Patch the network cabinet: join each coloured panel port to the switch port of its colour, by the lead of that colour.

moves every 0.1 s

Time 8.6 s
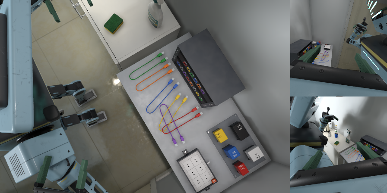C585 R442655220512530595597475496110e465709157 L441666334543507410410504457110e382728397

hold
R501498502500499501500 L501497500500500501500
R502495504501497502500 L501493500499500503497
R505490508503495503500 L503485499498499505500
R508483514504492505495 L505477498498499508497
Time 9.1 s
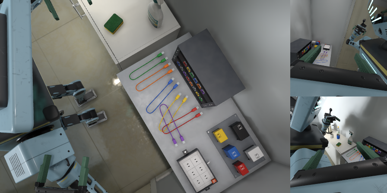C585 R443652222505527596598478501105e465708157 L442661333543508410410498456104e384725398

R514478519505490508500 L506471496498499511500
R519474524507489511497 L507467494498497514497
R524474527509490512500 L509469492498495516500
R527476527510492512500 L511473491499494516497
R528479527509494512500 L514480491501493515500
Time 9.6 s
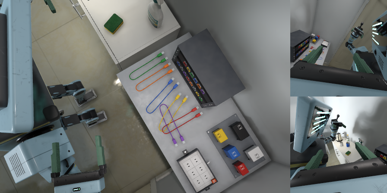C585 R455638236482512598598497518102e464704155 L447645329546519413418473450098e393703402

R528482526508496512496 L518487492502491515497
R527485524508497511500 L522496494503488514500
R525488523507499509500e504491501 L524504496505487512500
R521490521505500508500 L526510499506486511500
R519492520504500508496 L527514502507486510495
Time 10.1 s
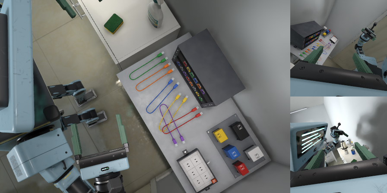C585 R468631249477498597596513523094e466697154 L460646327558539428440461430090e397687402

R517493520504499508500 L527519506507485508500
R517493522504500508497 L527524510508485507497
R517493527503500508500 L527528515509485506500
R517494532502501508496 L526530519510485505500
R516498538500502508500 L524534524511485504500
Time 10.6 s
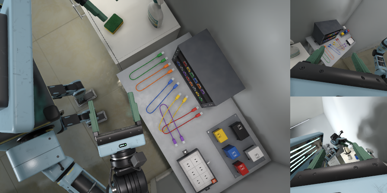C585 R477628264478490597593526524087e474694163 L475661334569557455467469411087e399682401

R513502543498502507497 L521537529512486503495
R511509545495504506500 L516539534513488502500
R511518545492507504497 L511539538512489500497
R512527540489509501500 L505538540511491499500
R515534533487510499500 L499536541511494499497
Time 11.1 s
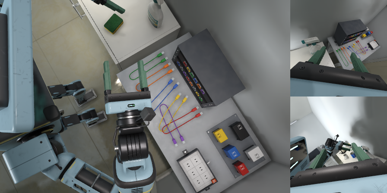C585 R484637288489503599593535509081e483688175 L482682354575564483486490401076e392687404

R518539525487511497500 L493533541509496499500
R521543518486512496496 L487532540507497498497
R523545511486512496500 L481529539505498497500
R525547505486512496500 L476526538503499497500
R526548499486512496500 L473522533502499497500
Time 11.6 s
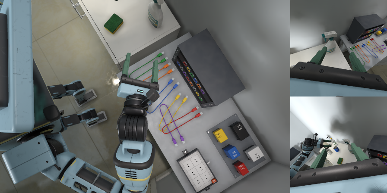C585 R497661295513528595594527480077e484686176 L472698375578562493490501400073e370696411

R527549493486512496496 L474518527500499497497
R527549488486512496500 L479513519499499497500
R527549484486512496500e494502490 L486507512
R525547480486511496500 L492504506500500499500
R524545476487510496500
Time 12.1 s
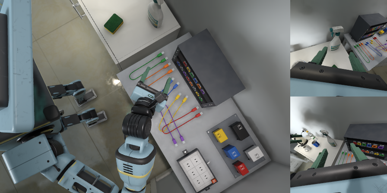C585 R511687286535549580588511454073e481688171 L464703383581559493491500400070e352697413

R521542475488509497500
R517537476489508498497
R512527481492506498500
R507518487495504499500
R504510493497503500500
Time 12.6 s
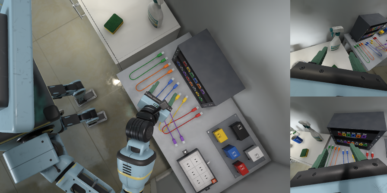C585 R519703276546558567582501443070e477691166 L464703383581559493491500400070e351697413

hold
hold
hold
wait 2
B501497501
B501492502
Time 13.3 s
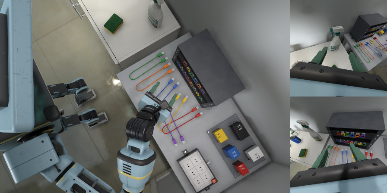C585 R519703276546559566582500443070e478691166 L464703383581559493491500400070e352697412

B502486502
B503481503
B504477504
B505473505
B506469506
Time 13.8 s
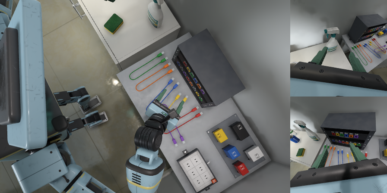C585 R526703268545559567583500444070e486691158 L470703374581559494493500400070e356697403

B506467506
B506465506
B506464507
B507464507
B507465507
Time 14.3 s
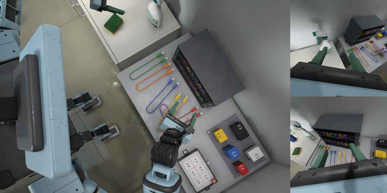C585 R539703256543559568584500446070e500691146 L479703361581559497495500400070e364697387

B506467506
B505469506
B505472505
B504475505
B504479504
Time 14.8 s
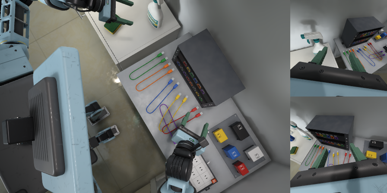C585 R549703247542559569585500448070e513691135 L487703350581559498497500400070e372697374

B503484503
B502490502
B501495501
hold
hold
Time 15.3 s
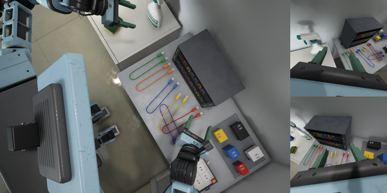C585 R551703244542559569586500448070e517691132 L489703348581559499498500400070e374697369

hold
hold
hold
R499502502
R498504504499501501500
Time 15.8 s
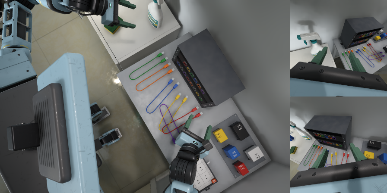C585 R551703245542559569586500448070e517691132 L489703348581559499498500400070e374697370

R496510509498503501500
R494516514498505502497
R489524522497507503500
R485531528497508503493
R482534532497508503500
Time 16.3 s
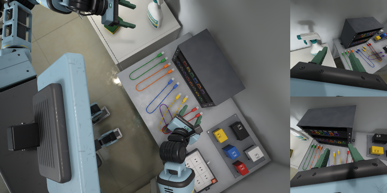C585 R545716256547564561579502438060e523696144 L489703348581559499498500400070e374697369

R481535532498507502493e513517542
R480534532499506501500e509518542
R480534533499505500494e506522543
R479534533500504500500e502523543
R479535533500504499497
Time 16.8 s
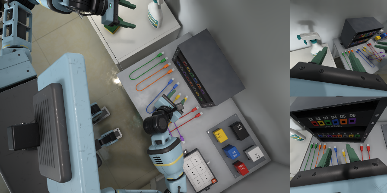C585 R534734274552566555572501430044e528708168 L489703348581559499498500400070e374697370

R480534532501503498500
R481535530501502498500
R486533525
R492531521501500499500e492516520
R497528515501500499500e494511514
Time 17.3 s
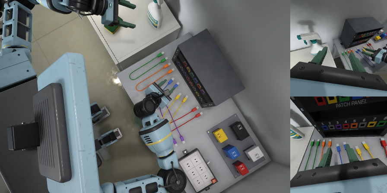C585 R527752289556563554570500428044e524720185 L489703348581559499498500400070e374697370

R499524511e497502511
R501521508e502492510
R503517507e504486510
R503514504e504488507
R502507502500500500500e503491505
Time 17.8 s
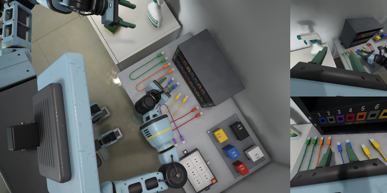C585 R528762292556562554569500428044e525717190 L489703348581559499498500400070e374697370

R501504500e501496502
hold
hold
hold
hold
R500500500500500500483
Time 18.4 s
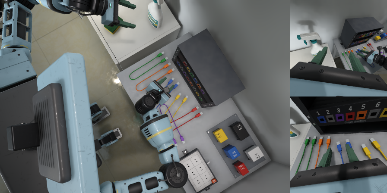C585 R529762293556563554569500428044e525716191 L489703348581559499498500400070e374697369

R501501501500499500500e502494502
R502502502501498499500e504488503
R502502503501497499500e505484504
R502503503501497499500e505481506
R502503502501498499500e504478508
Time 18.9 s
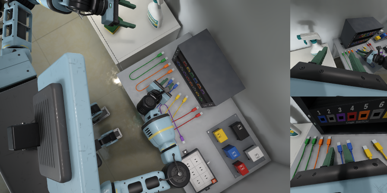C585 R529764294555561557572500431027e527709193 L489703348581559499498500400070e374697370

R502503502501498500500e504477509
R502503501e502482507
R502504501e501490506
R501503502e500492506
R500506500e500494506
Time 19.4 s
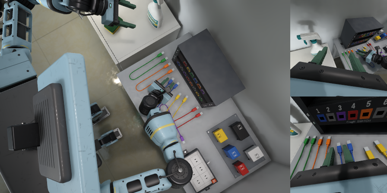C585 R530766294554560559573500432027e528701196 L489703348581559499498500400070e374697370

R502502501e500493505
R501504501e499494506
R501503501e499494506
R501503501e499494506
R501504501e499495506
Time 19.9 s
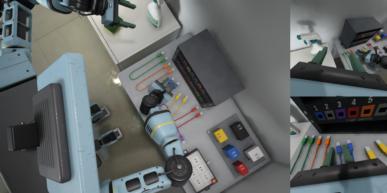C585 R531767295554560559573500432027e528698199 L489703348581559499498500400070e374697369

R500500500e500501499
hold
hold
hold
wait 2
R500500500500500500473
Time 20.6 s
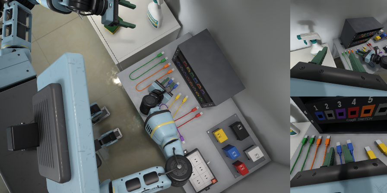C585 R531767295554560559573500432027e528698199 L489703348581559499498500400070e374697369

hold
hold
hold
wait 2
R500498500
R499496500
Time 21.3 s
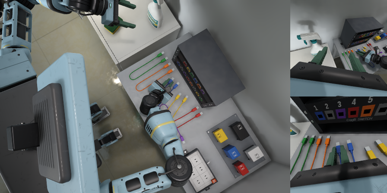C585 R531767295554560559573500432013e528698199 L489703348581559499498500400070e374697369

R499490499
R498484499
R496474499499501500500e502481500
R495467501499503501500e501476504
R497467512498507502500e496478516
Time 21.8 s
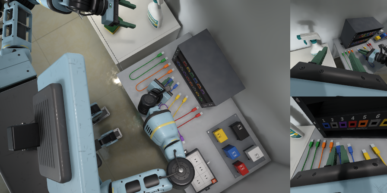C585 R530758294555561558572500431013e528690199 L489703348581559499498500400070e374697370

R499473523497510503500e491483529
R496478528497513503500e486488539
R491485525497515502500
R492495516499513500500
R497507506501508498500
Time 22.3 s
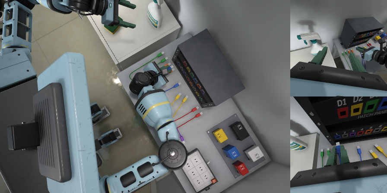C585 R526746306564566540554499416013e522686217 L488703348581559499498500400070e374697370

R504511503502504498500
R508509504
R507506504
R504504503
R502502501
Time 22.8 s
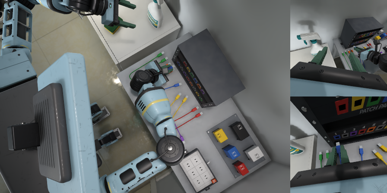C585 R529750308566564539551500414013e520689219 L489703348581559499498500400070e374697370

hold
hold
R502500501
R504500502
R505501503500500499500
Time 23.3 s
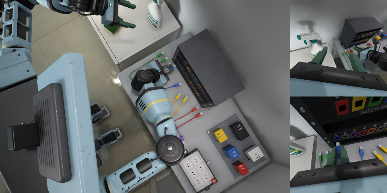C585 R530750309567564539551500414013e520689219 L489703348581559499498500400070e374697370

R505501503
R505501502
R504500502
R505500503
R505500503500501499500
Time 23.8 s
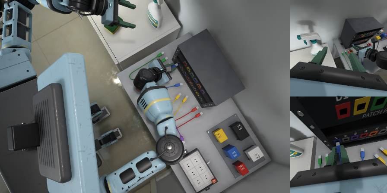C585 R533751310567563539551499414013e520690219 L489703348581559499498500400070e374697370

R503500502
R503500502500500500500
R503500502
R504500502
R506500503
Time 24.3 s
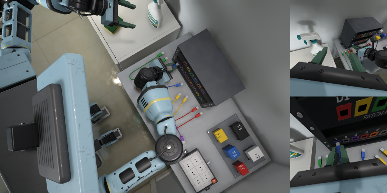C585 R534751311567563538550499414013e520690220 L488703348581559499498501400070e374697369

R507500504
hold
hold
R502499501e500496500
R498499498
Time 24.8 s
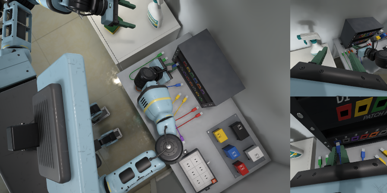C585 R534750311567563539550499414013e520690220 L489703348581559499498500400070e374697369

R498498498
R499498499
R500497500
R501499501
R502500502
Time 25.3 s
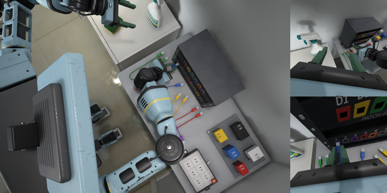C585 R533750310568563539550499414013e520689220 L489703348581559499498500400070e374697370

R503500502
R503500502
R503500501
R502500501
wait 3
R503500501
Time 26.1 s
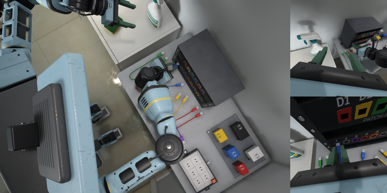C585 R534750311567563539550499414013e520689220 L488703348581559499498500400070e374697369

R504500502
R506500503
R507499504
R508499504
R509499504
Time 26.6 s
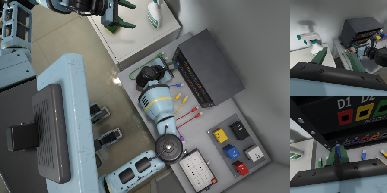C585 R535750312567564538551499414013e520689220 L488703348581559499498501400070e374697369

R510500505
R512500506
R513500506
R514499506
R514499507
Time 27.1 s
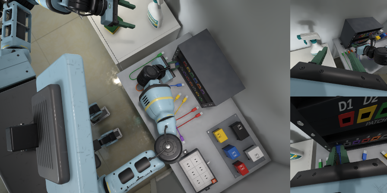C585 R536750312566564538551499414013e519690221 L488703347581559499498501400070e374697369

R516499508
R502501501500500500500
R503501501501500499500
hold
hold
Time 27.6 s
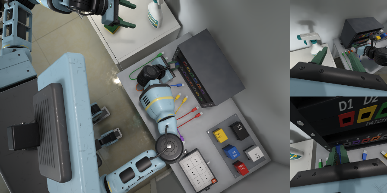C585 R536750312566564538551499414013e520690221 L489703348581559499498500400070e374697370

hold
hold
R501499500501500498500
R500499498
R499499498
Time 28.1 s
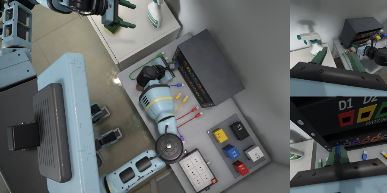C585 R536750312567563539551499414013e520690220 L489703348581559499498500400070e374697370

hold
hold
R500499499500500500500
hold
hold
hold
R500500500500500500500
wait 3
R500500500500500500510
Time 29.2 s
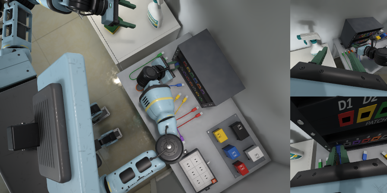C585 R536750312567563539551499414013e520690220 L489703348581559499498500400070e374697369

R500500500500500500507
hold
hold
R499499499
R497497498
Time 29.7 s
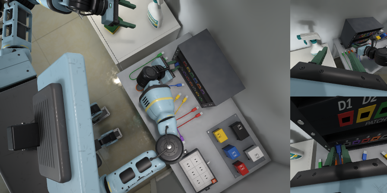C585 R536749312567563539551499414020e520690220 L489703348581559499498500400070e374697370

R495494496500501500500
R490489494
R487483490500502500503
R489481482501506499500
R495485476502511499510
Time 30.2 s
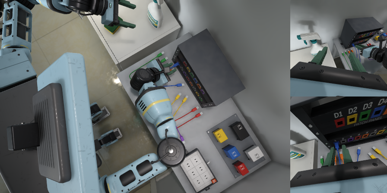C585 R531742305570562535545500411030e521686218 L489703348581559499498500400070e374697369

R504497475501515499500
R511507476501518499509e499504502
R512512477501519499500
R510514479500519499503
R509524480499518500500
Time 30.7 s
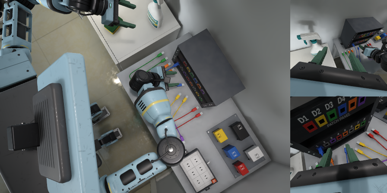C585 R535747293579560511513501401044e521689218 L489703348581559499498500400070e374697369

R509531483499515500500
R510532490500509500500
R509528496500504500500
R506520499
R503512500
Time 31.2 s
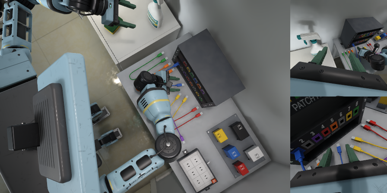C585 R540761289580560501501500400044e519699220 L489703348581559499498500400070e374697370

hold
hold
R500500501500500500483
R501501501500499500500
R501502501500498500500
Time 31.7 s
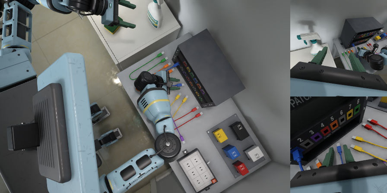C585 R540762289580560502502500400030e519700220 L489703348581559499498500400070e374697369

R502503500500498500500
R502504500500498500500
R502504500499497500500
R502504501499497500500
R502503501
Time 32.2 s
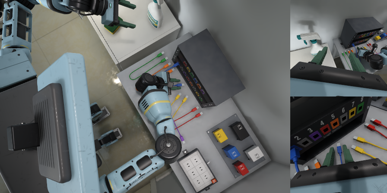C585 R541764290580560505507500400027e519700219 L489703348581559499498500400070e374697369

R501504500
R501504500
R502504500
R502503500
R501503500
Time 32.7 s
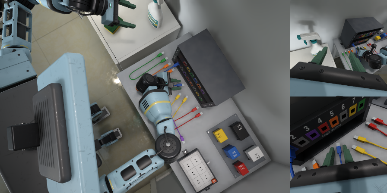C585 R542766290580560505507500400027e519702219 L489703348581559499498500400070e374697369

R501503501
R501503501
R501503500
R502503500
R502504500
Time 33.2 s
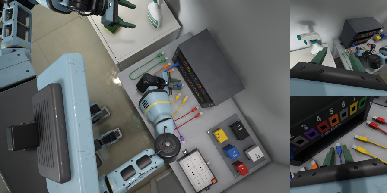C585 R543767290580560505507500400027e519702219 L488703348581559499498500400070e374697369

R500500500
hold
hold
hold
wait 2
R500500500500500500473
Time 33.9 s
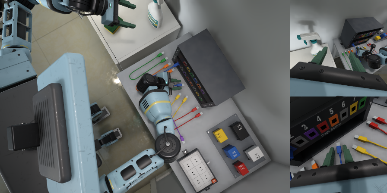C585 R543767290580560505507500400027e519702219 L489703348581559499498500400070e374697369

hold
hold
hold
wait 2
R500498500
R500495500
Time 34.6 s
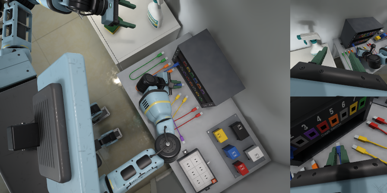C585 R543767290580560505507500400013e519702219 L489703348581559499498500400070e374697369

R498488500
R496480499500499500500
R495468499500497501500
R495460498500495501500
R501457496500490502500
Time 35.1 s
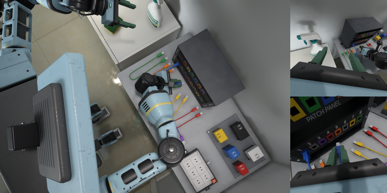C585 R540753289579561509511500401013e522694215 L489703348581559499498500400070e374697369

R508459493500485502500e516468467
R508461490500482502500e515468461
R504464488500481501500e512472458
R499465487501482500500
R496467488501484499500
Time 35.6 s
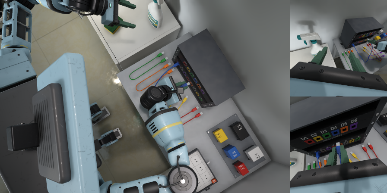C585 R543732284571563533542500409013e529678194 L489703348581559499498500400070e374697369

R503481496501490499500
R512494505
R512501507
R507501505500500499500
R503500502
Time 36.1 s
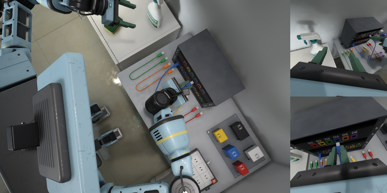C585 R546727284568562540550500414013e530677189 L489703348581559499498500400070e374697369

hold
hold
hold
R501501501
R502501501499500499500
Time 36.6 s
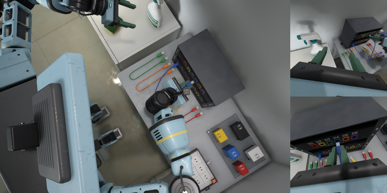C585 R546727285568561540550500414013e530677190 L489703348581559499498500400070e374697369

R503500501
R503500502
R503500502
R503500502
R503500502
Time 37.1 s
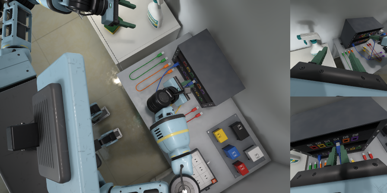C585 R548727285569561539550499414013e529677190 L489703348581559499498500400070e374697369

R503500502
R504500502e500498501
R505500503e499496503
R505499503e499497503
R506499503e500500501
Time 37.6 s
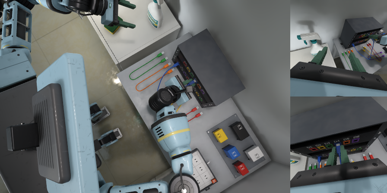C585 R550727286568561539550499414013e529676191 L488703348581559499498501400070e374697369

R508499504
R508499504
R509499504
R511499505501500498500
R511499506
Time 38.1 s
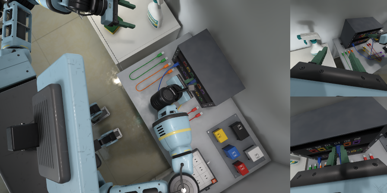C585 R551727287568562539551499414013e529677192 L488703348581559499498501400070e374697370

R511499505
R513499506
R515499507
R502501501500500500500
R503501501501500499500
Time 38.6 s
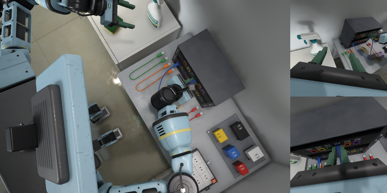C585 R551727287568563539551499414013e529677192 L488703347581559499498501400070e374697369

hold
hold
hold
hold
R501499500501500499500
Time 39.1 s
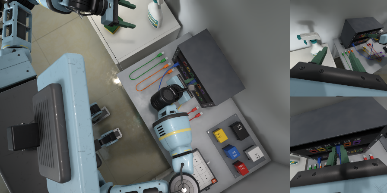C585 R551728287568562539551499414013e529677192 L488703348581559499498500400070e374697370

R500499499
R499499499
hold
hold
R499499499500500499510
R499499499500500499507
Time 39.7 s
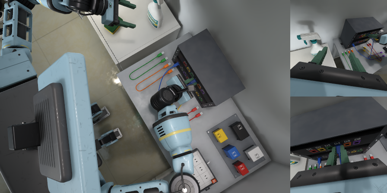C585 R551728287568561540551499414013e529677191 L489703348581559499498500400070e374697370

hold
hold
R499500499
R498498498
R494492497
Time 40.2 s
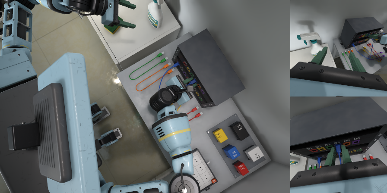C585 R551727287569561540551499414020e529677191 L489703348581559499498500400070e374697370

R489487494
R485486487500498501500e500489487
R483490475501495501500e501489472
R487505469500491502513e503501460
R496526468499487503500e502514456
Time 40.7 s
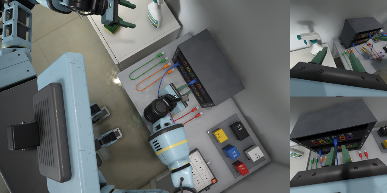C585 R543723277565561545557500418027e530674179 L488703348581559499498500400070e374697370

R502541472498485504517e500521458
R502547477496485504500e499520464
R502551485495487504500e499521479
R504551495496490503500e500522496
R506546503497493502500e501521506
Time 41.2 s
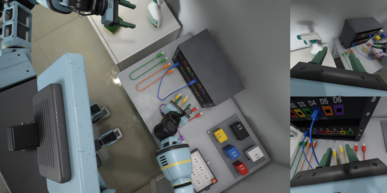C585 R545748267548569555575500434044e530685165 L488703348581559499498501400070e374697369

R506538506e502518511
R505525506
R503515504500500500500
R502507502
R501503501
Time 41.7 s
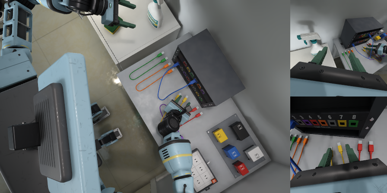C585 R547761270545570555577500437044e530692169 L489703348581559499498500400070e375697370

hold
hold
hold
R500500500500499500483
R501502500499498500500
R502503500499498501500
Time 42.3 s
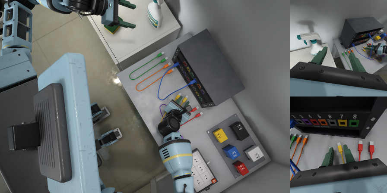C585 R547762270545570555578499438027e530692169 L489703348581559499498500400070e374697370

R502503501500498501500
R502504501500498500500
R501504500500498500500
R501504500500498500500
R502504500
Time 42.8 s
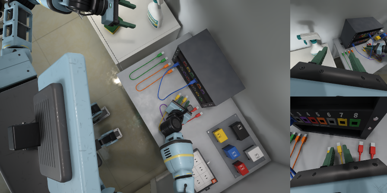C585 R548763270542571557581500441027e530692169 L489703348581559499498500400070e374697370

R501504501
R500504501
R500504501
R500504501
R500503501
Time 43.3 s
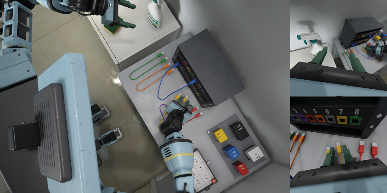C585 R549766271542571557581500441027e530694169 L489703348581559499498500400070e374697370

R501503501
R501503501
R501503500
R500503500
R500503501
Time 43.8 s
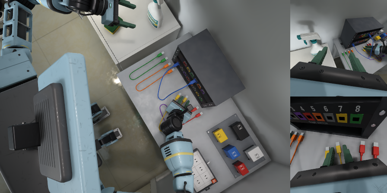C585 R549767271542571557581500441027e530695170 L489703348581559499498500400070e374697370

R500503501
R501503501
R501504501
R500500500
hold
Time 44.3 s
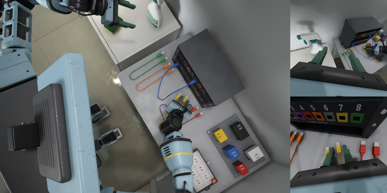C585 R549768271542570557581500441027e530695170 L488703348581559499498500400070e374697370

hold
hold
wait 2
R500500500500500500473
hold
hold
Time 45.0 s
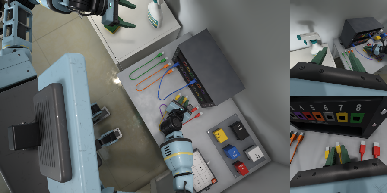C585 R549768271542571557581500441014e530695170 L489703348581559499498500400070e374697370

hold
hold
hold
R500498499
R500495499
R499489499
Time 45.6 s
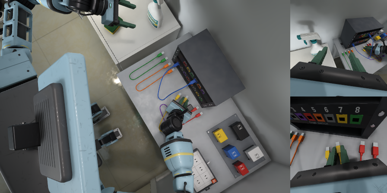C585 R549766271542571557581500441013e530695169 L489703348581559499498500400070e374697370

R498483497
R499471495500502500500
R500463495500505501500e500477494
R504467501500511501500e501480505
R509476506500516500500e502489516
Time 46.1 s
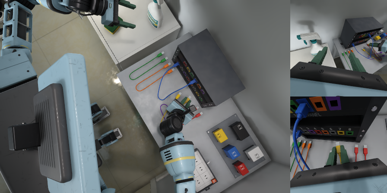C585 R550750270548571552573500432013e530686167 L488703348581559499498501400070e375697370

R506482505500518500500e502494517
R501487500500518500500e501496516
R500494498500515499500e500500516
R501504499500512499500e501504513
R506509502500507500500e501506510
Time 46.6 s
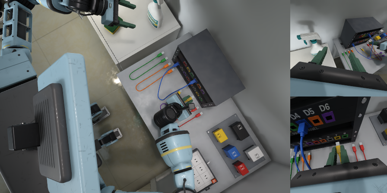C585 R551747270561570537552500414013e531685176 L489703348581559499498500400070e374697370

R509510505500503500500e500506508
R508507505
R505505503
hold
R501500500
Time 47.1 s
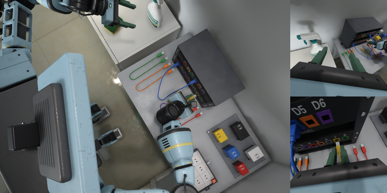C585 R554750272561570536550500414013e531687179 L489703348581559499498500400070e374697370

R500500500
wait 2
R501501501
R502501502499500500500
R502501503
R503500503
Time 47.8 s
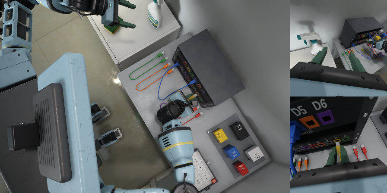C585 R555750273562570536550500414013e531687180 L489703348581559499498500400070e374697370

R503500502
R502500502
R503500502
R504500502
R504500502
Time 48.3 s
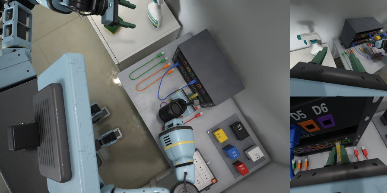C585 R557750274561570536550500414013e531688181 L489703348581559499498500400070e374697370

R505500503
R506500504
R507500504
R507500504500500499500
R509500504
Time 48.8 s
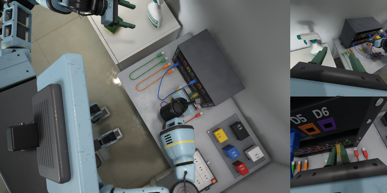C585 R558750275561571535550499414013e531688182 L488703347581559499498501400070e374697370

R510500505
R511500506
R511500506
R512500506
R514500507
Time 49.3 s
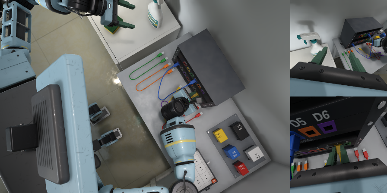C585 R559750275561572535550499414013e531688183 L488703347581559499498501400070e374697370

R502502501500500500500
R502501501501500499500
hold
hold
hold
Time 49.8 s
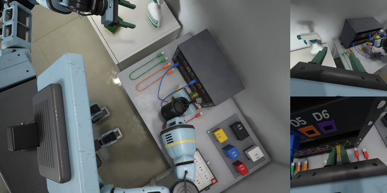C585 R559750275561571535550499414013e531688182 L488703348581559499498500400070e374697370

hold
R501500500
R499500499501500499500
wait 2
R499500499
hold
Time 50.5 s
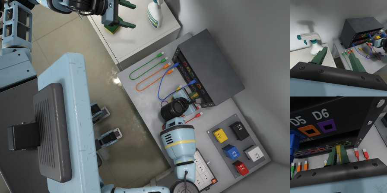C585 R559750275562570536550500414013e531689181 L489703348581559499498500400070e374697370

R499500499499500500510
R499500499499500500507
hold
hold
hold
R498498499
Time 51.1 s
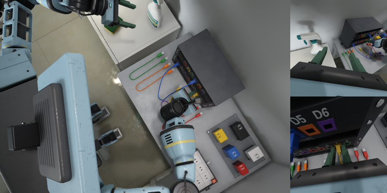C585 R558750275562570535550499414020e531689182 L489703348581559499498500400070e374697370

R496494498
R493488496
R488484492
R474485485e500489487
R463486479500499500503e500489483
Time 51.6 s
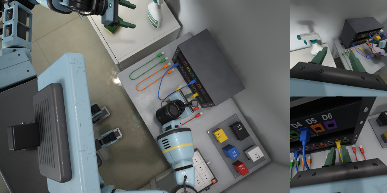C585 R551744271562570535551499414020e531685178 L489703348581559499498500400070e374697370

R460484480500497500500e499490485
R465485487500495501510e499492488
R480495503501489500500e499497493
R494509517501484500509
R499515523501482499500
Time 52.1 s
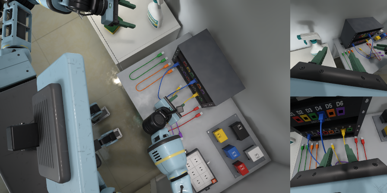C585 R537740267557570544561500421040e531683172 L488703348581559499498500400070e374697369

R498518523501482499500
R499526523501484499500
R501534522501487499500e501518511
R504535517501492500500e500518512
R505529511501496500503e499517510
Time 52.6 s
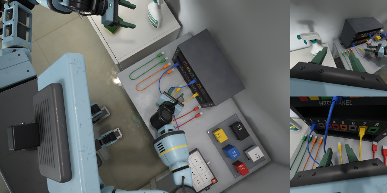C585 R538756281542568559582500442042e531691177 L489703348581559499498500400070e374697370

R504519506501499500503
R501512503500500500500
R501505501
hold
hold
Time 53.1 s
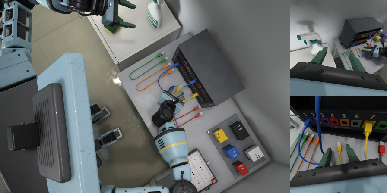C585 R539761282542568560582500443045e531695179 L489703348581559499498500400070e374697370

hold
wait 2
R500500501500501500482
R501502502500502500500
R501503502500503500500
R502503502500504500500
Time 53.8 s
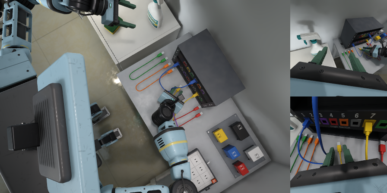C585 R540762283544568559580500440027e530696180 L489703348581559499498500400070e374697370

R502503503500504500500
R501503503500504500500
R501504502500503499500
R501504501
R501504501
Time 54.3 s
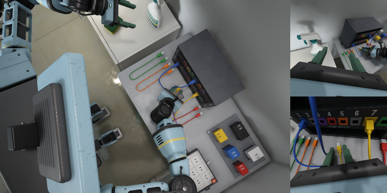C585 R541764284547567557577499436027e530698182 L489703348581559499498500400070e374697370

R501504501
R500504501
R500504501
R501504501
R501503500
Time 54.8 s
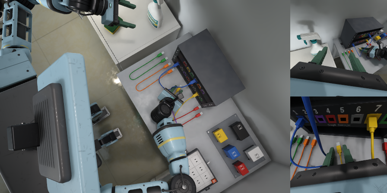C585 R541766285547568557577499436027e530700183 L489703348581559499498500400070e374697370

R501503500
R501503501e500499502
R501503501e500499503
R500502501e500500501
R500503501e500502501
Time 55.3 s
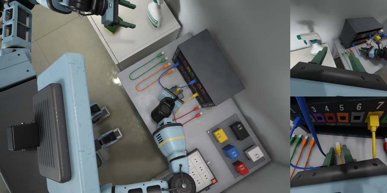C585 R541767285548567557577499436027e530700184 L489703348581559499498500400070e374697370

R500504501e500502501
R500500500
hold
hold
hold
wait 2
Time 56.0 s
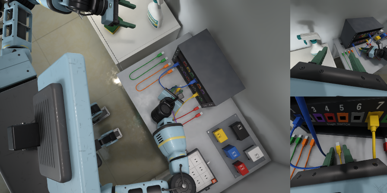C585 R541767285547567557577499436027e530700184 L489703348581559499498500400070e374697370

R500500500500500500473
hold
hold
hold
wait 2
R500498500
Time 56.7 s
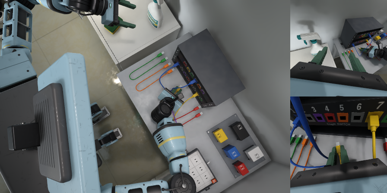C585 R541767285547567557577499436013e530700184 L489703348581559499498500400070e374697370

R499495499
R493488493
R487483485
R480477477500501501500
R475472472500502501500e501485477
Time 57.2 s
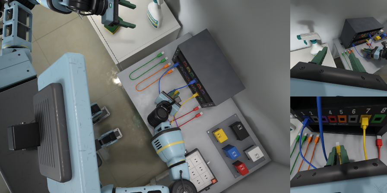C585 R536760279547568556577500436013e530697177 L489703348581559499498500400070e374697370

R472468472500503500500e501482480
R473464477500504500500e501481488
R482462495500508501500e501481510
R491460516500512500500e501480533
R498461531500514500500e498480548
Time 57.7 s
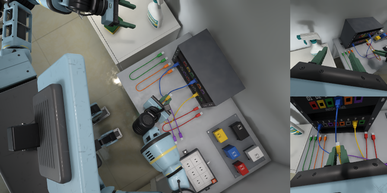C585 R525742271552567552570501429013e531687178 L489703348581559499498501400070e374697370

R502462536500515500500e495481551
R502460534501513498500e492480547
R503462529502511497500e491481538
R517481526502507498500e493492525
R531504525501503499500e497506513
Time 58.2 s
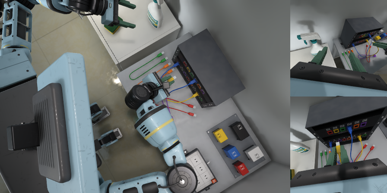C585 R528722290565565539551500414013e528678200 L488703348581559499498500400070e374697370

R531514519e499510506
R524512513
R515508508
R508506504
R504502502
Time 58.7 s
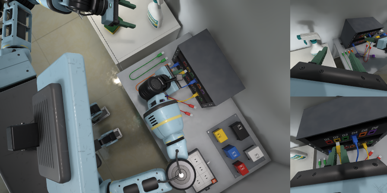C585 R539727297566565539550501413013e527682202 L489703348581559499498500400070e374697369

R502501501500500499500
hold
hold
hold
R501501501
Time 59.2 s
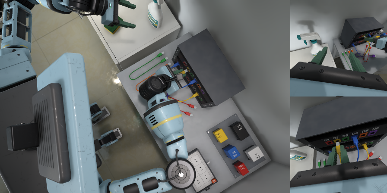C585 R539727297566564539550500414013e527682203 L489703348581559499498500400070e374697369

R503502502500500499500
R504501503
R503500502
R503500502
R503500502
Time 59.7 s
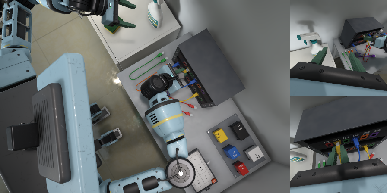C585 R541728298567564539550500414013e527682203 L489703348581559499498500400070e374697369

R504500503
R505500503
R506500503
R507500504
R507500504500500499500
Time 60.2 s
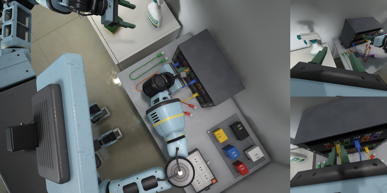C585 R543728299566564538550500414013e527683204 L488703348581559499498501400070e374697369

R508500504
R510500505
R511500505
R511500505
R513500506
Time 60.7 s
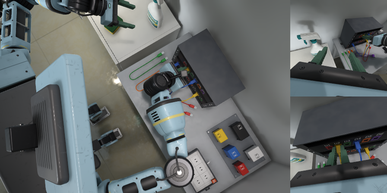C585 R543728300566565538551499414013e527683204 L488703347581559499498501400070e374697369

R515500507
R503501501500500500500
R503501501501500499500
hold
hold
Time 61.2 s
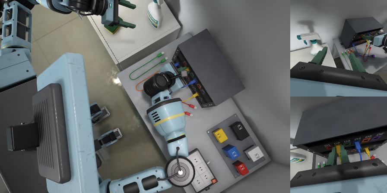C585 R543728300566564538551499414013e527683204 L488703348581559499498500400070e374697370

hold
hold
R501500500
R500500499501500499500
R499500499
hold
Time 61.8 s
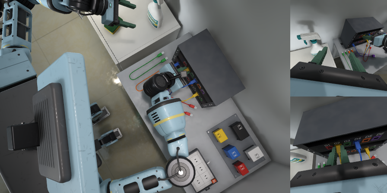C585 R544728300567563539551500414013e527683204 L489703348581559499498500400070e374697369

hold
R499500499499501500510 L501500497500500499500
R499500499499501500507 L503501494500501498500
R498498498500500500500 L507504487499503495500
R496495497 L512507479498504491500
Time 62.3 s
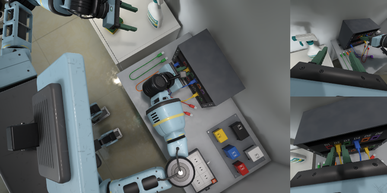C585 R543727299567563539550499414020e527683204 L491704344584554496495500400070e375698369

R492490495 L518510469497506488500
R489484492 L522512461497508486500
R492474485500497501500 L524514456496509485500
R498466477499494502500e506479470 L524515454496510486496e522532492
R510469471499492502500e506481458 L524516454496511488500e524531490
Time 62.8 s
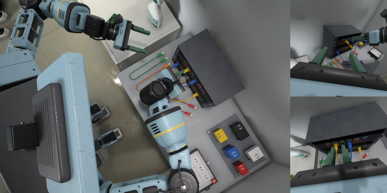C585 R540714291563565542556499417020e528676196 L503711321593530478478495402066e383712367

R521475468499489502507e506488449 L523517454496511491492e526531488
R525481465499488501500 L522520454496512493500e528527487
R523482463500488500509 L521521454497513495496
R517485460501488500500 L519521454498514498500
R513487458502487499509 L518521454499515500496
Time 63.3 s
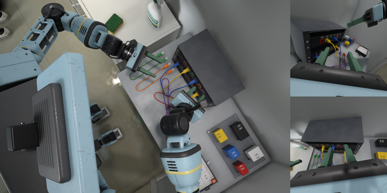C585 R550705273553566554571500430036e529674166 L513721298588520457457493410057e399725360

R508491456502488498500 L516522456502515502500e535490496
R503494455503489497508 L514522458504515504496
R499496459503490497500 L511520464505513506500
R497498465503492498507 L508518469506512507497
R496499476503494499500 L506517473507511507500
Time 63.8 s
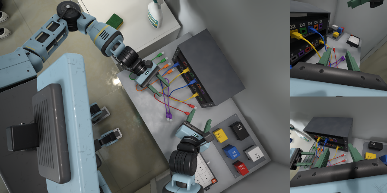C585 R551702249543560568585500447060e519679137 L520733275570532436434494425046e418716357

R497500485502496499500 L505517475508511507500e530478493
R499501494e495499493 L503518476510511508500
L503518478512511508500
R500500500 L503520479512511508500
L504523481513511508497
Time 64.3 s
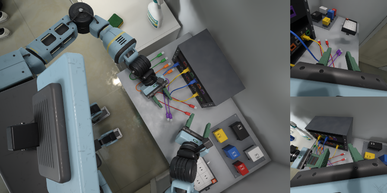C585 R551702246542559569586500449060e516679132 L522744262550554432420498440046e434708350

L507528484513510508500
L510532488513509507500
L511533493510507505500
L511527498506504503500
L508519500
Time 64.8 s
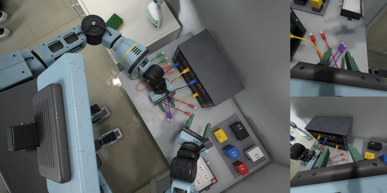C585 R551702246542559569586500449060e516679132 L526759257535569437413500451043e445709338

L505511501501500500500
L502505501
L501501500
hold
hold
L501501500500503500469
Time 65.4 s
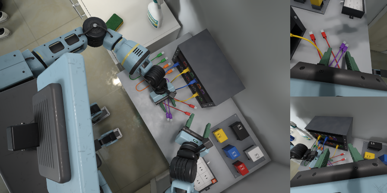C585 R551702246542559569586500449060e516679132 L528762258535570438413500451043e446711337

L501502499500507500500
L502504497499512500500
L503505497498516499500
L502504497499514499500
L501503498499509500500
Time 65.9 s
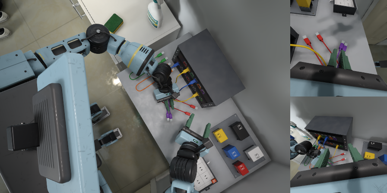C585 R551702246542559569586500449060e516679132 L529764256521569431404500471012e449715330

L501501499499504500500
hold
hold
hold
L500502499
L500503499
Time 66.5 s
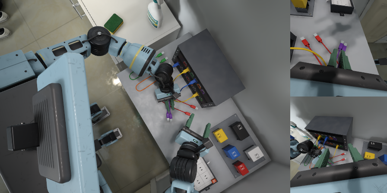C585 R551702246542559569586500449060e516679132 L529764256519568429403500474012e450716329

L500504499
L501504499
L500504499
L500504499
L500504499
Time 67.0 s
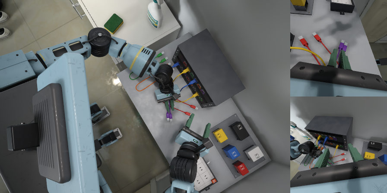C585 R551702246542559569586500449060e516679132 L529766255519568429403500474012e450717328

L501503499
L501503499
L500503499
L500503499
L500503499
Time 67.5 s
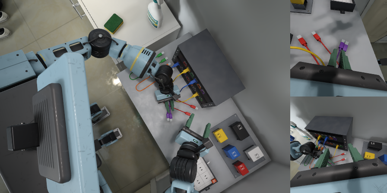C585 R551702246542559569586500449060e516679132 L529768255519568429403500474012e450718327

L500503499
L501504499
L501504499
L500500500
hold
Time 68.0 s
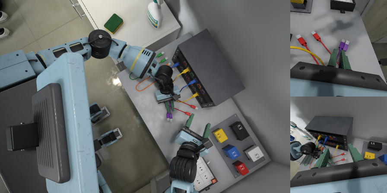C585 R550702246542559569586500449060e516679132 L529768255519568429403500474012e450718327

hold
hold
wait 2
L500500499500500500488
hold
hold
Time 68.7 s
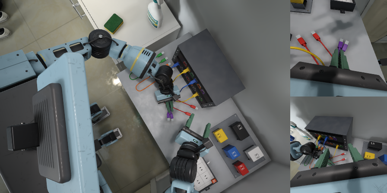C585 R551702246542559569586500449060e516679132 L529768255519568429403500474004e450718327

hold
L498500500
L491499499
L490498498
L500499500
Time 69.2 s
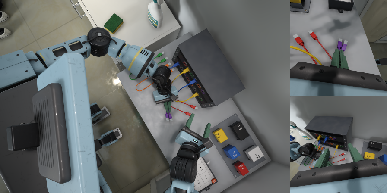C585 R551702246542559569586500449060e516679132 L526768254519568429403500474003e448718329

L510499502500501500521
L508500501
L503500500
hold
hold
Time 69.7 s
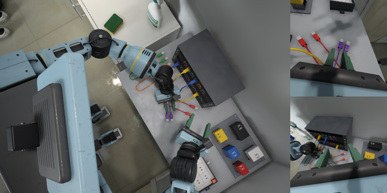C585 R551702246542559569586500449060e516679132 L529768254518568429403500475024e450718327

hold
L500499500
L500497500500500500488
L502498500
L503499499
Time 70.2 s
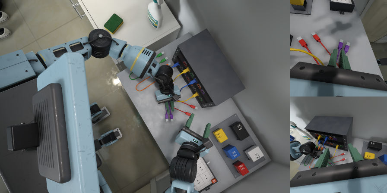C585 R551702246542559569586500449060e516679132 L529767255518568429403500475012e450718327

L502500498
L501501499
L500503500
L500503500
L500502500
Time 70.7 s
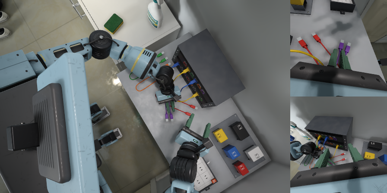C585 R551702246542559569586500449060e516679132 L530768254518568429403500475012e451718326

L500501500
L500501500500500500488
hold
hold
hold
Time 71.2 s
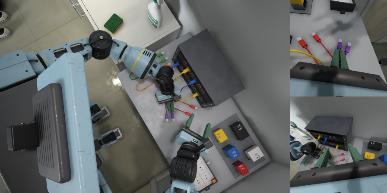C585 R551702246542559569586500449060e516679132 L530768254518568429403500475003e451718326

L500500500500499500500
L503499501500494500500
L506499502500488500500
L506499502500486500500
L506499502500487500519
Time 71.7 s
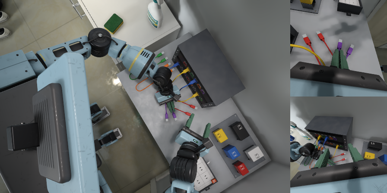C585 R551702246542559569586500449060e516679132 L532768254528568433408500461003e449717328

L504499501500492500500
hold
L500500500
hold
hold
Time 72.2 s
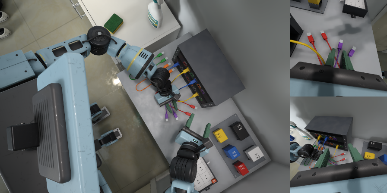C585 R551702246542559569586500449060e516679132 L533768255533568435411500455022e449717330

L501500499500501500505
L502499498500502500500
L503499495500502500500
L503499492500502500500
L504500491
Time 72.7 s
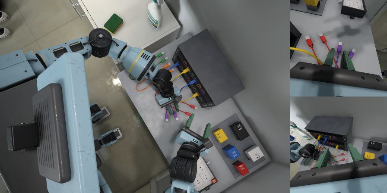C585 R551702246542559569586500449060e516679132 L534767252531568434410500457027e450717327

L505500491
L503500493
L502500496
hold
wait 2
L500501500
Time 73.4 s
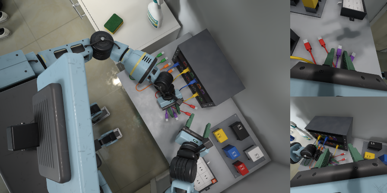C585 R551702246542559569586500449060e516679132 L535767250531568434410500457027e452717324

L500502500
L501503499
L501503499
L500503499
L500503500
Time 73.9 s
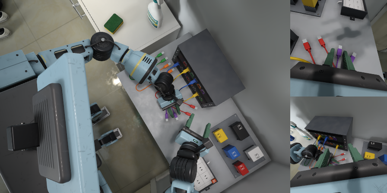C585 R551702246542559569586500449060e516679132 L536769249531568434410500457027e452717323

L500503500
hold
hold
L501501500501500500473
hold
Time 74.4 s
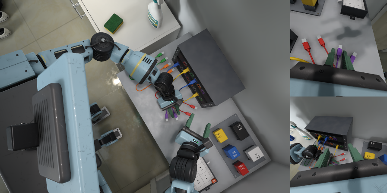C585 R551702246542559569586500449060e516679132 L536769249531569434409500458016e452718323

L501501500500500500500
L500500500
hold
hold
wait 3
L500498500
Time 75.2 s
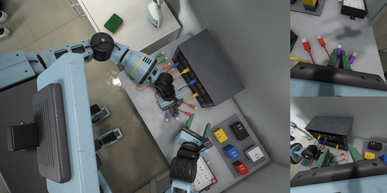C585 R551702246542559569586500449060e516679132 L536769249531568434409500458013e452718323

L500495500
L499488501
L497482503501499500500
L494476505502498501500
L491473506503497502500
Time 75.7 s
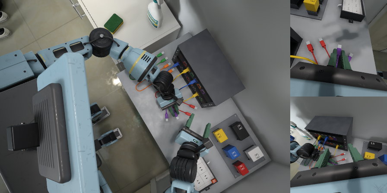C585 R551702246542559569586500449060e516679132 L534762250532570436410500456013e452712327

L490476505504495503500
L490480503505494503500
L490485502505493503500
L490486501505493504500
L491488501505492504500
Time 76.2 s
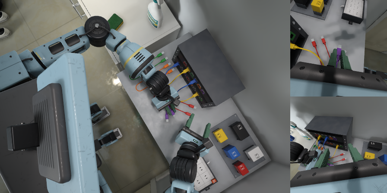C585 R551702246542559569586500449060e516679132 L529751252535577446416500446013e452700333

L491489502506492504500
L491491502505491504500
L491491502505490504500
L491492502505489505500
L491492503504488505500
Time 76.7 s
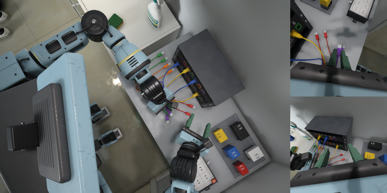C585 R551702246542559569586500449060e516679132 L524746254537584461427500431013e453689333

L491493505504486504500
L492493507503485504500
L493493508502484503500
L494494509501484503500
L496494511501483502500
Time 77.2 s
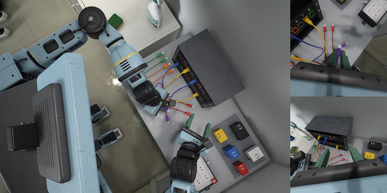C585 R551702246542559569586500449060e516679132 L520743257540588475447500415013e453682333

L497495513501482501500e498489501
L497496514500482500500e497490503
L499497515499482498500
L500499517499482497500
L502498517500482496500
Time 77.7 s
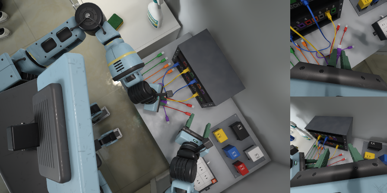C585 R551702246542559569586500449060e516679132 L519740265547588490478500402013e451679335

L503499518500482495500
L504500519500483494500
L505501519500483493500
L506502519501483493500
L508503520502484492500
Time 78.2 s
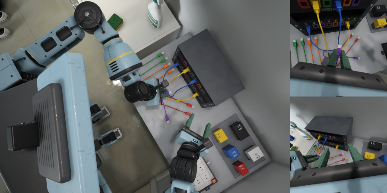C585 R551702246542559569586500449060e516679132 L522740276558581509515500401013e451680336

L509505521502484491500e502504498
L511506522503484491500e503505496
L514507524504485491500e504508495
L518511526504486491500e505512494
L521516526504487492500e506515492
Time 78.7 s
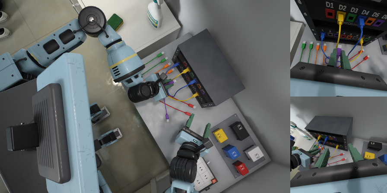C585 R551702246542559569586500449060e516679132 L529744289565570531543501410013e452684334

L520513520503492494500e505512493
L514511512501496497500
L509508507
L505504504
L502503502501500500500
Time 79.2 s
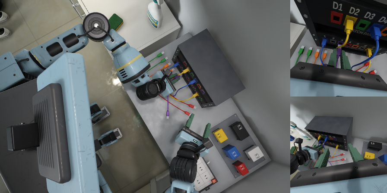C585 R551702246542559569586500449060e516679132 L536749295566565538550500413013e454689332

hold
L501500500500500500500
hold
hold
L501502501
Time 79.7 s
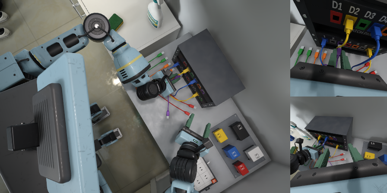C585 R551702246542559569586500449060e516679132 L537749295566564539550500413013e454689332

L503504501
L504505501
L504505501
L503505501
L503506501
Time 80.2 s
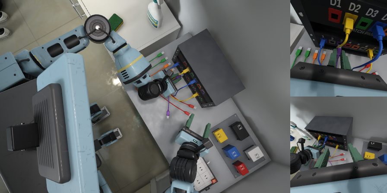C585 R551702246542559569586500449060e516679132 L538751296566564539550500413013e455690331

L504504501
L503502501
L503501502
L503501502
L504501502
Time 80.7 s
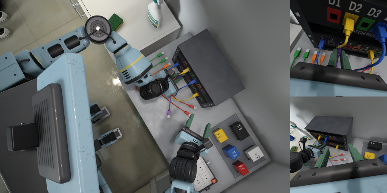C585 R551702246542559569586500449060e516679132 L540752296566564539550500413013e455691330

L504502503
L505502504
L507502505
L509502506
L511502507
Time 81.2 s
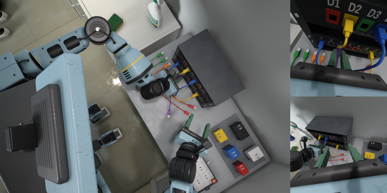C585 R550702246542559569586500449060e516679132 L540752296565565539550501414013e455691330

L513502509501500499500
L502502501500500500500
L502502502500500499500
hold
L502501503
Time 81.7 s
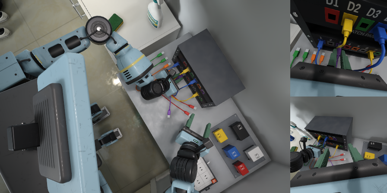C585 R551702246542559569586500449060e516679132 L541752296566565538550501414013e455691330

hold
hold
L500502502
L498502501
hold
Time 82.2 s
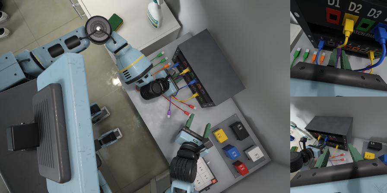C585 R551702246542559569586500449060e516679132 L540752296566565539550500414013e455692330

L499501500500500500500
L500501500
hold
hold
L500502499
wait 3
L501500501
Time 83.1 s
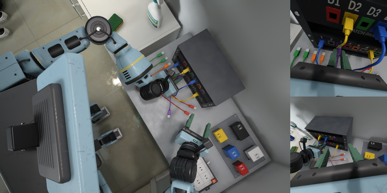C585 R551702246542559569586500449060e516679132 L540752296566564539550501414013e455692330

L502500501
L503501502
L503501502500500500500
L503501502
L504501503
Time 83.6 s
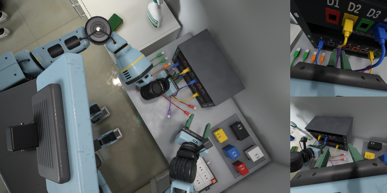C585 R550702246542559569586500449060e516679132 L540752296566565539550501414013e455692330

L505501503
hold
hold
hold
hold
L504501503
L504500503
L503500503
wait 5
L503501503
hold
L502500504
hold
L503499503
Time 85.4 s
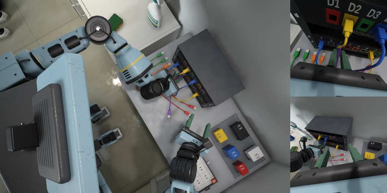C585 R551702246542559569586500449060e516679132 L540752296566565538550500413013e455692330

hold
L504499502
hold
L504500501
L504501501
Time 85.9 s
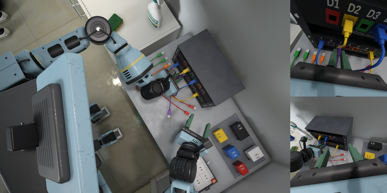C585 R550702246542559569586500449060e516679132 L540752296565565539551501414013e455692330

L504502501
L504502501
L503503502
L502504504
L501503505
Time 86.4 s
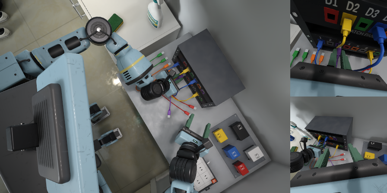C585 R550702246542559569586500449060e516679132 L541752296566564539550501414013e455692329

L501503506
L501502506
hold
hold
L502500503
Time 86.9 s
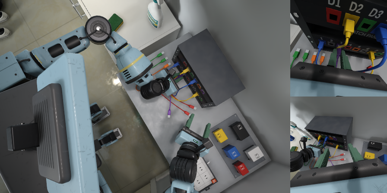C585 R551702246542559569586500449060e516679132 L541752297566564538550500413013e455692330

L503500503
L503500503500500499500
L503499503
L504499503
L505499504500500499500
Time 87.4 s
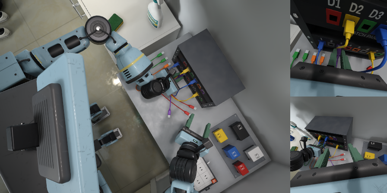C585 R550702246542559569586500449060e516679132 L541752297566565538550500413013e455692330

L505499504500501499500
L506499504
L506499504500500499500
L507499505
L508499505500500500500
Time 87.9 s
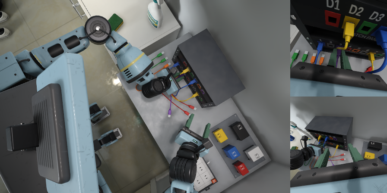C585 R550702246542559569586500449060e516679132 L542752297566565537549500413013e455692330

L508499506
L509500506500500499500
L510500507500500499500
L510500508500500500500
L510500508
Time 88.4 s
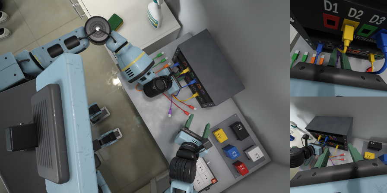C585 R550702246542559569586500449060e516679132 L543752298564567536549500413013e455692330

L510500508500500499500
L511500508500500500500
L511500509
hold
L512500510500499499500
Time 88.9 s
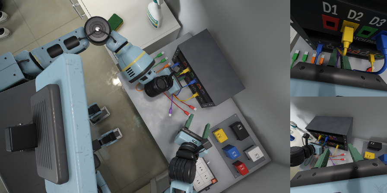C585 R550702246542559569586500449060e516679132 L543752298563569536549500413013e455692330

L502502501500500500500
hold
hold
hold
hold
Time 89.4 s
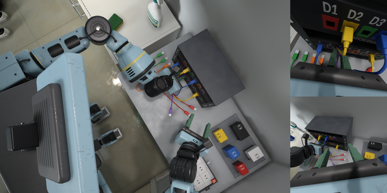C585 R550702246542559569586500449060e516679132 L543752298563569536549500413013e455692330

L501502500
L499502499
hold
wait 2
L500500500500500500500
hold
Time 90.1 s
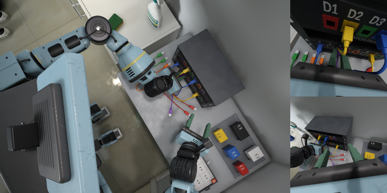C585 R551702246542559569586500449060e516679132 L543752298564568536549500413013e455692330

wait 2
R499502501 L500500500500500500510
R497506502500499500500 L499500500500500500507
R493514504499497501500 L497499498500500501500
R490523505498496501496 L495496497499500501500
R484535506498493501500 L491489494
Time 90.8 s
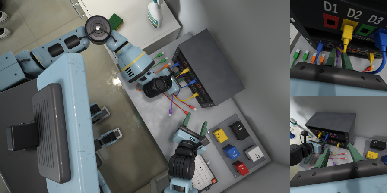C585 R548708248539560570588500452058e517681132 L542751297563569536549500413020e455691331

R478544506498491501492 L484484491
R475548503499490501500 L472484483
R474549500499488501494e498512497 L462484477500501500500
R475549496500487500500 L463477482500504500500
R476547494501487499500 L470468493500508500503e485475519
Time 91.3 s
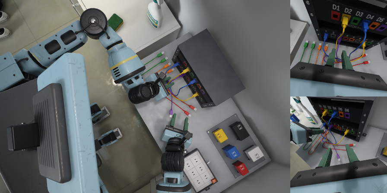C585 R537731249525562574595500468044e516689131 L528743289564569534548500412020e452686335

R479550496501489500500 L480463509500514500500
R484550500501492500500 L487462522501518500509
R491543504500495500500 L489466532500518499500
R497533507500497500500 L488468537500516498505
R500521506 L485471540500514498500e446488534
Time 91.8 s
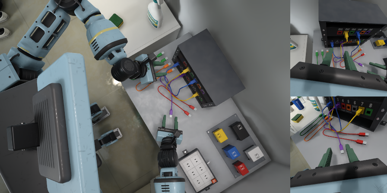C585 R528758250513561578599500484044e517699133 L518722301573567514519500402034e431674355

R500512503e503504506 L481474541500512498505e443489529
R500505501e502500503 L478477542500510498500e442494525
L476479542500508497505e442498520
L474484542500506497500e443501515
L473484542500505497505
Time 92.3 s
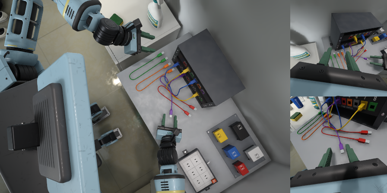C585 R528761251513561578599500484044e517700135 L506710324577564500501499400044e399672368

L472487542500503498500
L471489542500501498506
L473491538501501497500
L477494532501500498504
L483496523500500499500
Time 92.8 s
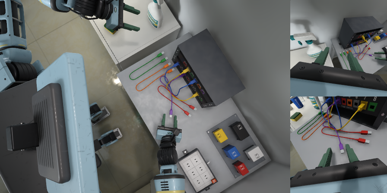C585 R528761251513561578599500484044e517700135 L491704346580560498498500400059e374677369

L490498514500500499500
L496500507
L499500502
hold
hold
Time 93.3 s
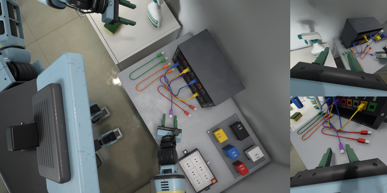C585 R529761251513561578599500484044e517700135 L489704350580560498498499400059e369678369

R501501499500499500483
R502503498
R503504498500499500500
R503504497500498500500
R503503498500498500500
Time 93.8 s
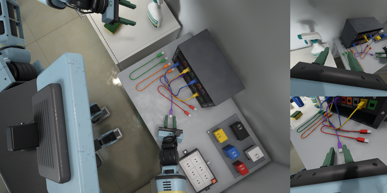C585 R529762250511561579599500487027e518699135 L489704349580560498498500400059e369678369

R503504498500498500500
R502504499500498500500
R501504500
R500504501
R500504501
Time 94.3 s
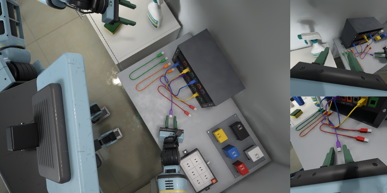C585 R530764249509561579599500489027e518698136 L489704349580560498498500400059e369678369

R500504501
R500504502
R500503502
R500503501
R500503501
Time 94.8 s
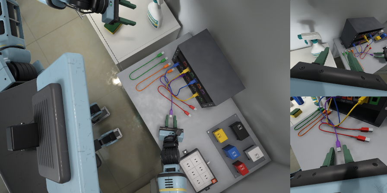C585 R530767250509561579599500489027e519700137 L489704349580560498498500400059e369678369

R500503501
R500503501
R500503501
R500503501
R501503501
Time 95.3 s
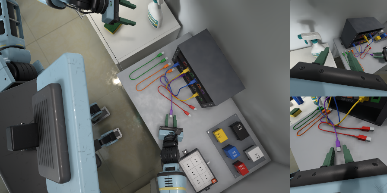C585 R530768251509561579599500489027e519701137 L489704349580560498498500400059e369678369

R501504501
R500500500
hold
hold
hold
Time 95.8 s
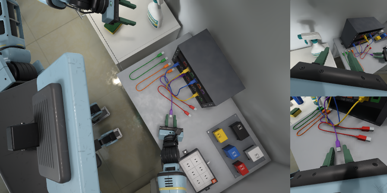C585 R531768251509561579599500489027e519701137 L489704350580560498498500400059e369678369

hold
hold
R500500500500500500473
hold
hold
hold
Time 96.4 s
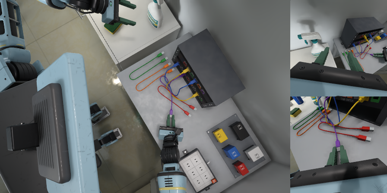C585 R530768251509561579599500489011e519701137 L489704349580560498498500400059e369678369

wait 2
R501498500
R501495500
R500489500500499500500
R499483500
R497480499499497500500
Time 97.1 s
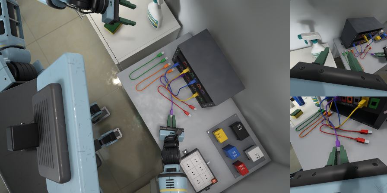C585 R531763251508561579599500490011e519698137 L489704349580560498498500400059e369678369

R495479499498495500500 L500500499500500500497
R495483499498494499500 L502502494500502500500
R494488499498494499500 L504504487500504500500
R495491498499494499500e500490500 L506507475500507501500
R496493498499494499500e499494498 L509510464500510501494
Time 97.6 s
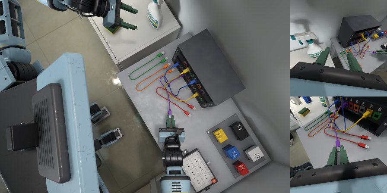C585 R527755250501564577600498501011e520688137 L490705343580560493492499400056e372678369

R496495498499494500500 L512514455500512501500
R496496499499494500500 L513516450500514501500
R496497499499494499500 L513516448500515501500
R496496499499494499500 L513515448499515500495e535499499
R496496498499494500500 L513516447499515500500e538497497
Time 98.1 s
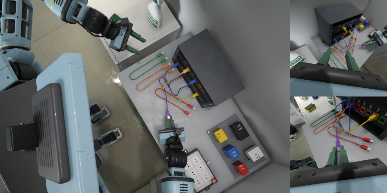C585 R525753249492565575599498512011e519687136 L497714316574561473467499406045e388678370

R496496499499493500500 L513515447500515501497
R496495499499491499500 L513516448500515501500
R495494499500490499500 L513515449500515501500
R495495499500489500500 L513516449500514501500e544502487
R496494500500488501500 L513516448500514501500e545502484
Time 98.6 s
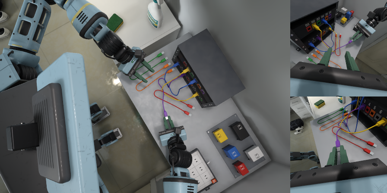C585 R522750248479566572595497530011e519688136 L503722288563562453442498419042e412679365

R497493501501487501500 L514516449500514500500e544504481
R497494501501486501500 L515519451500513500497
R498492503502485502500 L517520454500511500500
R499494503503485504500 L518524458500508501500
R501495504503486504500 L517520468500505500500e531511477
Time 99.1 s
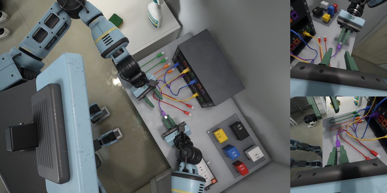C585 R521745249458562566584500554011e522692141 L512733261550563440425497434039e435684352

R502497504503488504500e508504517 L513515479
R501500504502491503500e506503514 L508510488
R500502502501495502500 L505506494500500500500
R500503501 L503503497
hold
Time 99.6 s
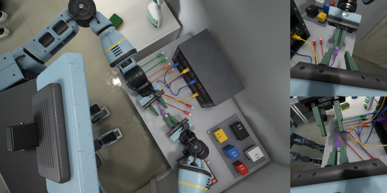C585 R521745251446557561576502565011e524694147 L516738254549563440424497436039e442687347

hold
hold
L501502500500500500486
L502505500501501500500
L504508499
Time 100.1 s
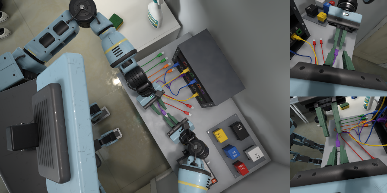C585 R521745251446557561576502565011e524694147 L516739254549563440423498436025e442687346

L505509499501501499500
L504508499
L503506499500501500500
hold
L501501500
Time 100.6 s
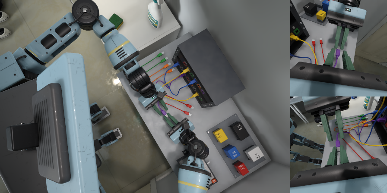C585 R521745251446557561576502565011e524694147 L518743253548563439422499437025e444690345

hold
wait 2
L500502500
L501503499
L501504499
L501504498
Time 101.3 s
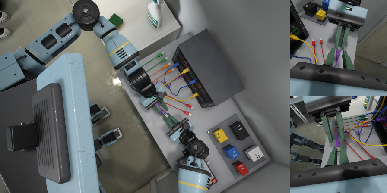C585 R521745251446557561576502565011e524694147 L519744253548563439422499437025e444690344

L501505498
L501505499
L501504499
L501503499
L501502500
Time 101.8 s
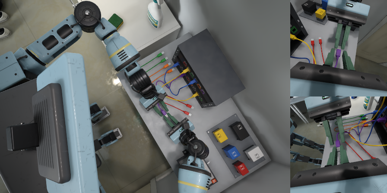C585 R521745251446557561576502565011e524694147 L519746252548563439422499437025e445692344

hold
hold
L500500500500500500475
hold
hold
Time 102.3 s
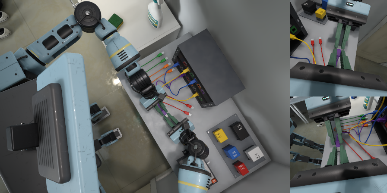C585 R522745251446557562576502565011e524694147 L519747252548563439422499437013e445692343

hold
hold
hold
R499500500500500500510
hold
hold
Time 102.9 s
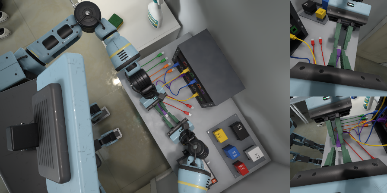C585 R521745251446557562576502565021e524694147 L519747252548563439422499437013e445692343

hold
R502499499
R503497497
R506493493 L499500501
R511488488 L499498502500499500500
R518479486499503499500 L503495506501497500500
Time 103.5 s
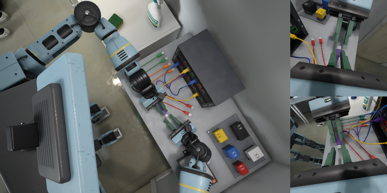C585 R524742248446557562576502565021e523693144 L519746253548563439422499437013e444692344

R525469487498507498500 L510491509501495500500
R527463492498512497500 L519487512501491500500
R524465501497516497500 L529483515501486501500e507489493
R521468506497518497505 L533480514501482501500
R521470506498518498500e496481494 L532481513501481501500
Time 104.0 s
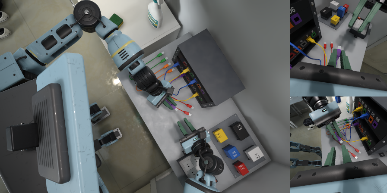C585 R537725245465563569589500545024e521684138 L531739259559565452437499422013e447688341

R521472504499518499507 L529484511501481501500
R521473502500519499500 L526486510501481500500
R522475500500519500506 L522488508501481500500
R523475499501519500500 L517489507500481500500
R522476497501518500505 L514490506500480500500
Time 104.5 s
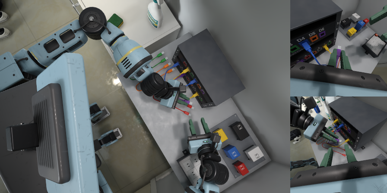C585 R548711246489564576599499514037e518677135 L544732264570566474465500406013e453686334

R522478496502518500500 L512492505500480499500e511495483
R522479494503518500506 L509494503500481499500
R522480493503518500500 L506495503500481499500
R521481493503516500507 L503496502500481499500
R518484493502514500500 L500497501500481499500
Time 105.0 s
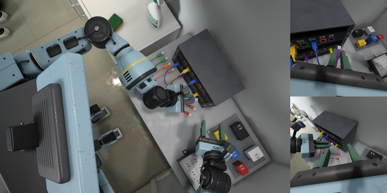C585 R561699243518561577597499478055e515673132 L549728266576565504505500400013e458685324

R514489494502511500505 L498498500500481498500
R509493496502507500500 L497499499501481498500
R505496498501504500500 L497501500501481498500
R502498499 L499503502501481498500
L503504505501484498500
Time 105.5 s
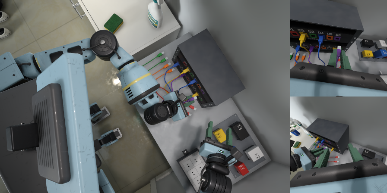C585 R566695241528559576594500465060e514672131 L548728267572562532540500408013e463686312

L510504508501489499500
L512503509500494499500
L509502506500497500500
L505501503
hold
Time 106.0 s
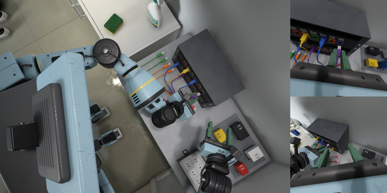C585 R566695241528559576594500465060e514672131 L552729270568561541551500414013e465688306

hold
hold
hold
L502499502500500499500
L503499503501500499500
L504499503501500499500
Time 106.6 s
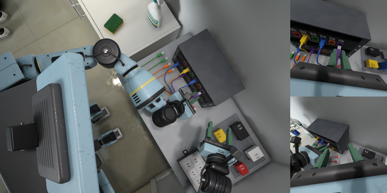C585 R566695241528559576594500465060e514672131 L553729271569560541551500414013e465688306

L504499502
L504500502
L503500502
L503500501
L503500502
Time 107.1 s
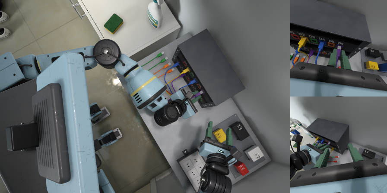C585 R566695241528559576594500465060e514672131 L555729272569559541551500414013e465688306

L503500502
L503499502
hold
hold
L502500501
L503500502
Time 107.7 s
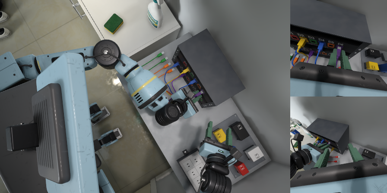C585 R566695241528559576594500465060e514672131 L556729272569560541551500414013e465688305

L504500503
L505500504
L506500504
L507500505
L508500506
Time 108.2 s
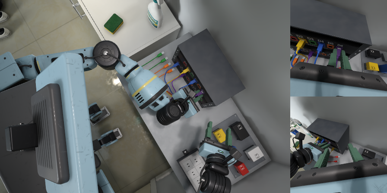C585 R565695241528559576594500465060e514672131 L557729273569560541551500414013e465688305

L509500506
L511500507
L511500508
L511500508
L513500509
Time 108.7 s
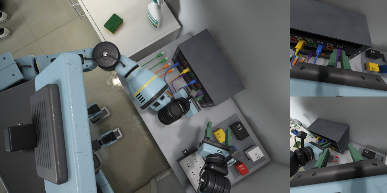C585 R565695241528559576594500465060e514672131 L558729273568561541551501414013e465688304

L515500510
L503502501500500500500
L503501502501500498500
hold
hold
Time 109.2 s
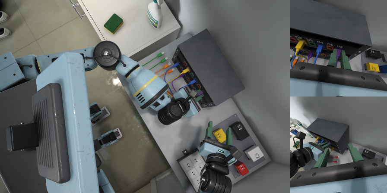C585 R566695241528559576594500466060e515672131 L558729273568560541551501414013e465688304

hold
hold
L501500501500500498500
L499500500
hold
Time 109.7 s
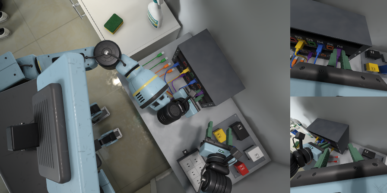C585 R566695241528559576594500465060e514672131 L558729273569559541551500414013e465688305

hold
hold
hold
R502502500500501500500 L499499500501500500510
R504504500499503500500 L499499500501500500507
R507508499498506501500 L497497499
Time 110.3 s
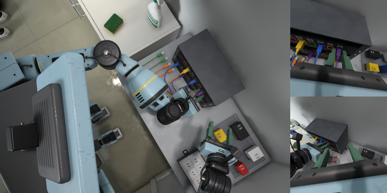C585 R567696241530559575593500463060e515672131 L558729273570559541550500414020e465688305

R509511499497508501500 L496495498
R511514499497510501500 L492491495
R511516500497511501500 L487486493
R511517500497511501500 L480477500499503501500
R509517501497511501496 L476471511499506502500
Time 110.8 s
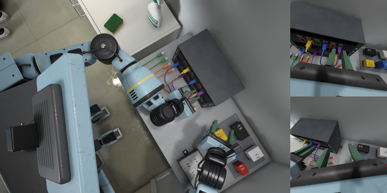C585 R573704240542564565585499447060e517671134 L552722271570559540549500413020e464684310

R507517502497512502500 L476472525499509503500
R506518502498512502494 L478477535498511504500
R504518503498511501500e504496511 L479482541498512504500
R502518503498511501497 L479484543499512503505
R500517504498511502500 L477486543500511502500e463493547
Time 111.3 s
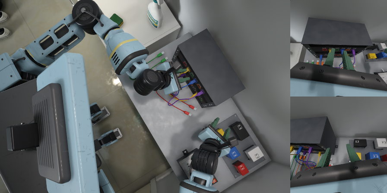C585 R576714241554568550569498428049e520670140 L538709292573565522529501404025e450678337

R499520505498511502496 L475489542500510502504e460494543
R498520506499511501500 L473490541500509501500e457497540
R495520507499511501496 L471491541500508501505e455500536
R492521507499512502500 L470493540500507501500e454502532
R490521508500512501496 L469493540500507499505e450502529
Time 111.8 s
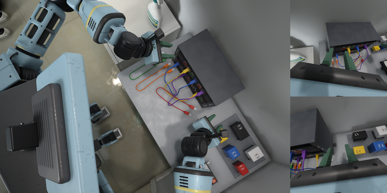C585 R573725245562570536552498415037e524671149 L523704315575566511513501401039e426676358

R487524510500511501500 L467496539500507499500
R485522511500511501495 L466496538500506499505
R482524512500512501500 L465498537500505498500
R479524514500512500500 L464498535500504498505
R477527516500511500500e507510536 L463499534500504498500e443505509
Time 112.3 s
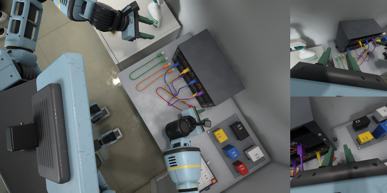C585 R565737251567570524534499406032e529676163 L506702333577563504504501400049e397680369

R476531517501510499500e506513538 L463500533500504497506e443505504
R479537516501509499500e504520538 L466501530500503497500e449506500
R484541515501508499497e502525536 L471502525500502497505
R493535512500505499500 L481501517
R499528507500502500500 L488502510499500499500
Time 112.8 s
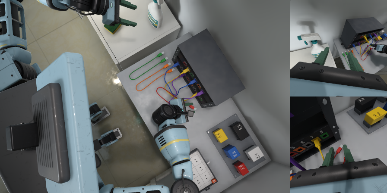C585 R556757260572568514519500402029e531687182 L489703349581559499499501400060e372683370

R503518504500501500500 L495500504
R503511502 L498500501500500500500
R501505501 L500500500
hold
hold
hold
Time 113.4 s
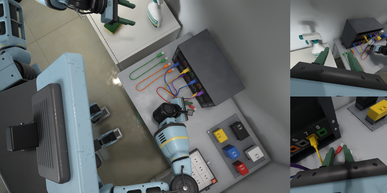C585 R557762261572568513519500402029e530691185 L488703349581559499499500400060e370683369

R501500500500501501504
R502502500500503501500
R502503501500503501500
R502503501500503502500
R503503500500504502500
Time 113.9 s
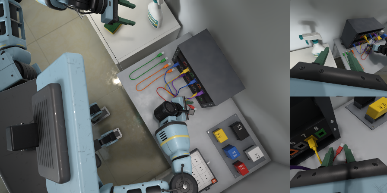C585 R558763261571570510514500401033e530691186 L488703349581559499499500400060e370683369

R502504500500504502500
R502504500500503502500
R502504500
R501504500
R500503500
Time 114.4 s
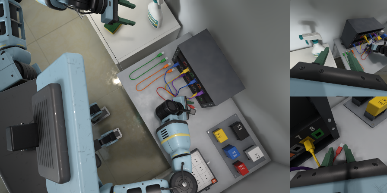C585 R558765261569572507510501401033e530693187 L488703349581559499499500400060e370683369

R501503500
R501504500
R501504500
R501503500
R501503500
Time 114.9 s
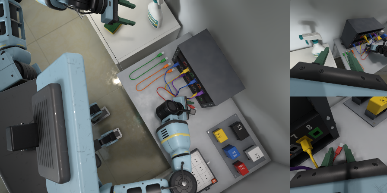C585 R559766261569572508510501401033e530694187 L488703349581559499499500400060e370683369

R501504500
R500504501
R500503501
R500500500
hold
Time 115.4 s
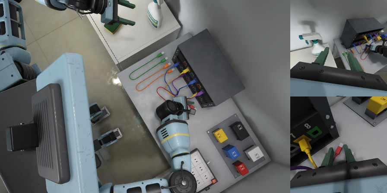C585 R559767261570571507510500401033e530694188 L488703349581559499499500400060e370683369

hold
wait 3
R500500500500500500467
hold
hold
hold
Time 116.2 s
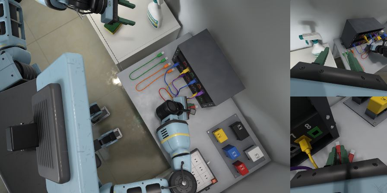C585 R559767261569572508510501401013e530694187 L488703349581559499499500400060e370683369

hold
hold
hold
R500499500
R498496500
R490490499
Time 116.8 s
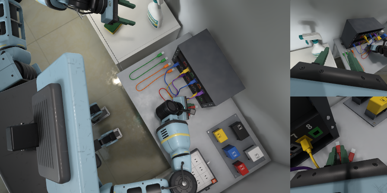C585 R559766261569572508510501401013e530694187 L488703349581559499499500400060e370683369

R480486498
R468483497
R459480496e500490504
R455478495499499500500e500489506
R454477495499498500500e500490506
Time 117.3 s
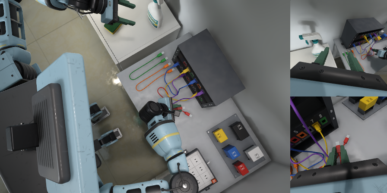C585 R538755259570571508512500401013e530690188 L488703349581559499499500400060e370683369

R458474495500496500500e499488506
R465471498500493500500
R483472508500488500500
R499475520500484500500
R500478532499482501500
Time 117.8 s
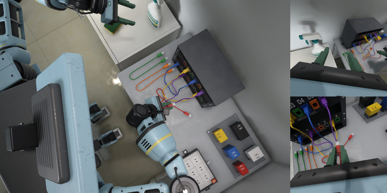C585 R527741263566571522532500405013e530682188 L488703349581559499499500400060e370683369

R496482542499482501500e497486514
R503496545500486500500e496494520
R516510543500491500500
R526518535500495500500
R529523526
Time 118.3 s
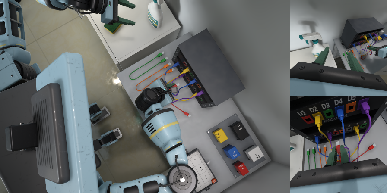C585 R532742284560573533549499413013e528681197 L488703349581559499499500400060e370683369

R526520518501499500500
R520515512e499508506
R514510507500500500500
R509506504
R504503502
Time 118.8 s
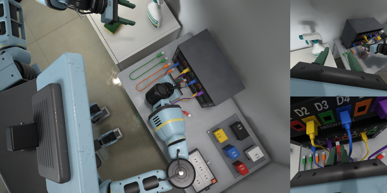C585 R542749291560573534550499413013e528685200 L488703349581559499499500400060e370683369

hold
hold
hold
hold
R501502501500500499500
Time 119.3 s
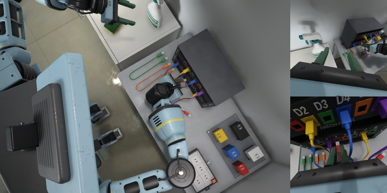C585 R542750291560572534550499413013e528686200 L488703349581559499499500400060e370683369

R503503501501499498500
R503502502
R503501502
R502501502
R502500501
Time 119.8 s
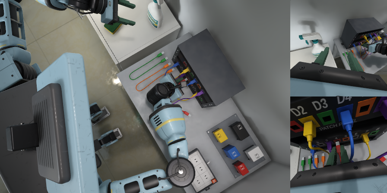C585 R544751292561571535551499414013e528687201 L488703349581559499499500400060e370683369

R503500502
R504500502
R503500502
R504500502
hold
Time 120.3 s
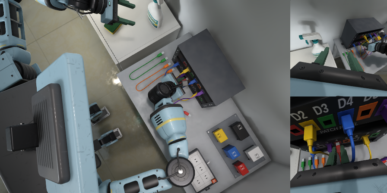C585 R545750292561571535551499414013e528687201 L488703349581559499499501400060e370683369

hold
R502501501
R503501502
R505501502
R506501503
R507501504
R508501504
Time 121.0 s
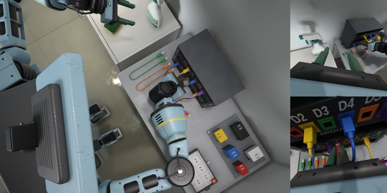C585 R546750293561572535551499414013e528687201 L488703349581559499499501400060e370683369

R509501505
R511501506
R512501506
R513501507
R513501507
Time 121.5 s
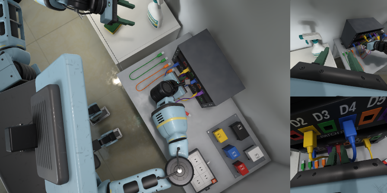C585 R547750294560572534551499414013e527687202 L488702349581559499499501400060e370683369

R514501507
R516501508
R503502502500500500500
R503502501501500499500
hold
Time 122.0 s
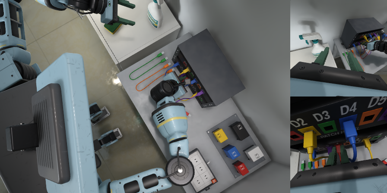C585 R547750294560572534551499414013e528687202 L488703349581559499499500400060e370683369

hold
hold
hold
R501501500501500499500
R500501499
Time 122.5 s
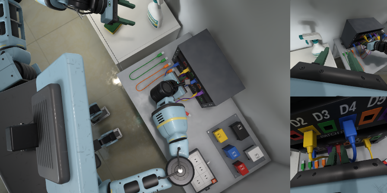C585 R547750294560572535551499414013e528688202 L488703349581559499499500400060e370683369

R499501499
hold
hold
R499501499500500500510
R499501499500500500507
hold
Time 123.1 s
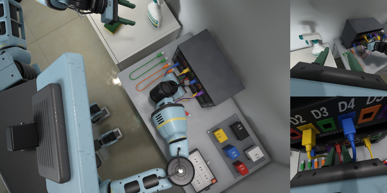C585 R547750293561571535551499414020e528688201 L488703349581559499499500400060e370684369

hold
R499498500
R498496499
R495492497
R492487495
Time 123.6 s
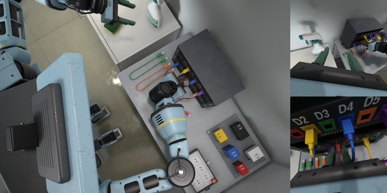C585 R546749293561571535551500414020e528687201 L488703349581559499499500400060e370683369

R483485490
R470486483e501488494
R462486478500501500500e501487493
R460486475e501489493
R468487470500503498503e502492491
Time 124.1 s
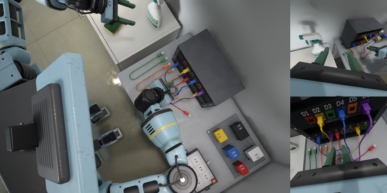C585 R530741283561571535550499414020e529681196 L488703349581559499499500400060e370683369

R483487464502508495500e502494489
R501490462503511493507e502496486
R518496464502514492500
R527503468501516493505
R529507471501517494500
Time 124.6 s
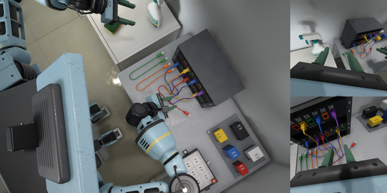C585 R532737264576561523531498405033e530681189 L488703349581559499499500400060e370684369

R527513474501517496505e501509493
R523518478501518499500
R520527484501516502500
R518539491500512504500
R515540496500508503500
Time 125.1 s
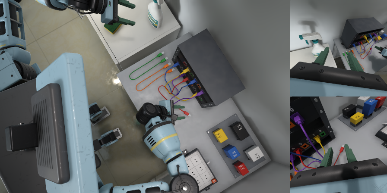C585 R544750254580561501502499400038e530689187 L488703349581559499499500400060e370683369

R511533498500504502500e499516504
R507522500e499509503
R504513500e499506502
R502507500501500500500
hold
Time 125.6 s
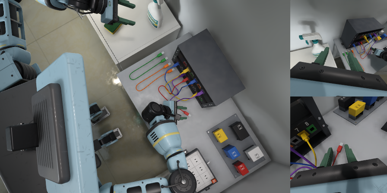C585 R548761253579562498498499400038e530695188 L488703349581559499499501400060e370683369

hold
hold
R501501500500501500497
R502502500500502500497
R502503500499503500500
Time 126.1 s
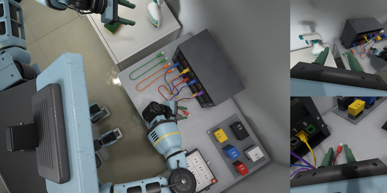C585 R549762253578562496496500400035e530696188 L488703349581559499499500400060e370683369

R503503500499503500500
R503503500500503500500
R503503499500503500500
R503504499500502500500
R502504500
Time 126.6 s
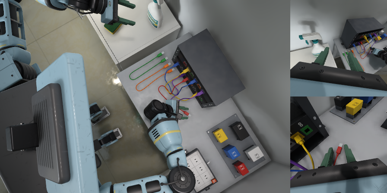C585 R550764253578562492491499400035e529697190 L488703349581559499499500400060e370683369

R501504500
R501503500
R502503500
R502504500
R501504500
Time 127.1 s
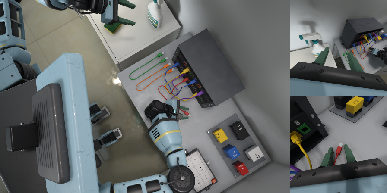C585 R551766253578562492491499400035e529698190 L488703349581559499499500400060e370683369

R501503500
R501503500
R501504499
R501504500
R501503500
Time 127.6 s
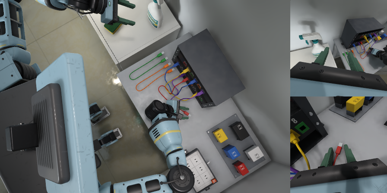C585 R551767253578562492491500400035e529699190 L488703349581559499499501400060e370683369

R500500500
hold
hold
hold
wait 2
R500500500500500500465
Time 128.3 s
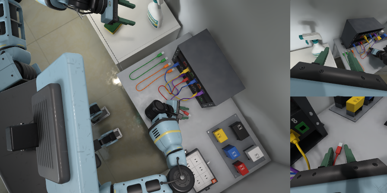C585 R551767253578562492491499400035e529699190 L488703349581559499499500400060e370683369

hold
hold
hold
hold
hold
R500498500
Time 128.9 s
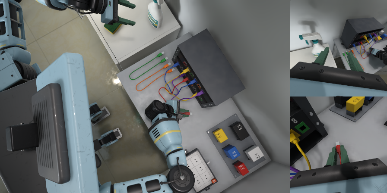C585 R551767253578562493491500400013e529699190 L488703349581559499499500400060e370683369

R499495500
R492490501
R483485502
R472479504e500486511
R464475506500499500500e499476518
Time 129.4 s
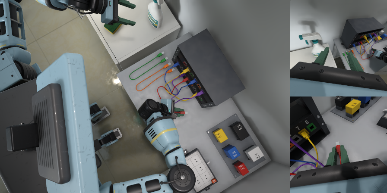C585 R544760254578562493491500400013e529696192 L488703349581559499499500400060e370683369

R461471508500497501500e497468522
R462469510500494502500e495463523
R469467514500490502500e494461518
R478466519500487502500e495467509
R491469523500484503500
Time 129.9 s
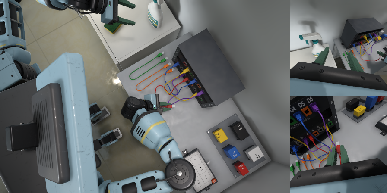C585 R526741262576564507509500400013e527677201 L488703349581559499499500400060e370683369

R502474524500482503500
R506475527500481502500
R504475531500481501500
R497473536500482500500
R492471541501484499500e493482510
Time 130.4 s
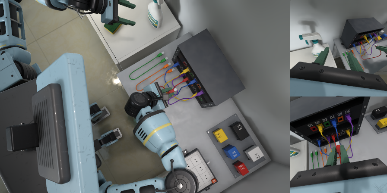C585 R527729277569567529539499408013e526668197 L488703349581559499499501400060e370683369

R489476544501489498500
R492484544502494498500
R507498539502498498500
R522509532e495510519
R525513522
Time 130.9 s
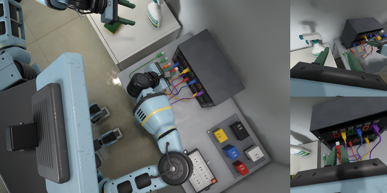C585 R530724300567564538549500413013e522667210 L488703349581559499499501400060e370683369

R520510513
R513507507
R507504504500500499500
R503502502
R501501500
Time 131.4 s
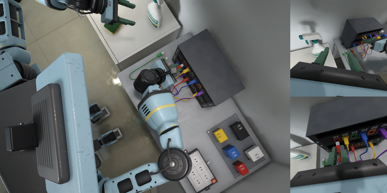C585 R535727303568563538549499413013e522670212 L488703349581559499499500400060e370683369

hold
hold
R501501501
R503502501500499500500
R503502501
R504500501
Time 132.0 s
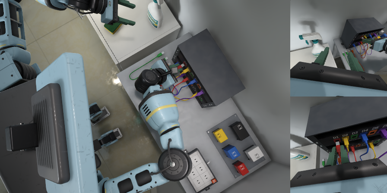C585 R536728303567563538550499413013e522670212 L488703349581559499499500400060e370683369

R503500502
R503500502
R503500502
R503500502
R503500502
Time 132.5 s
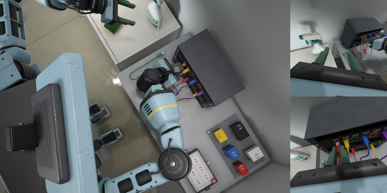C585 R537727304567563538550500413013e522671212 L488703349581559499499500400060e370683369

R503500502
hold
hold
R503500501
R504500502
R505500502
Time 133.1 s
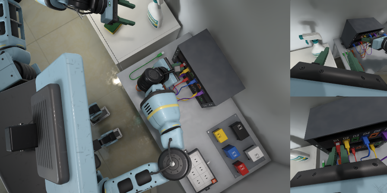C585 R538727304567564538550500413013e522671212 L488703349581559499499501400060e370683369

R506500503
R507500504
R508500504
R510500505
R511500506
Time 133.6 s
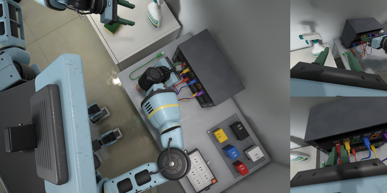C585 R539727305566564538550499413013e522671212 L488703349581559499499501400060e370683369

R512500506
R513500506
R513500506
R515500507
R517500508
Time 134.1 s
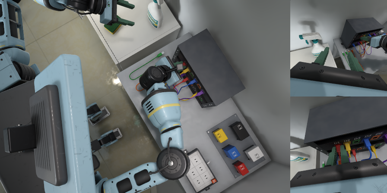C585 R539727306566565538550499414013e522672213 L487702349581559499499501400060e370683369

R503502502500500500500
R503501501501500499500
hold
hold
R504501502
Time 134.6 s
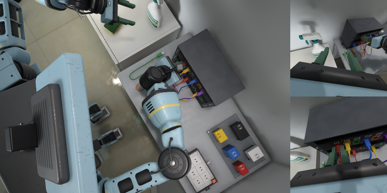C585 R539727306566565538550499414013e522672212 L488703349581559499499501400060e370683369

hold
R504501501501501499500
R502500500
R500500499501500499500
hold
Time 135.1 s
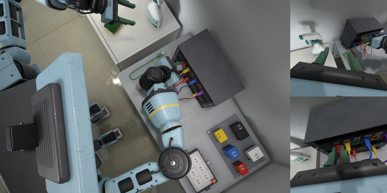C585 R539728306567564539550500414013e522672212 L488703350581559499499500400060e370683369

hold
R500500499500501500510
R500500499500501500507
hold
R499499499
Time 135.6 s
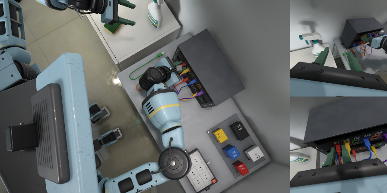C585 R539728305567564538550500413020e522672212 L488703349581559499499500400060e370683369

R497496498
R493491496
R487486493
R476485487e499486495
R463488479e499485494
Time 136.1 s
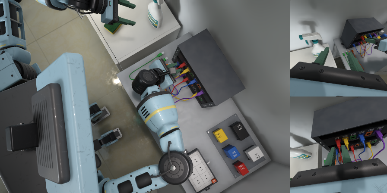C585 R531722301567563538550500413020e522668210 L488703349581559499499500400060e370683369

R455491476500501500500e496486500
R452494477500502500504e494489506
R466507490500505499500
R490525510500509498504
R504540521500512498500
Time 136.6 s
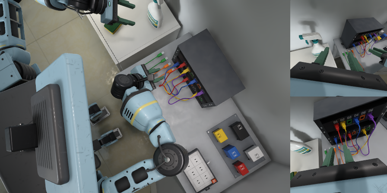C585 R516727297572561532541500409028e519667217 L488703349581559499499501400060e370683369

R508547521500513498504
R503550515500514499500e482535534
R495551508501514499500e480536531
R499549505501513499500e482537524
R512546506500511499500e485535516
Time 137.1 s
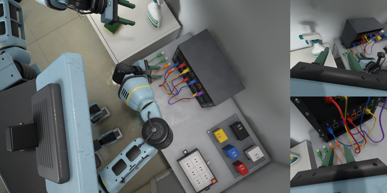C585 R517753303579559513516500401032e510687234 L488703349581559499499501400060e370683369

R523533508500507499500
R527519510500503500500
R523508508
R515503505
R508501503
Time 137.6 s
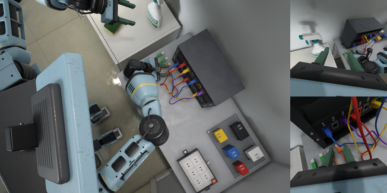C585 R528761307580559509511499401032e507695236 L488703349581559499499501400060e370683369

hold
hold
R500500500500500500493
R501501500500498499500
R501502501500496500500
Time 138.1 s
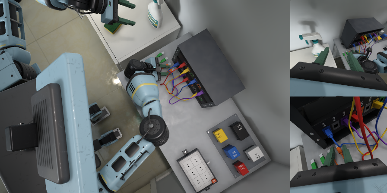C585 R529761307580559510513499401025e507695236 L488703349581559499499500400060e370683369

R501503501500494500500
R501503501500494500500
R502503500500494500500
R502502501501493500500
R501502501501493500500
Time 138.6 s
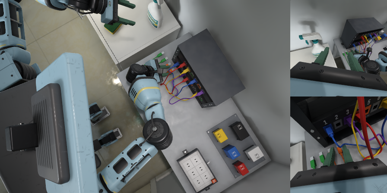C585 R530763308578559521525500403025e510694233 L488703349581559499499500400060e370683369

R502503501500494500500
R502503501500496500500
R501503501500498500500
R501504500
R502504500
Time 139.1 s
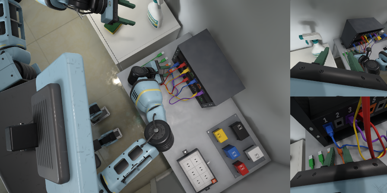C585 R530764308577559524530500405025e511694231 L488703349581559499499500400060e370683369

R502504501
R502504501
R501504500
R501503500
R501503500
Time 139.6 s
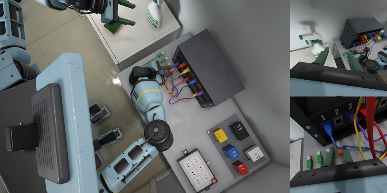C585 R531766309577559524530500405025e511696232 L488703349581559499499500400060e370683369

R501503501
R502503501
R502503501
R500500500
hold
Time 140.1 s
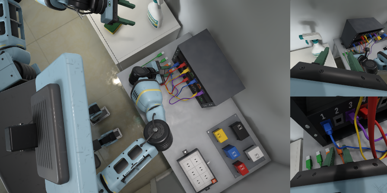C585 R531767309577559524530500405025e511696232 L488703349581559499499500400060e370683369

hold
hold
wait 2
R501500500500500500475
hold
hold
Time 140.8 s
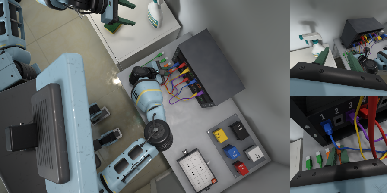C585 R532767309577559524530500405013e511696232 L488703349581559499499500400060e370683369

hold
hold
hold
R500498500
R498495499
R489494497
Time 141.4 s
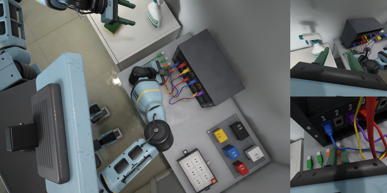C585 R531766308577559524530500405013e511696231 L488703349581559499499500400060e370683369

R478494494
R466493491
R458490487500499499500
R457484483501498498500e498489504
R463476479501498498500e500483501
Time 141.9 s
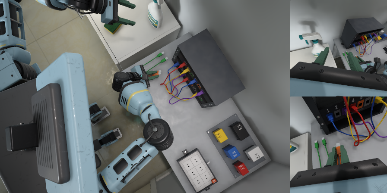C585 R513760303578557527532500405013e510692233 L488703349581559499499500400060e370683369

R479466475501497498500e508476492
R496459473501497497500e515469482
R513460472501496498500
R526463474500495499500
R537475477500494500500
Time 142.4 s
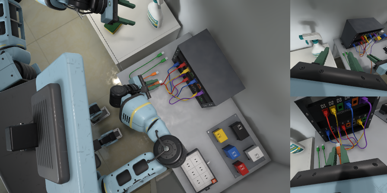C585 R513741288577554533539500408013e519677220 L488703349581559499499500400060e370683369

R544486484500493500500e520480453
R548499496500493500500e514490463
R549510506499494501500e510501474
R547517505499496501500e509509478
R541518499500497501500e507510481
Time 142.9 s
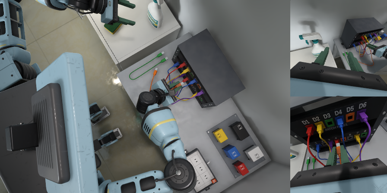C585 R540742286572555541550500413013e526674202 L488703350581559499499500400060e370683369

R528518495500498500500
R514518495
R505513497
R502508499
hold
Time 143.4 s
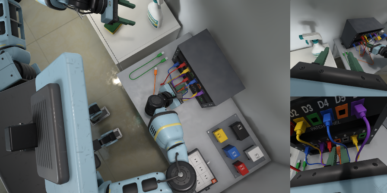C585 R547749284572555542551500414013e528679198 L488703349581559499499500400060e370683369

hold
R500500500
hold
hold
hold
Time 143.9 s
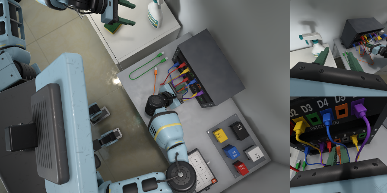C585 R547749284572555542551500414013e528679198 L488703349581559499499500400060e370683369

R501501502
R503502503500501499500
R504502504
R504501503
R504500502
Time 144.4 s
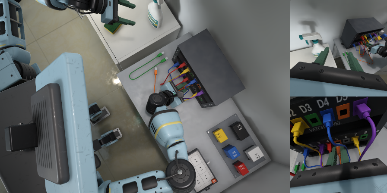C585 R548750286573555542550500413013e528680199 L488703349581559499499500400060e370683369

R503500502
R503500502
R503500502
R503500502
R503500502e499498503
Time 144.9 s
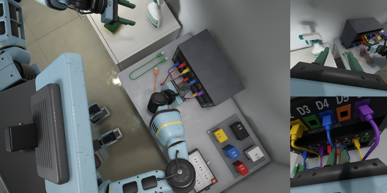C585 R550750287572555542550500413013e528680200 L488703349581559499499500400060e370683369

Re499497503
hold
hold
R502500501
R504500502
R505499502
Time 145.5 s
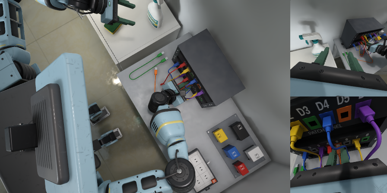C585 R550750287572555542550500413013e527679200 L488703349581559499499501400060e370683369

R506499503
R507499503
R508499504
R509499505
R510500505501500498500
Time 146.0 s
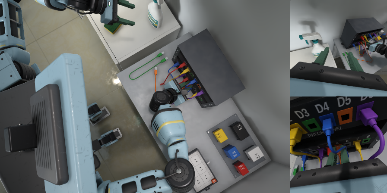C585 R552750288572556541550500413013e527679201 L488703349581559499499501400060e370683369

R510500505
R511500506
R513499507
R515499508
R516500509
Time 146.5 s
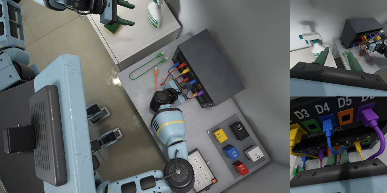C585 R552750288571557541550499414013e527680201 L487702349581559499499501400060e370683369

R503501501501500499500
hold
R502501502
hold
hold
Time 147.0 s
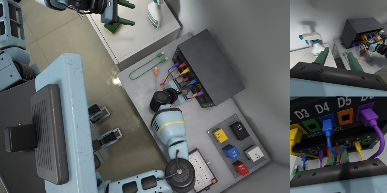C585 R552750288572556541550499414013e528680200 L488703349581559499499501400060e370683369

hold
R501500501501500498500
R499500500
hold
hold
hold
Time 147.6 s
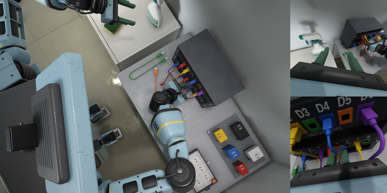C585 R552750288573554542550499414013e528681200 L488703349581559499499500400060e370683369

hold
R499499499501500500510
R499499499501500500507
hold
R500500500
hold
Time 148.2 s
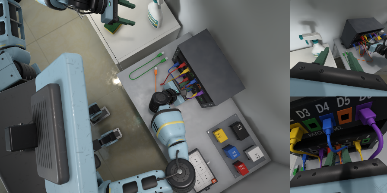C585 R552750288573554542550500414020e528681200 L488703349581559499499500400060e370683369

R499499499
R496496497
R491491495
R485487492e500488496
R474486485e500486494
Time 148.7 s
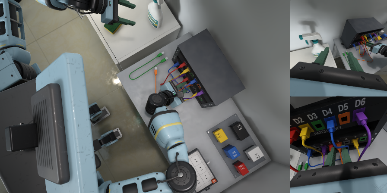C585 R546745285573554542550500414020e528678198 L488703349581559499499500400060e370683369

R464487479e500488494
R458485479499499501500e500489494
R457482485499497502503e498487498
R461478502498493503500e496482504
R466476519497488504503e494480508
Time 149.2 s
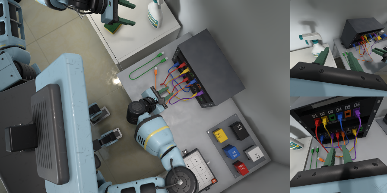C585 R525736279567557547557500418026e527670197 L488703349581559499499500400060e370683369

R473479530497484505500e494483507
R479481535497483504504e495485506
R484487534497482504500e495488506
R486490532497482504503e496491505
R488495528498482503500e497494504
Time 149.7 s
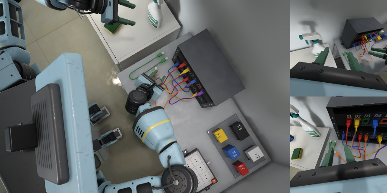C585 R514728297545565561580500441033e524663200 L488703349581559499499500400060e370683369

R489499524498482502504
R490503519498482501500
R492507515499482501504
R494512510500482500500
R495518504501482500503
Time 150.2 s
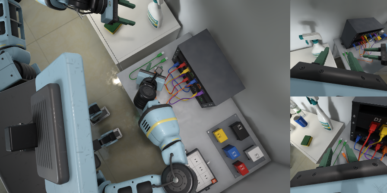C585 R510731306523568570595500468041e524663201 L488703349581559499499500400060e370683369

R497527498502482500500e507516491
R500535493502483499500e508523490
R501543493503486499500e510539488
R503545496503489500500e509552487
R504541499502494500500e505549491
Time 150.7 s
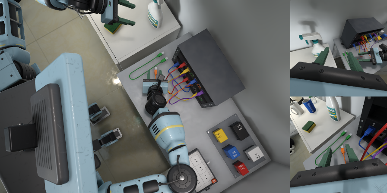C585 R510753304502564576600500497044e529681196 L488703349581559499499500400060e369683369

R503530502501498500500e501533498
R501519503500499500500e500521501
R501510502
R501505501
hold
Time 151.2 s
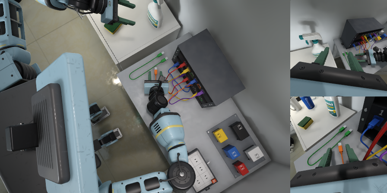C585 R511761305501564577600500499044e529692195 L488703349581559499499500400060e370683369

hold
hold
R500500500500500500483
R501502501
R502504502
R501504502500501500500
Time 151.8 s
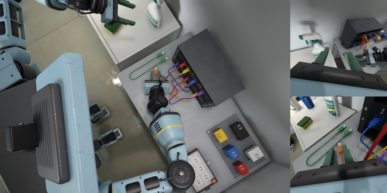C585 R511762306501564577600500499027e529693196 L488703349581559499499500400060e370683369

R502503502
R502503502
R501504502
R501504501
R501504501
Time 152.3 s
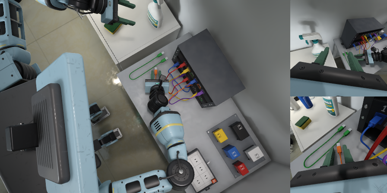C585 R512764307501564577600500498027e528694197 L488703349581559499499500400060e370683369

R500504501
R500504502
R500503502
R500503501
R500504501
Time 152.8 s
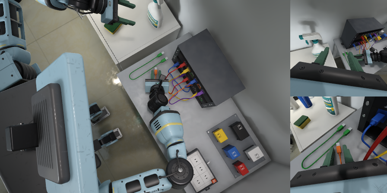C585 R512766307501564577600500498027e528696197 L488703349581559499499500400060e370683369

R500504501
R499503501
R500503501
R500503501
R500503501
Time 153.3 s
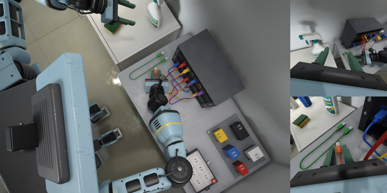C585 R512768308501564577600500498027e528698198 L488703349581559499499500400060e370683369

R501503501e499509498
R501503501e499510496
R500500500e500498501
hold
hold
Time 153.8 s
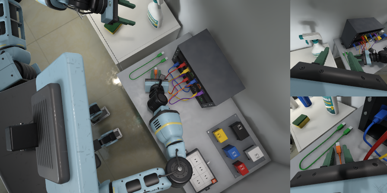C585 R512768308501564577600500498027e527699198 L488703349581559499499500400060e370683369

hold
hold
hold
R500500500500500500473
hold
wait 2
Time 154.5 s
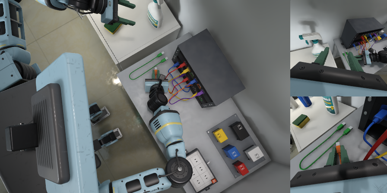C585 R512768308501564577600500498013e527699198 L488703349581559499499500400060e370683369

hold
hold
R501498500
R500494499
R500487494
R500479488500501500500
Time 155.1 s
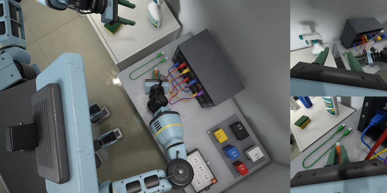C585 R512765307501564577600500498013e528697196 L488703349581559499499500400060e370683369

R500470480501502500500
R499464474501503500500e506478472
R500460471501506500500e505475469
R500459472500509500500
R501465477500513500500
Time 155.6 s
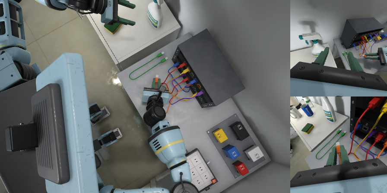C585 R512743292511563577599500486013e531686181 L488703349581559499499500400060e370683369

R503473483501516500500
R505480488502518500500e500501496
R507484491501519499500e500499504
R510485491500519499500e500497507
R512485489500519500500e499496508
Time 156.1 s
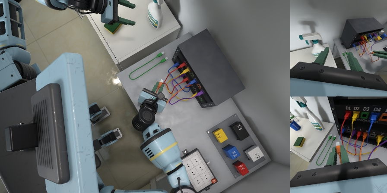C585 R515733286535561571590500456013e531685179 L488703349581559499499500400060e370683369

R514486487500519500500e500494506
R516485486500519500500e500492504
R518485484499519501500e499491503
R522485483499519501500e499490501
R530488483498519501500e500491498
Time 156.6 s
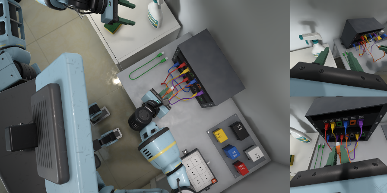C585 R524725277557562554569500427013e530681180 L488703349581559499499501400060e370683369

R538491486498518502500e500494496
R543499496499514502500e500499498
R545506506499509501500e500504503
R536510510499504500500e500506506
R523509510e500505506
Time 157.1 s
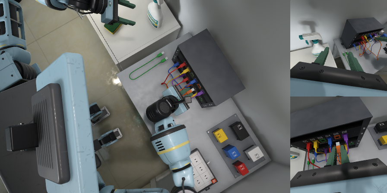C585 R547726276566565538551500414013e531681180 L488703349581559499499500400060e370683369

R513506507
R508503504500500500500
R504501502
hold
hold
R501501501
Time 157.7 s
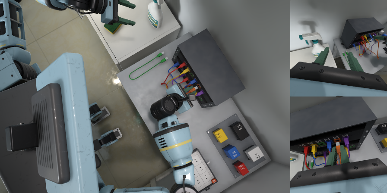C585 R550727278566565538551500414013e531682182 L488703349581559499499500400060e370683369

R503502502500501500500
R504502503
R503502503
R503501502
R503500502
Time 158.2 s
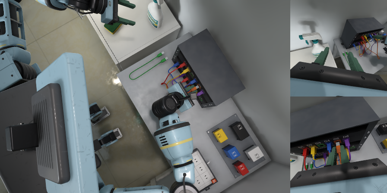C585 R552728279566565538550500413013e531682183 L488703349581559499499500400060e370683369

R503500502
R504500503
R505500503
R506500504
hold
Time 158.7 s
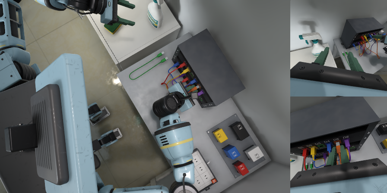C585 R552728279566566537550500413013e530682183 L488703349581559499499501400060e370683369

hold
R502500501
R498499499
R497499498
hold
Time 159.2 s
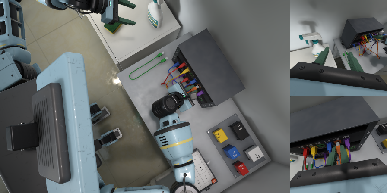C585 R551728279566565538550500413013e531683183 L488703350581559499499500400060e370683369

R500498500
R501499501
R502500502
R503500502
R503500501
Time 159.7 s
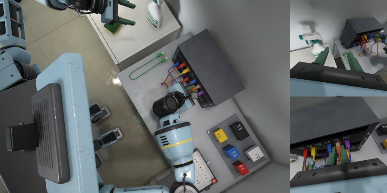C585 R552727280566565538550500413013e531683183 L488703349581559499499500400060e370683369

R503500501
R502499501500500499500
hold
hold
R502499501
R503499502
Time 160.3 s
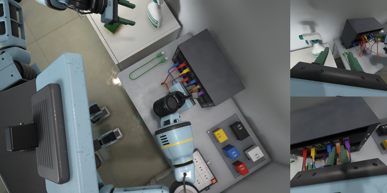C585 R553727280566565537550499413013e531683183 L488703349581559499499501400060e370683369

R504499503
R506499503
R507499503
R507499504
R509499504
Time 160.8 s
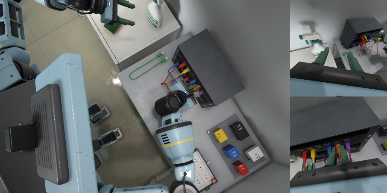C585 R554727281566566537550499413013e530683184 L488703349581559499499501400060e370683369

R510499505e500497501
R511499505
R511499505
R513499506
R514499507
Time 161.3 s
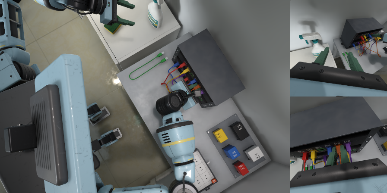C585 R555727281565566537550499413013e530682185 L487702349581559499499501400060e370683369

R503502502500500500500
R503500501501500499500
hold
hold
hold
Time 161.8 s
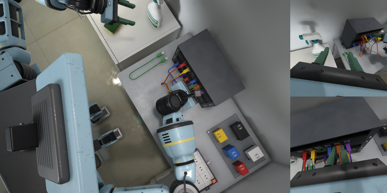C585 R555727281565566537550499414013e531682184 L488703349581559499499501400060e370683369

hold
R502499501501500498500
R500499499
hold
hold
hold
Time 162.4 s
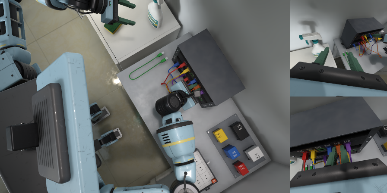C585 R555728281566565538550499414013e531682184 L488703349581559499499500400060e370683369

R498499499
R497499498
hold
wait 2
R499499499
hold
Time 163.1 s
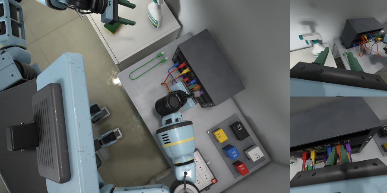C585 R555728281566565538550499414013e531683184 L488703350581559499499500400060e370683369

hold
hold
R500500500
hold
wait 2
R500500500500500500510
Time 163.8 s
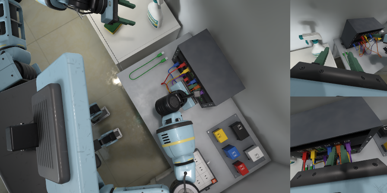C585 R555728281566565538550499413015e530683184 L488703349581559499499500400060e370683369

R500500500500500500507
hold
hold
R499499499
R496497497
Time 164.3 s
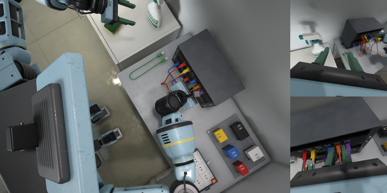C585 R554727281566565538550499414020e531683184 L488703349581559499499500400060e370683369

R493493495
R489488494
R483484491
R470485486500501500500
R457488484500502501500e499490499
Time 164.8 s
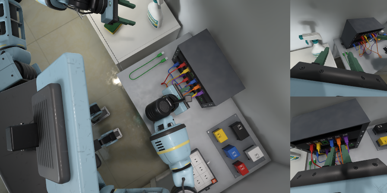C585 R543721275566565537549499413020e530680181 L488703349581559499499500400060e370683369

R451493492500503501500e498491515
R453499505500504501504e497496531
R465510525500505501500e494503547
R478516540500506500506
R485521546500505500500
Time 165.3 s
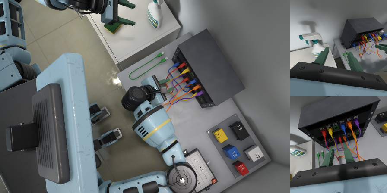C585 R524724286569565532542500409030e528679200 L488703349581559499499501400060e370683369

R488523547500503500506
R490525546
R490528544501499499508e480515539
R490531543501496498500
R491534541501493498500
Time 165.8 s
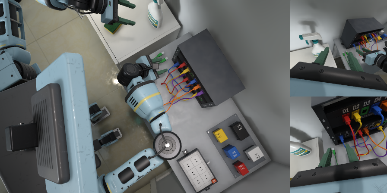C585 R519737308570564532542500409044e517688224 L488703349581559499499501400060e370683369

R496541533501492498500
R502544525501492498500
R506539516
R507530509500497500500
R505521504
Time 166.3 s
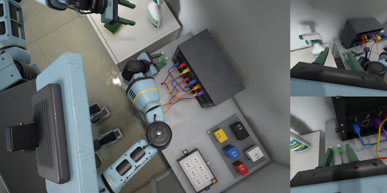C585 R520759321568562539551500414044e511701230 L488703349581559499499500400060e370683369

R503512502
R502505501
hold
hold
hold
R500500500501499500483
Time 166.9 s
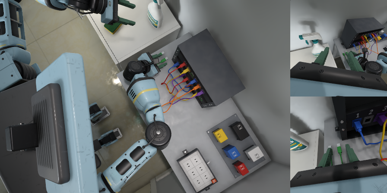C585 R521761321567562540551500414044e510703231 L488703349581559499499500400060e370683369

R500502501
R501504501500499500500
R501504501500498499500
R501504501500498499500
R501504500500498500500
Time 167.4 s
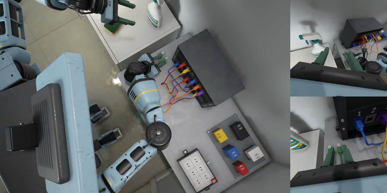C585 R521762322567561542553500415027e510704230 L488703349581559499499500400060e370683369

R501504501e500498501
R501504501
R501504501
R502504500
R502504501
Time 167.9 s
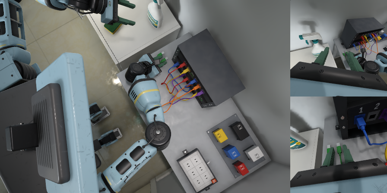C585 R522765322566561543554500416027e510704230 L488703349581559499499500400060e370683369

R501504501
R500504501
R501503501
R502503501
R502503500
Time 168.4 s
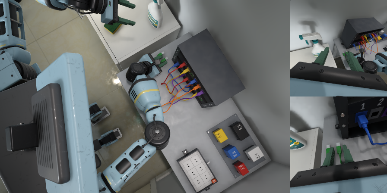C585 R522767323566561543554500416027e510705231 L488703349581559499499500400060e370683369

R501503500
R501503500
R501503501
R500500500
hold
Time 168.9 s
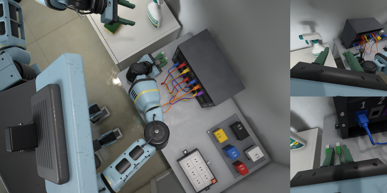C585 R523767323566561543554500416027e509706231 L488703349581559499499501400060e370683369

hold
hold
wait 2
R500500500500500500473
hold
hold
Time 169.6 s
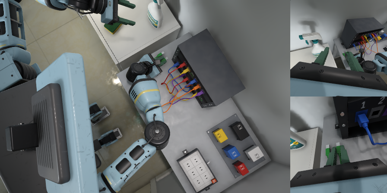C585 R523767323566561543554500416014e509706231 L488703349581559499499500400060e370683369

hold
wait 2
R500498500
R499495499
R494487496
R488479492
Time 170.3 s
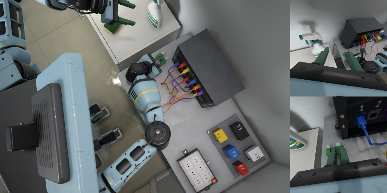C585 R522766322566562543554500416013e510704230 L488703349581559499499500400060e370683369

R481471486
R477466482
R478461479
R484457477e512473489
R502458474500500499500e516471480
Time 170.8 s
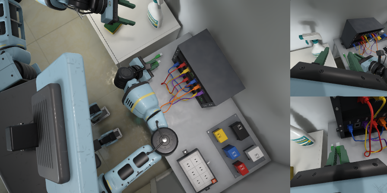C585 R511745312566561543555500416013e516693225 L488703349581559499499500400060e370683369

R520462472e519474470
R529465469500501500500e520476463
R528469465500502500500e519479460
R525471461500503499500e517481458
R525475462500503499500e513484459
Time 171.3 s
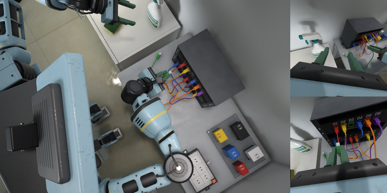C585 R524726293568560542553500415013e526681205 L488703349581559499499500400060e370683369

R533488477500502500500e509493467
R541501495500502500500e505501480
R536509505
R524508509
R513507507
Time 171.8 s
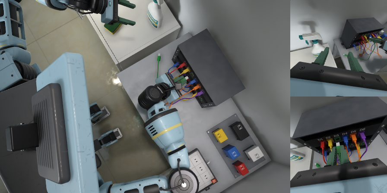C585 R541726290569560540550500414013e529681195 L488703349581559499499500400060e370683369

R507503505500500500500
R503501502
R501501501
hold
R500500500
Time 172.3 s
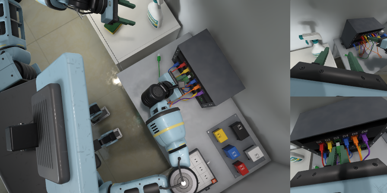C585 R543727291569560540550500414013e529681196 L488703349581559499499500400060e370683369

hold
hold
R501501501
R502503502
R502503502499500501500
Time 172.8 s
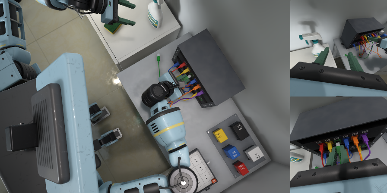C585 R543727291569560540550500414013e529682196 L488703349581559499499500400060e370683369

R502502501
R503500501
R503500502
R503500502
R503500502
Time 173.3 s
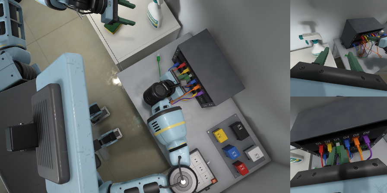C585 R545728292568561539550499414013e529682197 L488703349581559499499500400060e370683369

R504500502
R503500502
R503500501
R502500501
hold
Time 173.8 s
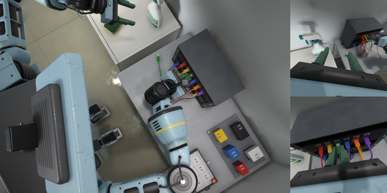C585 R546728293568562539550499414013e529682197 L488703349581559499499501400060e370683369

hold
hold
R502500501
R504500502
R505500503
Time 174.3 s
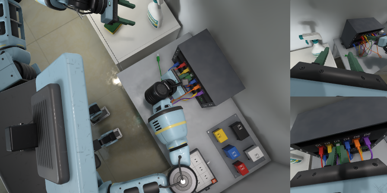C585 R546728293568562539550499414013e528682197 L488703349581559499499501400060e370683369

R506500503
R507500504
R508500504
R509500505
R510500505
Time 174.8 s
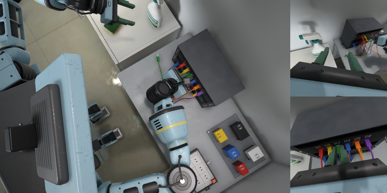C585 R547728294568562539550499414013e528682198 L488703349581559499499501400060e370683369

R510500505
R512500506
R513500507
R515500508e499498504
R503502502500500500500
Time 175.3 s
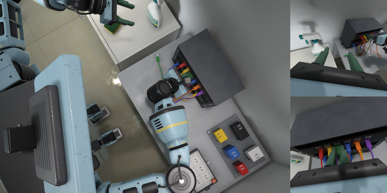C585 R547727294567563539551499414013e528682198 L487702349581559499499501400060e370683369

R503501502501500499500
hold
hold
hold
hold
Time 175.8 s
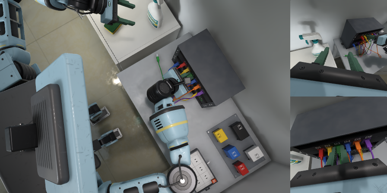C585 R547728294568562539550499414013e528682198 L488703349581559499499501400060e370683369

R502501501501501498500
R500501500
hold
R500500499500500500500
hold
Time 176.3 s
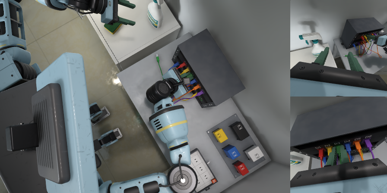C585 R547728294569561539550499413013e528682198 L488703349581559499499500400060e370683369

hold
R500500500500500500510
R500500500500500500507
hold
hold
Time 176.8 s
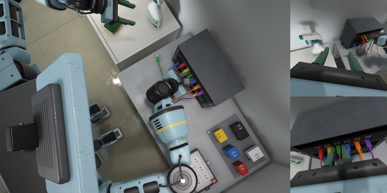C585 R547728294569561539550499413020e528682198 L488703349581559499499500400060e370683369

R499499499
R497497498
R493492496
R489487494
R478485489
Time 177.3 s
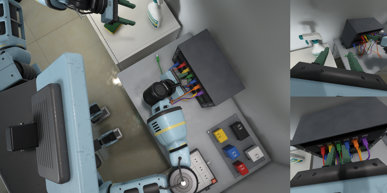C585 R545724292569561539550499413020e529680196 L488703349581559499499500400060e370683369

R464487482500499501500
R455490482498495502500
R453492489497491502500
R461497500495487502500e498492504
R475503513494484502500e498495506
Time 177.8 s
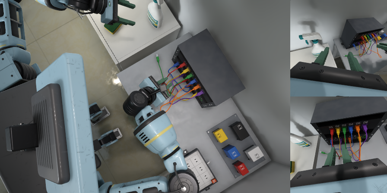C585 R522720287560565546563496423020e529677195 L488703349581559499499500400060e370683369

R487507523495482503505e499499504
R494510528495482503500
R497513529496481502505
R498516530497481501500
R498519530498481500506
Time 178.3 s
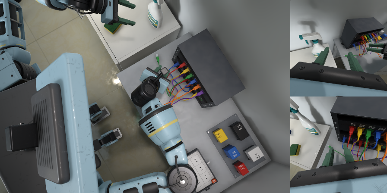C585 R519727302540571558586493449036e528679199 L488703349581559499499500400060e370683369

R496524530499481500500
R494532526502483501508e499520508
R492539521506485501500e499528504
R492544517508490501500e498538502
R492547517509495502500e495543505
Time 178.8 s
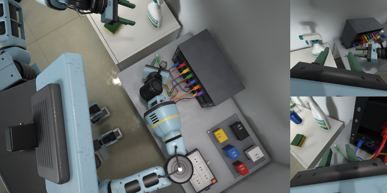C585 R515746315522567571596497473044e527692203 L488703349581559499499501400060e370683369

R494545517506498502500e492539509
R497535516503499501500e491529511
R499524513502500500500e492519510
R499516507
R500507504
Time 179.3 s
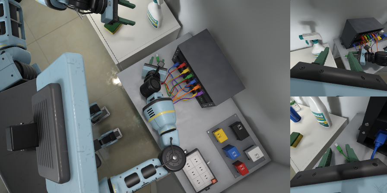C585 R514761322520563575597500474044e523706208 L488703349581559499499500400060e370683369

hold
hold
hold
R500501501500501500492
R500502502
R500503503500502500500
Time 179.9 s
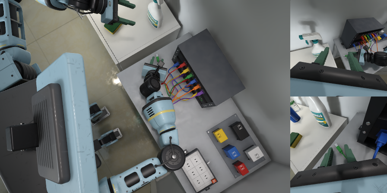C585 R514762323521563575596500473036e522707209 L488703349581559499499500400060e370683369

R501503504500502500500
R500504504500502500500
R500504504500502500500
R500504503500502500500
R501503502
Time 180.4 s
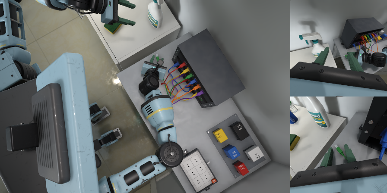C585 R514764325524563574595500469036e521709211 L488703349581559499499500400060e370683369

R501504501
R500504501
R500504501
R500504501
R500504501
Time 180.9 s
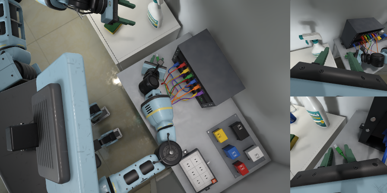C585 R515766325524563574595500469036e520711212 L488703349581559499499500400060e370683369

R500503501
R501503501
R501503501
R500503501
R500503501
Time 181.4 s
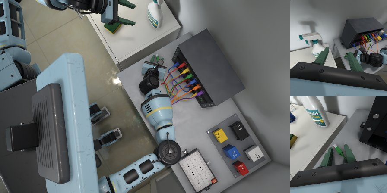C585 R515767326524563574595500469036e519712213 L488703349581559499499500400060e370683369

R501503501
R500500500
hold
hold
hold
hold
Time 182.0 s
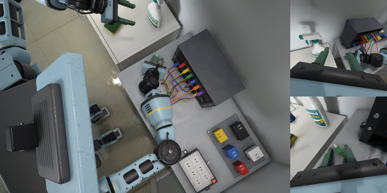C585 R515767326524563574595500469036e519712213 L488703349581559499499500400060e370683369

hold
R500500500500500500464
hold
hold
hold
hold
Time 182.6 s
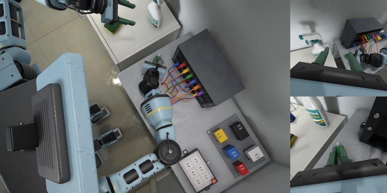C585 R515767326524563574595500469011e519712212 L488703349581559499499500400060e370683369

hold
hold
hold
hold
hold
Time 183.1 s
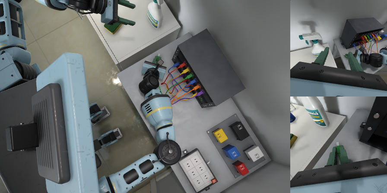C585 R515767326524563574595500469011e519712212 L488703349581559499499500400060e370683369

hold
hold
R500498500
R500494499
R498486493
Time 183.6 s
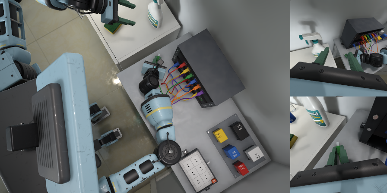C585 R515766326524563574595500469011e519711212 L488703349581559499499500400060e370683369

R496478486
R494470478501499501500
R493464471502498501500e516479471
R494460467503498501500e516477467
R495459466504497502500e514479462
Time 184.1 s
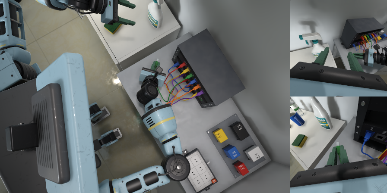C585 R512751315522562576596501471011e527703199 L488703349581559499499500400060e370683369

R499461465506495504500e512482454
R503464466509493506500e509485448
R508473471511492507500e505491450
R512482477511493508500
R513490482510495510500
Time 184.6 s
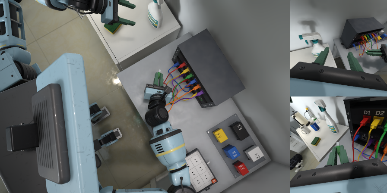C585 R514733296506549587597516484011e530696174 L488703349581559499499500400060e370683369

R513493484509496511500
R514496484508497511500
R516496483508498512500
R515497482507499513500
R515496482506501514500
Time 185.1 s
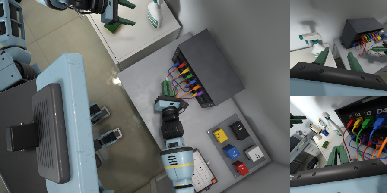C585 R522730287492535593592539493011e529691160 L488703349581559499499500400060e370683369

R515497481506502515500
R515497479506503516500
R515497477505504516500
R514498477504505517500
R514499477504506517500
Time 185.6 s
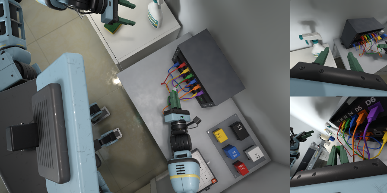C585 R529729276490523597578563493011e527682153 L488703349581559499499500400060e370683369

R513499476504506517500
R513498476504507516500
R512498477504508516500
R511500477504509516500e489514475
R511500476504510516500e487515473
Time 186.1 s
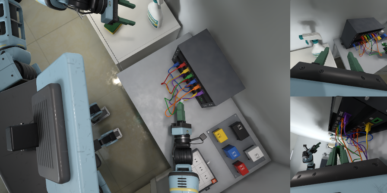C585 R537728262500513599550586489011e522684141 L488703349581559499499500400060e370683369

R511501476503510515500e487511476
R511501478504510515500e487510478
R512502481504511514500
R512504483504511514500
R513508487505511514500
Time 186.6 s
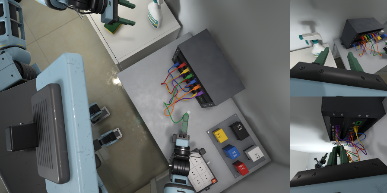C585 R543729251517508598521597489011e515690130 L488703349581559499499500400060e370683369

R515512492505512514500
R518520503504512512500
R520527514504510510500
R519530524503507508500e519515535
R518529529502505505500e519514540
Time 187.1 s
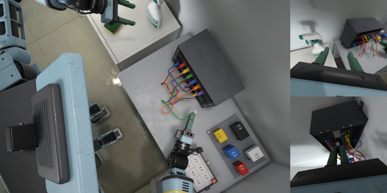C585 R552741255533505594498600496011e520697138 L488703349581559499499501400060e370683369

R514525527501503503500
R510520522
R506513515500501501500
R504508509
R502503504
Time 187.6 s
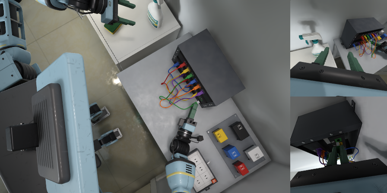C585 R558750265536505593495600497011e525703152 L488703349581559499499501400060e370683369

hold
hold
R500501502
R501502505
R502502506500499500500
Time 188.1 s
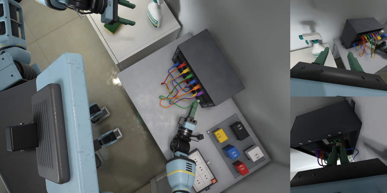C585 R558751267536505593495600497011e525703153 L488703349581559499499500400060e370683369

R502502504
R502501503500499500500
R502501503
R503500502
R503500502
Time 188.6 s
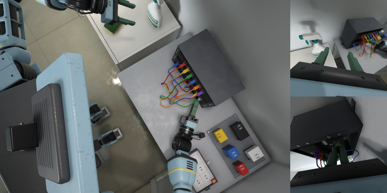C585 R559751268535505594495600497011e526704155 L488703349581559499499500400060e370683369

R503500502
R505500503
R506500504
R507500504
hold
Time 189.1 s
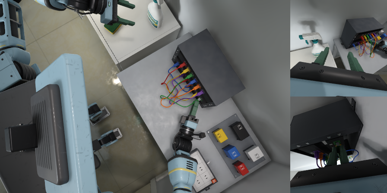C585 R559751268534504594495600497011e526704156 L488703349581559499499501400060e370683369

hold
R502500501
R499500498
R499500497
R499500497
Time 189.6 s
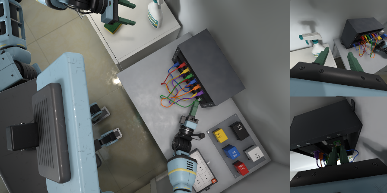C585 R559751268535505594495600497011e525704155 L488703350581559499499500400060e370683369

R501500498
hold
R502501501
R503500502
R503500502
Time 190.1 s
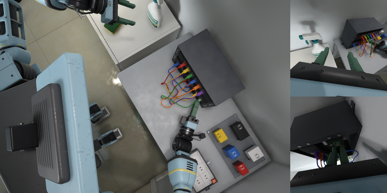C585 R560752268535505594495600497011e525704155 L488703349581559499499501400060e370683369

R504499502
hold
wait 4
R504500502
R504499503
R503499503
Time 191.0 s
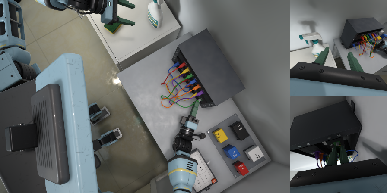C585 R560752268534505594495600497011e525704155 L488703349581559499499501400060e370683369

R503498502
R504498502
R504498501
hold
R504499501
R504500501
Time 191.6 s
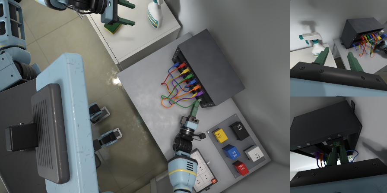C585 R560751268534505594495600497011e525704155 L488703349581559499499501400060e370683369

hold
R504501501
hold
R503502502
R503501503
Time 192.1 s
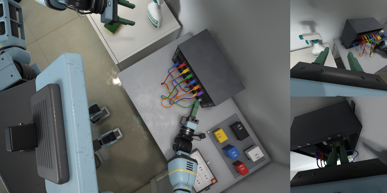C585 R560752268534504594495600497011e525705155 L488703349581559499499501400060e370683369

hold
R502499504
R502498504
R502496504
hold
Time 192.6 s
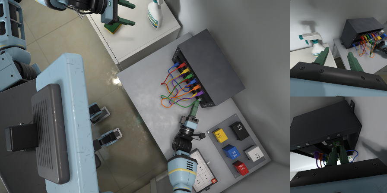C585 R560752268535505594495600497011e525704155 L488703349581559499499501400060e370683369

R503496502
R504497501
R504497500
R505497499
R503499500
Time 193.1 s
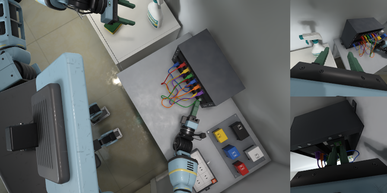C585 R560751268534505594494600497011e525704155 L488703349581559499499500400060e370683369

R502500501
R502500501
R503500501
R504500501
R504500502
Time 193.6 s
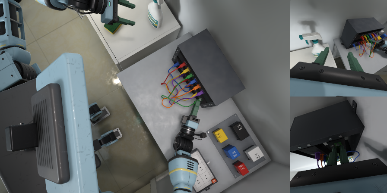C585 R561751268534505594495600497011e525704155 L488703349581559499499500400060e370683369

R504500502
R505500502
R505500503
R506500503
R507500504
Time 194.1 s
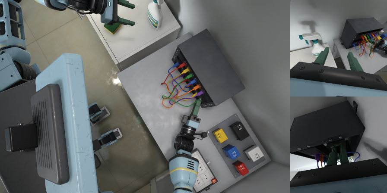C585 R562751269534505594495600497011e526704156 L488703349581559499499501400060e370683369

R508500504
R508500504500500500500
R508499504
R509499505
R510499506501501500500
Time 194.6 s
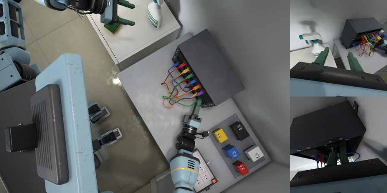C585 R562751270533504594495600497011e526704157 L488703349581559499499501400060e370683369

R511499506
R511498506500501500500
R512498507500501499500
R512498507501501499500
R512497507501501500500
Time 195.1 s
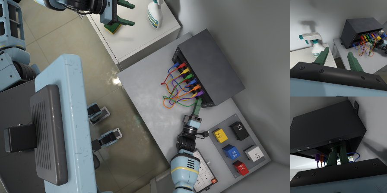C585 R563751269532503595496600498011e526705158 L487702349581559499499501400060e370683369

R512497507501500500500
R502502502500500500500
hold
hold
hold
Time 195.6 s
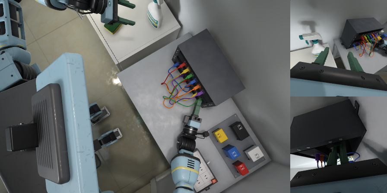C585 R563751269531502595497600499011e526705157 L488703349581559499499501400060e370683369

hold
R500502501
R498502499
hold
hold
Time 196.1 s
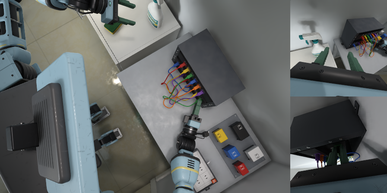C585 R563751269532502595497600499011e526705157 L488703350581559499499500400060e370683369

hold
R500500500500500500500
hold
hold
hold
R499500499500500500510
R499500499500500500509
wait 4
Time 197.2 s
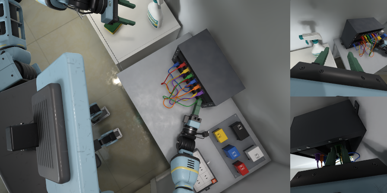C585 R562751269532502595497600499020e526705157 L488703349581559499499500400060e370683369

hold
hold
R500500499
R497501495498500501500
R495501490496500502500
R493499484494500502500
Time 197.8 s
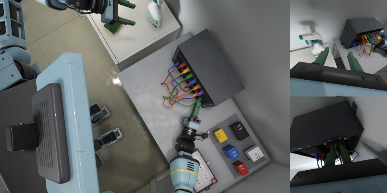C585 R561751267532505595495600496020e525704154 L488703349581559499499500400060e370683369

R492496478493500502505
R491491474490500503500
R491486474488500504519
R491482475489500504500e489474471
R492481477489500504528e490471476
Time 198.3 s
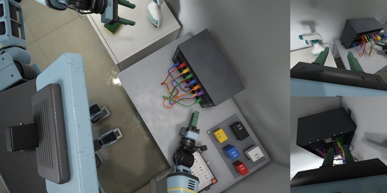C585 R556746253531524592490597478037e520694138 L488703349581559499499500400060e370683369

R493480481490500503500
R493480483491500503507
R494480485492500503500
R495483486493500503503
R497487490495500502500e494479494
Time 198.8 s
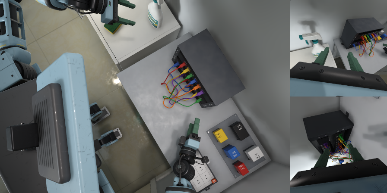C585 R552736244529539587485592463060e515676131 L488703349581559499499500400060e370684369

R499492494497500501500e495490495
R499497497
hold
hold
hold
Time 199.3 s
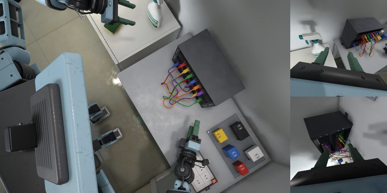C585 R551733242528543586484590460060e514673130 L488703349581559499499500400060e370683369

hold
hold
R501500500
R501500501499500500500
R501500500
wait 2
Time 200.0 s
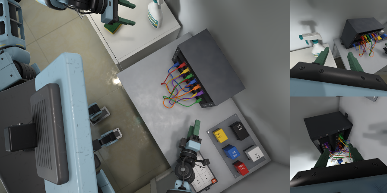C585 R552733242528544585484590459060e514672130 L488703349581559499499500400060e370683369

R500500500
hold
hold
hold
hold
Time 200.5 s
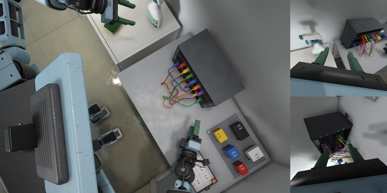C585 R552733242528544585484590459060e514672130 L488703349581559499499500400060e370683369

hold
hold
hold
hold
hold
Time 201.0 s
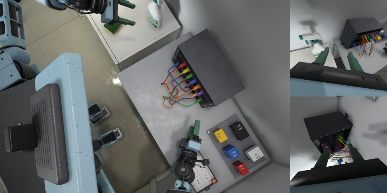C585 R552733242528544585484590459060e514672130 L488703349581559499499500400060e370683369

done
